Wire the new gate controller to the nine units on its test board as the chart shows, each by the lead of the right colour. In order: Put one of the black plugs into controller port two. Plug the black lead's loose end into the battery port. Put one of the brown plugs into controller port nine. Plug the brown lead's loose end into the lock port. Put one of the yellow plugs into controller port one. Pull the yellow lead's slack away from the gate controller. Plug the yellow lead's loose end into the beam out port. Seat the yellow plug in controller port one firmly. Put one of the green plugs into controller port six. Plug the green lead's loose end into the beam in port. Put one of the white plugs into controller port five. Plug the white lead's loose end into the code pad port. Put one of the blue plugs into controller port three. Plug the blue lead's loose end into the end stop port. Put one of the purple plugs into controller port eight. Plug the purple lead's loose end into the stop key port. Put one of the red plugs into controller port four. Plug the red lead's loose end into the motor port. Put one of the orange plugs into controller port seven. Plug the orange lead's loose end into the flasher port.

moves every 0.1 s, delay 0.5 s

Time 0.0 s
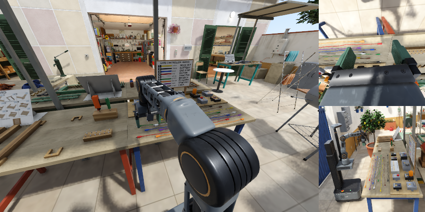C530 R485585351501600500407501463094e522544275 E478530

hold
R500498500
R500494500e500494500
R500489500e500488500
R500483500e500482500
R500478500e500480500
R500474500e500478501
R500475500e500478501
R500476500e500478500
R500478500e500479500
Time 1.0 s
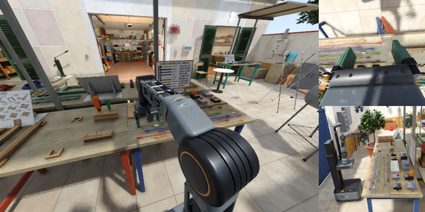C530 R485585351501600500407501463094e522544275 E478530

R500479500e500479500
R500479500e500479500
R500480500e500479500
R500479500e500479500
R500479500e500479500
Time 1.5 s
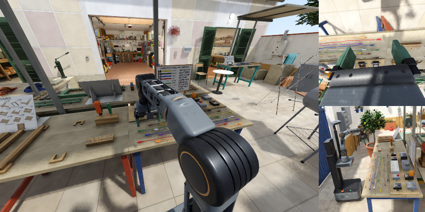C530 R485583351501600500407501463094e522544276 E478530

R500479500e500479500
R501480500e500479500
R501480500e500479500
R500479500e500479500
R500479500e500479500
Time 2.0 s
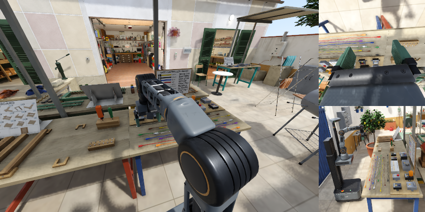C530 R485583351501600500407501463094e522544276 E478530

R500480500e500479500
R500479500e500479500
R500479500e500479500
R500481500e500479500
R500487500e500480499
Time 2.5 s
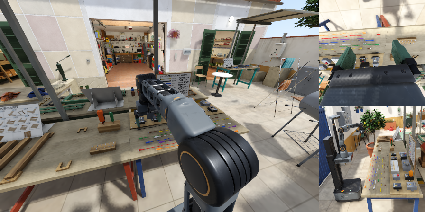C530 R485583351501600500407501463094e522545276 E478530

R500493500e500487500
hold
hold
hold
hold
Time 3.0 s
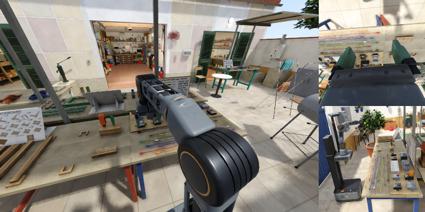C530 R485585351501600500407501463094e522545276 E478530

hold
B500500496
B500500488
B501500478
B501500469
R501500501 B501500461
B501500453
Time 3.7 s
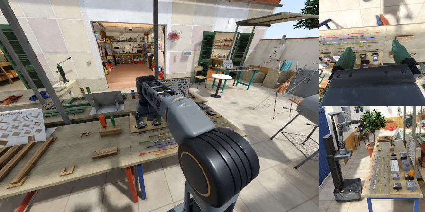C530 R485585351501600500407501463094e522544275 E478530

B501500446
B501500439
B501500433
B502500429
B502500424
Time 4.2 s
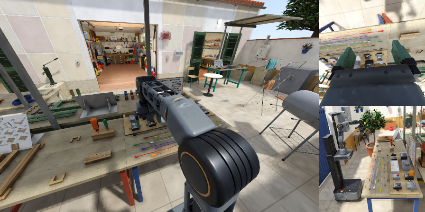C530 R485585351501600500407501463094e522544276 E478530

R501500501 B502500420
B502500417
B502500414
B502500413
B502500413
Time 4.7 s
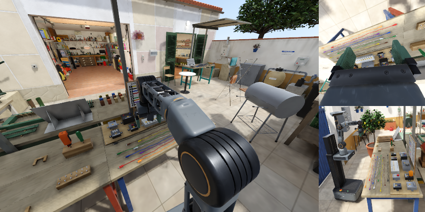C530 R485585351501600500407501463094e522544276 E478530

B502500415
B502500416
B502500418
B502500422
B502500426
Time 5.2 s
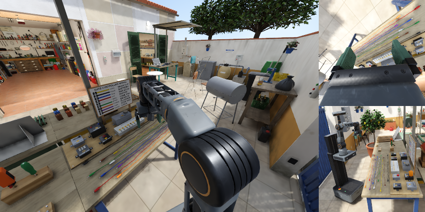C530 R486585351501600500407501463094e522544276 E478530

B501500433
B501500439
R499499499 B501500445
B502500452
B501500460
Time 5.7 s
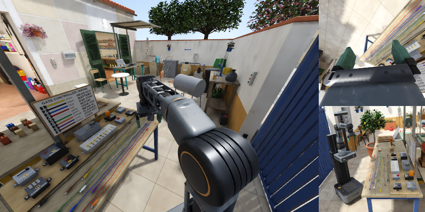C530 R486585351501600500407501463094e522544275 E478530

B501500469
B500500477
B500500486
R499500500 B501500495
B505500505
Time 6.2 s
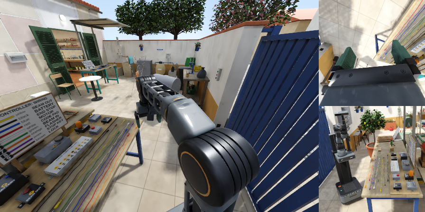C530 R485585351501600500407501463094e522544275 E478530

B513500514
B522500523
R499501501 B530501532
B537501540
B545502548
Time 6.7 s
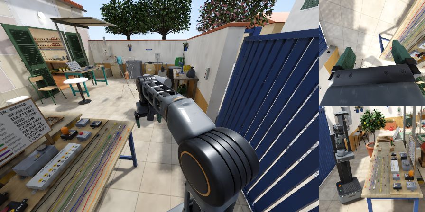C530 R485585351501600500407501463094e521544276 E478530

R499500501 B552502553
B558503560
B563504564
B567504569
R499500500 B571505572
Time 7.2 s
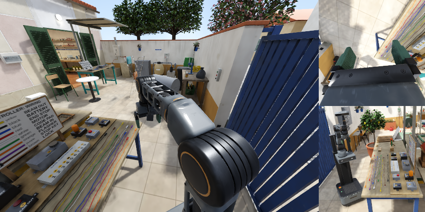C530 R485585351501600500407501463094e520544278 E478530

B573505575
B573505575
B573505574
B572505574
B570505571
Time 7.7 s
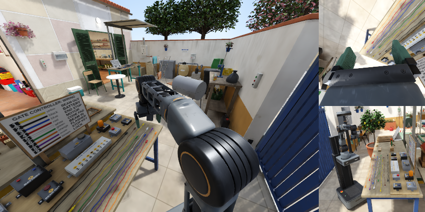C530 R485585351501600500407501463094e519544279 E478530

B567504567
B563504563
B557503558
B550503552
B543502544
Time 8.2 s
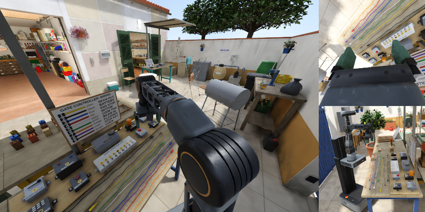C530 R485585351501600500407501463094e522544275 E478530

B536502536
B529501528
R501500500 B520501520
B511501510
hold
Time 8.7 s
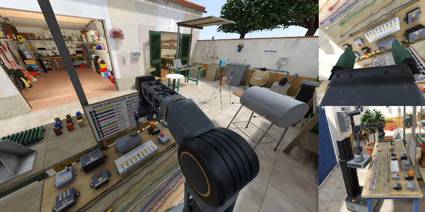C530 R485585351501600500407501463094e521544277 E478530

hold
hold
hold
hold
B500500500 E503507
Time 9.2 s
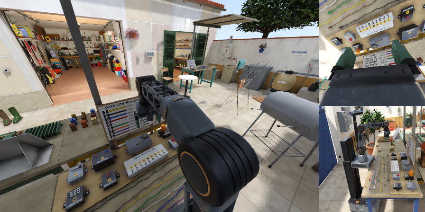C530 R485585351501600500407501463094e522544275 E478530

E514530
E530562
E546593
E554610
E552606
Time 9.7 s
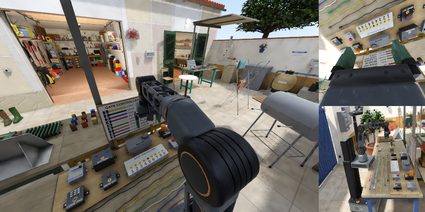C530 R485585351501600500407501463094e522544276 E478530

E540582
hold
hold
hold
hold
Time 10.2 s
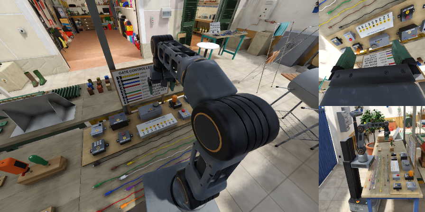C552 R508576355501600500402501480094e531535274 E489552

hold
hold
hold
R507504501500502500460
R516511502500504500460
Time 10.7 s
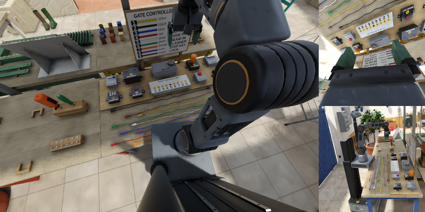C565 R522572357501600500400501491094e535530274 E495565

R527524503501509500460
R535537504502514500460
R540547505503519500460
R543552506504522499460
R543554507504525499460
R542554508504526499468
R542553509504527498500
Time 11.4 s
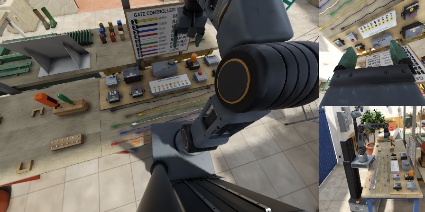C565 R530579358500600500400500500076e537530274 E495565

R542552510504528497500
R542553510505529496500
R542552511504528496500
R542552512504527496500
R542552513503527496500
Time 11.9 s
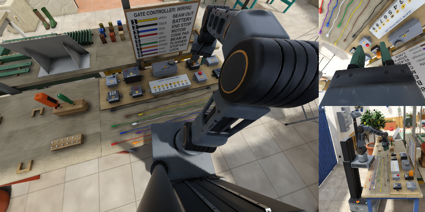C565 R554608362503600507411500545027e539531280 E495565

R542553513503525496500
R542554513503523496500
R539552512502520496500
R533548511501516497500
R523537509501510498500
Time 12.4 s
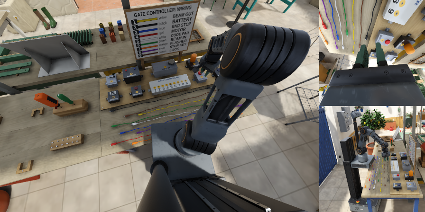C565 R573633367512599509439500579022e547537298 E495565

R514525505501505498500
R506513503
R502507501
hold
hold
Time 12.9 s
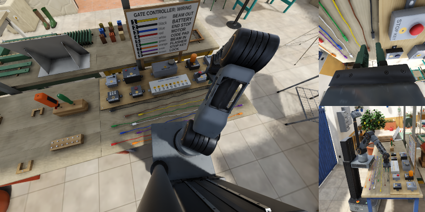C565 R592659373520598506471501596022e559552315 E495565

hold
R501503501
R502507501
R503513502
R504518502
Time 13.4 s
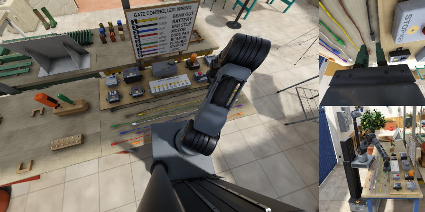C565 R595664374522597506473500596022e560554318 E495565

R505522503500501500500
R505524502
R504523502
R503521501
R502516501
R501510500
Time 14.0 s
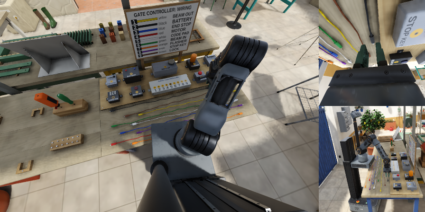C565 R596671375522597506473500596022e563559321 E495565

R500504500
R500501500
hold
hold
R500501500
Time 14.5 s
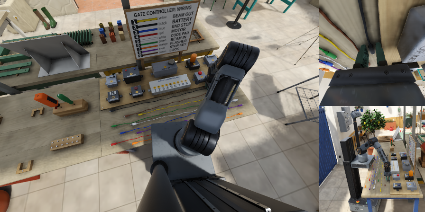C565 R598681376522597505474500597022e565566325 E495565

R500502500
R500500500
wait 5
R497500499500500500478
R495500499
R496500499
hold
hold
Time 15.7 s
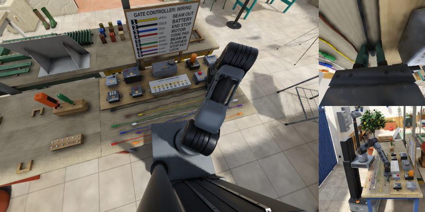C565 R598682376522597506474500597022e565566326 E495565

hold
hold
hold
R496494500500499501500
R490487501500498502500
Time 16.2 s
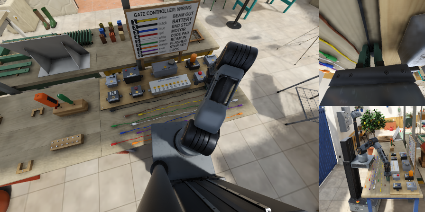C565 R597682375522597506474500597012e564566326 E495565

R478478502498495506500
R467472502496491511500
R457469501494487516500
R450470498492485520500
R445472496490487523500
R442474494488490525500
R441476493486494527500
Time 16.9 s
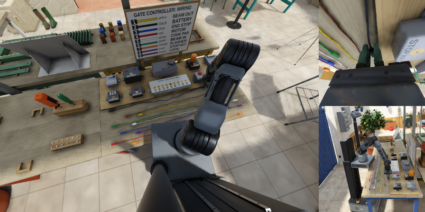C565 R586672376511599504465500594012e561560322 E495565

R440478493484498528500
R441480493484501529500
R442482493485504529500
R448485495488514527500
R455488497490523524500
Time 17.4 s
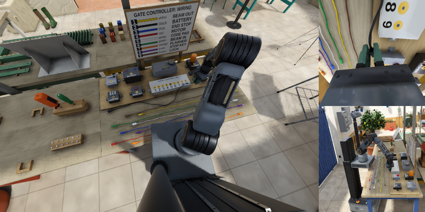C565 R561659373475596485449500586012e554555320 E495565

R461490498493529521500
R464492499496531519500
R466493499498531518500
R468494500500531517500
R470496500501531515500
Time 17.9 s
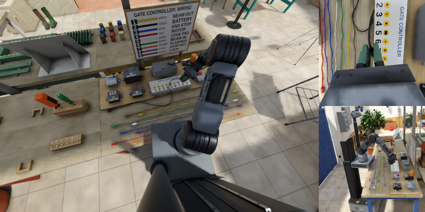C565 R533651370431568475466499594012e552557323 E495565

R470497499503530514500
R469499499504527512500
R469501501504526511500
R472505503504522509500
R475509503504518507500
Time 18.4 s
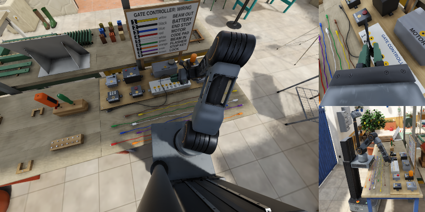C565 R513647370411540523525500597012e550552319 E495565

R483510504503511504500
R490510503502505502500
R495508502
R498505501
R499503501
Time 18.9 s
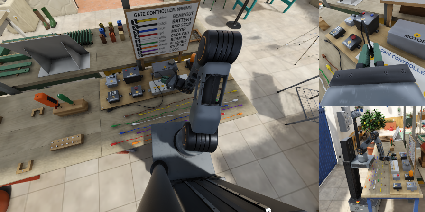C565 R500648371421524556558500581012e539554322 E495565

hold
hold
hold
R499504498
R498509497
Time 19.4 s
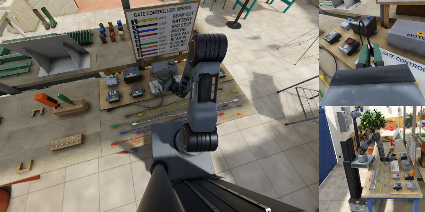C565 R497652372423522560562500579012e536558326 E495565

R497514497
R497516497
R498515498
R499513499
R500510499
R500507499
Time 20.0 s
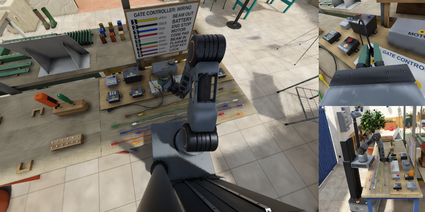C565 R496654371423522560562500579012e535560328 E495565

R501506500
R500507500
hold
hold
hold
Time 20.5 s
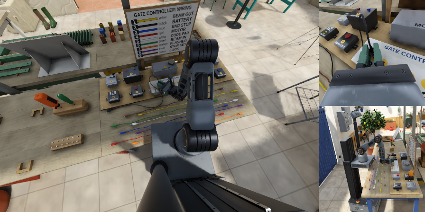C565 R495661370423522560562500579012e534566332 E495565

R500505500
R500506500
hold
hold
R500508500
R500510500
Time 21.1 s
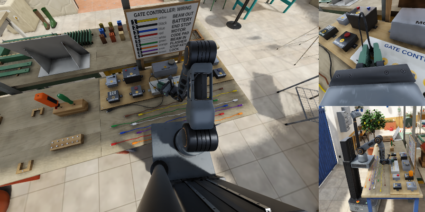C565 R495662370423521560562500579012e534568333 E495565

R500509500
R500511500
hold
hold
R499510500497501497500
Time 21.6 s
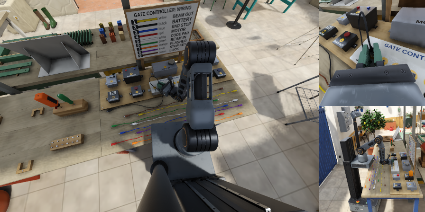C565 R496663370423521560562500579012e534569334 E495565

hold
hold
R499505500
R500500500
R500499500
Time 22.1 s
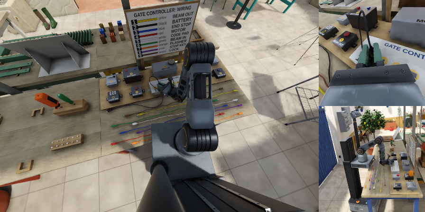C565 R495664371423519561562500579012e534570335 E495565

hold
hold
R500501500
R500503500500500500510
R500504500500500500505
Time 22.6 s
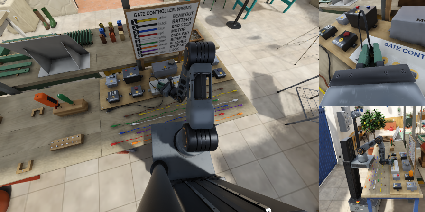C565 R496664370424522561562500578012e534568333 E495565

hold
hold
R500500500
R502496498
R505493496
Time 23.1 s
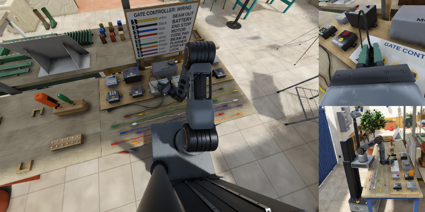C565 R496664370424522561562500578016e534569334 E495565

R510492492
R514492489500499500505
R520490483499494498500
R525485477497488496500
R525480474496481494500
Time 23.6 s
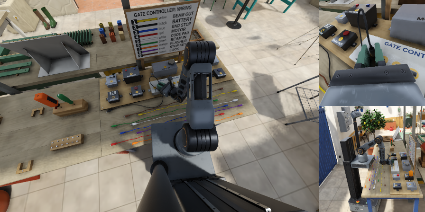C565 R497663369424522561562500578017e535568333 E495565

R521477472496476492500
R515475472496472490500
R508474471496469489500
R498474472498467488500
R489475474499467487500
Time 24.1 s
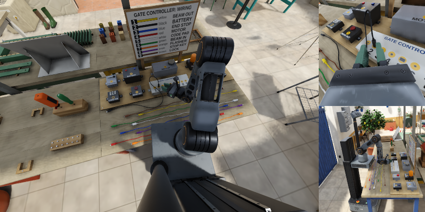C565 R508655359415529544546500589022e547558325 E495565

R480478476500466487500
R474482479502465487500
R469488483504464487500
R467492486505464488500
R466496489506464489500
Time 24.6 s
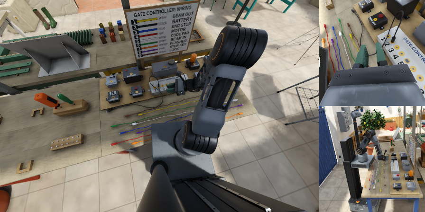C565 R509643345412547498498499600022e546544309 E495565

R467498491508465490500
R467501492510465491500
R467503492511465492500
R468505493511466494500
R468505495512466496500
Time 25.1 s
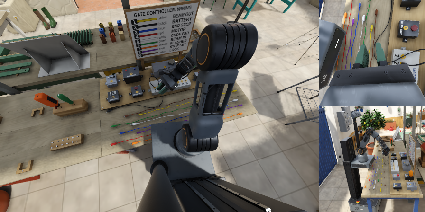C565 R492637336445568451433500575022e531540305 E495565

R468507495513465497500
R468508495513465498500
R468509496513465500500
R468509497513465502500
R468510497513465504500
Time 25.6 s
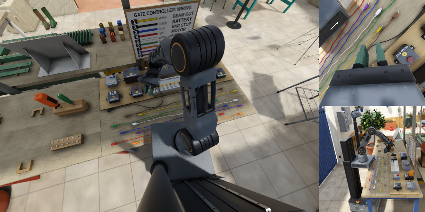C565 R476639333488583446402500521022e516543304 E495565

R468510497513466506500
R468511497512466507500
R468512497511466508500
R467513497509466509500
R466514498508465510500
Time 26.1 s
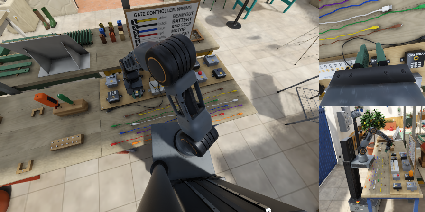C565 R459644331514594469409500458022e502547300 E495565

R466514498507466512500
R465515497506466512500
R464516497504467513500
R463518497502468513500
R463519496501469513500
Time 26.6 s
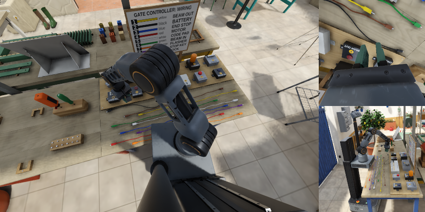C565 R443650330511599492447500415022e494550296 E495565

R463520495500470512500
R465522495499473511500
R469522495498478509500
R478520496498486506500
R487516497499493503500
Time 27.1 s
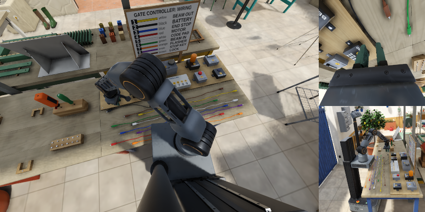C565 R422660328489599499510500400022e486556295 E495565

R495510498
R498505499
hold
hold
hold
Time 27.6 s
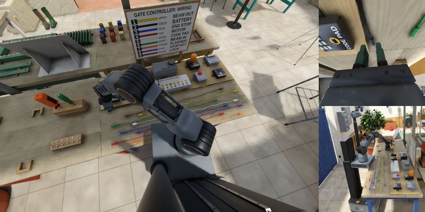C565 R410670325480598492537500407022e478567298 E495565

R496502497499500500497
R489504494500499500497
R481507489500497500500
R475510485500496500500
R474516484500495500500
R476519486500494501500
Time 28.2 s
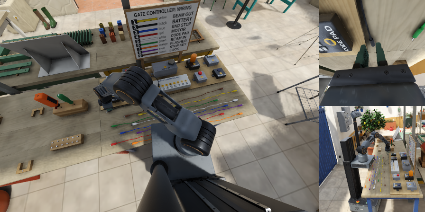C565 R408671324480598491538500407022e477569298 E495565

R484518491
R492514495
R497508498500500500500
hold
hold
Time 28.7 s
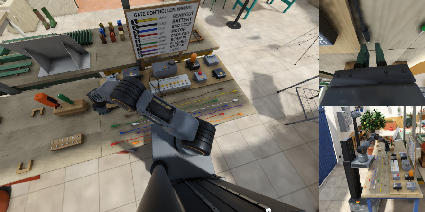C565 R397679317480597490545500411019e470579295 E495565

hold
R500500502
R499500504
R503500507
R522500515
R539500521
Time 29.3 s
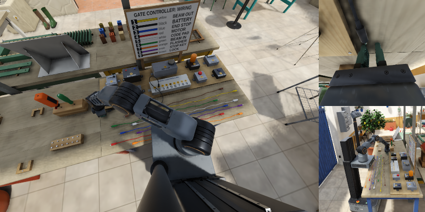C565 R395682317480597490545500411019e468583295 E495565

R534500517
R516501508
R495500499500500500503
hold
hold
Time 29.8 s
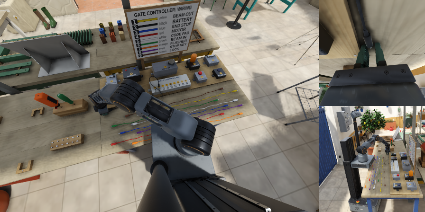C565 R403682322480597490545500411019e472579298 E495565

hold
hold
hold
R500501502
R502501502
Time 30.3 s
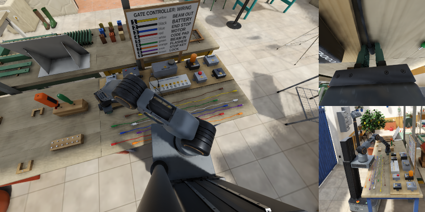C565 R405682323480597489545500411018e472578299 E495565

R504502503
R506503504
R505502503
hold
hold
hold
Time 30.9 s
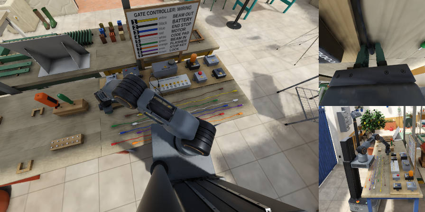C565 R406682323480597489546500411020e473578299 E495565

R502502502501500499479
R502501502
hold
hold
hold
R500501501500500500500
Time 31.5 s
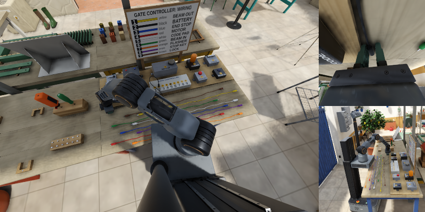C565 R407682323479597489546500411020e473577299 E495565

R499501499
hold
hold
R499501499500500500510
R500501498500500500505
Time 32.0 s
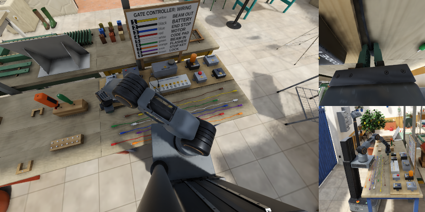C565 R407682324480597490546500411013e473577299 E495565

hold
hold
R499500500
hold
R500500500
R503500501
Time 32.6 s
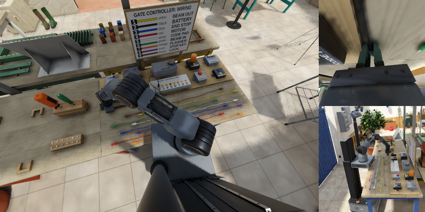C565 R407682323480598490546500411017e473577299 E495565

R504501501500500500482
R503501501
hold
hold
hold
hold
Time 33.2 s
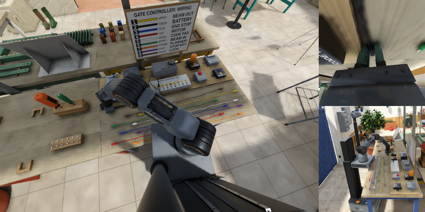C565 R408682324480597490546500411018e474576299 E495565

hold
hold
hold
hold
R503493503
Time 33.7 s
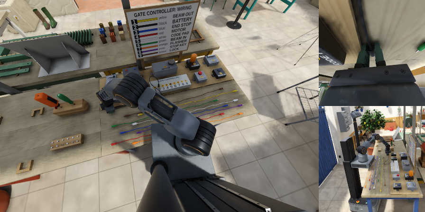C565 R408682324480597490546500411013e474576300 E495565

R506483506501499498500
R510466511502497495500
R514452516504495492500
R516442521506493490500
R517437524508492487500
R517435526509491485500
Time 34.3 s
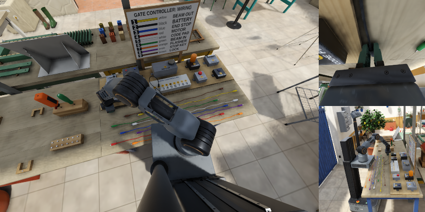C565 R409679325481598490546500411013e475574299 E495565

R516435527511490485500
R516435529512490484500
R517436529513489484500
R517437531514489484500
R518438533516488483500
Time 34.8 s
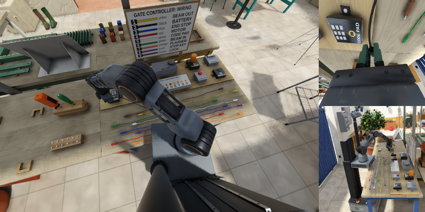C565 R417650335500600500557500418013e483562298 E495565

R519439535518488483500
R520441537518488484500
R523446542519487485500
R525455548520487485500
R527478553521487486500
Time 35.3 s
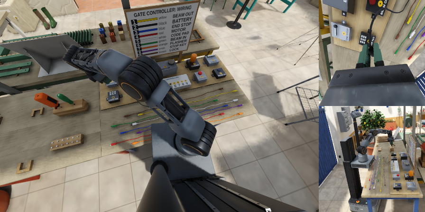C565 R426617351525593526572500431013e486557296 E495565

R527503555521487488500
R520529548521488489500
R512547536520488490500
R504561524519489492500
R500564516517490494500
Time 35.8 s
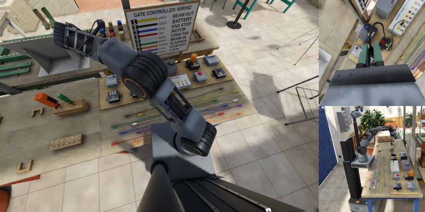C565 R439594377537567565587500450013e490554297 E495565

R499564511515491495500
R497561508512492495500
R498551505509494497500
R499538504507496498500
R500525503504497499500
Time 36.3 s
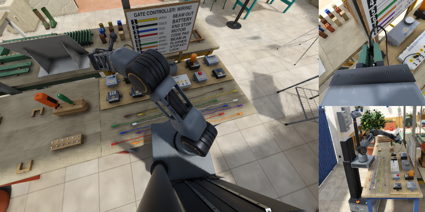C565 R443620392530536588595500468013e488559303 E495565

R501517503
R501510503
R501507502
R500503501
R500502500
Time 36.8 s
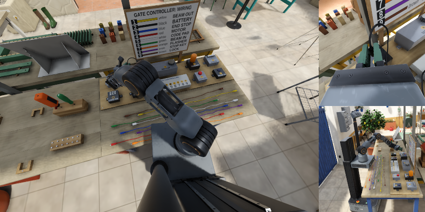C565 R443640394524523594597500476013e481573308 E495565

hold
hold
hold
R500504500
R499508500
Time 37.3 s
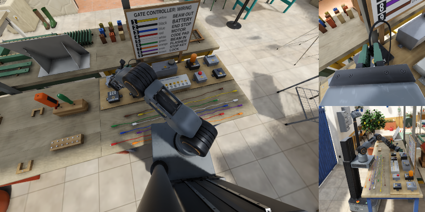C565 R443644395523523594597500476013e481575310 E495565

R498513501501500500500
R498514501
R499514501
R500512500
R500509500
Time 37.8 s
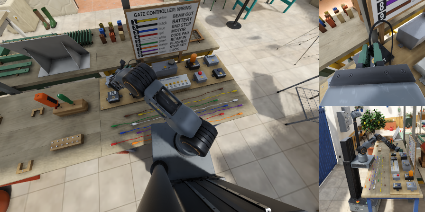C565 R443645395524523594597500476013e480577310 E495565

R500507500
R500508500
R500511500
R500508500
hold
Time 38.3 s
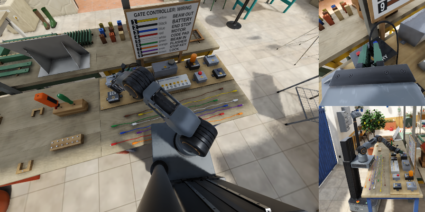C565 R442652395523522595597500476013e479582311 E495565

hold
R500508500
R500511500
R500513500
R500513500
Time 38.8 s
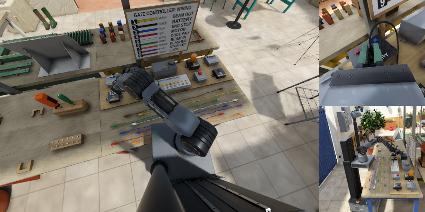C565 R442654396524521595597500476013e478584312 E495565

hold
hold
R500504500
R500499500
R501498500
hold
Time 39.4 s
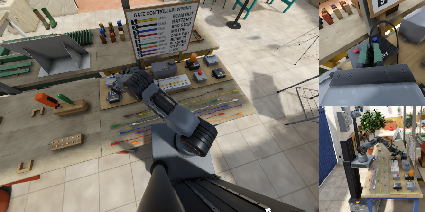C565 R442656396524520595597500476013e477586312 E495565

R500497499
hold
R500500500
hold
hold
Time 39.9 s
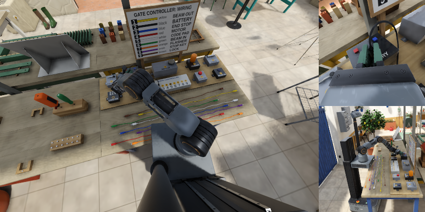C565 R442656396523523595597500476013e478584312 E495565

hold
R500500500500500500510
R500500500500500500505
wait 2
R501500499
R500498497
R499496494
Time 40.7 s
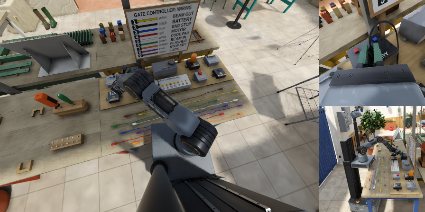C565 R442656396524522595597500476015e478585312 E495565

R497495489
R496494485499500500504
R493489476497501501500
R492485467493504502500
R491478462487508504500
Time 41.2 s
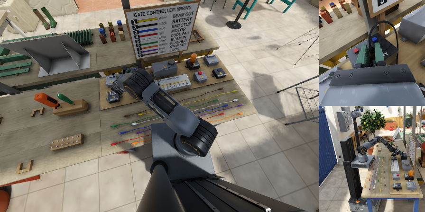C565 R442655395523522595597500476018e478584311 E495565

R491474460481512506500
R493477458477515509500
R495483456476517511500
R498494456475518513500
R500504456475518515500
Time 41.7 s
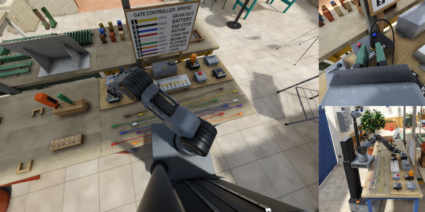C565 R439650383526529592596500473022e477574303 E495565

R502511457476519517500
R503515458476519519500
R504518459477519521500
R505520460479519522500
R506522460481520523500
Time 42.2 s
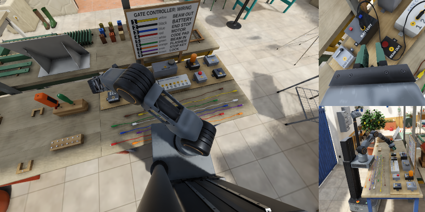C565 R437642358539571559583501444022e481562296 E495565

R507524460482520524500
R508526460485518525500
R508528460487517524500
R507527465490515520500
R505525474493511516500
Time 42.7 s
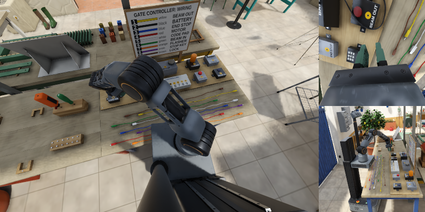C565 R439652337519597515559501419022e489554294 E495565

R503522483497507510500
R501518490
R499511495499501501500
R500506498
R500502501
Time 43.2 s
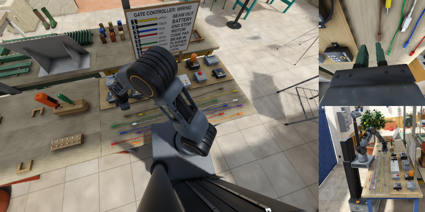C565 R443665318483598494535500406022e494549293 E495565

R500501501
hold
hold
R499502500
R498506499
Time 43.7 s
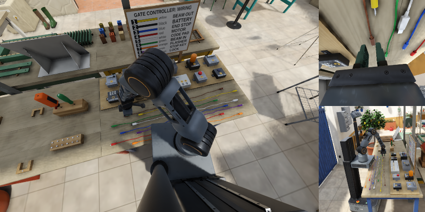C565 R443671315479598493532500405022e492551294 E495565

R496512499500498500500
R495517500500497501500
R495519500
R497519500500499500500
R499514500
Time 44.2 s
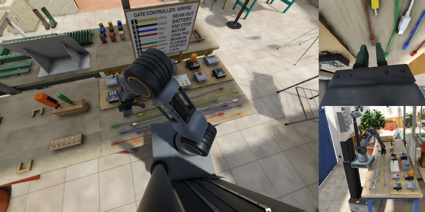C565 R442672315479598493532500405022e491552295 E495565

R500509500
R500504500
hold
hold
hold
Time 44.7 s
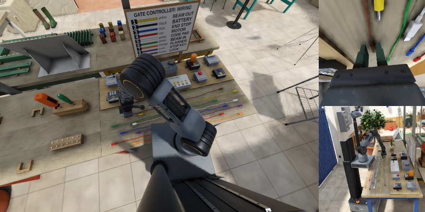C565 R440681315479597492535500406022e486558298 E495565

hold
R501502500500500500478
R502501501
hold
hold
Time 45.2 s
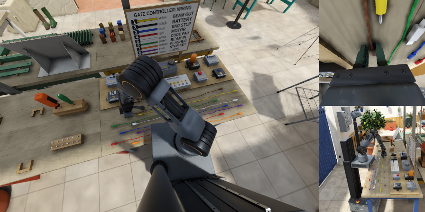C565 R440682315479597492535500406022e485559298 E495565

hold
hold
hold
hold
R505495502
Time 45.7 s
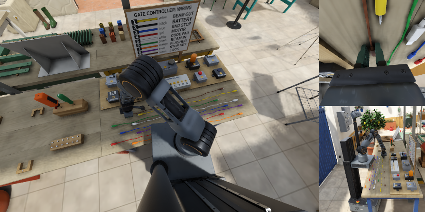C565 R441682315479597492534500406013e486558298 E495565

R511489504501501499500
R522480506502504496500
R532476508502508492500
R542474511503512488500
R548476513503514486500
R553477514503516483500
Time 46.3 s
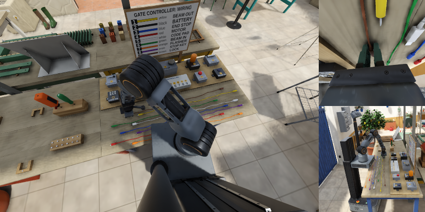C565 R444679316480598493533501406013e488556298 E495565

R557478516502516480500
R561479519502512477500
R563479522502508475500
R562480524501504474500
R562481527501501472500
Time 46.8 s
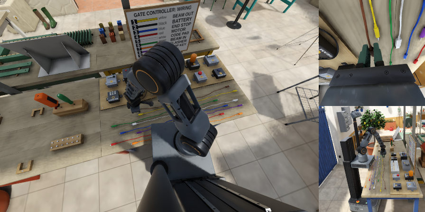C565 R467666322502600500511500401013e500545294 E495565

R561483529501500471500
R559484531501498472500
R553486532502490474500
R548488533503481476500
R542491531504474478500
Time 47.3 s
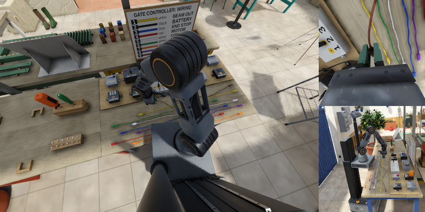C565 R499656335545589501502500400013e509542297 E495565

R536492530505472481500
R533493529507472484500
R530494528507472486500
R527495528508472488500
R525496527508473489500
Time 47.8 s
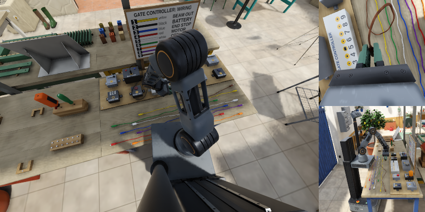C565 R522650349573566518524500403013e511545304 E495565

R524497527508474491500
R523498528508475492500
R523500530509476493500
R522503532509477494500
R518506530508480496500
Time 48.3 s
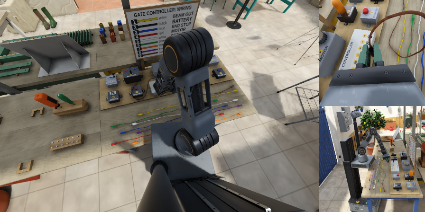C565 R539647365565542564570500429013e517546308 E495565

R514508526507485497500
R508508519504491498500
R505509512502496499500
R502507507
R501505504
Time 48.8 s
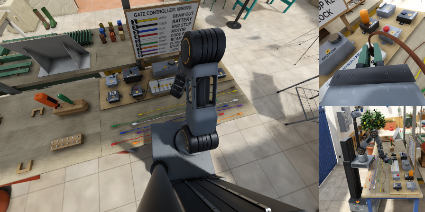C565 R549648381538526589592500461013e530551319 E495565

hold
R500501500
hold
hold
hold
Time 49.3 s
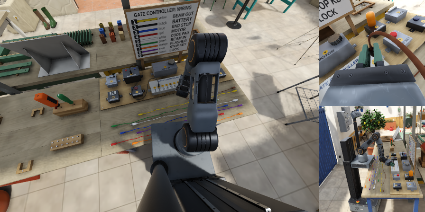C565 R551652386533523592594500466013e535557325 E495565

hold
hold
hold
hold
hold
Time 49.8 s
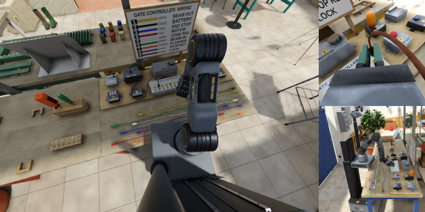C565 R551652386533523592594500466013e535557325 E495565

R500504500
R499509500
R498514500
R498516500
R498515499
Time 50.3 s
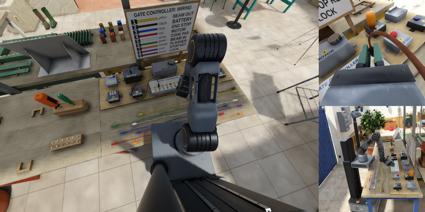C565 R551652386533523592594500466013e535557325 E495565

R499513499
R500510500
R500507501
R500507500
R500507500
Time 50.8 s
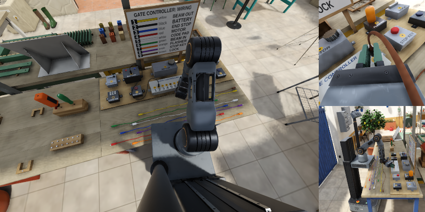C565 R550659386533522592594500466013e534563330 E495565

R500505500
hold
hold
hold
hold
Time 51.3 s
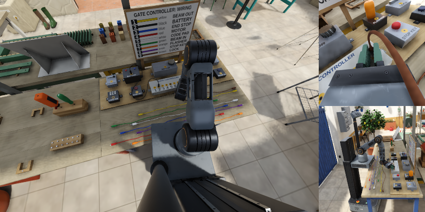C565 R550663386533522592594500466013e534567333 E495565

R500506500
R500509500
R500510500
R500511500
hold
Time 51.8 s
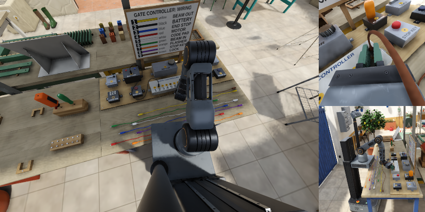C565 R550663386533522592594500466013e534568333 E495565

hold
R501503500
R501499500
hold
R500498500
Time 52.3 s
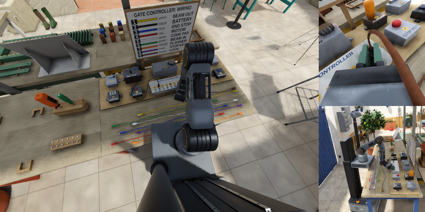C565 R550665386534520592594500466013e534570335 E495565

hold
hold
R500500500
hold
R500500500500500500500
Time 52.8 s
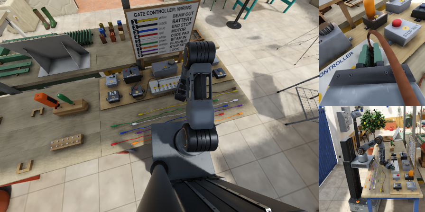C565 R550664386533523591594500466013e534568333 E495565

hold
R500500500500500500510
R500500500500500500505
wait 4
R500499499
R499498496
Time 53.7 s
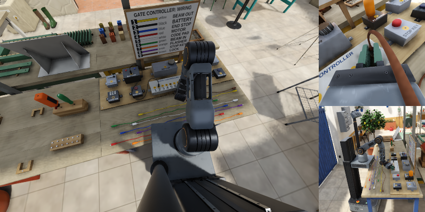C565 R550664386533523591594500466013e534569333 E495565

R497496492
R495494487
R493491480500502500504
R490487471497508501500
R489482464495515503500
R491478462492522505500
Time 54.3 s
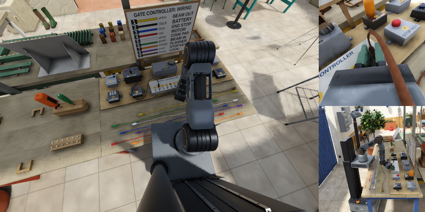C565 R550664384533523591594500466018e533568333 E495565

R496476464491526506500
R500475467491528507500
R505475470491529509500
R512475474491531511500
R519476478492532512500
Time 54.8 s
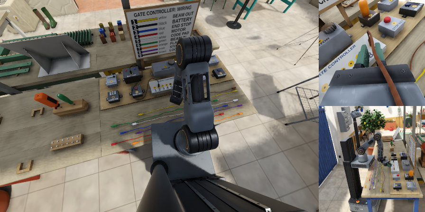C565 R546656369549530582586500449022e523556323 E495565

R525480483494533513500
R530484488495534514500
R535489493496535515500
R537494496498535515500
R537498499500535515500
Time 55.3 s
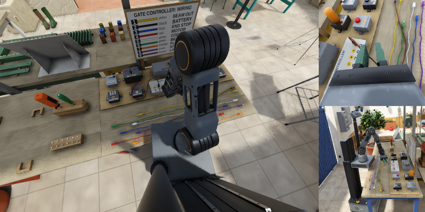C565 R550643354576550542549500413022e524540302 E495565

R535502502502535514500
R535504504504535514500
R535506505506535513500
R534507505508534512500
R533508506509534512500
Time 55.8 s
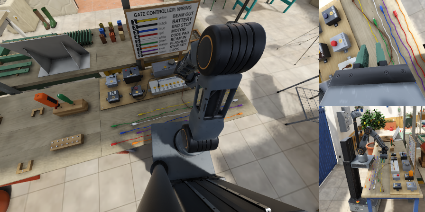C565 R567638350570571492488500401022e535538300 E495565

R533509507511535511500
R533510507512535509500
R533511508513535507500
R533511509514535505500
R533512509514535504500
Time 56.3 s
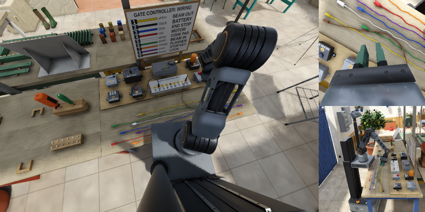C565 R587642353532589466427500432022e549543307 E495565

R533513509515535502500
R534514511515535500500
R535514512515534498500
R535514512515534496500
R536515512514534494500
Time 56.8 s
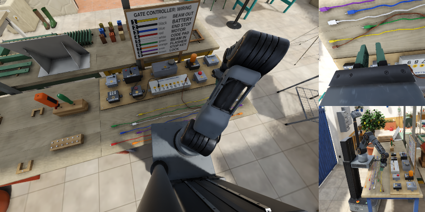C565 R602647357504597476401500483022e564550310 E495565

R537516513513534492500
R538518515512533492500
R539518516510532491500
R538519517509530490500
R535520516507526490500
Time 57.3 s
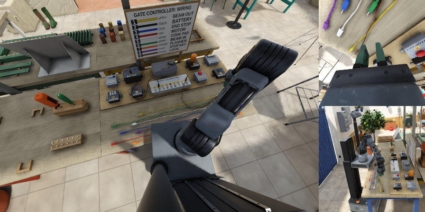C565 R621655363502600502411501545022e575556310 E495565

R529519514505520492500
R520517511502512494500
R512514507501506497500
R505509503
R502504501500500499500
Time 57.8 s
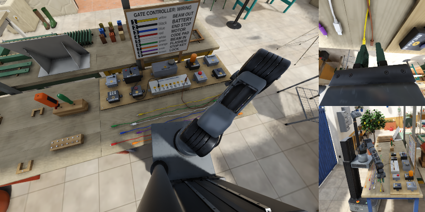C565 R642666372523596513452500587022e583567314 E495565

hold
hold
hold
R500502501
R501506502
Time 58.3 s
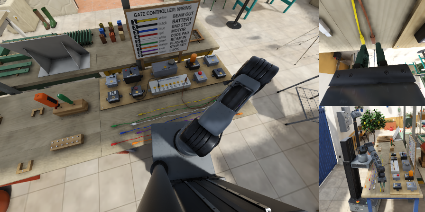C565 R647671374528595512459500591022e585575317 E495565

R502512504500501500500
R503517504500502500500
R502519504500502500500
R501520503
R501515502
R501510501
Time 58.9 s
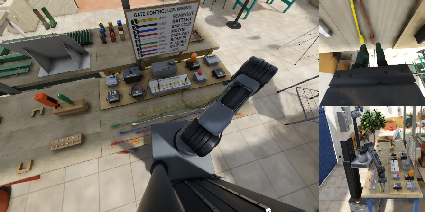C565 R647673375528595512459501591022e586577318 E495565

R500504500
hold
hold
R498501499500501500478
R497501498
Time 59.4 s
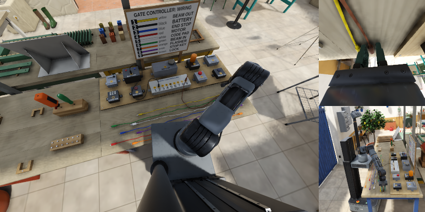C565 R648681377529595512461501592022e587584321 E495565

hold
hold
hold
hold
hold
hold
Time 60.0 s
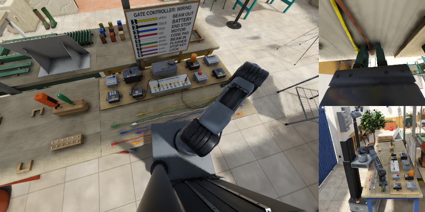C565 R647681377529595512462501592022e587583320 E495565

R496494500500501501500
R492487499499503503500
R484476498497509509500
R477469498496516515500
R471466502496521519500
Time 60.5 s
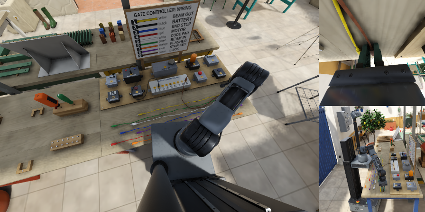C565 R647681376529595511462501592013e587583321 E495565

R468467506496524523500
R469470514498525525500
R472474520501526526500
R477479526504527526500
R482481529506527526500
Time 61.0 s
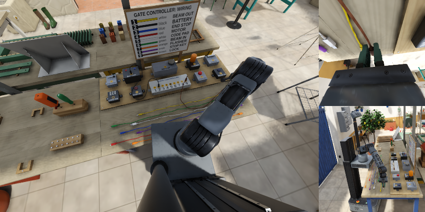C565 R638669376512599502482500598013e584576320 E495565

R486483531508527525500
R490485532511528524500
R492487533513528522500
R495488533515528521500
R497489532517528519500
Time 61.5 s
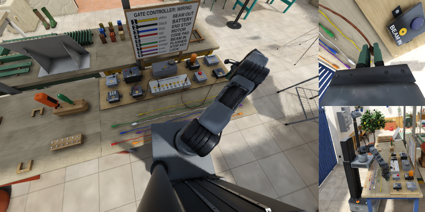C565 R625657386470595509529500596013e586583321 E495565

R498490531518529516500
R498490531519529513500
R498492531519528511500
R499493530518527509500
R499494530517527507500
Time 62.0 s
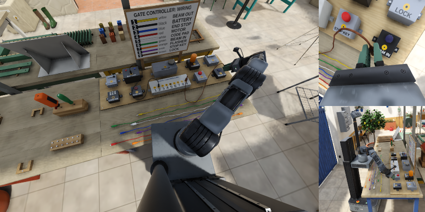C565 R620650403451572549571500571013e589588320 E495565

R499496531515527504500
R498498533512527502500
R498501538507527500500
R499504541503526500500
R499509537500522500500
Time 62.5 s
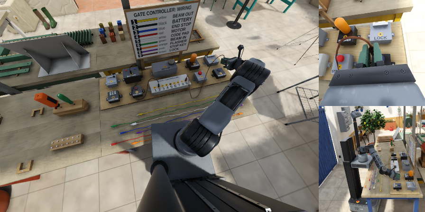C565 R619646419474541587596500529013e585580321 E495565

R500513528499517500500
R500514517500510500500
R500512509
R501509505500502500500
R501506503
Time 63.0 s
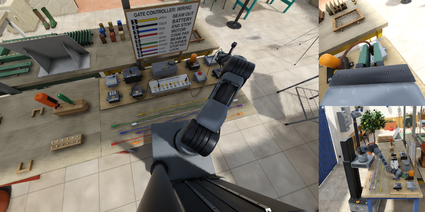C565 R618647438514531594599500485013e575585330 E495565

hold
hold
hold
R500500500
R500501500
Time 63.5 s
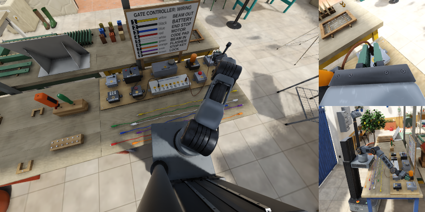C565 R618653444523531592597500475013e573593334 E495565

R500504500
R499508500
R498513500
R498516500
R498515500
R499513500
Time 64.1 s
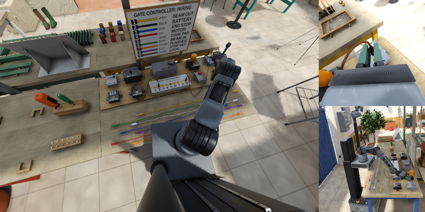C565 R618654444523531592597500475013e573593334 E495565

R499509500
R500508500
R500511500
R500514500
R500512500
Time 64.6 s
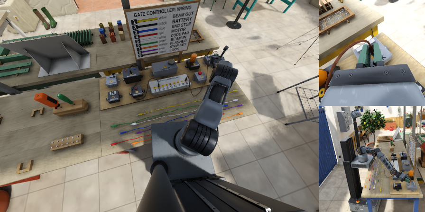C565 R617660444523531592597500476013e573599335 E495565

hold
hold
R500512500
R500515500
R500517500
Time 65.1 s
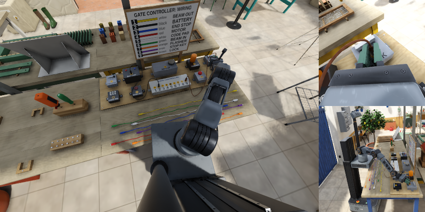C565 R618664444523529593597500476013e574602336 E495565

R500514499
R500515499
hold
hold
R500506500
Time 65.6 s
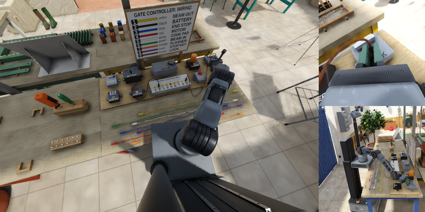C565 R618665445523528593597500476013e574604336 E495565

R500499500
R500497499
hold
hold
R500499499
hold
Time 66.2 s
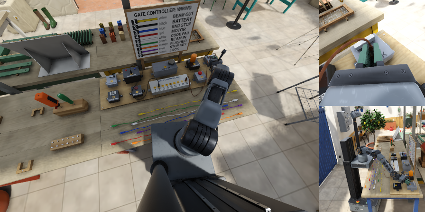C565 R617665444523530593597500476013e573603335 E495565

hold
hold
R500500500
hold
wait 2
R500500500500500500510
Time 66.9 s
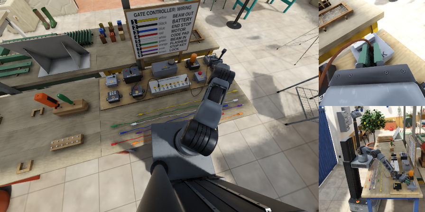C565 R617665444523531592597500475013e573602335 E495565

R500500500500500500505
hold
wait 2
R500498498
R499496495
R498494491
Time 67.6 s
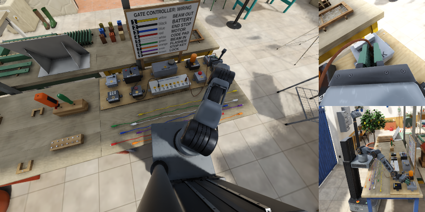C565 R617665444523531592597500476017e573603335 E495565

R496494486500500500503
R494491477500497500500
R492487466500492500500
R490482458500486500500
R489479455499479500500
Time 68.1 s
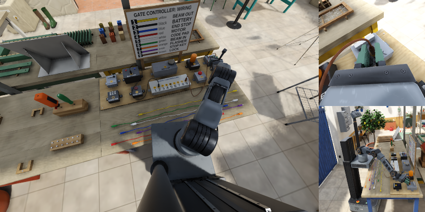C565 R617663441523531592597500476018e573599335 E495565

R489479457496476500500
R490482461492475500500
R491484465488475499500
R494485467486476497500
R496486466484476495500
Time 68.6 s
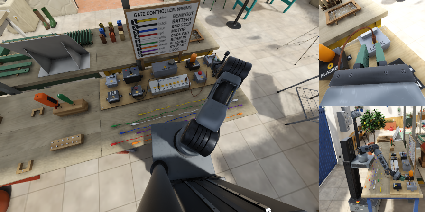C565 R612656424506531595600500494021e577580327 E495565

R497488466483475494500
R500490465482474491500
R502493463482474489500
R506496462482474486500
R510500462483473484500
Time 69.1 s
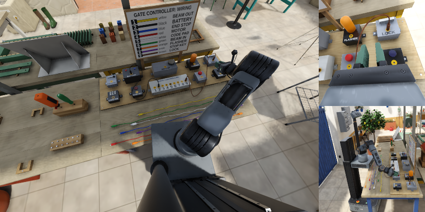C565 R608647405469549581593499536021e581568316 E495565

R514505464484472482500
R518509466485473481500
R521513469487473479500
R525517472489473477500
R529520477491473476500
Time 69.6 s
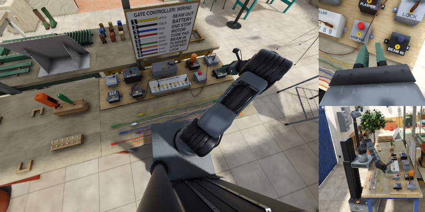C565 R610644386454578543567499574021e582563312 E495565

R532523480493473475500
R536525485496473474500
R539527489499473474500
R540528495501476477500
R538528500502479480500
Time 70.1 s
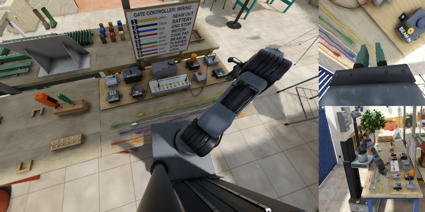C565 R623652370480598504520500598021e582564313 E495565

R530525504502485485500
R520520504501492492500
R511513503501497496500
R505507501
R502502501
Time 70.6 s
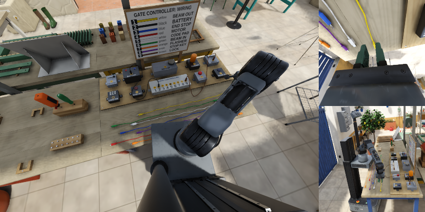C565 R642666366517598504477500597021e584568314 E495565

hold
hold
hold
R501503500
R503507501
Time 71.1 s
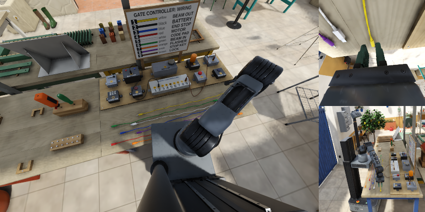C565 R646671367522597506473500596021e586573315 E495565

R505512502500499500500
R507516502500498500500
R506519502
R504519501
R501515501
R501510500
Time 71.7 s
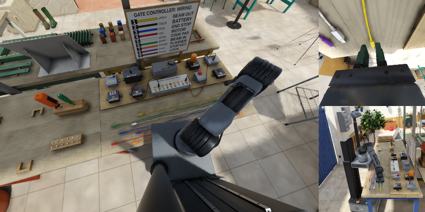C565 R647674368522597506473500596021e587576316 E495565

hold
R500502500
hold
hold
R499501500500500500479
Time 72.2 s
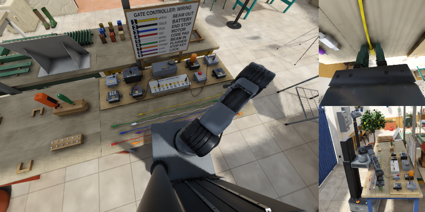C565 R649681368522597506471501596021e590582318 E495565

hold
hold
hold
hold
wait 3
R495495500500500501500
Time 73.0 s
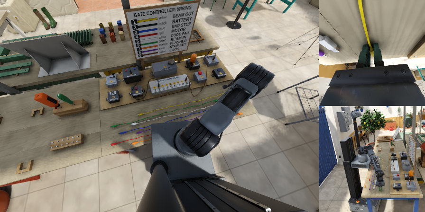C565 R649682369522597506471501596010e590582318 E495565

R488487500500499502500
R474477501498497505500
R460472500497495509500
R448470499495492513500
R440470498494490516500
R436472496492489519500
R435474494490490521500
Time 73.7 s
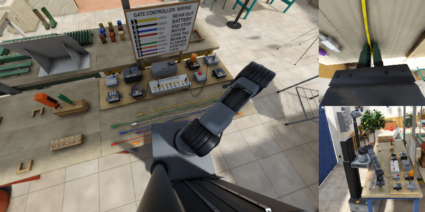C565 R643677368519598505469500595010e587577317 E495565

R434475494489491522500
R435476494488494522500
R435476494488496523500
R435477494487499524500
R434478495486500524500
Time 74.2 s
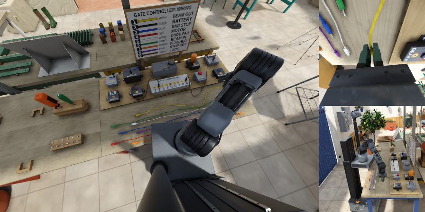C565 R613662367490599494454501589010e576562316 E495565

R433479495486500524500
R434480496487501524500
R435481496487504524500
R438483497489512523500
R442485499491521522500
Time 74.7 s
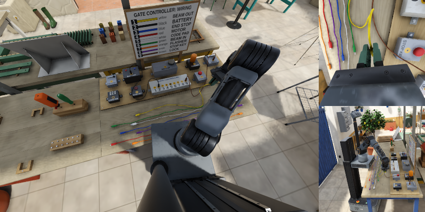C565 R580650363454585472449501586010e568558318 E495565

R446486499494527520500
R449488500496529518500
R452490500498530515500
R454492501499531514500
R455493501501531512500
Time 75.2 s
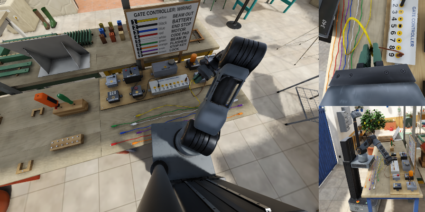C565 R550642361425557466459500591010e561557320 E495565

R456494501502530510500
R457497502502528507500
R458499504501527504500
R459503506500525502500
R461508508500524501500
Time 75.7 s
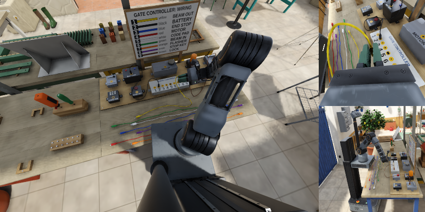C565 R524637361405531510510500599010e554549314 E495565

R465516511500522500500
R469522512500519500500
R478525510500515500500
R486524508500511499500
R493519506500507500500
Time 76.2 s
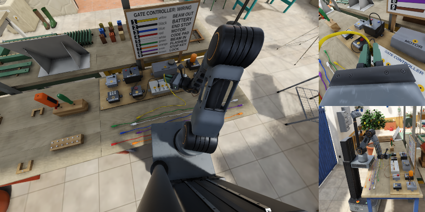C565 R502636363418522553555500584010e539545312 E495565

R496514505
R498509503
R498505501
R499503500
hold
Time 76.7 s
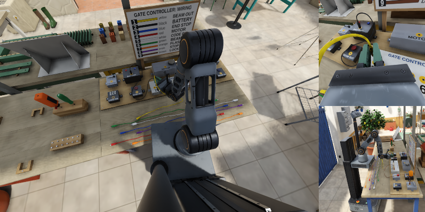C565 R490647368436522573575499566010e524553320 E495565

hold
hold
hold
hold
hold
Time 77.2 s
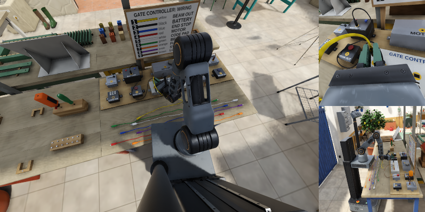C565 R489651369437522574576500565010e523556322 E495565

hold
hold
hold
hold
hold
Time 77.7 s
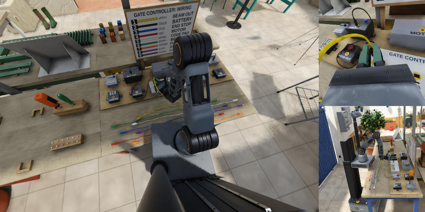C565 R489651369437522574576500565010e523556322 E495565

hold
hold
hold
hold
hold
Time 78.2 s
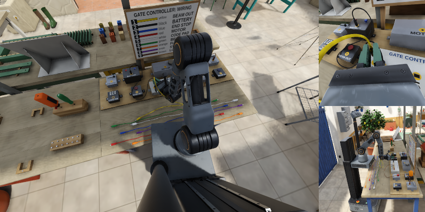C565 R489651369437522574576500565010e523556322 E495565

hold
R500504499
R499508498
R499513498
R499515497
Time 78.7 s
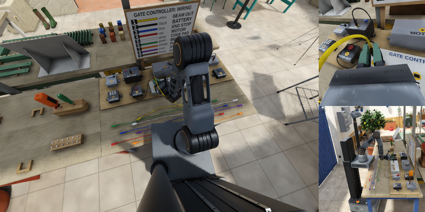C565 R489651369437522574576500565010e523556322 E495565

R499515498
R500512499
R500509500
R500507500
R500506500
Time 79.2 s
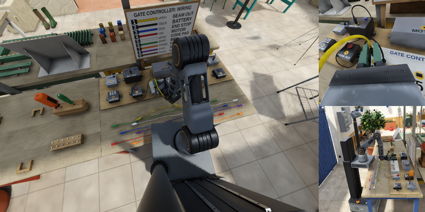C565 R488656368437522574576500565010e521560326 E495565

R500506500
hold
R500503500
hold
hold
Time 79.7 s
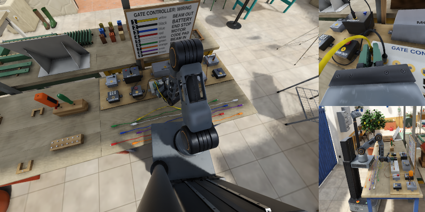C565 R488660368437522574576500565010e520565329 E495565

R500506500
R500509500
R500510500
R500510500
R500510500
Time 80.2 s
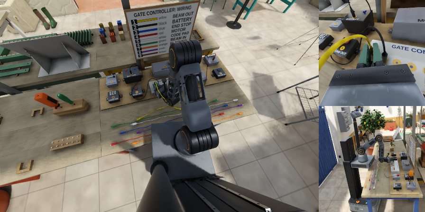C565 R488661368437522574576500565010e520566330 E495565

R500509500
R500510500
hold
hold
hold
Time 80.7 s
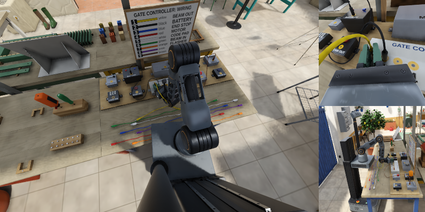C565 R488664368437520575576500565010e520569332 E495565

hold
R500504500496501497500
R500500500
R500499500
hold
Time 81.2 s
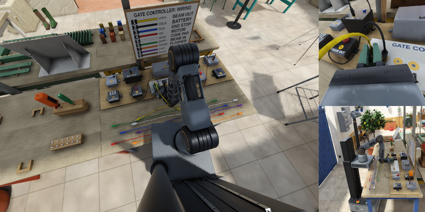C565 R488664369436519575576500565010e520570333 E495565

hold
hold
R500499500500500500510
R500499500500500500505
hold
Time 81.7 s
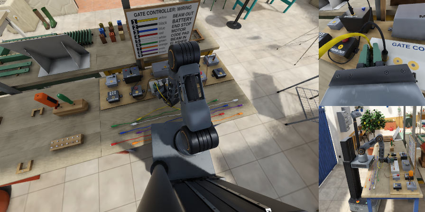C565 R488663368438523575577500564010e520567330 E495565

hold
R502499497
R506495492
R511485487
R515471482
R513456482
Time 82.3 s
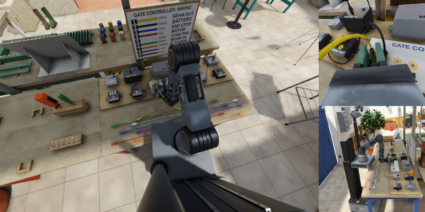C565 R488663368438523575577500564015e520567330 E495565

R507458489
R502476497
hold
R500500501500499501500
hold
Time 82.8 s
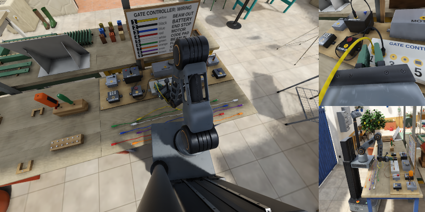C565 R494649361438523575577500564015e525556323 E495565

hold
hold
B497500505
B487500518
R499500499 B474499537
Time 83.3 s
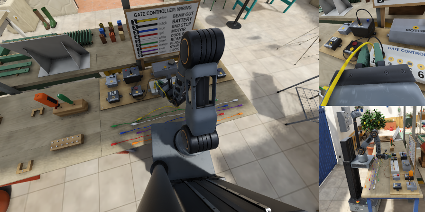C565 R494646360437523574576500565015e527550317 E495565

R499499497 B463498554
B457498562
B458498560
B463498552
B474499537
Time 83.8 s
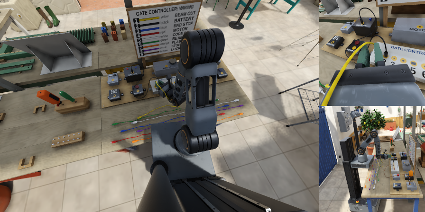C565 R494646360437523574576501565015e527550317 E495565

B487500517
B498500507
R501501502500500500500 B503500512
B506500526
R499500499 B508500540
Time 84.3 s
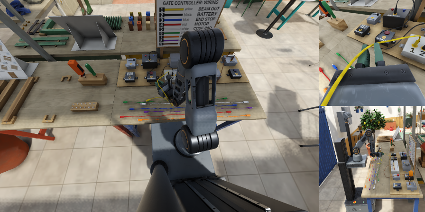C565 R494646361437522574576500565016e527550318 E495565

B510500550
B511500559
B513501567
B514501574
R499500500 B515501578
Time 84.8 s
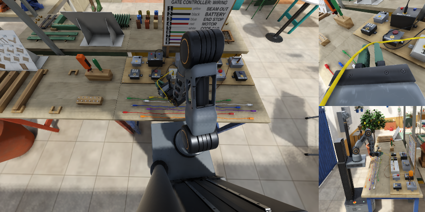C565 R494646360437522574576500564016e527550317 E495565

B516501580
B516501583
B516501583
R498499499 B515501581
B515501576
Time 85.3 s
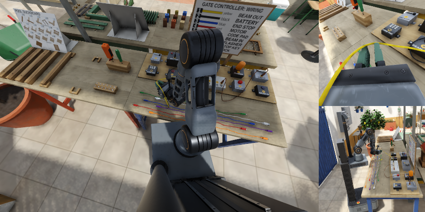C565 R494646360437522575577500564016e528550317 E495565

B514501572
B513501565
R488499500501496499500 B510501557
B508501547
B506501538
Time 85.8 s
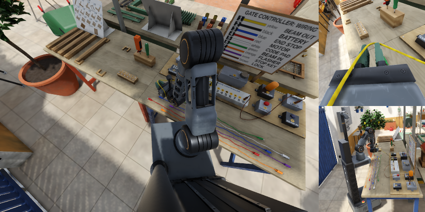C565 R495646360439523576578501562019e528550317 E495565

R491501501500498499500 B499500491
Re500500500
Re498500498
R488500501501495499500e498501495
Re499500495
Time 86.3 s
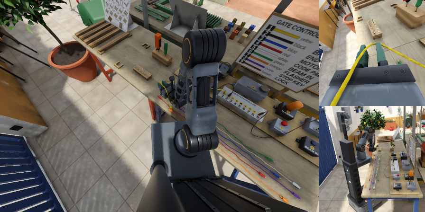C565 R498646359443523579581502558022e527550318 E495565

hold
Re500500497
Re500500496
Re500500495
Re500500495
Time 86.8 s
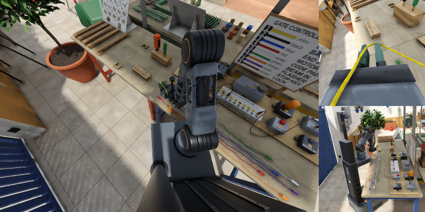C565 R499647360444524579582502557018e527551318 E495565

R499500500500500500500
R499500500e500500500
Re500500497
Re501501493
Re501500493
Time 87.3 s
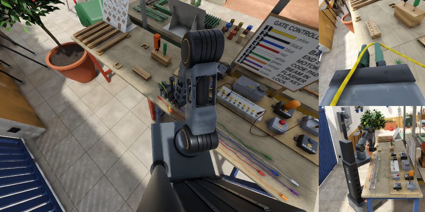C565 R499648359443524579582502558017e528551319 E495565

Re501500493
Re501500493
Re501500493
Re501500493
Re501500493
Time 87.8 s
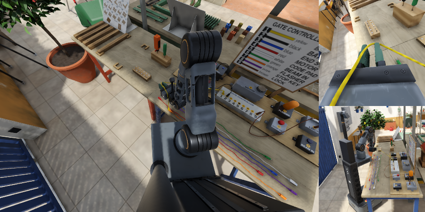C565 R500649359445524580582503557017e528553321 E495565

Re500500493
Re500500493
R495503508501498500500e501504498
hold
hold
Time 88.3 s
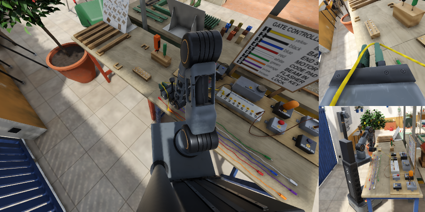C565 R500649359445524580582503557017e528553320 E495565

E489497
R495500500 E464491
E430483
E397475
E373470
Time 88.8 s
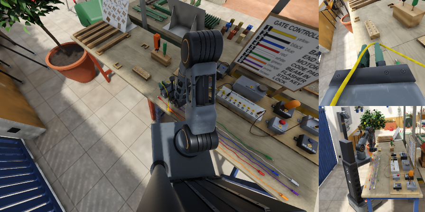C565 R500649361444523580582503557017e528552320 E495565

E363467
E369469
E392474
E426483
hold
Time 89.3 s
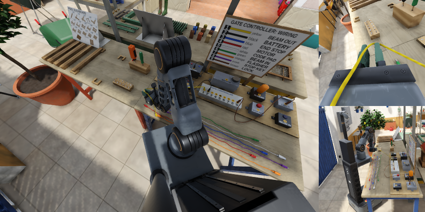C560 R454650352420523555557502582017e495554323 E474559

hold
hold
hold
hold
hold
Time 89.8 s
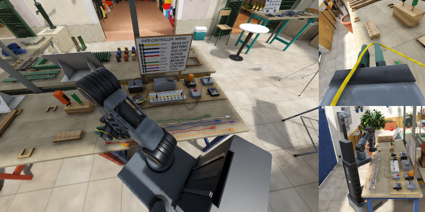C553 R398653310403523506507503600017e447557306 E443552

hold
R500498497
R497500502
R495497510502499499500
R494494518503500499500
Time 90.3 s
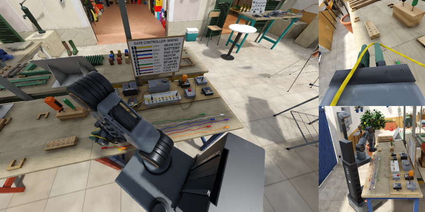C553 R397653309403523505506503600017e447557306 E443552

R496489523502501500500
R495487526501502500500
R494486529500504500500
R495486530500505500500
R495487531500506500500
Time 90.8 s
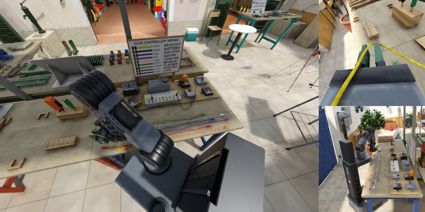C553 R397652313403524505506500600016e449555307 E443552

R495488530500506500500
R494488531500507500500
R494489531500507500500
R493491531501506500500
R492493531500506500500
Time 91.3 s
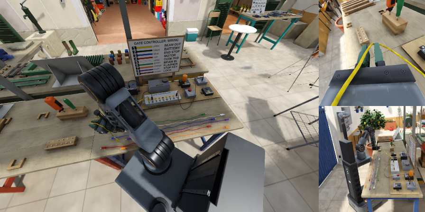C553 R394645328404523512513500599015e457551310 E443552

R492496531500505500500
R491497532500505500500
R491500532500504500500
R491502530500503500500
R492504526500502500500
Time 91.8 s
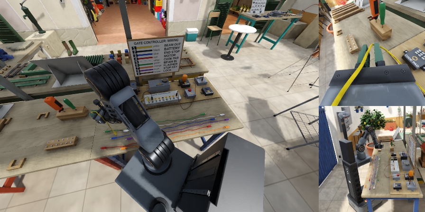C553 R390640344406523523524500597015e461550311 E443552

R493504521
R495503514
R497502509
R498501504
hold
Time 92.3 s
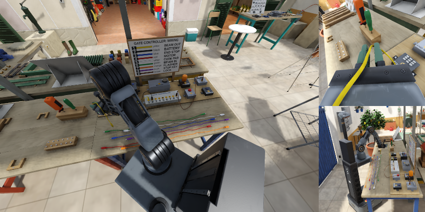C553 R385641360407523529530500596015e459554317 E443552

hold
R500500500
R501500501
hold
hold
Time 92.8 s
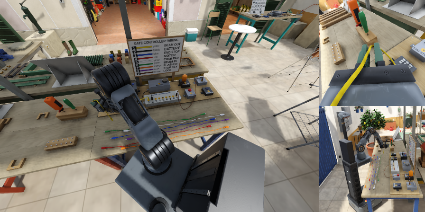C553 R384642364407523529530500595015e458556319 E443552

hold
hold
hold
hold
hold
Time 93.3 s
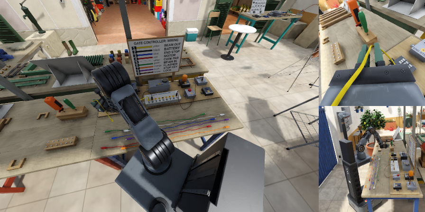C553 R384642364407523529530500595015e458556320 E443552

hold
hold
hold
hold
hold
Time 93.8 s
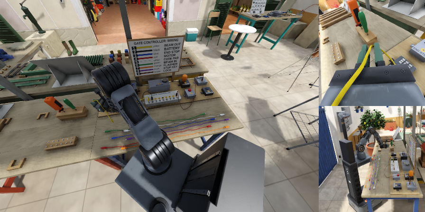C553 R384642364407523529530500595015e458556320 E443552

hold
R498502501
R496506501
R494512503
R494517504
R496522503499500496500
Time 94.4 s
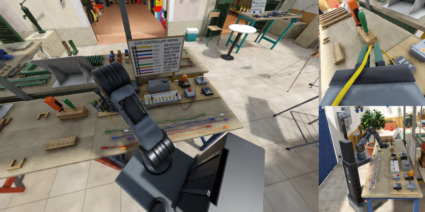C553 R384642364407523529530500595015e458556320 E443552

R499525502497498491500
R501523500496496487500
R504519499495496484500
R506515498495496483500
R508513498495495482500
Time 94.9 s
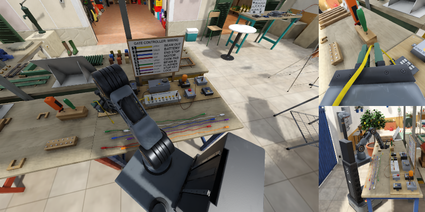C553 R382647365407524529530500595015e455561323 E443552

R509513498495495482500
R509512498496495482500
R510511497497495482500
R510510497497495482500
R511509497497496483500
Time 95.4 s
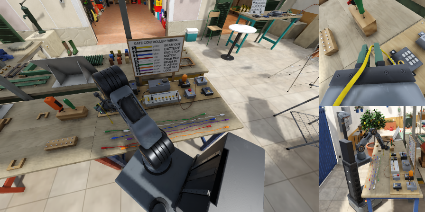C553 R383658365415548520523500597015e455561323 E443552

R512509498497496484500
R513509498498496485500
R514508498498496485500
R517508497498496484500
R519509497498496485500
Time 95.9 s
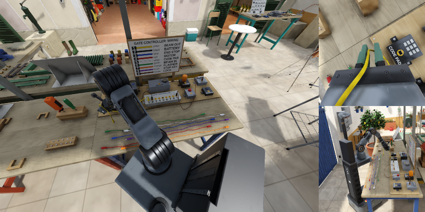C553 R389664364436576509514500599015e456559322 E443552

R520508498499497488500
R520507498499498491500
R516505498500499494500
R510503499
R505501499
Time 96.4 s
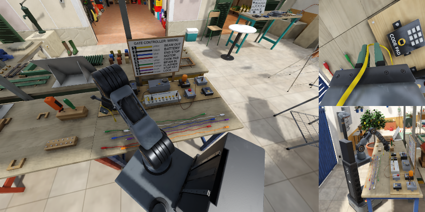C553 R396668363456590503507501600015e456559322 E443552

hold
R501500500
hold
hold
hold
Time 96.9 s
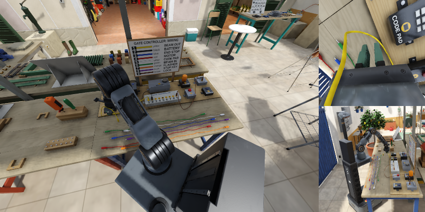C553 R404671362466594501505500600015e457558322 E443552

hold
hold
hold
hold
hold
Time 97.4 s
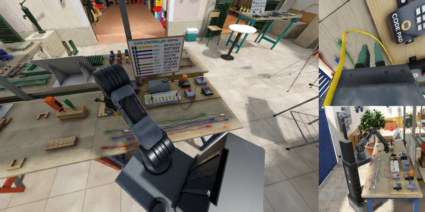C553 R404671362466594501505500600015e457558322 E443552

hold
hold
hold
R498501500
R494502499500499500500
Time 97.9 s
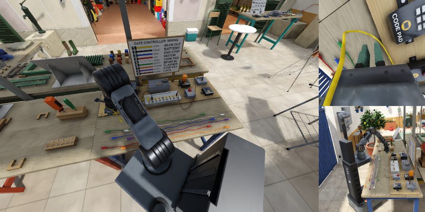C553 R404671362466594501505501600015e457558322 E443552

R489503499503497501500
R485503499505494503500
R484503499508492504500
R484502500510490505500
R485501500510489506500
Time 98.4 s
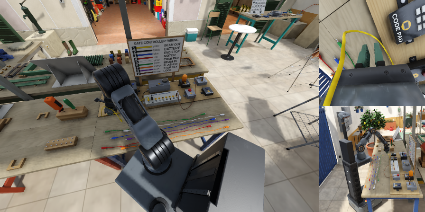C553 R403671362466594501505501600015e456559322 E443552

R487500501510489506500
R489499501510490505500
R490499501509490505500
R490499501509490505500
R490499501509490505500
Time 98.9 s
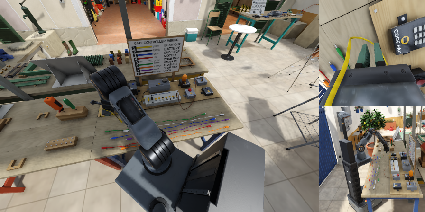C553 R395672362458591508490486599015e453561321 E443552

R490499500509490505500
R490499500510490506500
R489498501510489506500
R489497502511488506500
R489497502511488506500
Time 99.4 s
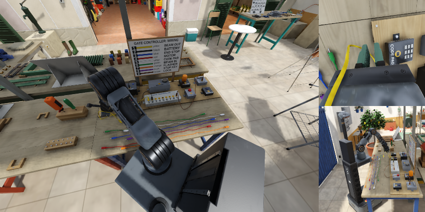C553 R390672362449585514476470593015e452562321 E443552

R489498502512488507500
R488497502512488507500
R488497502512488506500
R488497502512488506500
R487497502511488506500
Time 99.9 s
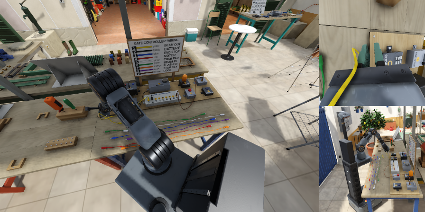C553 R384671362438576517463452580015e450564321 E443552

R487496503509490506500
R489497502507492505500
R491497502505495503500
R494498502503497501500
R496499501
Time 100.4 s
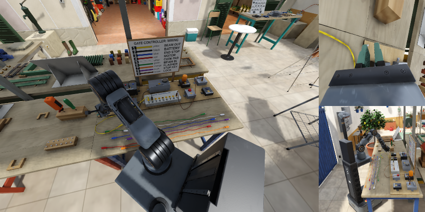C553 R378670363426565517455433558015e449567324 E443552

hold
hold
hold
R501493500500500500505
R504486500498499499500
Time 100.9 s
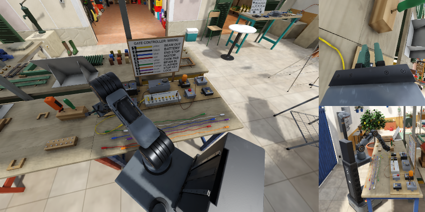C553 R373669364420559515453425546015e448569325 E443552

R514487497493499496500
R523494494487499492500
R525501492485500487500
R522503491485501484500
R518503491486502483500
R517503491487502483500
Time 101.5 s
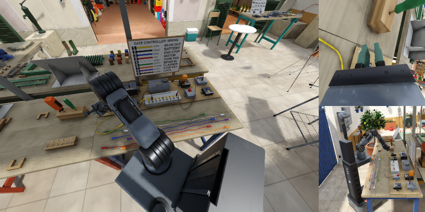C553 R374665364421560513452426547018e450566324 E443552

R517503491488503482500
R518503489489503481500
R519503488490504478500
R522503486492504475500
R527504483498506473500
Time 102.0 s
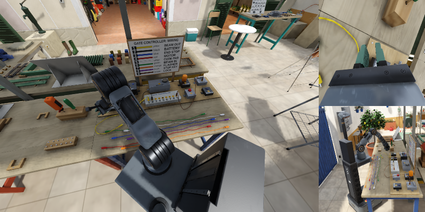C553 R386665360441580495437457565020e454561322 E443552

R531505481505507474500
R533506479511506476500
R534508479514506478500
R534511479515504480500
R533513480513502483500
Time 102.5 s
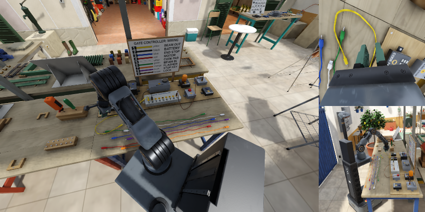C553 R398667353476596486433494574020e454559319 E443552

R525514486509501489500
R516514492505501494500
R509511497
R504506499
hold
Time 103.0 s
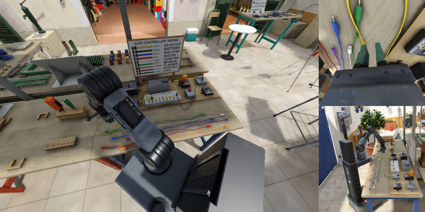C553 R415672343512599510439500579020e451555310 E443552

hold
hold
R501503501
R502506502500499500500
R504512503
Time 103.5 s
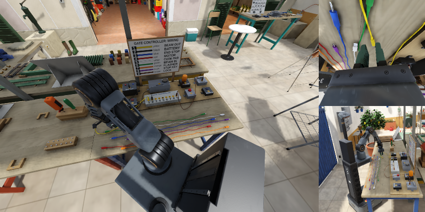C553 R420676341517598514439499580020e450556309 E443552

R505516504500498500500
R505520504
R503519503500499500500
R501515501
R500509500
R500504500
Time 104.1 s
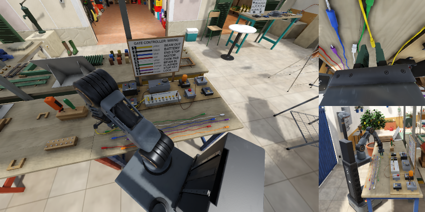C553 R421681342517598514438500578020e448559312 E443552

hold
hold
R500501500500500500480
R499501499
hold
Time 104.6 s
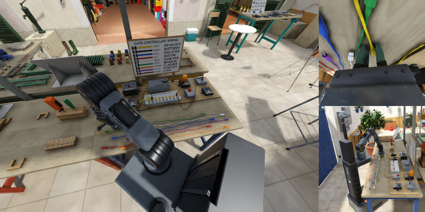C553 R422687343517598514437500578020e445563314 E443552

hold
hold
hold
hold
R498494500500501501500
R496487501498503502500
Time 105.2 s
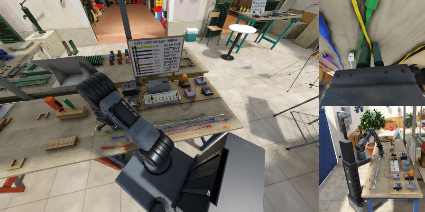C553 R422687342517598514437500578011e445563314 E443552

R498477506495507506500
R500471514492512511500
R504469521491517516500
R506472526490520519500
R508475528491520520500
R508477529493520521500
R509480528494520521500
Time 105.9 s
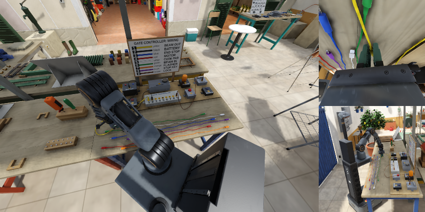C553 R421680344512599508443500582011e452557314 E443552

R510481527496520522500
R511483526498520522500
R512484526499520522500
R512485526501520522500
R512486525502520522500
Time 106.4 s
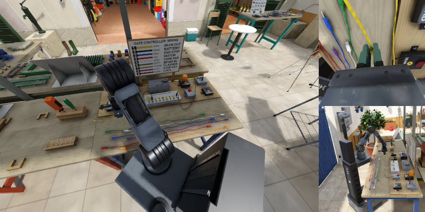C553 R424667358477597495475499597011e468551319 E443552

R513486524504520521500
R514487525506521522500
R514488526508521522500
R515489527509522522500
R515492529511523521500
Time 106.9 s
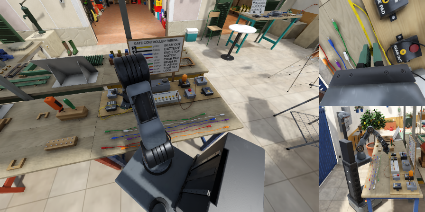C553 R430658371441581507512499599011e479549322 E443552

R514496531513523520500
R510507526513520517500
R505516519512516514500
R501517511507510508500
R499514506503505503500
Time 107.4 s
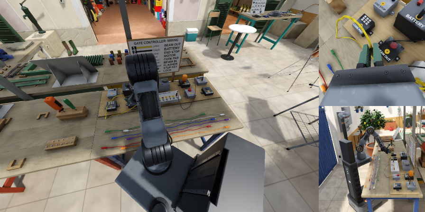C553 R437652384424550541548500588011e484552328 E443552

R498508502
R498506501
hold
hold
hold
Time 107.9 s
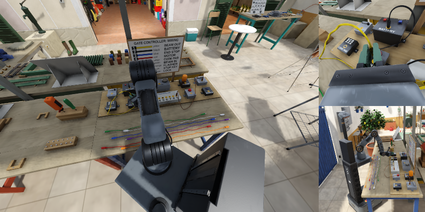C553 R441657395431523569570500571011e481564339 E443552

hold
hold
hold
hold
R499501500
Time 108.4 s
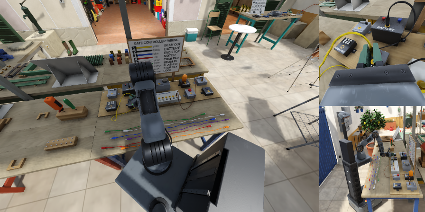C553 R440659395431523569571500571011e480565340 E443552

R498505499
R497509498
R497512497
R497515497
R498515498
R499513499
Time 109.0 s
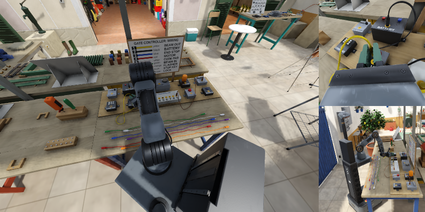C553 R440660395431523569571500571011e479566341 E443552

R499510499
R499507499
R500506500
R500506500
R500504500
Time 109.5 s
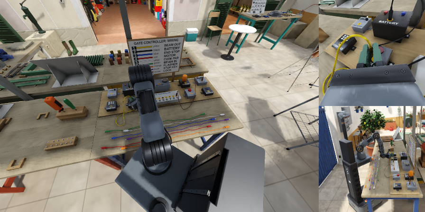C553 R439666394431523569571500571011e477572344 E443552

hold
hold
R499506499
R499510499
R499512499
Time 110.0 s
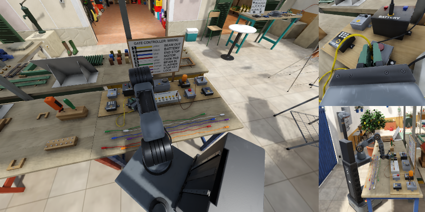C553 R438669394431522569571499571011e477575346 E443552

R499510499
R499511500
R499510499
hold
hold
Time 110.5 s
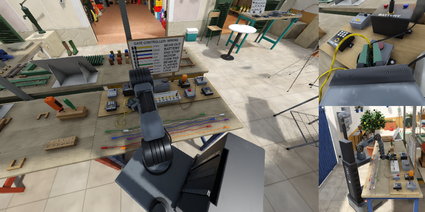C552 R438671394431521570571499570011e476577347 E443552

R499504499
R499500499
R500499499
R500498499
hold
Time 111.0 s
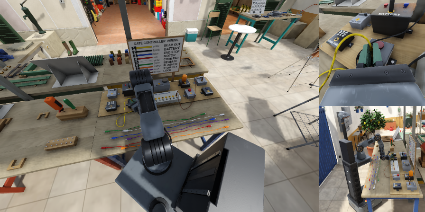C552 R438672394431520570571499571011e476578348 E443552

hold
R500500500
hold
hold
hold
R500500500500500500510
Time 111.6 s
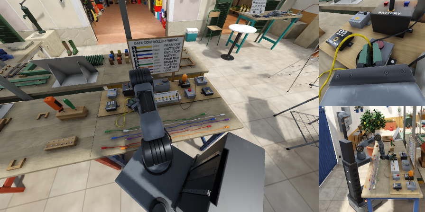C553 R439672394431523569571499571011e477577347 E443552

R500500500500500500505
hold
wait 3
R501499499
R502498497
R505496494
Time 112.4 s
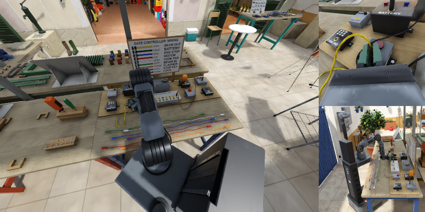C553 R439672394431523569571500571017e477577347 E443552

R509494491
R513491488500500501503
R517489486
R522486485
R528482485
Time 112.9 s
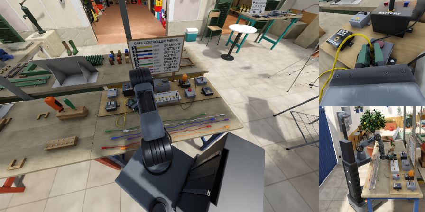C553 R440671392431523569571500571016e477576347 E443552

R533481487500502500500
R537483491500505500500
R539487495500507500500
R542492499501509500500
R542499504501510500500
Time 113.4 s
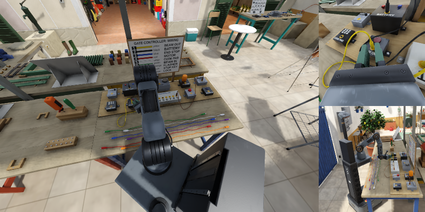C553 R451663385431522569571500570019e485569344 E443552

R540507509500510500500
R533514514499508500500
R520518518500505500500
R507518518
R499513514
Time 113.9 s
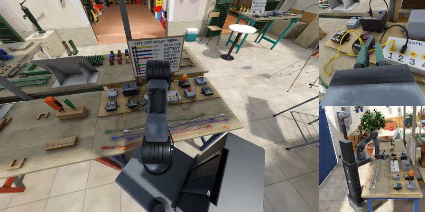C553 R470659384441522578580500561019e500563341 E443552

R497507509
R498503504
R499501502
hold
R499500500
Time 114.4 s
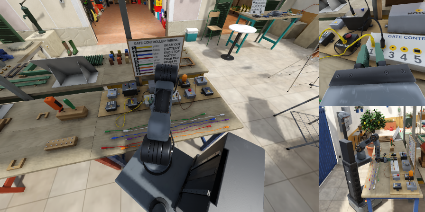C553 R479667391447522582584500554019e505571345 E443552

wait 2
R498500502
R496501506
R493502510
R491503514
R489503515
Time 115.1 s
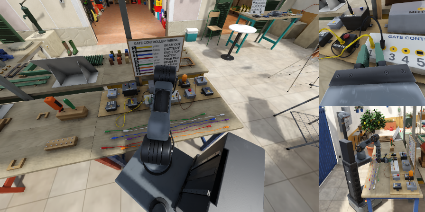C553 R479667393447522582584500554019e504572346 E443552

R489502515
R492501512
R495500508
R498500504
hold
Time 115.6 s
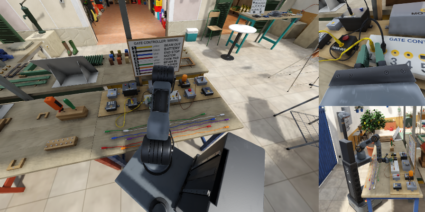C553 R475669398447522582584500554019e501573347 E443552

hold
R500500500500500500481
hold
hold
hold
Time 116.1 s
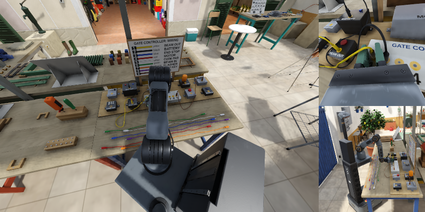C553 R472669402447522582584500554019e498574348 E443552

hold
hold
hold
hold
R499503499
R499506499
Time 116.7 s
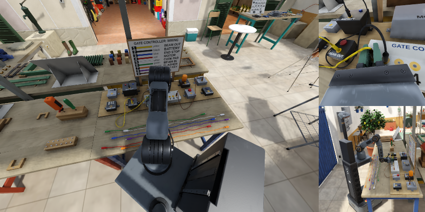C553 R472669402447522582584500554011e498574348 E443552

R499509499
R499510500
R499509500
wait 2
R499504500
R499500500
R499498499
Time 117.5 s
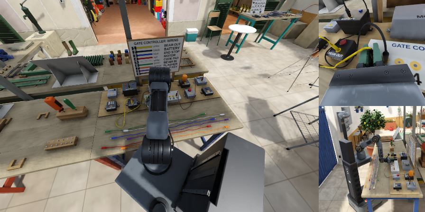C552 R472670403447520583584499554011e498576350 E443552

hold
hold
R500500499500500500500
hold
hold
hold
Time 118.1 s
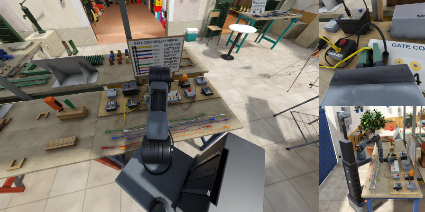C553 R472669402448522582584500554011e498575348 E443552

R500500499500500500510
R500500499500500500505
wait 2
R500499500
R501498499
R502497496
R506495490
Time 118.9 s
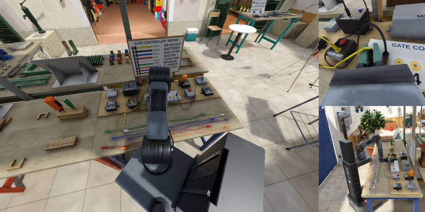C553 R472670402448522582584499554011e498575348 E443552

R509493486
R512493482
R513492481
R513491479
R514491478499499500504
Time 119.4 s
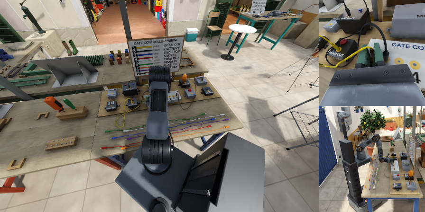C553 R473669401448522582584499554016e499573347 E443552

R515488475497492499500
R516484471495484497500
R515481469494477494500
R511480469493473492500
R505479471493470491500
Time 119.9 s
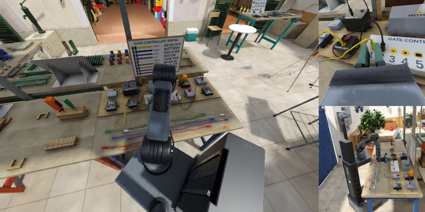C553 R479664391448522582584500554016e506568343 E443552

R500478473493469490500
R494477476494468488500
R488478477495466487500
R481480481497465486500
R476483485498465486500
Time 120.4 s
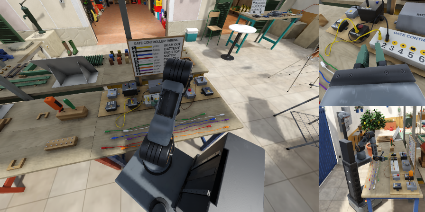C553 R486655375426535557561500579020e516554328 E443552

R472487488500464486500
R470491490502463486500
R469495492504464486500
R469497494506464487500
R469500494507464488500
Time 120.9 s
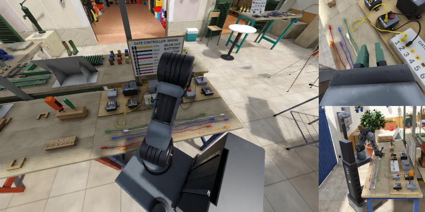C553 R481644364417556506506499600020e506545317 E443552

R470502495509464490500
R471503496510465491500
R471505496511464492500
R471506496512464494500
R471507496513465495500
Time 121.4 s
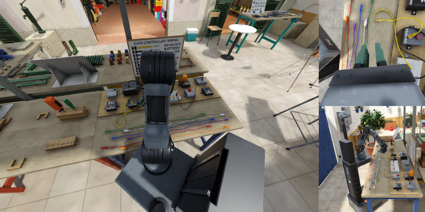C553 R465641359445575463444500583020e493544317 E443552

R472508496514465497500
R472509496514464499500
R472511496514464501500
R472511495514464502500
R472512494513465504500
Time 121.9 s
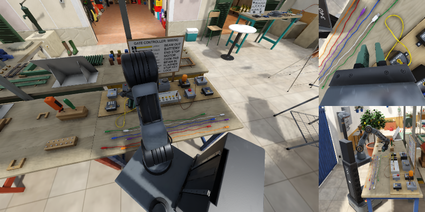C553 R449644356489590458403500525020e480545317 E443552

R472513493512465506500
R472514492511464507500
R472515491510464509500
R472516489509465510500
R473517488508466511500
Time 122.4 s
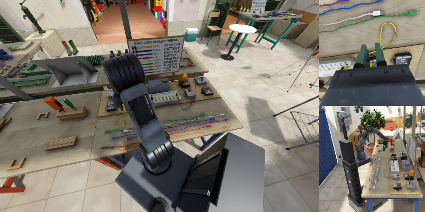C553 R436649355508598479406500466020e470546312 E443552

R474518486506467511500
R476519483504468511500
R478520481503470510500
R481520480502472509500
R483521478500474507500
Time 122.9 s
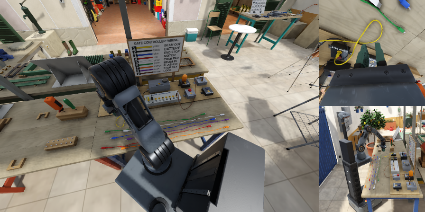C553 R419658349497600502451500413020e464547309 E443552

R486522477499476504500
R490521480500482502500
R493518487500490501500
R496512493
R498506498
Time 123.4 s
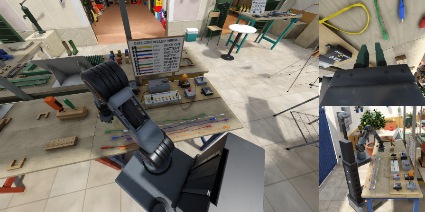C553 R409667340480598501499500400020e458550309 E443552

R499502500
R500500500500500500500
R500500500
hold
hold
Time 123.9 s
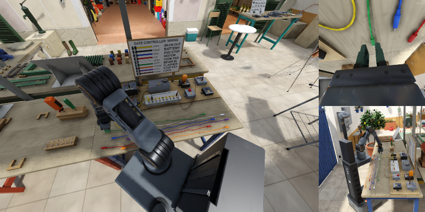C553 R405676333478598495521500402020e452555310 E443552

R499502500
R498505499
R496511499500501500500
R494516499500502500500
R495519499500502500500
R497520499
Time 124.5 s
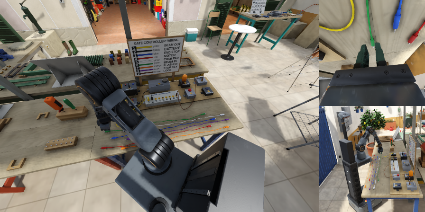C553 R405677333478598495521500402020e451555310 E443552

R498516499
R499510500
R500505500
hold
hold
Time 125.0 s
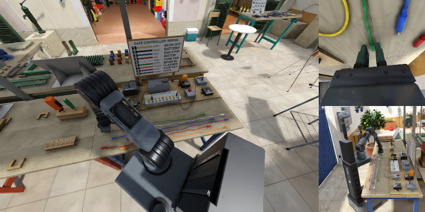C553 R402685332478598496519500402020e446561313 E443552

R500501500500500500480
hold
hold
hold
hold
hold
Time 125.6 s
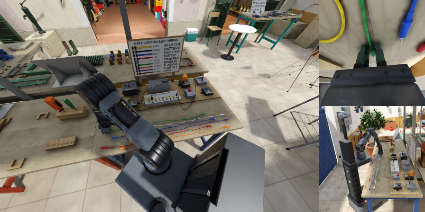C553 R402687332478598496519500402020e445563313 E443552

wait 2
R504495502
R510489504500501498500
R521481509500503495500
R531475513501505492500
R543472516501508489500
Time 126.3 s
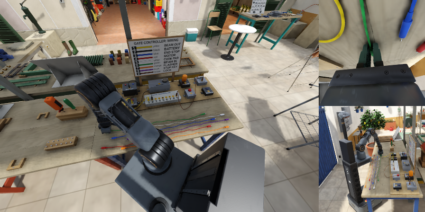C553 R402687332478597496518500402010e445563313 E443552

R551472518502511485500
R557473521501512481500
R560475522501511479500
R562476523500508477500
R562476524500505476500
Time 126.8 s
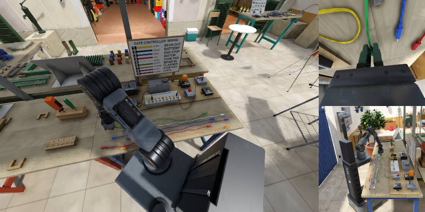C553 R417675338490599498510499400010e454554312 E443552

R562478527499503474500
R562479529499501473500
R561481530499500472500
R559481531499497473500
R554484532500490474500
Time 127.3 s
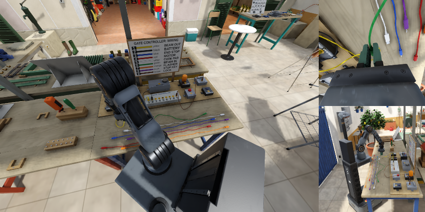C553 R448663350527596498495500400010e467547312 E443552

R549486534501481476500
R543489533503475478500
R539491532504472481500
R535492531505472483500
R532493530507471485500
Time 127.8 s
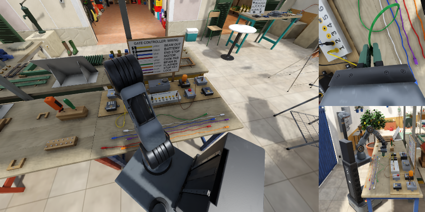C553 R476654364564577500500500400010e471549319 E443552

R528495529507472487500
R527497529507473489500
R525499529508474490500
R524500529508474492500
R523503532508475493500
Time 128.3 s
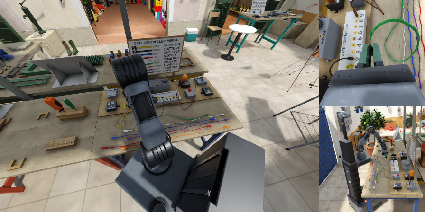C553 R496649381576551539545500411010e475550323 E443552

R521506533508477494500
R517511531508481495500
R512513525506486497500
R507513517504492498500
R504511510502496499500
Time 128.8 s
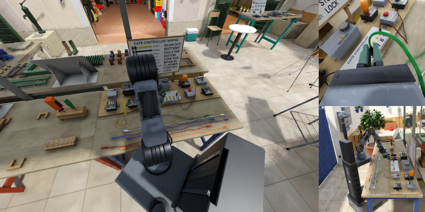C553 R509649396556532576580500440010e486553330 E443552

R502509505
R501505503
R501503501
hold
hold
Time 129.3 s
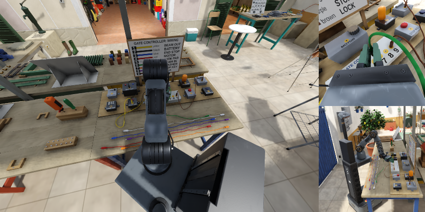C553 R514655408540522589591500459010e495562340 E443552

hold
hold
hold
hold
hold
hold
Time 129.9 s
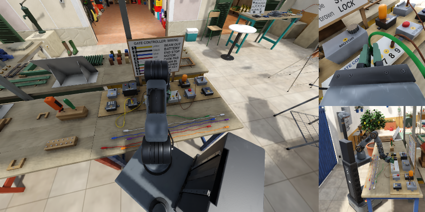C553 R515656408540522589591500459010e495564341 E443552

hold
R499501500
R498504501
R497508501
R497513501
R497516501
R497515501
R498513501
R499510500
R500507500
R500506500
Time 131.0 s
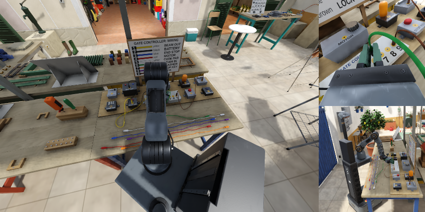C553 R513662409540522589591500459010e494568344 E443552

R500506500
hold
hold
hold
R500506500
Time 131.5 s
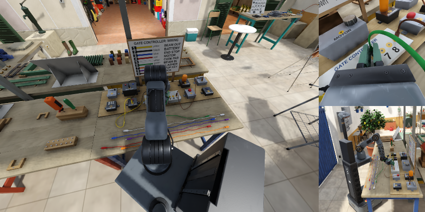C553 R513667409540522589591500459010e494572347 E443552

R500510500
R500512500
R500511500
R500511500
R500509500
hold
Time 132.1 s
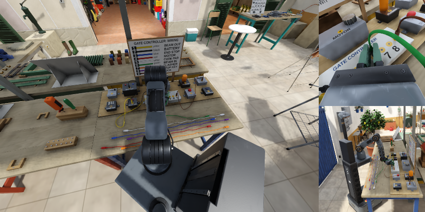C553 R513668409540521589591500459010e494575349 E443552

hold
R500504500
R500499500
R500498500
hold
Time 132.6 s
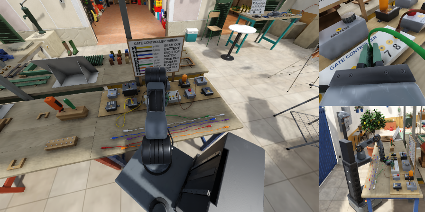C552 R513670410540520590591500459010e494577350 E443552

hold
hold
hold
R500500500500500500500
hold
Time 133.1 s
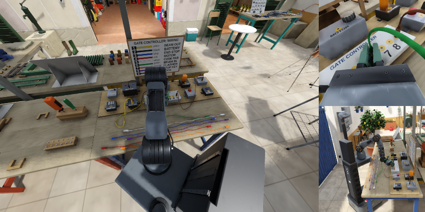C553 R513669409540523589591500459010e494575348 E443552

hold
hold
R500500500500500500510
R500500500500500500505
hold
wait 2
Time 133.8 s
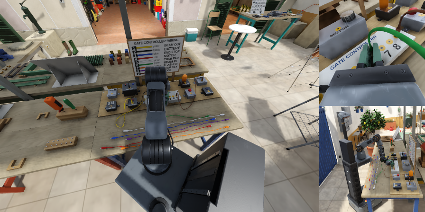C553 R513670409540523589591500459010e494575348 E443552

hold
R499499499
R498498496
R496496493501500499500
R494494487
R493493483
R492492480
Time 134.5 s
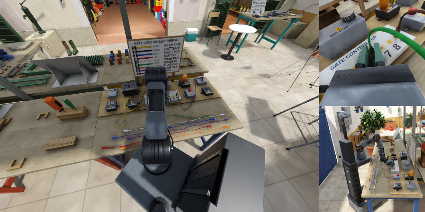C553 R513669409540523589591500459015e494575348 E443552

R490491477499502501505
R487488471498507502500
R487484467496513503500
R490481467493520504500
R494479468491526506500
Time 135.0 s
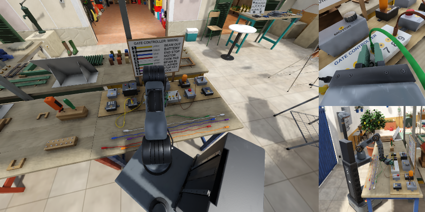C553 R510667403540522589591500459015e491571346 E443552

R497478469491528507500
R502477472492529509500
R509476476493531510500
R515477480493532512500
R521480484494533513500
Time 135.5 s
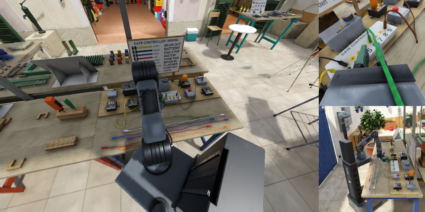C553 R505659388557530576580500440020e479558334 E443552

R526483488496534513500
R530487493497536514500
R532491496499536514500
R533495498501536514500
R532498498503535514500
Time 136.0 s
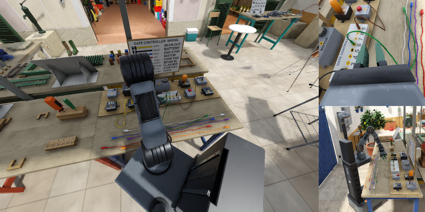C553 R509647375580550534539500408020e483546320 E443552

R532500500504535514500
R532502501506535513500
R531505501508535511500
R531506501509536510500
R531507501510535509500
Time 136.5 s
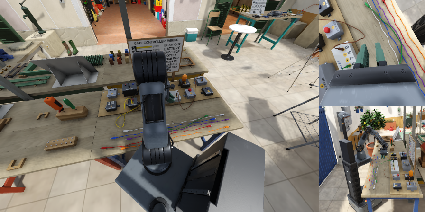C553 R525642371569570483476500403020e495546322 E443552

R531508502512535508500
R530510502513535506500
R530511502514536504500
R530512501514536502500
R531512500514535501500
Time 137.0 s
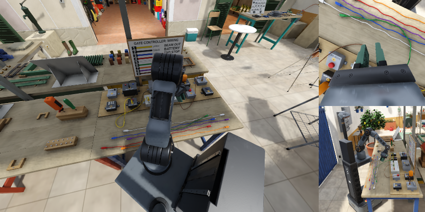C553 R541644372532586460422500437020e509551326 E443552

R531513500514535499500
R532515499514535497500
R532516498514535495500
R532517497513535494500
R533518496512534493500
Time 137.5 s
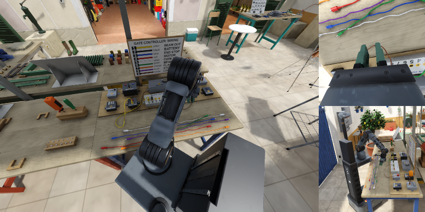C553 R559650372499597474400500503020e523555325 E443552

R534521494510534491500
R534523491509534490500
R532525489508531490500
R528525487506527490500
R522525488503521492500
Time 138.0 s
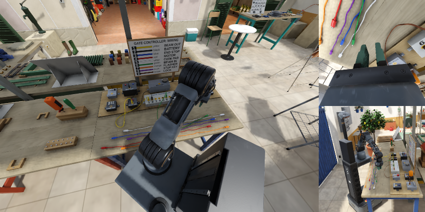C553 R574658372498600497418500558020e532557321 E443552

R514521492502512494500
R508516495501505497500
R504509498500502499500
R502504500
hold
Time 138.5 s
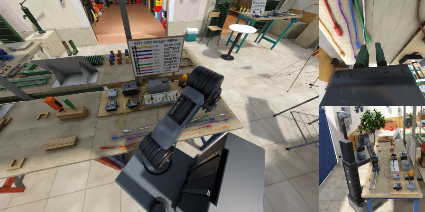C553 R590670366517598508461499592020e539562321 E443552

hold
hold
R498500500500492500500
R496500500500486500500
R494499500500487500500
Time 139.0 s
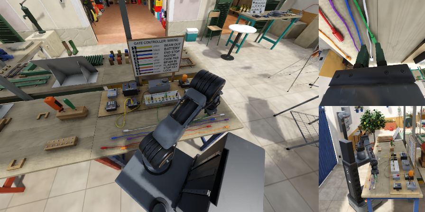C553 R594676365521598507469500595020e541565322 E443552

R495499500500492500500
R497500500
R499500500500499500500
hold
hold
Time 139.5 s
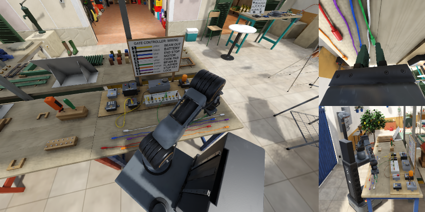C553 R592676365520598510456500590020e541564321 E443552

R503501502500500500497
R507502504500500500497
R514505508
R520507512500499500500
R523510514
R523512514500498499500
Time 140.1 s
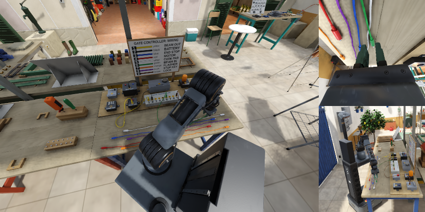C553 R592676365519598511453500588020e541564322 E443552

R520515512
R517517510
R511515506
R505511503
R501505501
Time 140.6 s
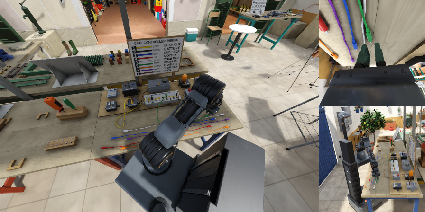C553 R602681371519598511452500588017e546573325 E443552

hold
hold
R500500499
R501500498
R489500491
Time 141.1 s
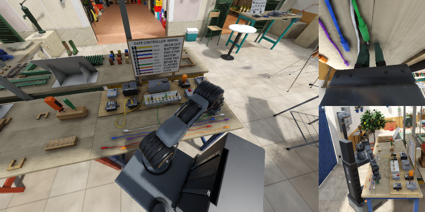C553 R607687374520597511451500587017e550582327 E443552

R466500480
R458500477
R473500485
R491500495
hold
hold
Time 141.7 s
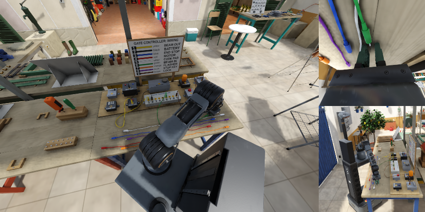C553 R598687369520597511451500587017e547577326 E443552

hold
R500500500
R500501500
hold
R500502500
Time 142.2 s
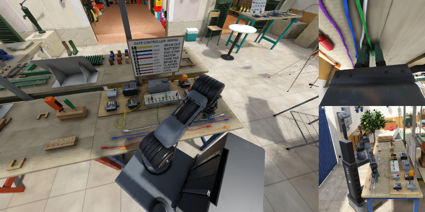C553 R594687366520597511451500587017e545572325 E443552

hold
hold
R500501500500500500483
R500501499
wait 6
R497494500500502502500
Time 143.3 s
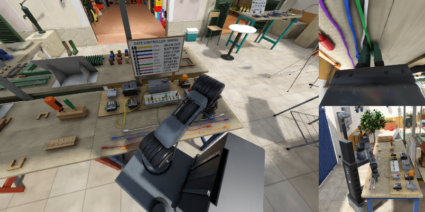C553 R594687366520597511451500587011e545572325 E443552

R492486499499504504500
R486474498497511508500
R481467499494519514500
R478463506494525519500
R478465513495528522500
R485469523497529523500
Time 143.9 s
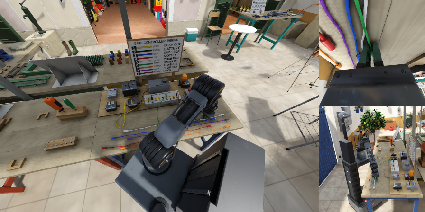C553 R592684366518598510454499589011e544570324 E443552

R493475531499529524500
R501481536503530524500
R507485537505530524500
R513487536508531523500
R516489535510531522500
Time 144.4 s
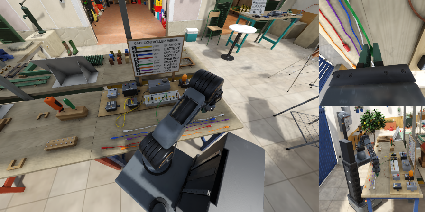C553 R583667370488599500496499600011e541566324 E443552

R518490532513531520500
R519491530515532519500
R521492528517532517500
R522493526518532515500
R521494525519532512500
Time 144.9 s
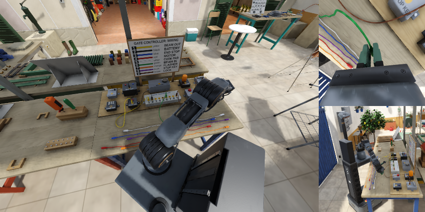C553 R586659389455585525548500588011e550582326 E443552

R521495524519532509500
R520496523519531507500
R520497521518530505500
R519498521517530503500
R519499522515530501500
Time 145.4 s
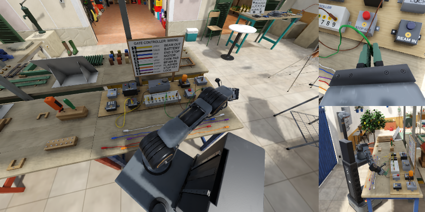C553 R596655403461558572588500548011e555587323 E443552

R519502525511530499500
R520504528507530499500
R520507528504527499500
R518509526501522500500
R513510520500515500500
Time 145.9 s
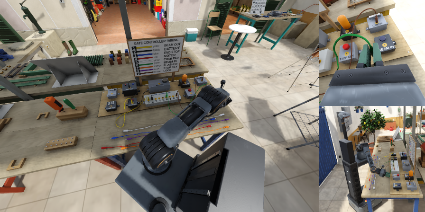C553 R606653415503529596600500497011e553586326 E443552

R508509513500508500500
R504508507
R502506503
R501504501
hold
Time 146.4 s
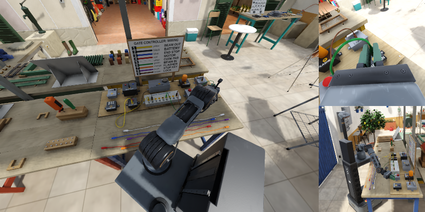C553 R615657429542522588590500457011e548595335 E443552

hold
hold
R499504500
R497508501
R496513502
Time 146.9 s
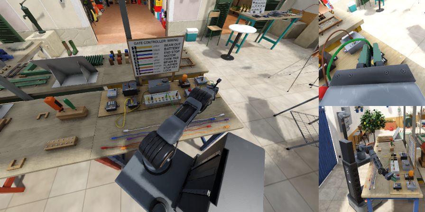C553 R616659431544522587589500455011e548599336 E443552

R496515502
R498516501
R499513500
R499510500
R499506500
R499508500
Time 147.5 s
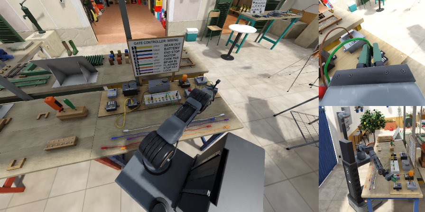C553 R615663431544522587589500455011e548603337 E443552

R500510500
R500509499
R500506499
hold
hold
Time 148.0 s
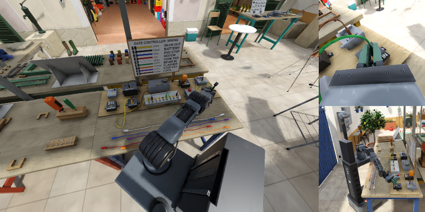C553 R615669431544522587589500455011e548607338 E443552

R500508499
R500512499
R500515499
R500516499498501501500
R500516499
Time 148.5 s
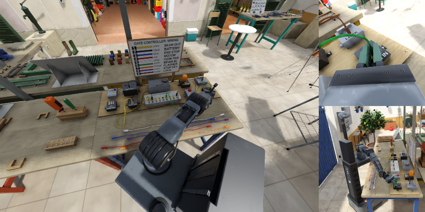C553 R615670432544521587589500455011e548609338 E443552

R500516499
hold
hold
R500507499
R500499499
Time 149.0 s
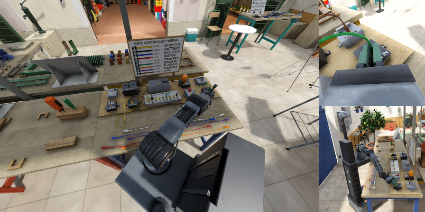C552 R615672432544519587589500455011e548611338 E443552

R500497499
hold
hold
R500499499
hold
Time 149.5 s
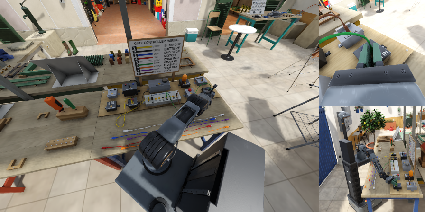C553 R615672431544522587589500455011e548610338 E443552

hold
hold
R500500500
hold
hold
hold
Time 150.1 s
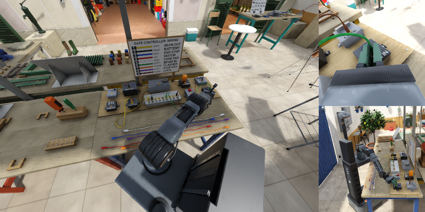C553 R615672431544522587589500454011e548610338 E443552

R500500500500500500510
R500500500500500500505
hold
hold
hold
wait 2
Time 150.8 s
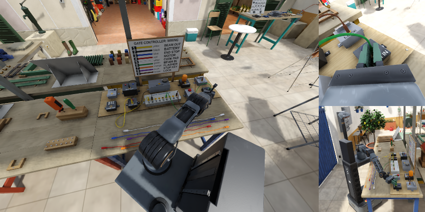C553 R615672432544522587589500454017e548610338 E443552

R499498498
R498496495
R496494490
R493494486500500500507
R489489479500496500500
R485484471500491500500
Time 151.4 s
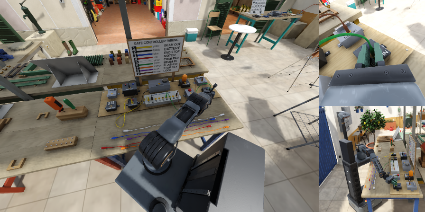C553 R615672431544522587589500454016e548609338 E443552

R483478466500484500500
R481474465500477500500
R482474467497473500500
R483476470493473501500
R485479472488473501500
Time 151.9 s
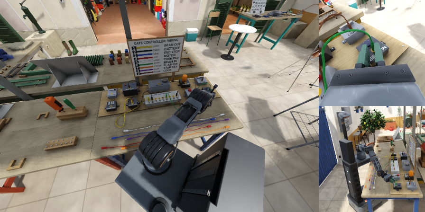C553 R610667422540522589591500459016e549596334 E443552

R487482473485474500500
R489484473482474497500
R490486472481473495500
R491488470480472493500
R492491469479472492500
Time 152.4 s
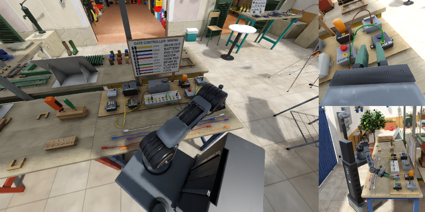C553 R600653404494533594600500507023e553580322 E443552

R495495467479472489500
R498499466480472486500
R501505466481472483500
R505510467482472481500
R510516470484472479500
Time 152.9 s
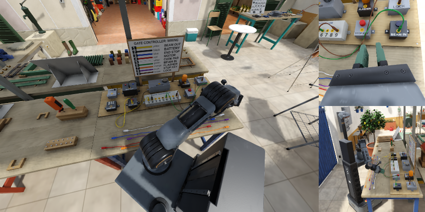C553 R596647391462561570588499548023e553574316 E443552

R514520475485472478500
R519524480488472476500
R524527484490472475500
R528528489493472474500
R531529495495472473500
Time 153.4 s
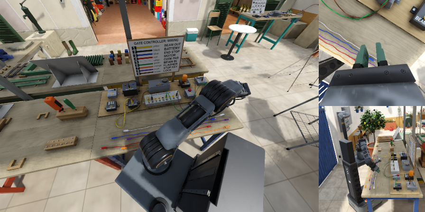C553 R598652372464591522550498587023e552573317 E443552

R533528500498474475500
R533528504500477478500
R527525506501483484500
R518520505501491490500
R511514503501496495500
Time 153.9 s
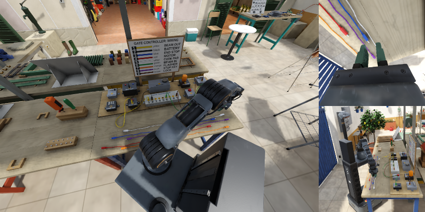C553 R609664366498600501506499600023e550575321 E443552

R505508502
R502503501
hold
hold
hold
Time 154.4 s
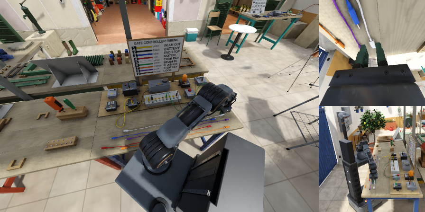C553 R621676368521598504481500598023e553582323 E443552

R502502500
R504505500500499500500
R507511499500496500500
R509516499500493500500
R508520499500494500500
R506520500
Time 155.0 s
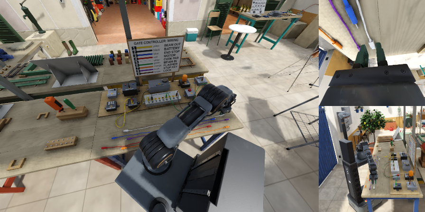C553 R622677369522598504480500598023e554583323 E443552

R503515501500498500500
R501510500
hold
R500502500
hold
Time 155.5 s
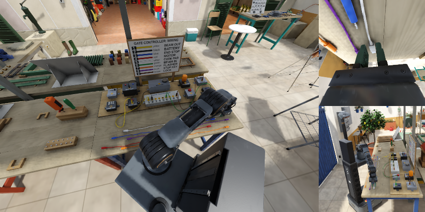C553 R625685368521598506473500596023e557591323 E443552

hold
R499501500500500500477
R497501499
hold
hold
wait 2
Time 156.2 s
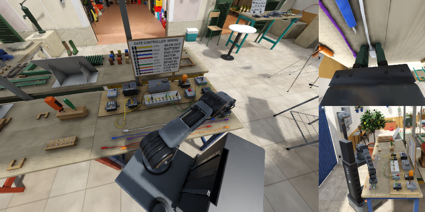C553 R626687368521598506472500596023e557593324 E443552

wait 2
R495494501
R488486501500499502500
R475475504499497506500
R462468507497495510500
R449465511494492515500
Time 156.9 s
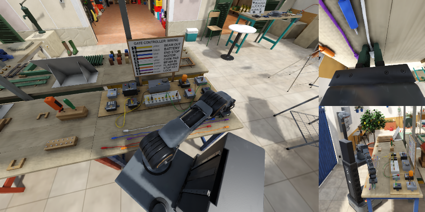C553 R625687368521598506472500596014e557592324 E443552

R441467513493490518500
R438470514492490521500
R437472514490492522500
R437473515489495524500
R437474516488498525500
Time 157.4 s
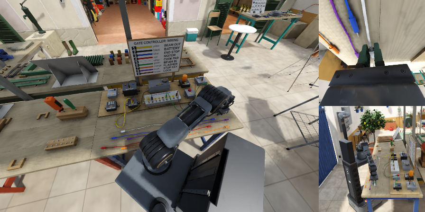C553 R610675371508600503465500594014e551579324 E443552

R438475517488500525500
R438476517488501525500
R439477518489505525500
R442479518490511525500
R449482517492520523500
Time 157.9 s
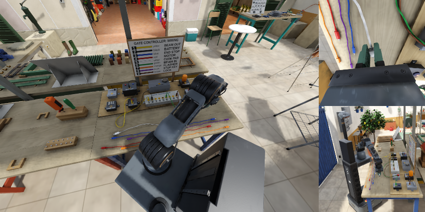C553 R581661377475596487455500589014e542574330 E443552

R457485517495528520500
R463487516498533517500
R466488515500536516500
R469489513501536514500
R470490513502536513500
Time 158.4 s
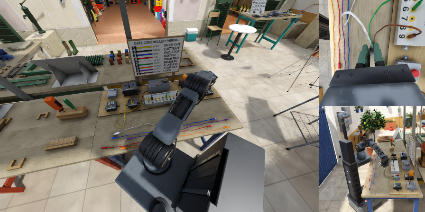C553 R550650386435573476465500594014e537577336 E443552

R471492512504536512500
R472494511505535510500
R473496511506534509500
R474498511506532508500
R475502511506530506500
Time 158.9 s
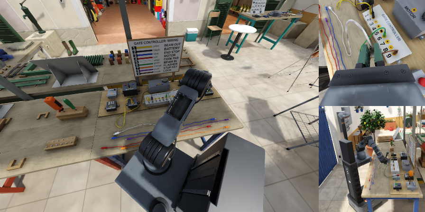C553 R531644394416550521524499597014e532565329 E443552

R476506511506528505500
R478513512506527504500
R482519512506525503500
R488524511504522502500
R493524510502517501500
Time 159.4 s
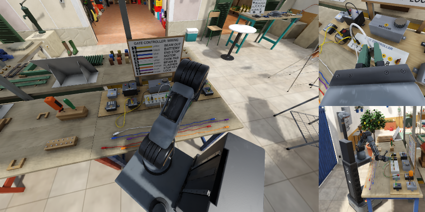C553 R517642400437533571575500566014e522554325 E443552

R496520507501511500500
R498515505501506500500
R499510503
R500506502
R499503501
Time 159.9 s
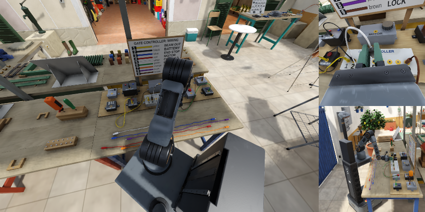C553 R507650406472523593596500529014e512559335 E443552

hold
hold
hold
R499504500
R497508500
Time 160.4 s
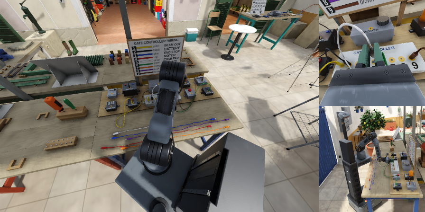C553 R506657408479522595598500521014e511564339 E443552

R496513499
R496516499
R498515499
R499513500
R500510500
R500507500
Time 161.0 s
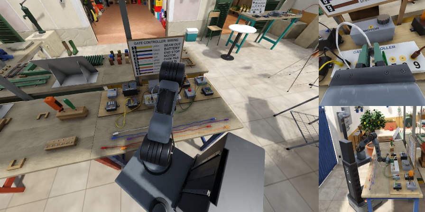C553 R505659408479522595598500521014e511566341 E443552

R500506500
R500506500
hold
R499503500499500500500
hold
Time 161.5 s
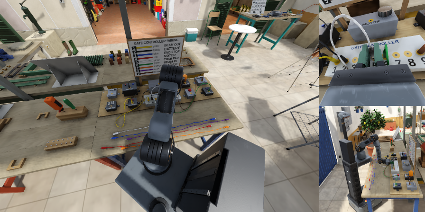C553 R505666407479522595598500521014e511572345 E443552

hold
R499507500
R499511500
R499511500
R499511500
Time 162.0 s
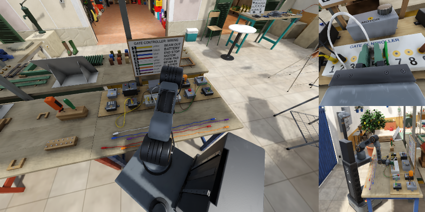C553 R505667407480522595598500521014e511573346 E443552

R499510500
R499510500
R499511501
hold
hold
R499505501
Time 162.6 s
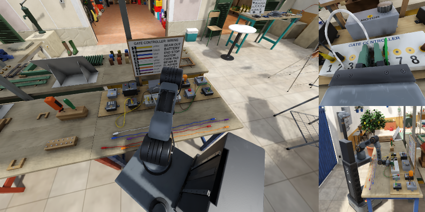C552 R505669408479520596598499521014e512576347 E443552

R499500501
R499499500
R499498500
hold
hold
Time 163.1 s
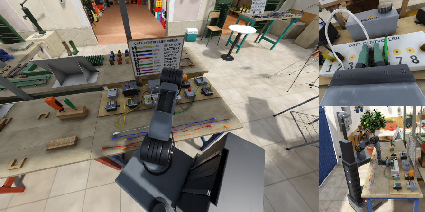C553 R505669407479521596598500521014e512575347 E443552

R499502500
R499505500501500500510
R499505500500500500505
hold
hold
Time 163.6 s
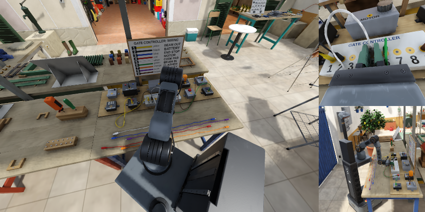C553 R505669407480523595598500521014e512574346 E443552

R501500499
R501496497
R502492494
R503490488
R504491481500499500504
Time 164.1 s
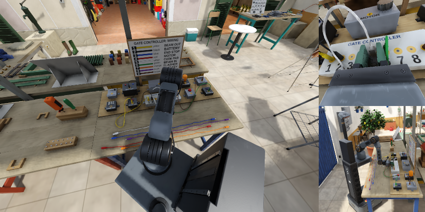C553 R504670407480522595598500521019e512576347 E443552

R505489473498493500500
R505486467495485499500
R504483465492478497500
R502482466490474495500
R500482469490472494500
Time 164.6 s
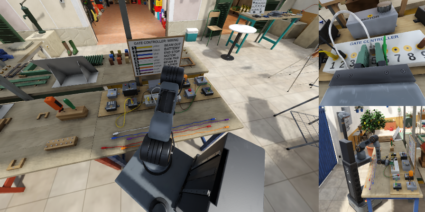C553 R506666401478523595597500522019e513572344 E443552

R498482470490470493500
R495482472491469492500
R493482474491468490500
R490482475492467489500
R487483476493466488500
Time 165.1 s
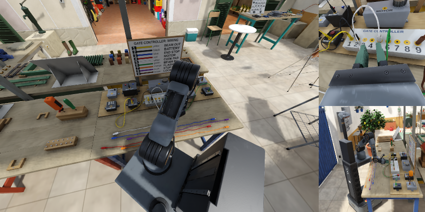C553 R507658385448536577583500556023e523558329 E443552

R483484478495465486500
R480485480496465486500
R477487482498464486500
R475490484500463485500
R473493486502463485500
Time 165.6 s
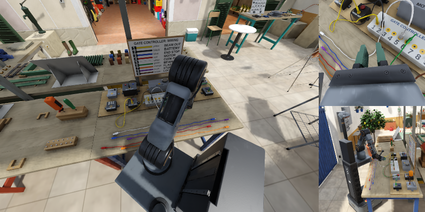C553 R502648370424559528534499594023e518548318 E443552

R472495488503464486500
R472497490505464487500
R472500491507464488500
R472502492509464489500
R472503492510464490500
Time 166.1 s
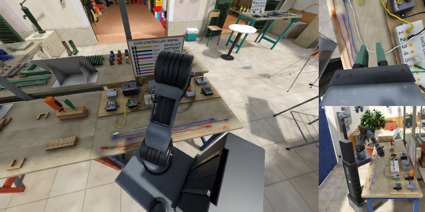C553 R490643361440578482470499595023e506543314 E443552

R472504493511464492500
R472505493511464493500
R472507494512464495500
R472508494513463497500
R472509494514463499500
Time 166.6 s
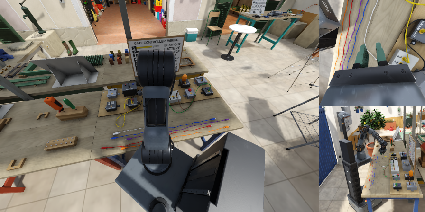C553 R477643357473590466421499562023e494541312 E443552

R473509493514464500500
R473510493513464502500
R472511492512464504500
R472512492511464506500
R472512491510464507500
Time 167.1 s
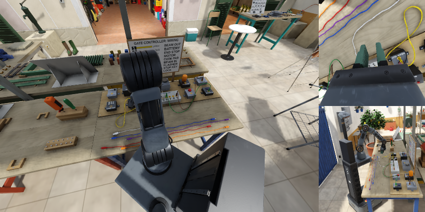C553 R461648354501598482400500493023e485540307 E443552

R473513490509465507500
R474514489508466508500
R475514488506467508500
R477514487504470508500
R478514486503471507500
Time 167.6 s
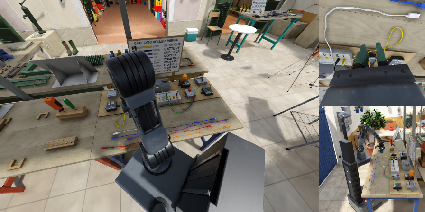C553 R448653350498600501422500438023e480539303 E443552

R478514484502472506500
R477517480500470504500
R476520476500468502500
R478523475500469501500
R482523476500473500500
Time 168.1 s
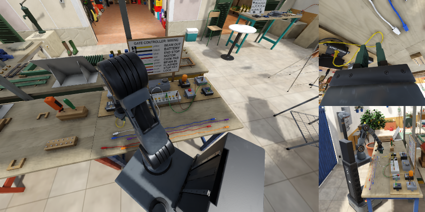C553 R435660343482598506469500405023e474541304 E443552

R487521483499482500500
R491517490499492500500
R496510496
R498504498500499501500
hold
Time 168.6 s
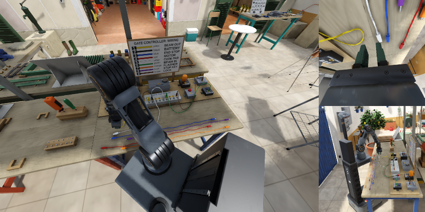C553 R424671332479598496522500403023e463547308 E443552

R500501500500500500500
hold
R500500500
R500500500
R500505499
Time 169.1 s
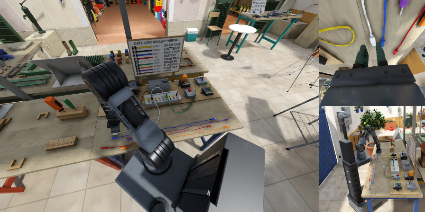C553 R421676329479597493530500405023e459550310 E443552

R499511499500499500500
R499519499500497500500
R499524499500497500500
R500522498
R500515499
R500507500
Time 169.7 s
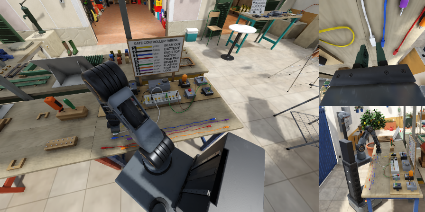C553 R421678329479598493530500405023e457552311 E443552

hold
hold
R502501501500500500477
R503501501
hold
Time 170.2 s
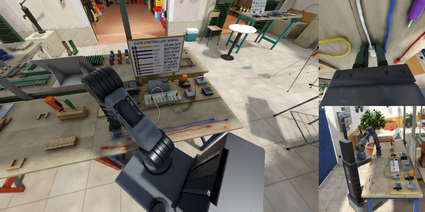C553 R421687328479598492533500405023e452558315 E443552

hold
hold
hold
hold
hold
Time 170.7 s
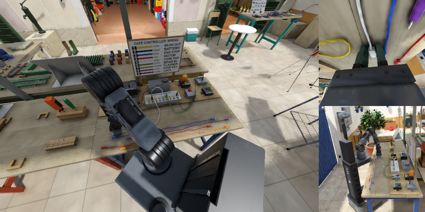C553 R421687328479597492533500405023e452558316 E443552

R502495502500499500500
R504489504500498500500
R505479510500493500500
R505472515500488499500
R502471521502485496500
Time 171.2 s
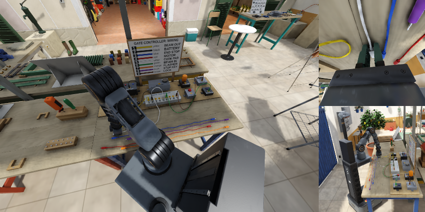C553 R422687328479597493533500406014e452558316 E443552

R498474524505483492500
R494477527508482487500
R491478530511481484500
R489479533515480483500
R487481533518478482500
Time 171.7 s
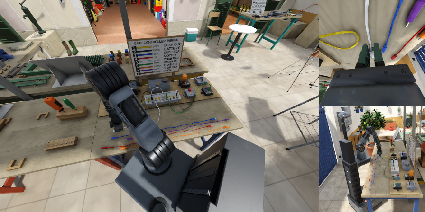C553 R423676334482598490547500412014e460551313 E443552

R485483533521477482500
R484485531523477483500
R484486529524477486500
R484487526525478488500
R484489524526478489500
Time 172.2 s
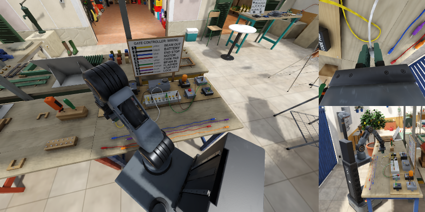C553 R418664352512598514577500437014e457551310 E443552

R483491523527479491500
R484492522527479493500
R484493521526480495500
R484496522526480497500
R483499523526480499500
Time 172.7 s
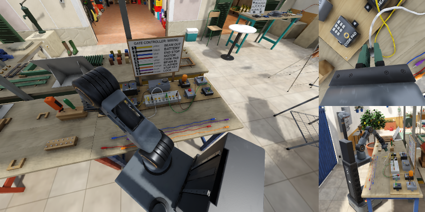C553 R410657367518577561596500471014e450555307 E443552

R483503523525481501500
R484507522522483502500
R488511517515488502500
R493512511507493501500
R497510506
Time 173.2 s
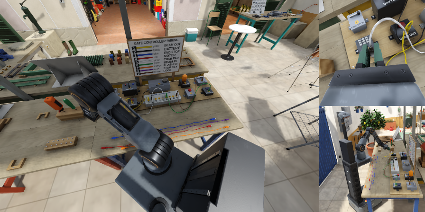C553 R401654379494540592600500506014e444561309 E443552

R499507503501499500500
hold
R501502500
hold
hold
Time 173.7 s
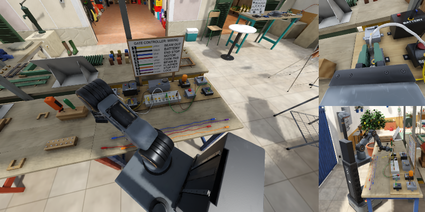C553 R396658385479522595598500521014e439571316 E443552

hold
R499504500
R498509500500501500500
R497513499
R497515499
R498515499
R499513500
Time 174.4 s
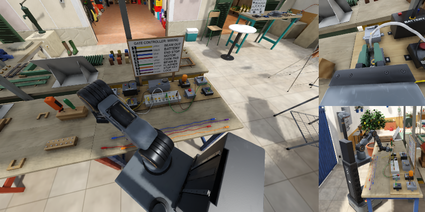C553 R396660386479522595598500521014e439573317 E443552

R499510500
R500507500
R500506499
R500506500
R500505500
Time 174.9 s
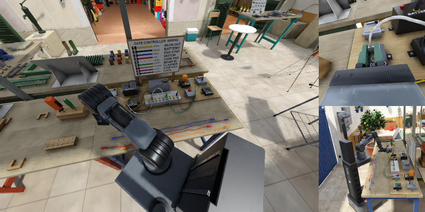C553 R395667385480522595598500521014e436579318 E443552

hold
hold
R501507500
R501511500
R500512500
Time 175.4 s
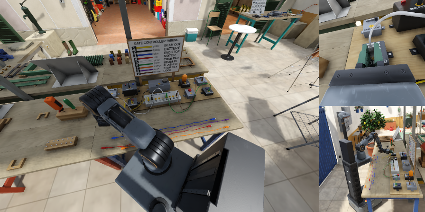C553 R395669385480521596598500521014e435582319 E443552

R500512500
R500511500
R501511500
hold
R501512501
hold
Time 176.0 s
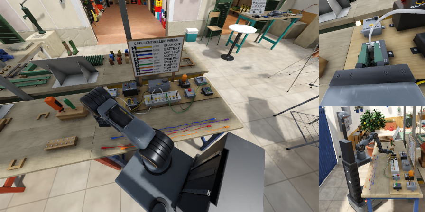C553 R395672385480520596598500520014e433584320 E443552

hold
R500505501
R500500501
R501498501
R501498500
hold
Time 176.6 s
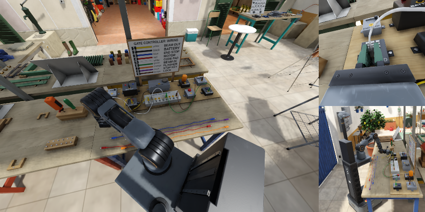C552 R395672386480519596598500520014e433585320 E443552

hold
R501502500
R501506500500500500510
R501507500500500500505
hold
hold
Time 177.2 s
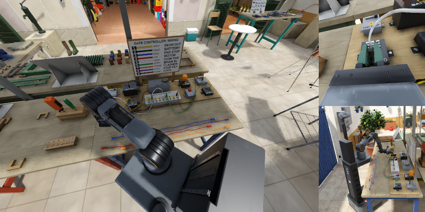C553 R395672385480522595598500521014e434583319 E443552

R500501500
R500496498
R500492495
R502490488
R504490482499501500500
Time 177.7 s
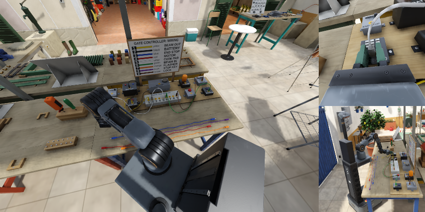C553 R395673385480522596598500521019e434584320 E443552

R508487471498505499500
R512482462497511499500
R520478456494517500500
R526475457492523500500
R534474462491527500500
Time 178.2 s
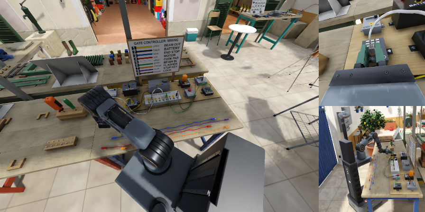C553 R396670380480523595598500520019e434580316 E443552

R539475466491528501500
R544477472490530502500
R547480477490532503500
R550483482490533505500
R552486484490534506500
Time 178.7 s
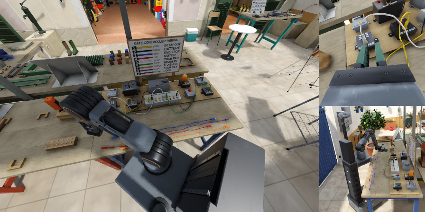C553 R408658360510532594599500489019e437565301 E443552

R552489488491534507500
R551492491492535508500
R551494494493535509500
R551495495494535510500
R550497496495535511500
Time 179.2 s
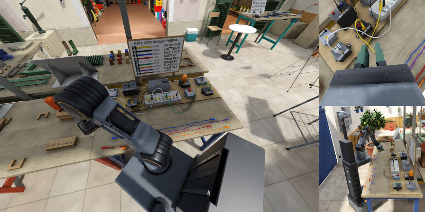C553 R432648349554549568579500438019e449552298 E443552

R549499498497535511500
R549501499498535511500
R547502500500535511500
R546502501501534511500
R546503501502534511500
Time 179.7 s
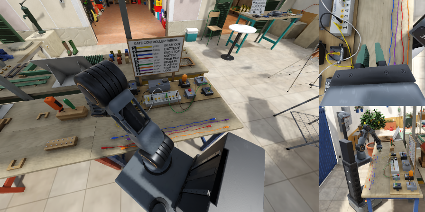C553 R459645345572566522529500404019e464545303 E443552

R545504501504533510500
R545505502506533509500
R545505503507533509500
R545506504508534508500
R545506504509533507500
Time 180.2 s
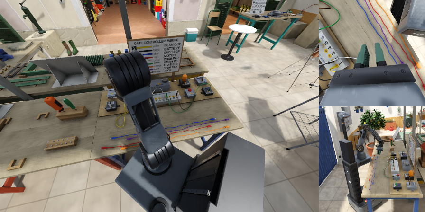C553 R483646345556580480467499406019e481541307 E443552

R546507505509533506500
R547508505510533505500
R547509505511534503500
R546509505511534501500
R547509505511533500500
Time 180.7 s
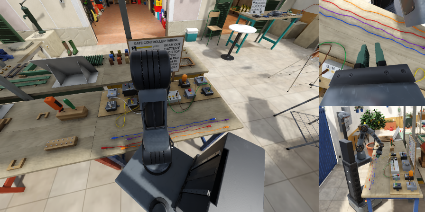C553 R509650346521592466415500447019e495539308 E443552

R548510506511533499500
R549511506511533498500
R550512507511533497500
R552512507511533495500
R553513508510533494500
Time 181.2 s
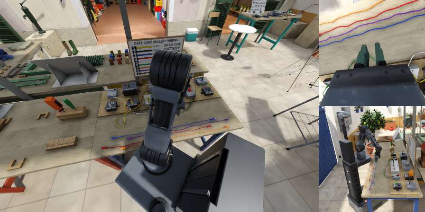C553 R531654348500597477400500500019e509541309 E443552

R554513508509532493500
R555514508508531492500
R556515508507531491500
R557516508505529491500
R557517509504527491500
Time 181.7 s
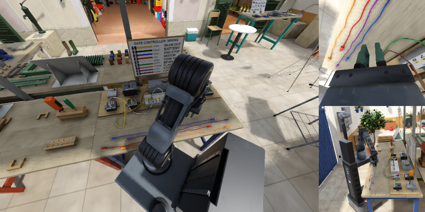C553 R560661352498600499421499562019e522546311 E443552

R554519509504524492500
R547519508503520493500
R533517506501513495500
R520514505500506497500
R509510503
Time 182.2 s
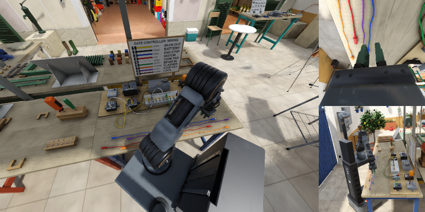C553 R589669356515599506463500593019e536556315 E443552

R503506501
hold
hold
hold
hold
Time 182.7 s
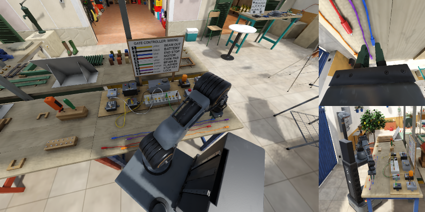C553 R602676358521598505479500598019e545566319 E443552

R501502501
R502506501
R503512501
R504517501
R504520502
R503519501
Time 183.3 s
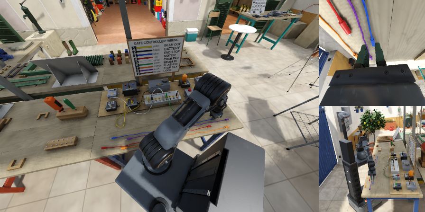C553 R602677358521598505478500598019e546567319 E443552

R501515501
R500509500
R500504500
hold
hold
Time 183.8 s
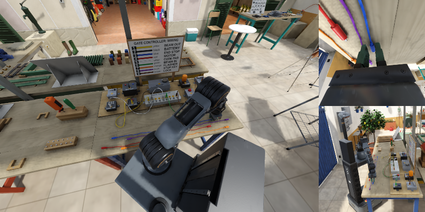C553 R604685358521598505478500598019e549573321 E443552

R500501500500500499481
hold
hold
hold
hold
hold
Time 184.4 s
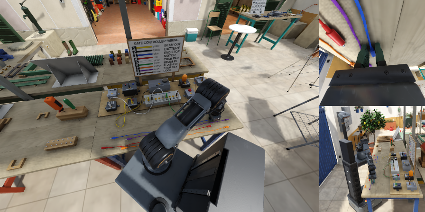C553 R604687359522598505478500598019e550575322 E443552

hold
hold
R496494501500499501500
R489487503500499502500
R477476509499496506500
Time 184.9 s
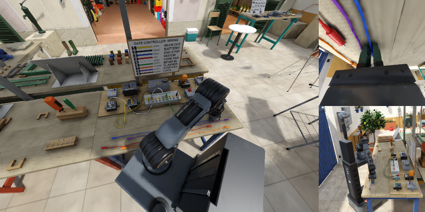C553 R604687359522597505478500598010e549575322 E443552

R464470514497492510500
R453466518496489515500
R445467519494487518500
R442468519493487520500
R441470518491489521500
R441472518490494522500
R440473519489497524500
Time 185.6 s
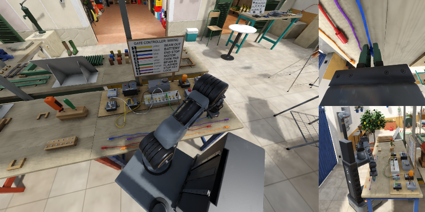C553 R593677363512599503471500596010e542565322 E443552

R440474520489499524500
R440474519488500525500
R440475520488504525500
R442477521489509525500
R446480521492517524500
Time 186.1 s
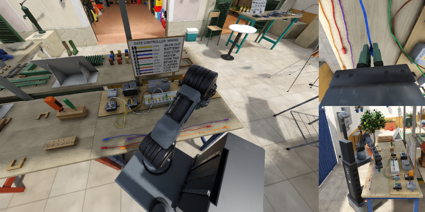C553 R563661372477597488455500589010e532561326 E443552

R451483520494524522500
R454485520496528520500
R457487520498531519500
R460489520500532518500
R461492519502532517500
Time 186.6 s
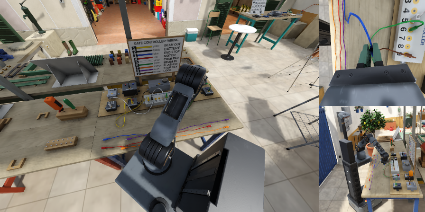C553 R533649382438575475463500593010e527565333 E443552

R461497520503531515500
R463503521504530513500
R467513521505529512500
R473522519506526511500
R481527514505520508500
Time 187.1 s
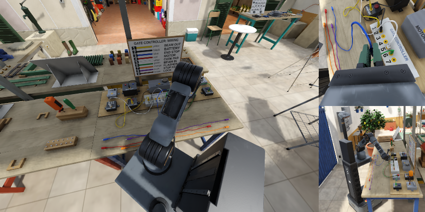C553 R510642393413548512514499599010e523560331 E443552

R489526509503513505500
R494520505502508502500
R496515503501504501500
R498510502
R499506502
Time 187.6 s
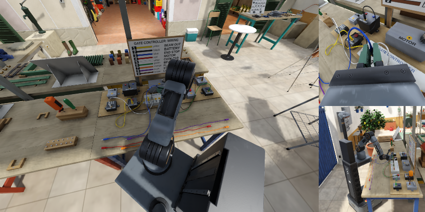C553 R492649403423525559561500579010e516562336 E443552

hold
R499501500
hold
hold
hold
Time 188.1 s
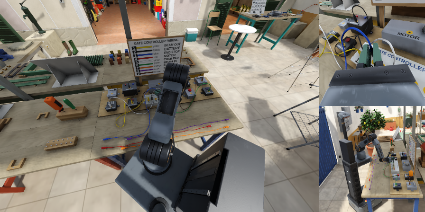C553 R490656405427522565567500575010e516567340 E443552

R499504499
R499509498
R498513497
R498515497
R498515498
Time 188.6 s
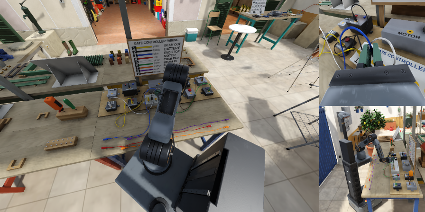C553 R490656405427522565567500575010e516568341 E443552

R499513499
R500509500
R500507500
R500506500
R500506500
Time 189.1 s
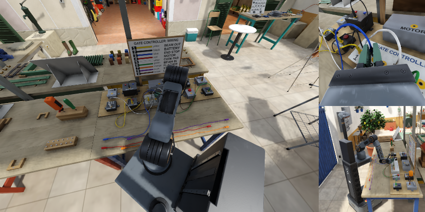C553 R489664404427522565567500575010e516572343 E443552

hold
hold
hold
R500507500
R500511500
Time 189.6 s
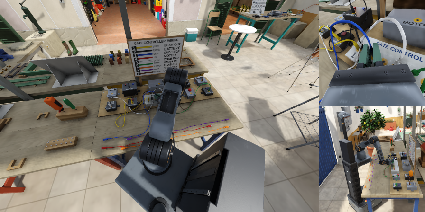C553 R489667404427522565567500575010e517575345 E443552

R500511500
R500511500
R499510500
R499511500
hold
hold
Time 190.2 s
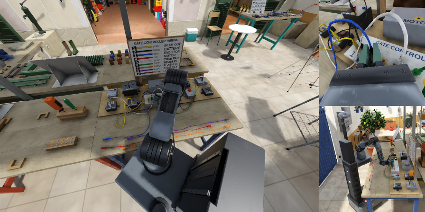C552 R489669404427521565566500575010e517578347 E443552

hold
R500505500
R500500500
R500498499
hold
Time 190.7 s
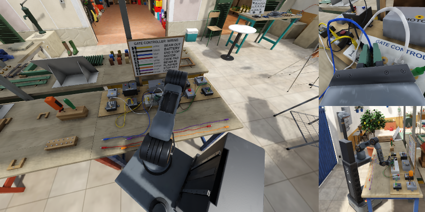C552 R489669404427519565566500575010e518579348 E443552

hold
R500501499
R500504499500500500510
R500505500500500500505
hold
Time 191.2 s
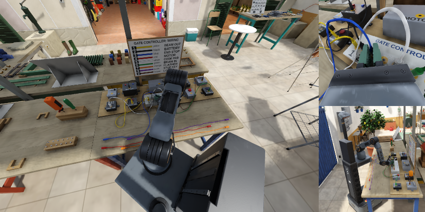C553 R489669404427523565567500574010e517577346 E443552

hold
hold
hold
R500499499
R502496498
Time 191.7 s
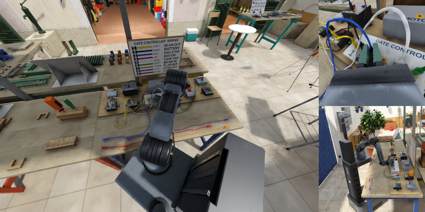C552 R489669404427521565567499575010e517578347 E443552

R505492496
R509491492
R514491487500499500505
R520487480498494498500
R523481473496487495500
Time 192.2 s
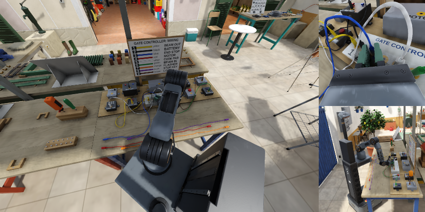C553 R489670403427522565567500574015e518578346 E443552

R519474470494480492500
R511469469493474489500
R498467471494470486500
R486468473495468484500
R475472477496467483500
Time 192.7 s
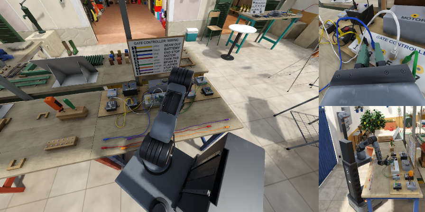C553 R497663395423526558560500580020e523571340 E443552

R469477480498466483500
R466482483500466483500
R465486484502466482500
R465490484504466483500
R465492485506466484500
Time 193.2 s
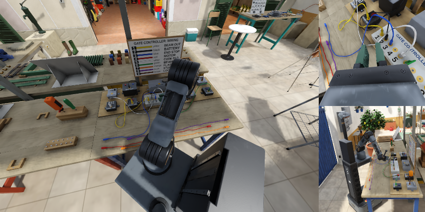C553 R495648381415551512513499599020e517555328 E443552

R466495485508466485500
R466497486510466486500
R467499485512466488500
R467501485513466489500
R468503485514466491500
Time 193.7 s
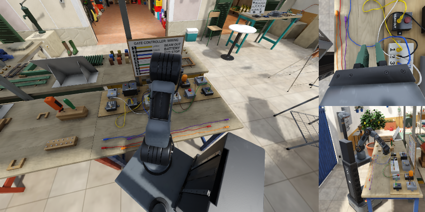C553 R476640371445577467448499585020e500548324 E443552

R468504485515466493500
R469505484515466495500
R469506483516466497500
R470508483516466499500
R470509483515465501500
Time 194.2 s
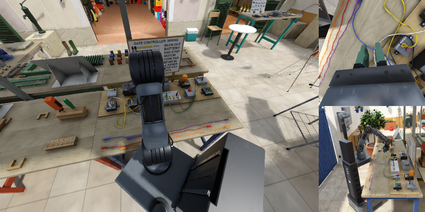C553 R459641364485593466408500538020e486544317 E443552

R470510482515465503500
R470511481514465505500
R470512479513465507500
R470513479512466508500
R471515478510466509500
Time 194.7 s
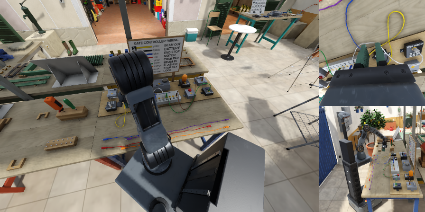C553 R444644356502599488402500482020e478541307 E443552

R473516477508467510500
R475516478506469509500
R477516478504472508500
R477517477502472506500
R477519475501472504500
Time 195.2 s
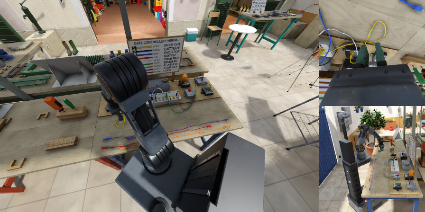C553 R427652344488599510436500423020e475540300 E443552

R477523472500471502500
R477525469500472500500
R479527470499474500500
R482526473499478500500
R488522482499486500500
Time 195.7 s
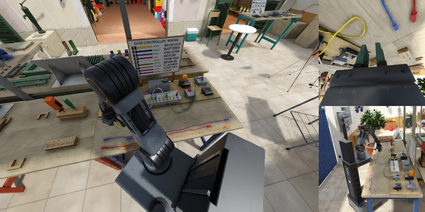C553 R415661331473596505484500401020e468542301 E443552

R492516490
R497510496499499501500
R499505499
hold
hold
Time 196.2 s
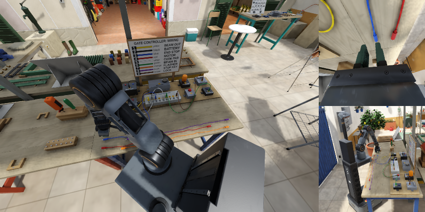C553 R407673319474596495520500402020e454550303 E443552

hold
R498502500
R497506499
R497512499500499500500
R496517499
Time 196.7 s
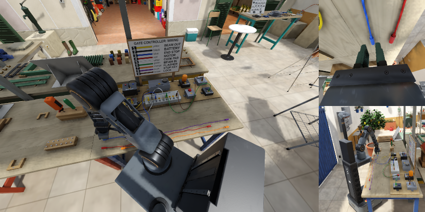C553 R406676318473596494521500402020e452552303 E443552

R497520499
R498519499
R499514499
R499509500
R500504500
hold
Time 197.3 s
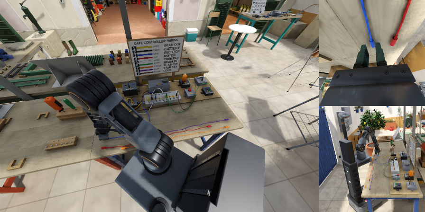C553 R404682317473596494522500402020e447557305 E443552

hold
R501501500500500500480
R502501500
hold
hold
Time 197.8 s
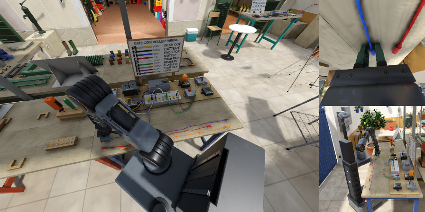C553 R404687317473596494522500402020e444560307 E443552

hold
hold
hold
hold
R502496502
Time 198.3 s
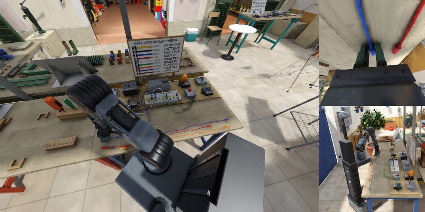C553 R404687317473596494522500402012e444559307 E443552

R504490504500499500500
R504480509500497500500
R503472515500495500500
R501465526500492499500
R500462536501489498500
R499463541502488494500
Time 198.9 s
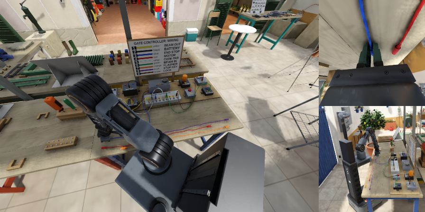C553 R405686317473596494522500403010e446558306 E443552

R497466543504487489500
R494469547508486484500
R492471551511485481500
R490474554513484479500
R488477554515483479500
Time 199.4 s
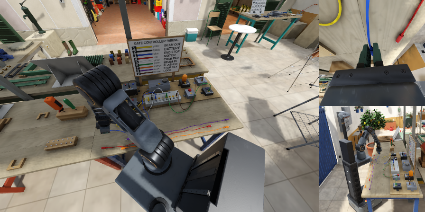C553 R406669330476597491535500406010e457550308 E443552

R487481554518482479500
R486483553520482479500
R485487553522482479500
R484490552523482480500
R485493552524482481500
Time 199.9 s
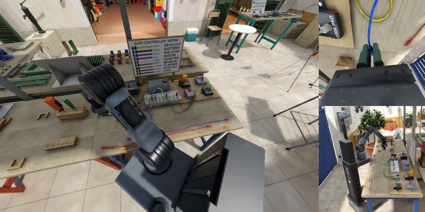C553 R402654356507600505558500419010e452556312 E443552

R485495551526482483500
R486500551526482485500
R487504552526482486500
R491510552526484488500
R493517549524485491500
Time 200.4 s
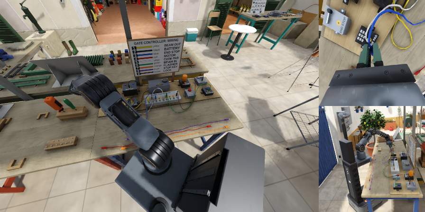C553 R395646384534582546580500441010e441571318 E443552

R496522538518488494500
R498525525512491496500
R500522513506495498500
R500518506503497499500
R500512503
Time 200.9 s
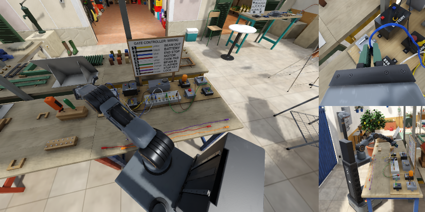C553 R389648413529539587595500468010e435590325 E443552

R500507502
R501504501
hold
R500501500
hold
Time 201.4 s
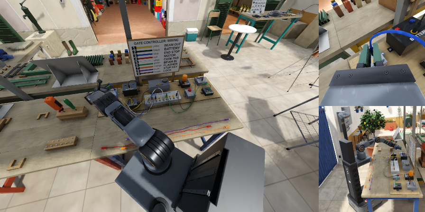C553 R389656421523527594597500476010e435601329 E443552

hold
hold
R499504500
R498508500
R497513500
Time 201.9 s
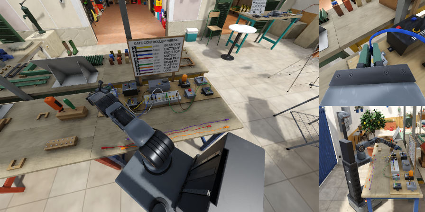C553 R389658422523527594597500476010e435602329 E443552

R497515500
R497515500
R498513500
R500510500
R500507500
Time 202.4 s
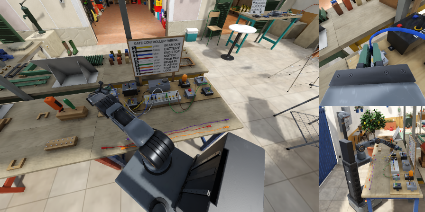C553 R388661422523527594597500476010e434606329 E443552

R500507500
R500508500
R500508499
hold
R500503500
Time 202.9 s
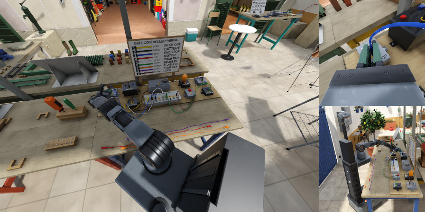C553 R387667422523527594597500476010e434612329 E443552

hold
hold
R500507500
R500511500
R500514500
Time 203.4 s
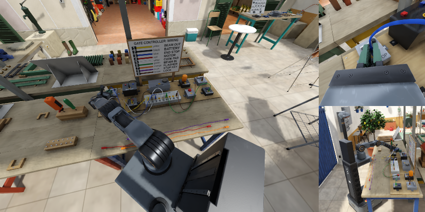C553 R387669422523527594597500476010e434614329 E443552

R500515500
R500515500
R500515500
hold
hold
R501507500
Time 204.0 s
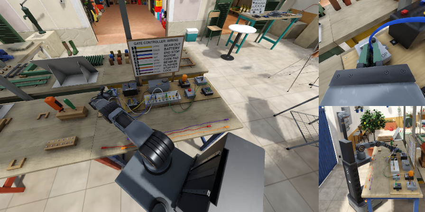C552 R387670422523525594597501476010e434618329 E443552

R501499500
R501497499
hold
R500497499
hold
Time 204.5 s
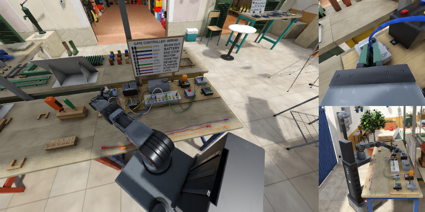C553 R387670422523525594597500476010e434618329 E443552

hold
R500499500500500500500
hold
hold
hold
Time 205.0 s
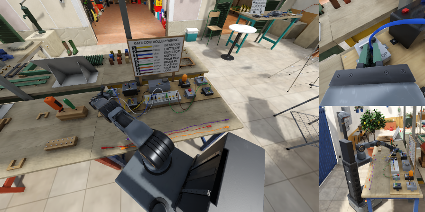C553 R388670422522528593597500477010e434615329 E443552

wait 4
R500500500500500500510
R500500500500500500505
hold
hold
hold
R500498495
R499494489
R498486477501500500500
R499479464
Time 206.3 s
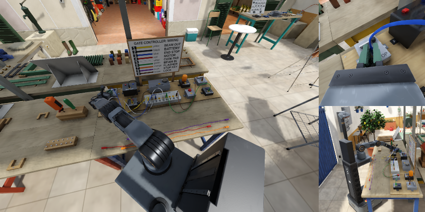C553 R387670422522528593597500477015e434615329 E443552

R504469457
R511461457
R515455464
R515452473
R511459483
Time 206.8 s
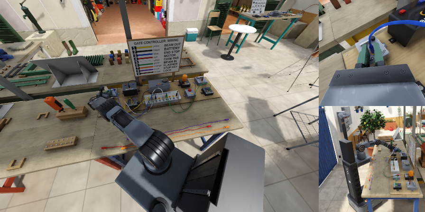C553 R387667415522527594597500477015e432603325 E443552

R506471493
R503484498
hold
hold
hold
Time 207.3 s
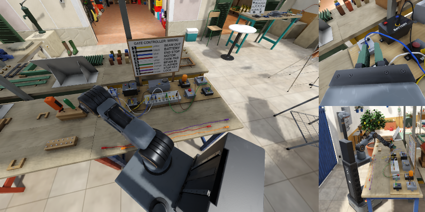C553 R393643396522527594597501477015e437575316 E443552

B499500500
B490500496
B475500491
R502498499500500500500 B459501485
B449501481
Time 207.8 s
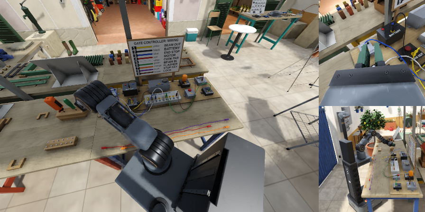C553 R394639396522527594597500477015e438572315 E443552

B444501479
B445501480
R501500500 B452501481
R499501501 B464501487
R498501501 B480500494
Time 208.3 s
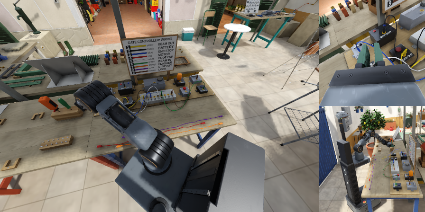C553 R394639396523527594597500476015e438572315 E443552

hold
hold
hold
hold
R503501493498502501505
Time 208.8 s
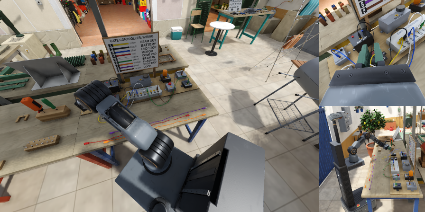C552 R393639396522527594597500477015e438572315 E443552

R505504486494504502500
R511507474488508504500
R515511465482512506500
R515515460478516508500
R513519460475518511500
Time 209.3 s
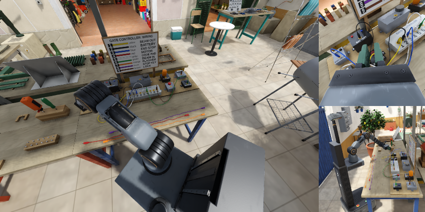C553 R395640394524529593597500475016e439571314 E443552

R510521461474519514500
R508522462474520516500
R507522463475520518500
R506522464476520519500
R507521464478521521500
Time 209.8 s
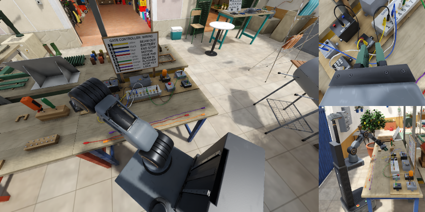C553 R401647376537563568587501452020e441564310 E443552

R507520464480521523500
R509520463482520524500
R511520462483519525500
R513520462486518524500
R514520464489517522500
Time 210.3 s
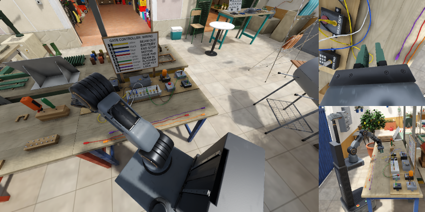C553 R405657358529592527567500426020e447559310 E443552

R513520470492514518500
R510518479495510513500
R506516487497505507500
R503514492499502503500
R500509496
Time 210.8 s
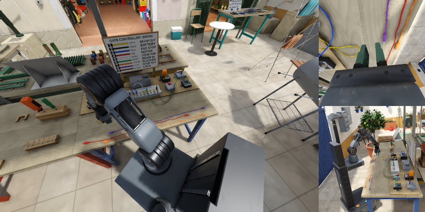C553 R411669337489599496536500407020e456551309 E443552

R499505498
hold
hold
hold
R499502500
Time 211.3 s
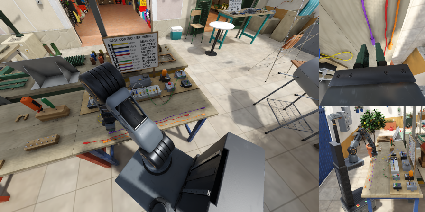C553 R414675331479598493530500405020e456552310 E443552

R497506499
R495512498500499500500
R494517498500498500500
R495519498500498500500
R496519498
R498515499
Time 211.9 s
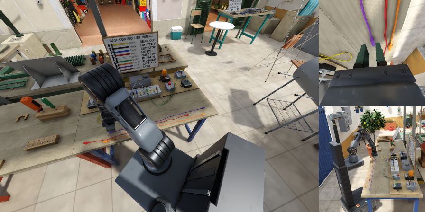C553 R413677331479598493530500405020e454553311 E443552

R499510500
hold
R500501500
hold
hold
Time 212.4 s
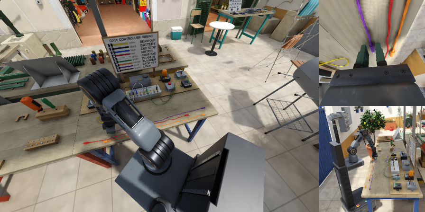C553 R410686330479598493532500405020e449560314 E443552

R500500500500499500480
hold
hold
hold
hold
hold
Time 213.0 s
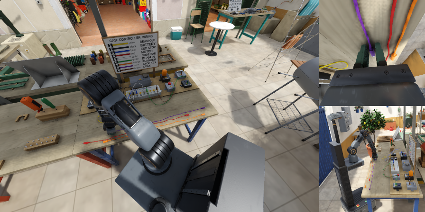C553 R410687330479598493533500405020e448560314 E443552

hold
hold
R498497499
R495494499
R491490497
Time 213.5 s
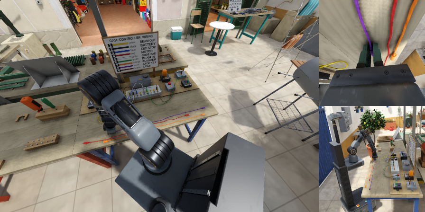C553 R411687330479598493533500406010e448560314 E443552

R488486496
R485482495
R484479495500501501500
R484472499500503501500
R488465506500505499500
R507464521501510494500
R529470535502515489500
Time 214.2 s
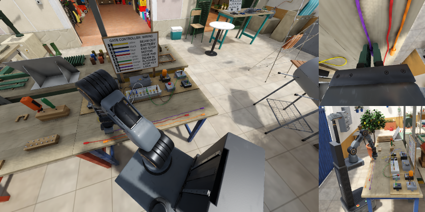C553 R406681328479598493533500406010e449557311 E443552

R544477543502517485500
R549482544502516481500
R552484546502511478500
R552484547502505476500
R552484548501501474500
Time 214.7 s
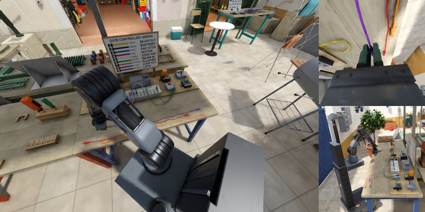C553 R404666334483599496522500403010e457550307 E443552

R551484547501500473500
R550485547501499472500
R549485548501497472500
R545485547503490473500
R541486546504482475500
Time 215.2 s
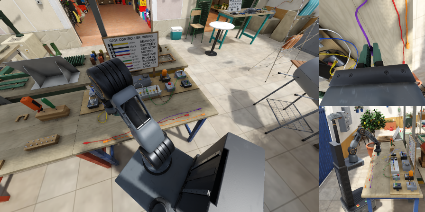C553 R432656360523597500503500400010e463550314 E443552

R537487545505475477500
R535489544506472478500
R532490541507471480500
R530491540508471483500
R528493539509471485500
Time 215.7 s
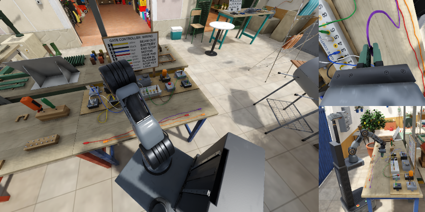C553 R456647384564576511516501401010e463557325 E443552

R526496537510471487500
R524500536510472489500
R522505536510474491500
R520514536510476493500
R518522534509477494500
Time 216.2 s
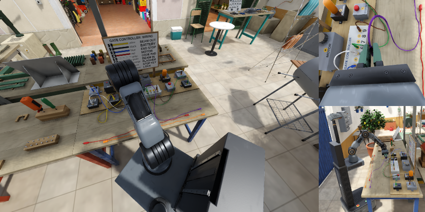C553 R473641406569549554562501421010e468557328 E443552

R512527526506482496500
R508527517504487498500
R504523509502492499500
R503518505
R501512503
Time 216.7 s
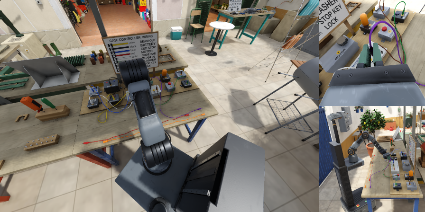C553 R483645425542526587590501456010e477562337 E443552

R501508502
hold
R501502500
hold
hold
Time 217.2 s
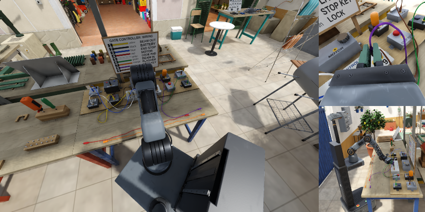C553 R486655431531522592595501468010e480570344 E443552

hold
hold
R498504500
R497509501
R496514501
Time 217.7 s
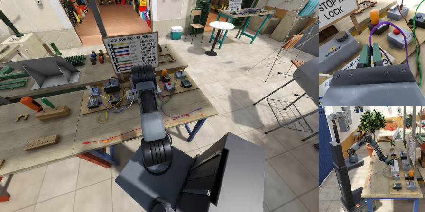C553 R486656431531523592595501468010e480571345 E443552

R496516501
R497516501
R498514501
R499510501
R500507500
R500506500
R500507500
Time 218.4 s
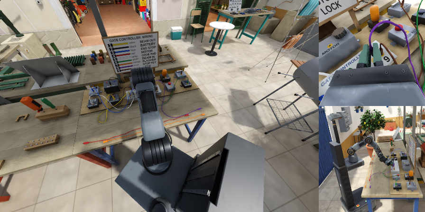C553 R484662432531523592595501468010e478577347 E443552

R500506500
hold
hold
hold
R500505500
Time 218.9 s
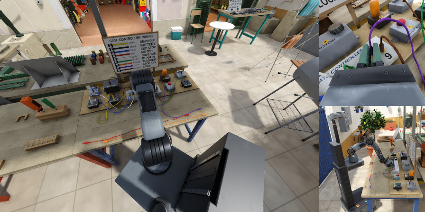C553 R484667432531522592595501468010e478580349 E443552

R500509500
R500512500
R500513500
R500514500
R500512500
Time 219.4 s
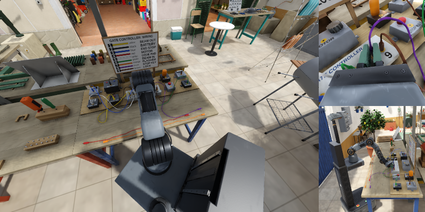C552 R484668432531522592595501468010e478581350 E443552

hold
hold
R500505500
R500498500
R500497500
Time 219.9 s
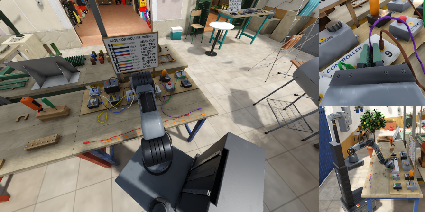C552 R484670433531520593595501468010e477583351 E443552

hold
hold
R500500499
hold
R500500499500500500500
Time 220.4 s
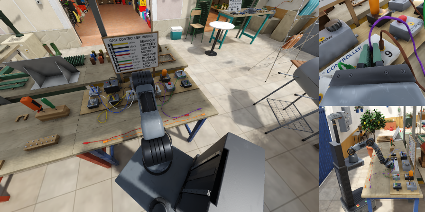C553 R484669432531523592595500468010e478582349 E443552

hold
R500500500
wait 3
R500500500500500500510
R500500500500500500505
hold
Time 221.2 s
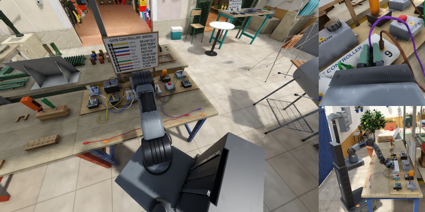C553 R484669432531523592595501468010e478582350 E443552

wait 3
R500500499
R499497497
R498495493501500499500
R496493487
R494492481500502500505
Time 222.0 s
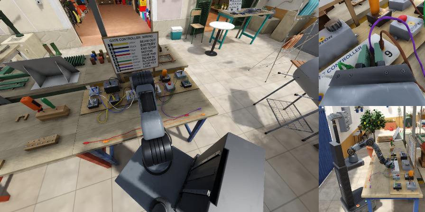C553 R484669432531523592595501468015e478582350 E443552

R492488472497507501500
R491483465495514502500
R493480462493521504500
R497478463491526505500
R502477465491529507500
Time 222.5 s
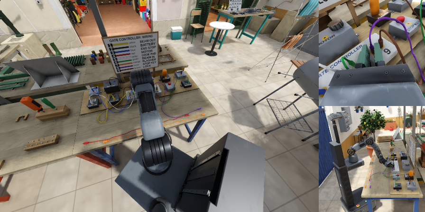C553 R482666425533523592594500466015e476578348 E443552

R506477467491530508500
R511478469491532510500
R516479472492533511500
R522480475493534512500
R526483478494535513500
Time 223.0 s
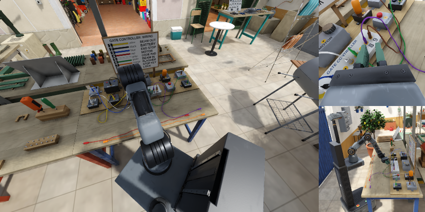C553 R481656408560536571576500435020e469564336 E443552

R530486482496536514500
R532490486498536514500
R534493489500537514500
R535496491502536514500
R535499493504536514500
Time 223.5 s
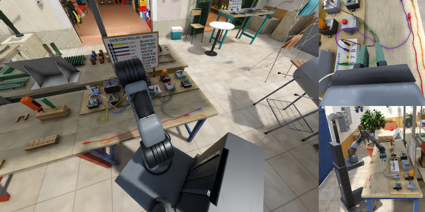C553 R490646394579557523528500404020e474556329 E443552

R535501494505536513500
R534504496506535512500
R534506497508535511500
R534507498510536510500
R534508498511536508500
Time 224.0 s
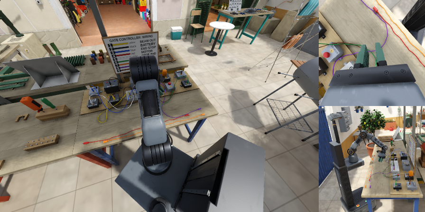C553 R507643388561576476463501407020e487555332 E443552

R533509498512535506500
R533510499513536505500
R534511500514536504500
R535512500514535502500
R535513499514535500500
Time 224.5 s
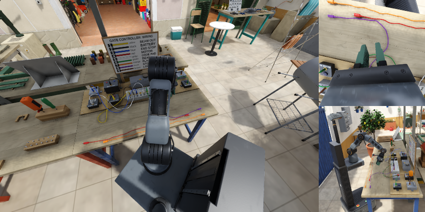C553 R527646386520590462411500454020e503557334 E443552

R535514499514535498500
R535516499513535496500
R536517499513535494500
R538518498512535493500
R539519498511534492500
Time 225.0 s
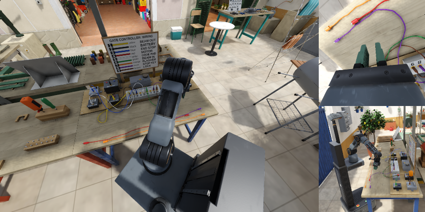C553 R543652386498598479401500511020e517557331 E443552

R539521497509533491500
R539523496508532490500
R537524495506528490500
R532524496504523491500
R523521497503515494500
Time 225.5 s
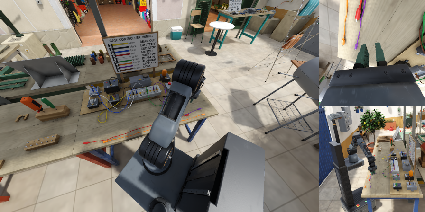C553 R564662385504600504431500573020e526559328 E443552

R513517498501507497500
R506510499
R502505500500500499500
R501501501
hold
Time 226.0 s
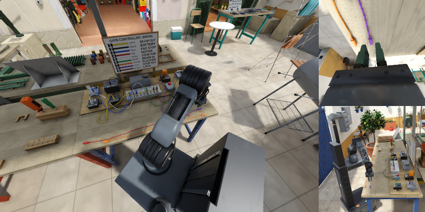C553 R580674383520598508466499594020e533566330 E443552

hold
R500500500
R501502500
R503506501
R505512502500499500500
R506517502
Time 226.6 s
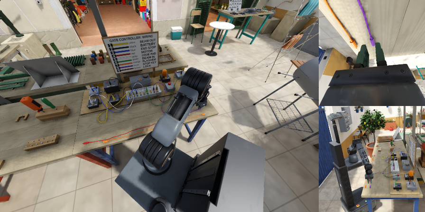C553 R581676383521597508467500594020e534568331 E443552

R505519501500499500500
R503519500
R501515500
R501509501
R500504500
hold
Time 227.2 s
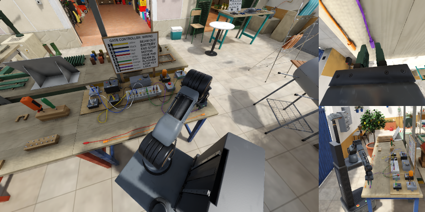C553 R583682384521597508466500594020e537573333 E443552

hold
R500501500
R500503500
R500500500
hold
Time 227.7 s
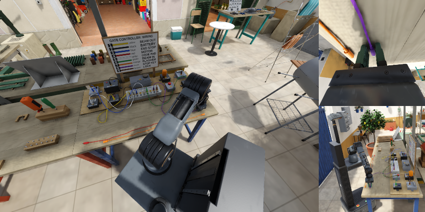C553 R584687384521597508465500594020e538576334 E443552

hold
hold
hold
hold
R500500500500500500480
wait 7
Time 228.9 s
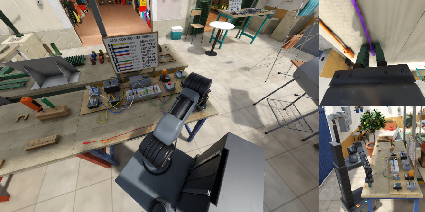C553 R584687384521597508465500594020e538576334 E443552

R496493500
R492485502499502502500
R485471507498506506500
R479461513497511511500
R474454519496515515500
R471452524496517518500
R471452527498520521500
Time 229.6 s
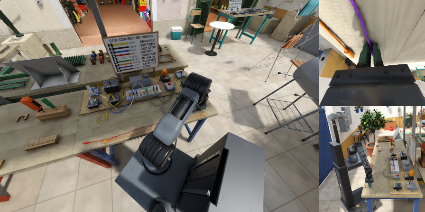C553 R582684384520598507466500594011e537574334 E443552

R470453529499521522500
R471455530501522524500
R472458532503523524500
R473461532505524525500
R472464533507524525500
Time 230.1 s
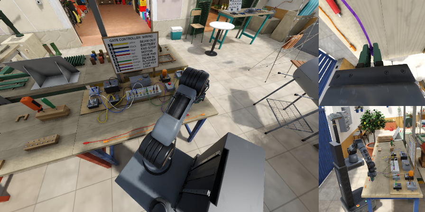C553 R570662394495600500493500600011e532569333 E443552

R471469534510525524500
R471475534512525523500
R469482535514525522500
R468490536515524521500
R469499535516524518500
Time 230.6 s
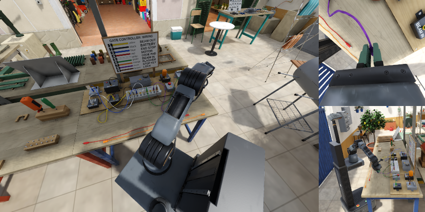C553 R555640411457589516534500594011e532571335 E443552

R471506533517523516500
R474514531516521514500
R478523528516520512500
R483532524515518509500
R488538520513517507500
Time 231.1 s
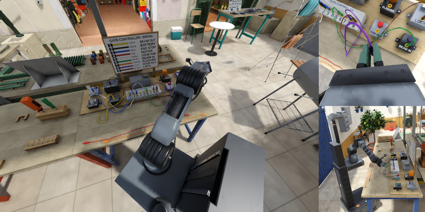C553 R539633429444560556571500571011e528567334 E443552

R493536515510513505500
R496531510508510503500
R498523505505506502500
R499517503
R499510502
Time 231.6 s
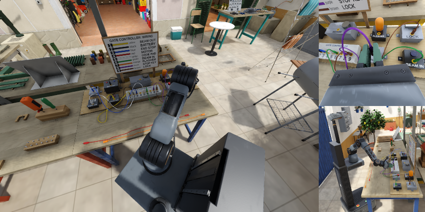C553 R528643441456533584589500546011e523573342 E443552

R499506502
R499503501
hold
R500500500
hold
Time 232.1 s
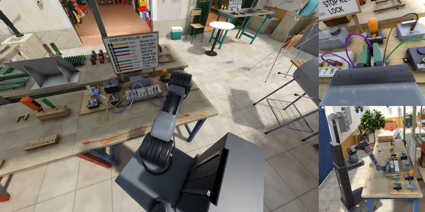C553 R527655446466523591594500535011e522582347 E443552

hold
R499504499
R498509499
R497514499
R496516499
R497515499
R499513499
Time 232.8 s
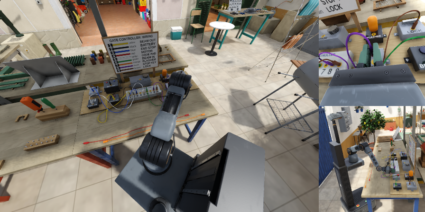C553 R526658446466523591594500535011e522583347 E443552

R500510499
R500507500
R500507500
R500508500
R500506500
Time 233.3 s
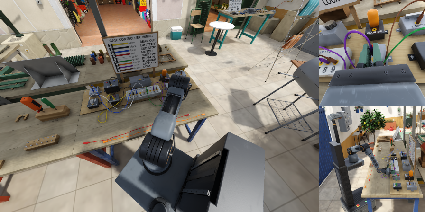C553 R525665445466523591594500535011e522588349 E443552

hold
hold
hold
hold
R500507500
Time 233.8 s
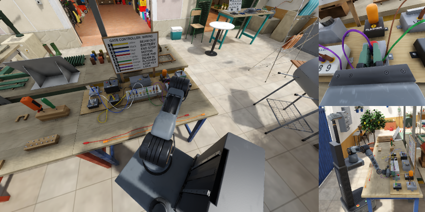C553 R525668446466522591594500535011e523591350 E443552

R500511500
R500513500
R500512500
R500513500
R500512500
R500511500
hold
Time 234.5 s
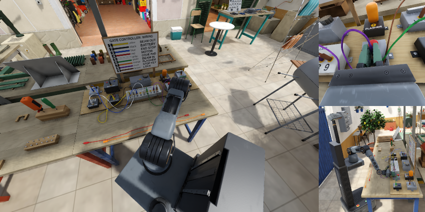C552 R525669446465521591594500535011e523593351 E443552

hold
hold
hold
hold
R500504500
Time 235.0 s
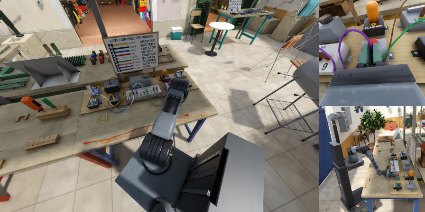C552 R525670446465521591593500536011e523594351 E443552

R500498500
R500497500
hold
hold
R500499499
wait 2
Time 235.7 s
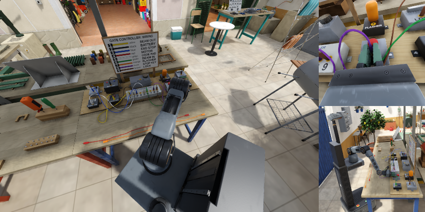C553 R525670445466523591594500535011e523593350 E443552

hold
R500500500
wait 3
R500500500500500500510
R500500500500500500505
hold
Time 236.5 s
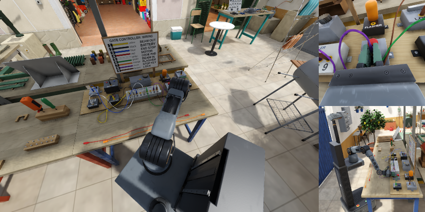C553 R525670445466523591594500535011e523593350 E443552

hold
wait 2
R500500499
R501497497
R502495493
R504494488
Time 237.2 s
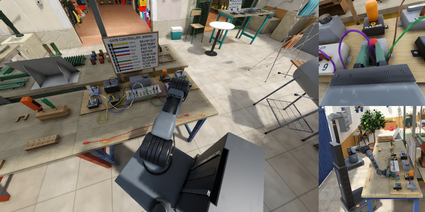C553 R525670445466523591594500535016e523593350 E443552

R506492482500499500506
R509485476497496498500
R510478472492492496500
R510474469487486494500
R509475468484482492500
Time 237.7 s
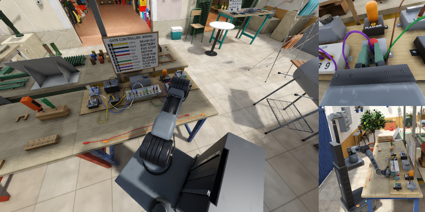C553 R526669443466523591594500535016e524590349 E443552

R510480467483480489500
R510485466483479487500
R510490465482478485500
R511494464482478483500
R511499463483477481500
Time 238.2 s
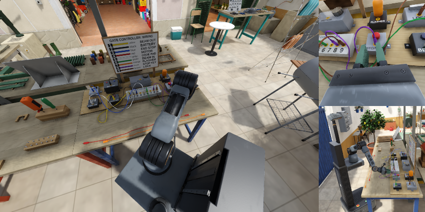C553 R531657426451543576584500554022e528574340 E443552

R511503462485476479500
R510507462486475477500
R510508462488474476500
R510511463490474475500
R511513463492474474500
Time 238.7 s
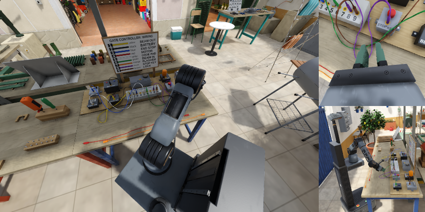C553 R536653410445573542560499580022e528564332 E443552

R511515462495474473500
R512517461497475473500
R513521460500476473500
R513523462502477475500
R512524469502481480500
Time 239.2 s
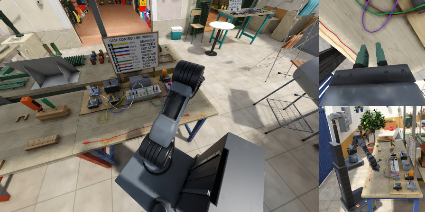C553 R542659388476597504514499599022e523558329 E443552

R510523477502486485500
R508521487502491491500
R505516495
R503510499
R502505500
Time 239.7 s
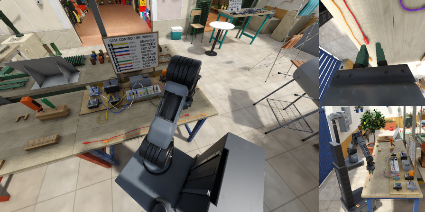C553 R548669371514599503477500597022e518552324 E443552

hold
hold
hold
R501503500
R502506501
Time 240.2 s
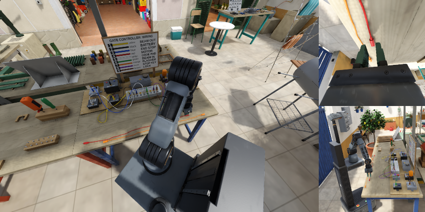C553 R551676367521597507469500595022e520554326 E443552

R504512501500499500500
R505516502
R505520501
R503519501
R501515500
R500509500
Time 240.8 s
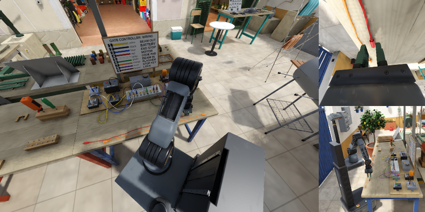C553 R552680367521598507469500595022e521556327 E443552

R500504500
hold
hold
R499501500500500500478
R498500500
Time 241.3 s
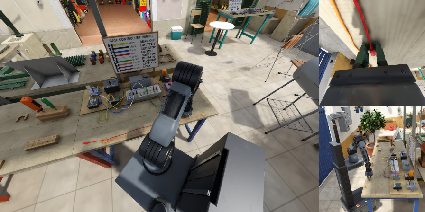C553 R553687368521598507469500595022e525562332 E443552

hold
hold
hold
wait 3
R497493501
R494484505
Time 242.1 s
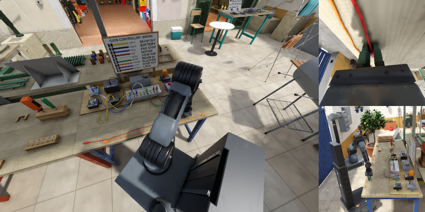C553 R553687367521598507469500595013e524562332 E443552

R489471516
R486463528
R482459539498500505500
R480460543496500511500
R475462547495499517500
R471464548495499521500
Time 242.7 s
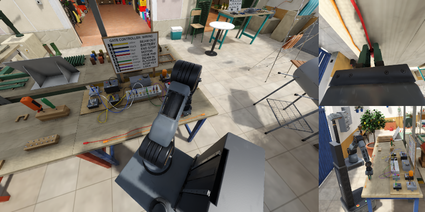C553 R549678372521597507469500595012e521558330 E443552

R465468548494500523500
R460474546492500525500
R453480542491500527500
R448486536491500528500
R443487529492501529500
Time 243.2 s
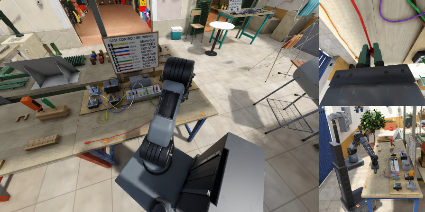C553 R537658395497600499469500595012e515557331 E443552

R441486523492504530500
R444486517493513529500
R449487513495522527500
R453488510497529524500
R456489508499531522500
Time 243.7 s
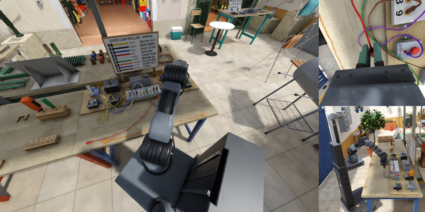C553 R514649413456589485469500595012e514573345 E443552

R460491506502532519500
R463494503503532517500
R464497501504531515500
R466501500505529513500
R468506500506527511500
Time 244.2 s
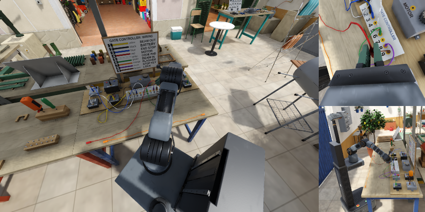C553 R487642420419558506507499600012e511572345 E443552

R470510500506526509500
R471517501506524508500
R473523502505522506500
R480526504503519504500
R486526505502515502500
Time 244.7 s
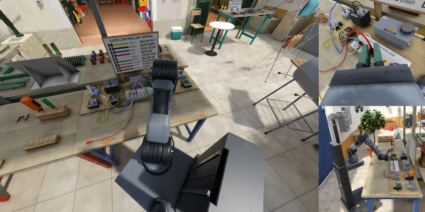C553 R468641421422534553556499583012e501561338 E443552

R492521505501510501500
R496516504500505500500
R498510502
R499506501
R499503501
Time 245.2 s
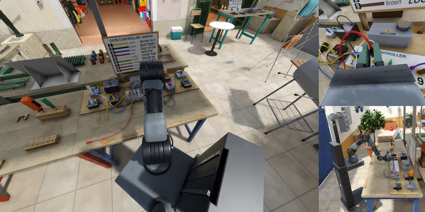C553 R455653422445522581583500556012e488566343 E443552

hold
R500500500
hold
hold
R499504499
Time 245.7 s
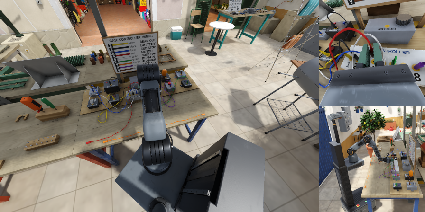C553 R454657423447523582584500554012e486570345 E443552

R498509499
R497514498
R497516498
R498515498
R499512499
R500509500
R500507500
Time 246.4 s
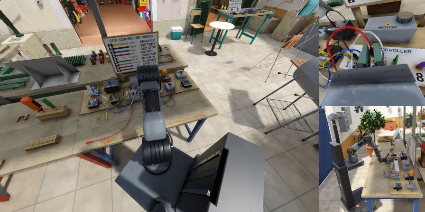C553 R453662423447523582584500554012e485573346 E443552

R500508500
R500511500
hold
hold
R500507500
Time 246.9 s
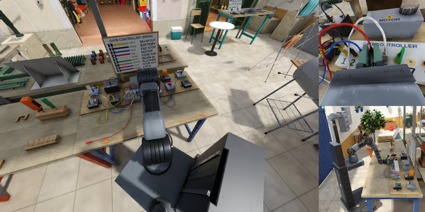C553 R453667422447522582584500554012e485577349 E443552

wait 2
R499510500
R499513500
R500513500
R500513500
R500514500
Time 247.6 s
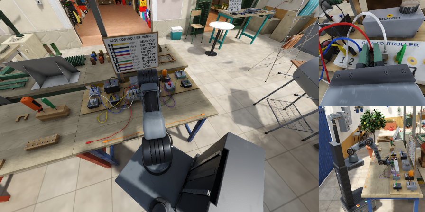C552 R453668423447521582584500554012e484579350 E443552

hold
hold
R500506500
R500499500
R500497500
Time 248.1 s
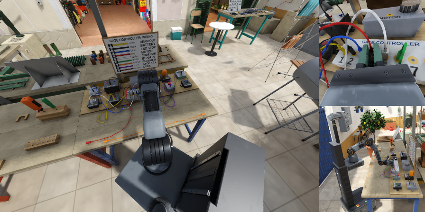C552 R453669423447519582584500554012e484581352 E443552

hold
hold
R500500500500500500500
hold
hold
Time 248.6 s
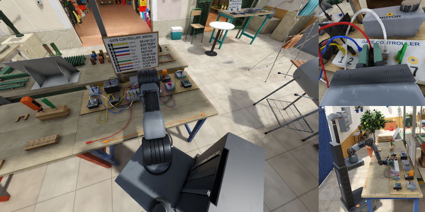C553 R453669422447522582584500554012e485579349 E443552

hold
R500500500500500500510
R500500500500500500505
hold
hold
hold
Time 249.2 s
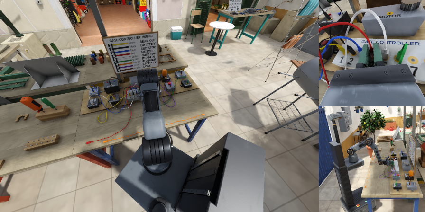C553 R453669422447523582584500554012e484579350 E443552

R500500499
hold
R501498498
R503496496
R506494491501500500500
R509494486501500500505
R513491478499496499500
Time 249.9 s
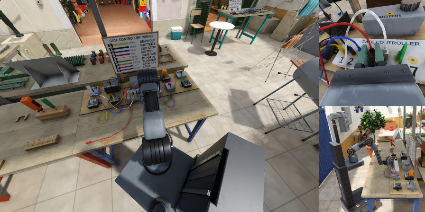C553 R453669422447523582584500554017e484579350 E443552

R517486470497489498500
R518481465495482496500
R515479464494476495500
R510478464493473493500
R506479465493471492500
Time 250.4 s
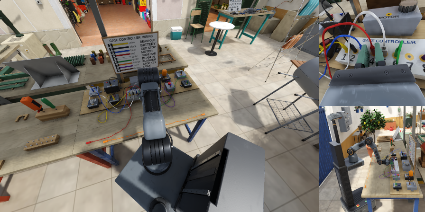C553 R457666416446523581583499556017e487574347 E443552

R502479466494470491500
R498480466495469490500
R493481466497467489500
R489482467498466488500
R485485468499465487500
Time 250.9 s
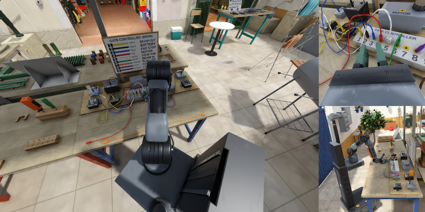C553 R463655398422537550554500584022e500560337 E443552

R481487468500465487500
R478490470502464487500
R476493472503464487500
R474496473505464488500
R473498474506464489500
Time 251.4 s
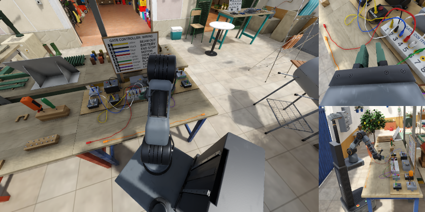C553 R459645380416555500499499600022e498551328 E443552

R473500476508464490500
R472502478509464491500
R472504478510465493500
R472505479510465494500
R473506480511465495500
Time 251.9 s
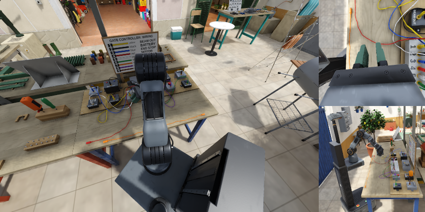C553 R447642366445573459439499579022e487549325 E443552

R472507480512464497500
R472508480513465499500
R472509480513465500500
R472510481512465502500
R471511481512465504500
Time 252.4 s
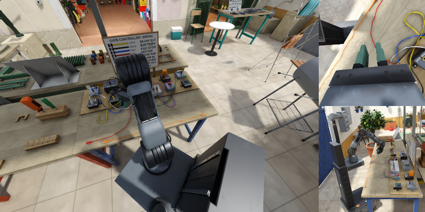C553 R433644354487586451404500526022e473549320 E443552

R471512481512465505500
R471512480511465506500
R471513480510465508500
R471513480509465509500
R470514479508465510500
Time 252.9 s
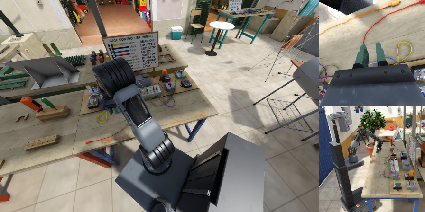C553 R420649345510595469405500469022e461550312 E443552

R469516478506466511500
R469517476504467512500
R468518475503467512500
R468520473502467512500
R469521473501469512500
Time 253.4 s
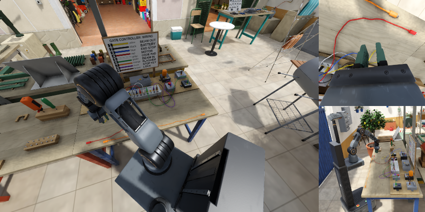C553 R404655335508600495443500418022e454550304 E443552

R472522474499473510500
R476522476498477508500
R482520482498484506500
R489516488499492504500
R494510495
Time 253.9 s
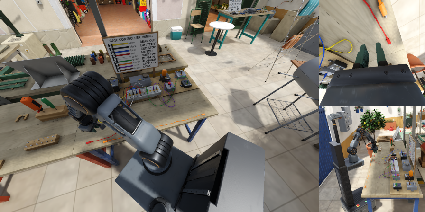C553 R388665322489599500501500400022e447554299 E443552

R498506498
hold
hold
R500500500
hold
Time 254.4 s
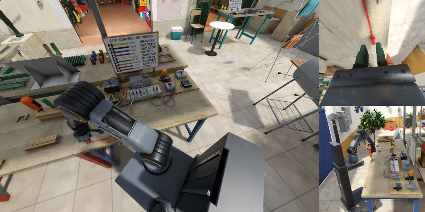C553 R378675312479597493531500405022e439561299 E443552

hold
R499502500
R498505500
R497511499
R496516499500501500500
R496519499
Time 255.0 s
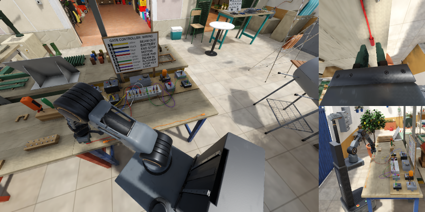C553 R378676312478597493530500405022e439561299 E443552

R497519500500501500500
R499516500
R500511500
R500505500
hold
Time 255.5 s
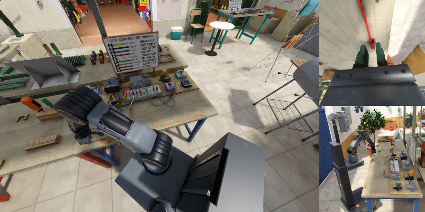C553 R376682311479597493530500404022e435566299 E443552

hold
R501501500500500500478
R502500500
hold
hold
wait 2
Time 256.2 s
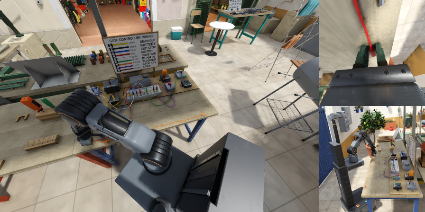C553 R376687311478597494529500404022e433569300 E443552

hold
hold
R502493504
R504485509500499499500
R506471520501496496500
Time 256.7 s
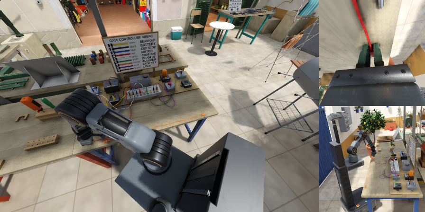C553 R377687311479597494529500404013e433569300 E443552

R507461530503494493500
R507452540504492490500
R508449545505490488500
R507449548506489487500
R506450549507488486500
R506451549508487485500
R506451550510487485500
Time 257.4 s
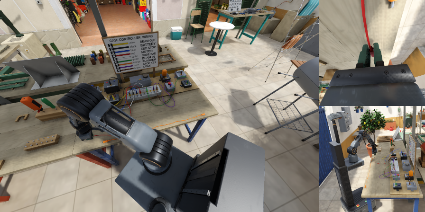C553 R379671323487599495537500407013e440561303 E443552

R505451551511486485500
R505452552512485485500
R506452553513485485500
R506453553514485485500
R507454553516484486500
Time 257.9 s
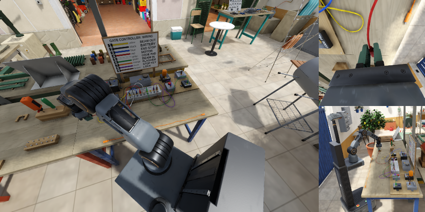C553 R383645348512599508556500417013e444560308 E443552

R507455554517484486500
R509455556518484487500
R510457558519484488500
R512460559520484489500
R515463560520485490500
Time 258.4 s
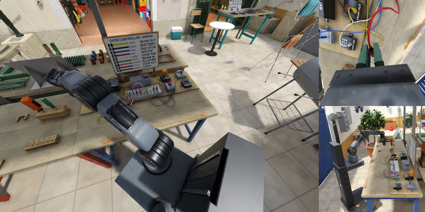C553 R386621375530588536576500435013e442566313 E443552

R519469562520485491500
R523476562520486493500
R529487561519488494500
R534499559518489495500
R540512554517493496500
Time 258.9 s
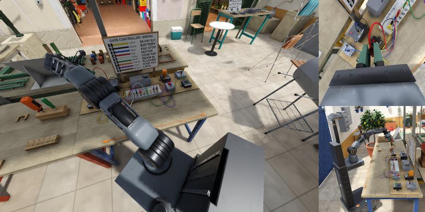C553 R390601402532567567590500456013e443570319 E443552

R544521547515496497500
R546531540512498497500
R547538534509499498500
R547544528
R546548524
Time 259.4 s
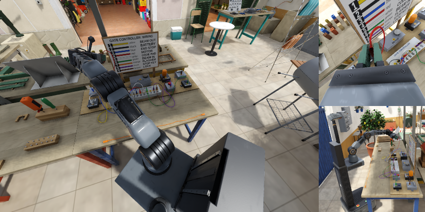C553 R405594433522538590597500476013e453567328 E443552

R545551520
R542554517
R537553514
R531550511
R522542508
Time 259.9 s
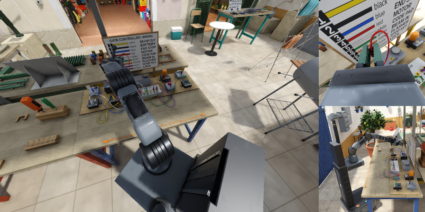C553 R429612451521523595598500478013e461572337 E443552

R514532506
R508521504
R505516503
R502510502
R501506501501500499500
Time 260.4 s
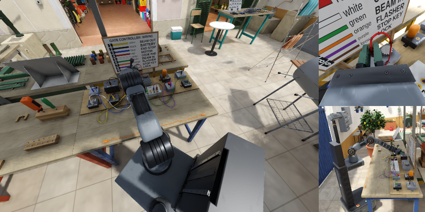C553 R448639459521523595598500479013e467583347 E443552

R501503501
R501501501500500500500
R500500500
hold
hold
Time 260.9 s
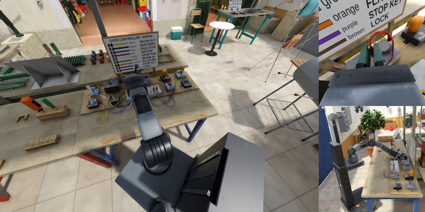C553 R451648461521523595598500479013e467589349 E443552

hold
R499504500
R498508500
R496513501
R496515501
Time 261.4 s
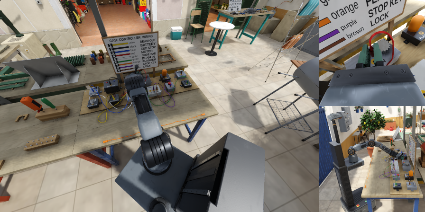C553 R451649461521523595598500479013e467589349 E443552

R497516500
R499512500
R500509500
R500507500
R500510500
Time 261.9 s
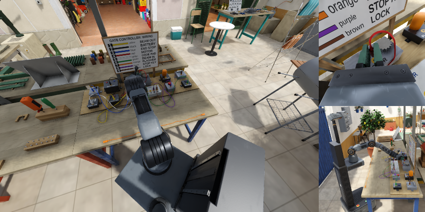C553 R450654462521523595598500479013e466594350 E443552

R500513500
R500511500
hold
R500508500
hold
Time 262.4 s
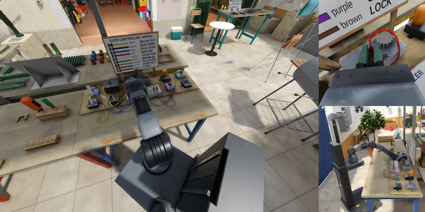C553 R450659462521522595598500478013e466598351 E443552

R500509500
R500511500
R500514500
R500516500
R500514500
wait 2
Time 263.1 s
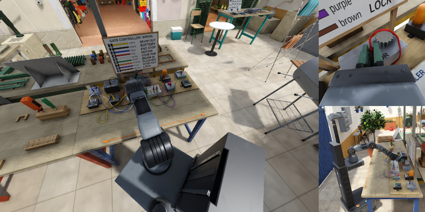C552 R450660462521521596598500478013e466599352 E443552

hold
R500506500
R500498500
R500497500
hold
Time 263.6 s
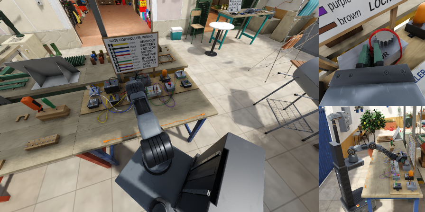C552 R450661462521520596598500478013e465601352 E443552

hold
R500499499
hold
hold
hold
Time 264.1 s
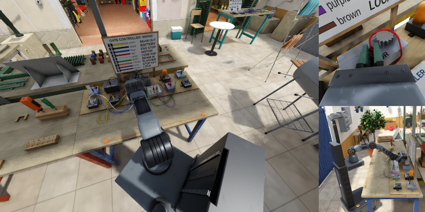C553 R450661462521523595598500479013e466599351 E443552

R500500500
hold
hold
hold
R500500500500500500510
R500500500500500500505
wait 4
R500499499
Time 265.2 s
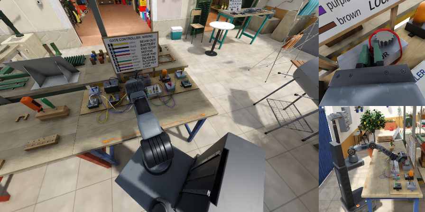C553 R450661462521523595598500479013e466599351 E443552

R499497496
R498495493
R497494487
R496491481500501500504
R493485472497502501500
R491478463494504501500
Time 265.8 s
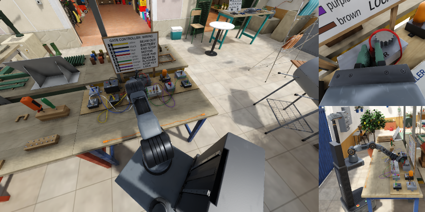C553 R450660461521523595598500479018e466598351 E443552

R490472453490507502500
R489471445486509504500
R487475441484511506500
R487481440482512507500
R487488440481513507500
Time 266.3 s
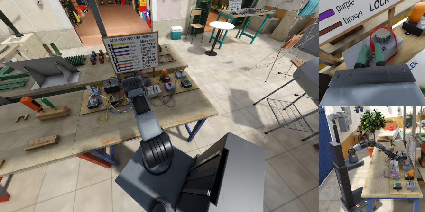C553 R447653449523526594597500476022e463584345 E443552

R487492440481513509500
R486496439480514511500
R486499438479514512500
R485504437479515513500
R484507436480515514500
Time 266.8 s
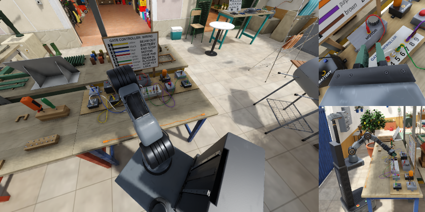C553 R442642422534550580592501461022e461561328 E443552

R483510436481516516500
R483512437481516517500
R483515437482516519500
R482517437483515519500
R481519437485515519500
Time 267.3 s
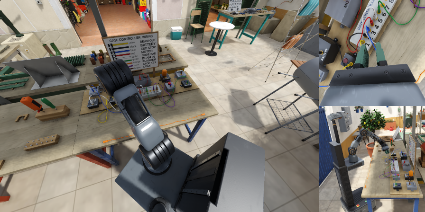C553 R435642390537580548579501439022e463551315 E443552

R479521438486515519500
R478524439488515519500
R478526441490513518500
R477529443491512517500
R476530447493511515500
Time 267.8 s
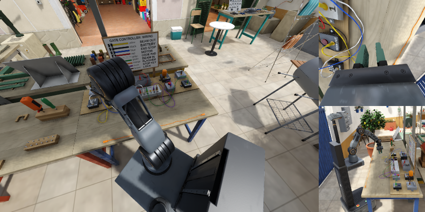C553 R425650354514598511557501418022e466545307 E443552

R477532456496509510500
R479531465498507506500
R484526478
R490518489499502502500
R494510497
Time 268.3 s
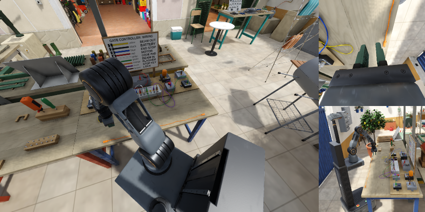C553 R415662327487599495538500408022e462545301 E443552

R497505499
hold
hold
R500500500
R499503500
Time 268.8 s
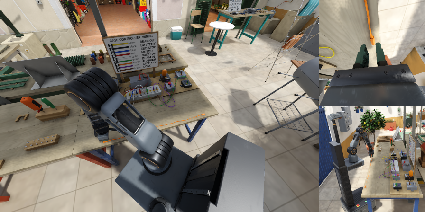C553 R407676314479597493530500405022e452551301 E443552

R498507500
R497512499
R497516499500499500500
R497519499
R498519499
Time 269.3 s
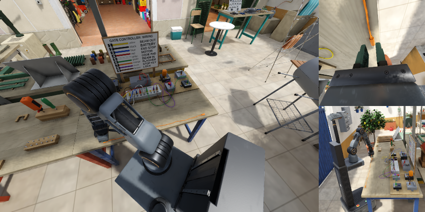C553 R407677314478597493530500405022e451552301 E443552

R499515500
R500509500
R500504500
hold
hold
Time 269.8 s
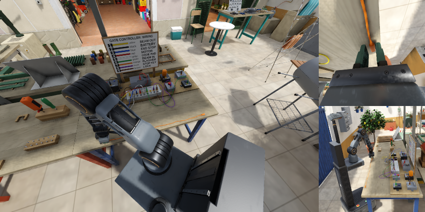C553 R406685313479597493531500405022e445557303 E443552

R501501500500500500478
R502501501
hold
hold
hold
hold
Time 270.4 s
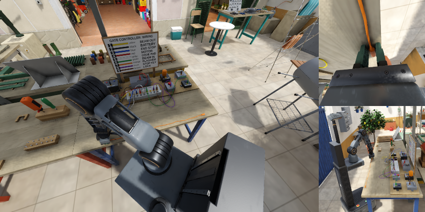C553 R405687313478597493531500405021e443559304 E443552

hold
hold
R501496502
R502490505
R499479511
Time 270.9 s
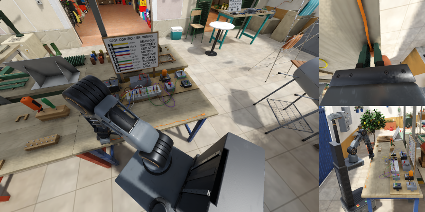C553 R406687313478597493531500405012e444559304 E443552

R495471519
R490464531500500499500
R487461541500500498500
R488461547502500493500
R492464550504500488500
R497468554506500483500
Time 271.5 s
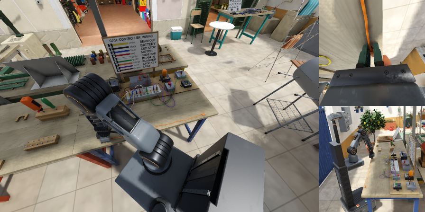C553 R406681317478597493531500405012e449554304 E443552

R504472557507500481500
R512477559507500478500
R521482559508500476500
R528488557509500474500
R534490554509500473500
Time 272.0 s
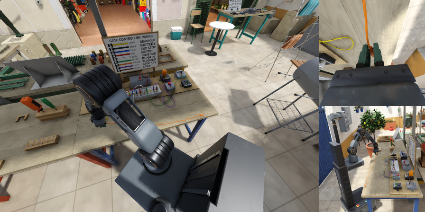C553 R401662339490599496531499405012e454552308 E443552

R538491551509500472500
R541490549509499472500
R542490546509494472500
R542489543510489473500
R540490539511483476500
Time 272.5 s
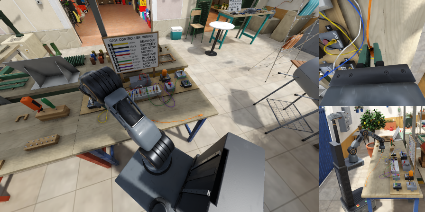C553 R412650372536593511530500405012e450562319 E443552

R539490536511478478500
R539491532511475480500
R538493529511474483500
R538495526511473486500
R537498524510474489500
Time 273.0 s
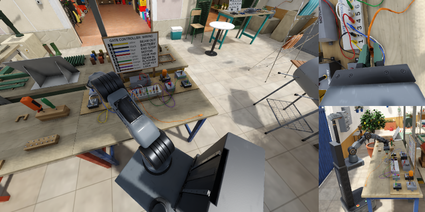C553 R431645394568567530539501408012e450570327 E443552

R537501521509475492500
R536503520508476494500
R537507521506476496500
R537513521503477498500
R534521521500479499500
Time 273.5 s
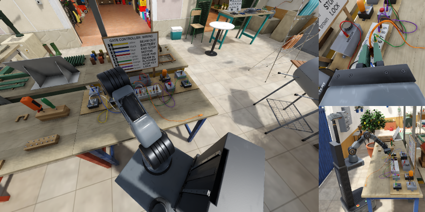C553 R451640411562535571575501434012e459563328 E443552

R529527519499482499500
R520529515499486499500
R511526511500490500500
R505520507500495500500
R502514504
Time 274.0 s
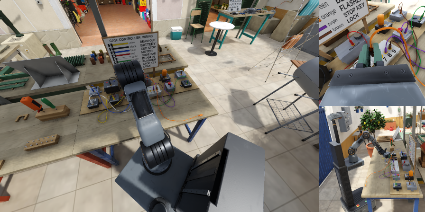C553 R470643422529522593595501470012e475561335 E443552

R501509502
R501506501500499500500
R501503501
hold
hold
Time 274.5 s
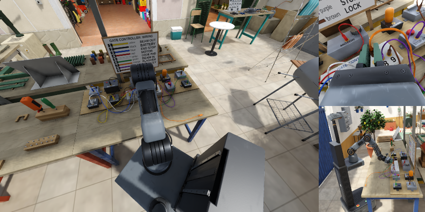C553 R478656429511522597599500488012e481569343 E443552

hold
R499505500
R497509500
R497514500
R497515500
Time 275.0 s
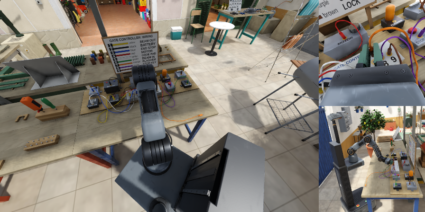C553 R478657430511522597599500489012e481570344 E443552

R498515500
R499513500
R500510500
R500507501
R500508500
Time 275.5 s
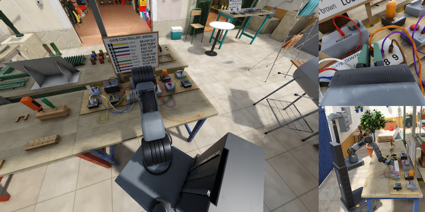C553 R477663430511522597599500489012e480575347 E443552

R500510499
R501509500
hold
hold
R501510500
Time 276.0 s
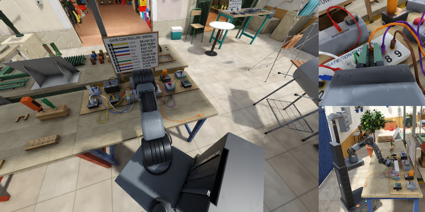C553 R476667430510522597599500489012e479579349 E443552

R501513500
R501515500
R501513500
hold
hold
R501505500
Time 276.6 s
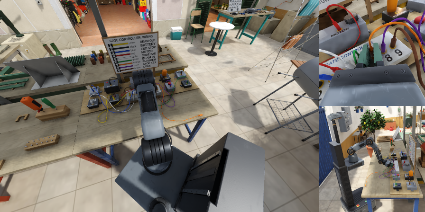C552 R476669430510520597599501489012e479581350 E443552

R501499500
R501498500
hold
hold
R501502500
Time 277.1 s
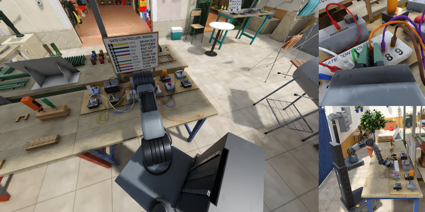C552 R476669430510519598599500489012e479581351 E443552

R501505500500501500510
R501506500499501499505
R501506500499500499500
hold
R500500500
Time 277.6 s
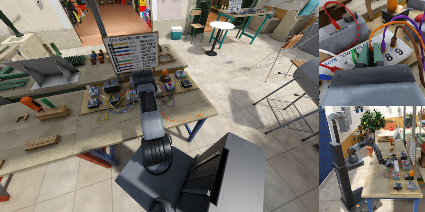C553 R476669430510522597599500489012e479580349 E443552

R499496498
R499491494
R498489488
R498491482499501500505
R497489473498506501500
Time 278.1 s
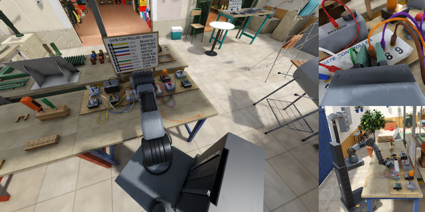C553 R477671430511522597599500489017e479581350 E443552

R498485465496512501500
R499482462493519502500
R502481463491525503500
R504480466490528504500
R507480468490528505500
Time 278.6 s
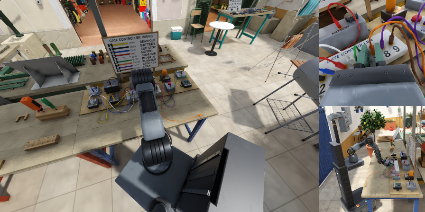C553 R476667424512523596599500488017e477574346 E443552

R510481470490529507500
R513482472491530508500
R516482474491531509500
R519483475492532510500
R522484477493534511500
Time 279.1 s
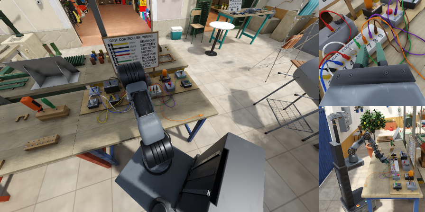C553 R478655404549539578585500447022e470560332 E443552

R525486480494534512500
R528489483495535514500
R530492485497535514500
R531495487499536514500
R532498488501536514500
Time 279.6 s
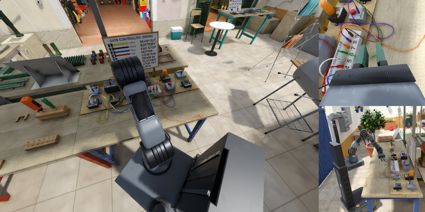C553 R487646390573557536544501410022e473552324 E443552

R532500490502535513500
R533501492504535513500
R532503494506535512500
R532505494508535511500
R531507494509535510500
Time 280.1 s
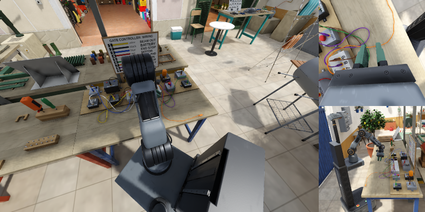C553 R500643383566574493488501401022e485550325 E443552

R532507495510534509500
R532508496511534507500
R532509496512535506500
R531510496513535505500
R532511496513535503500
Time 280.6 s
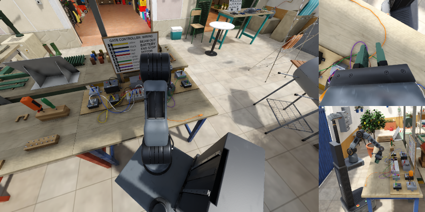C553 R517644379534589468431500428022e499550326 E443552

R532512496513534501500
R533513496513534499500
R534513496513534497500
R534515495513535496500
R535516495513534494500
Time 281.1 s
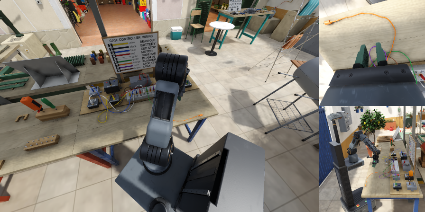C553 R534649377504597477401500483022e511550324 E443552

R535517494512534493500
R536517493510533492500
R536518492508531491500
R535519491507529491500
R533520491506526491500
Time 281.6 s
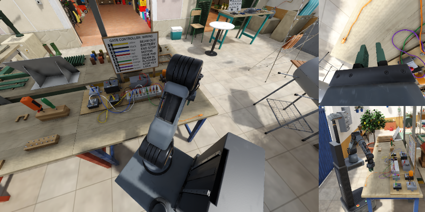C553 R551657374500600500411500545022e520550320 E443552

R529520491504522492500
R523519493503517493500
R516516495501511495500
R511514497500505497500
R506509499
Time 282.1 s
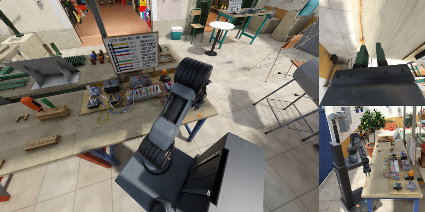C553 R571667370520597512453499588022e528554321 E443552

R502505500
hold
R500500500
hold
hold
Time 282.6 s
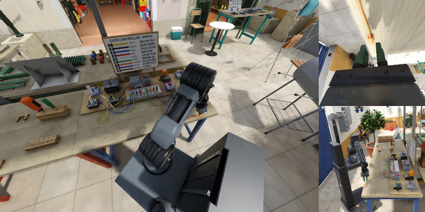C553 R579675368529595510469500595022e533560324 E443552

R501503500
R503506500500501500500
R505512501
R506516501500502500500
R506520501
R504519500
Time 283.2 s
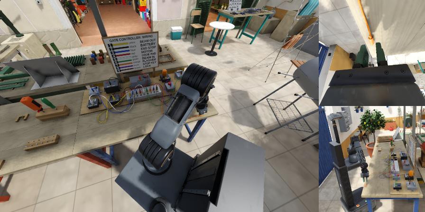C553 R580676368529595510469500595022e533560324 E443552

R502515500
R500509500
R500504500
hold
hold
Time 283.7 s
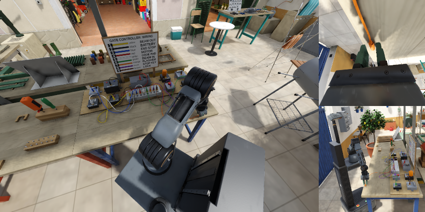C553 R582684368529595509471500596022e537567328 E443552

R500501500500500500478
R499500500
hold
hold
hold
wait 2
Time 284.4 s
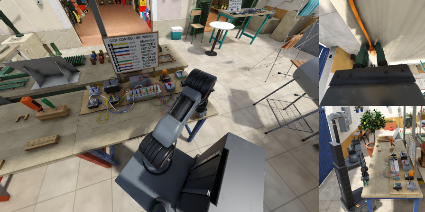C553 R582687368530595509471500596022e537568328 E443552

hold
hold
hold
R496494501500501500500
R492487503500502502500
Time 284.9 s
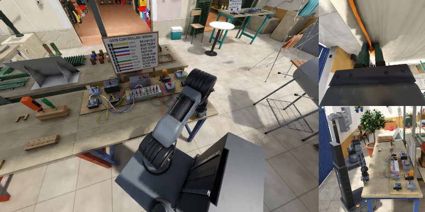C553 R582687368530595509471500596013e537568328 E443552

R483478509499505505500
R475472518498509509500
R467468529497513514500
R463467538497516518500
R463468544499519521500
R465470547501520523500
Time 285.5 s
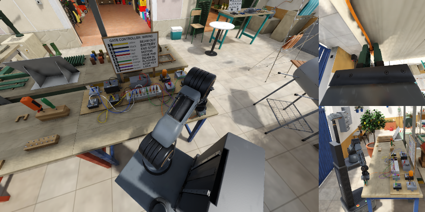C553 R577680370526596506477500597012e534564328 E443552

R467473549502521524500
R470474549504522525500
R472476549506523525500
R473476549508524525500
R475478548511525524500
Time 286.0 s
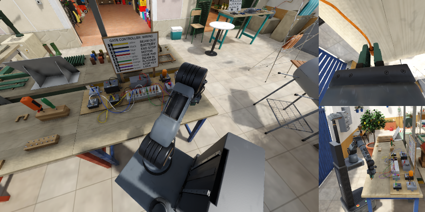C553 R559664391493600501508500600012e527563331 E443552

R476479548513525523500
R477481547514526521500
R478482547516526520500
R478484546517525518500
R478485546518525516500
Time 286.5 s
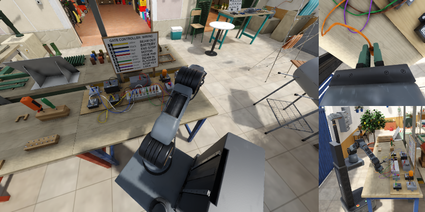C553 R546653414460589521545500589012e529571337 E443552

R478487545518524513500
R478489544517524510500
R479493542516523508500
R479497542515521506500
R479502545512521504500
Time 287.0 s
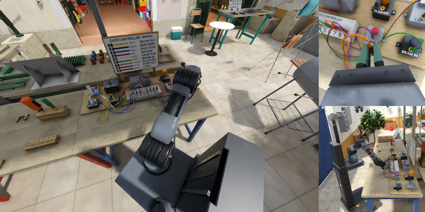C553 R534644438452561563579500561012e525572340 E443552

R479508547509520502500
R480519546505519501500
R484528541502517501500
R489531531500513500500
R495529519500509500500
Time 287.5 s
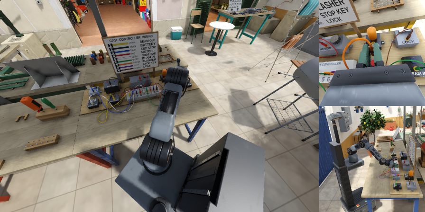C553 R523640461476535590597500526012e515577347 E443552

R498522510500506500500
R499517506
R499511504
R501507502
R501503501
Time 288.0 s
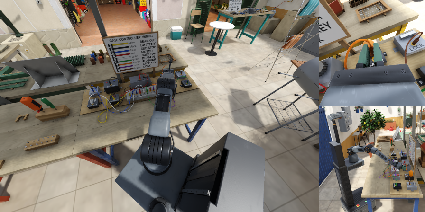C553 R516653479500531595600500501012e506600356 E443552

hold
hold
hold
R499504500
R497509500
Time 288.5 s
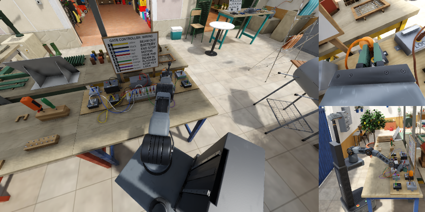C553 R516658481502531595600500498012e505607357 E443552

R496514499
R497515499
R498515499
R499513500
R500509500
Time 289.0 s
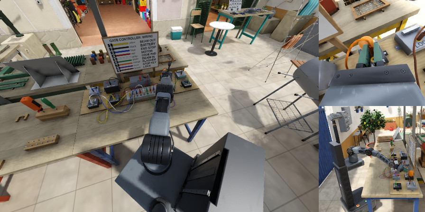C553 R515660481502531595600500498012e505609357 E443552

R500508500
R500511500
R500515500
R501513499
hold
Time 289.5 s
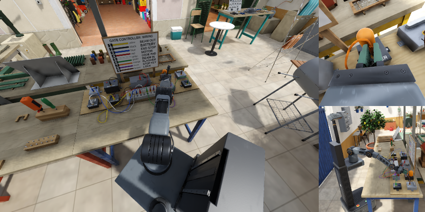C553 R514667481502531595600500498012e505615358 E443552

hold
hold
R501513499
R500516499
R500518499
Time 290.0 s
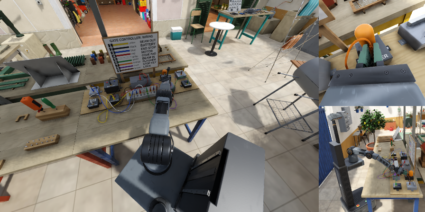C552 R514669482502529596600500498012e505619358 E443552

R501517499
hold
hold
R501506499
R501498499
R501496498
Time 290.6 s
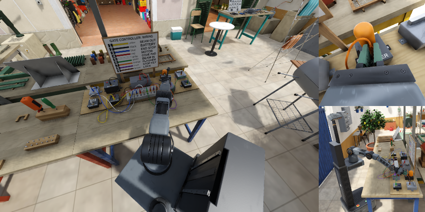C552 R514670482502530595600499498012e505621358 E443552

hold
hold
R501496500
hold
hold
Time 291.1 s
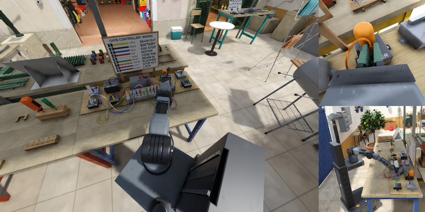C553 R514670481502531595600500498012e505618357 E443552

R500499500500500500500
hold
hold
hold
R500500500500500500500
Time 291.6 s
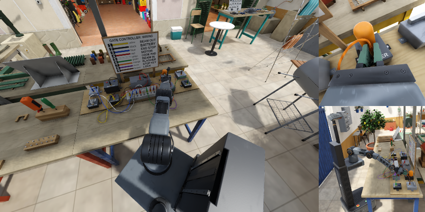C553 R514670481502532595600500498012e505618357 E443552

hold
hold
hold
R500500500500500500510
R500500500500500500505
hold
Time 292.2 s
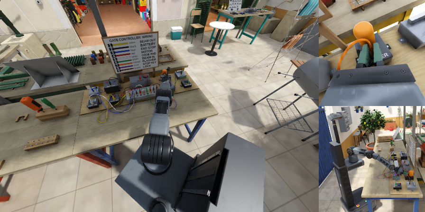C553 R514670481502532595600500498012e504618357 E443552

hold
R500500499
R500497497501500500500
R500490494
R500481488501498500500
R500472481501495500500
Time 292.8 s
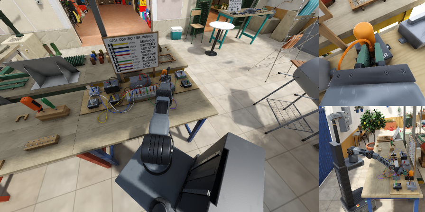C553 R514670481502532595600500498017e504618357 E443552

R499464474500493500500
R497458469500491500540
R496455464500490500540
R497456461500492500540
R498457459499494500540
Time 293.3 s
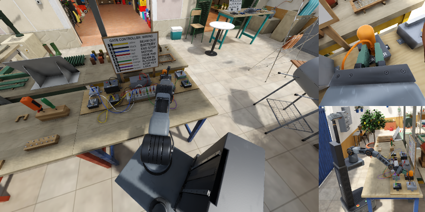C553 R514663476499531595600500501017e506603357 E443552

R498459457499497500540
R498466458500499500533
R498472461
R499481470
R500487480
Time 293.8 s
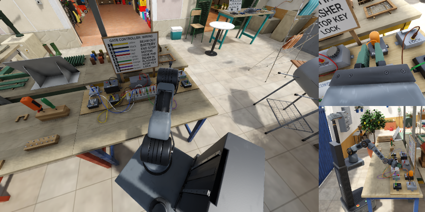C553 R513640457486531594599500514027e508572345 E443552

R500494489
hold
hold
hold
hold
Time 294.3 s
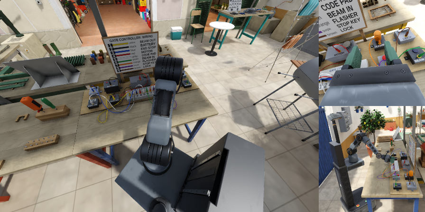C553 R513627439486530594599500515060e507555332 E443552

hold
hold
hold
hold
hold
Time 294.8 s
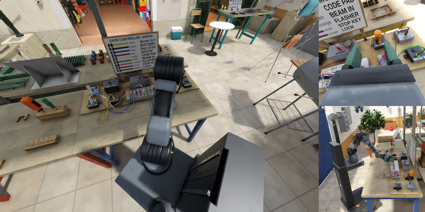C553 R513627438486531594599500515060e507554331 E443552

hold
hold
hold
hold
hold
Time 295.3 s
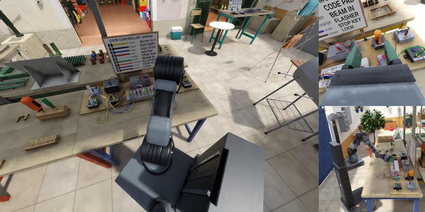C553 R513627439486531594599500515060e507554331 E443552

done
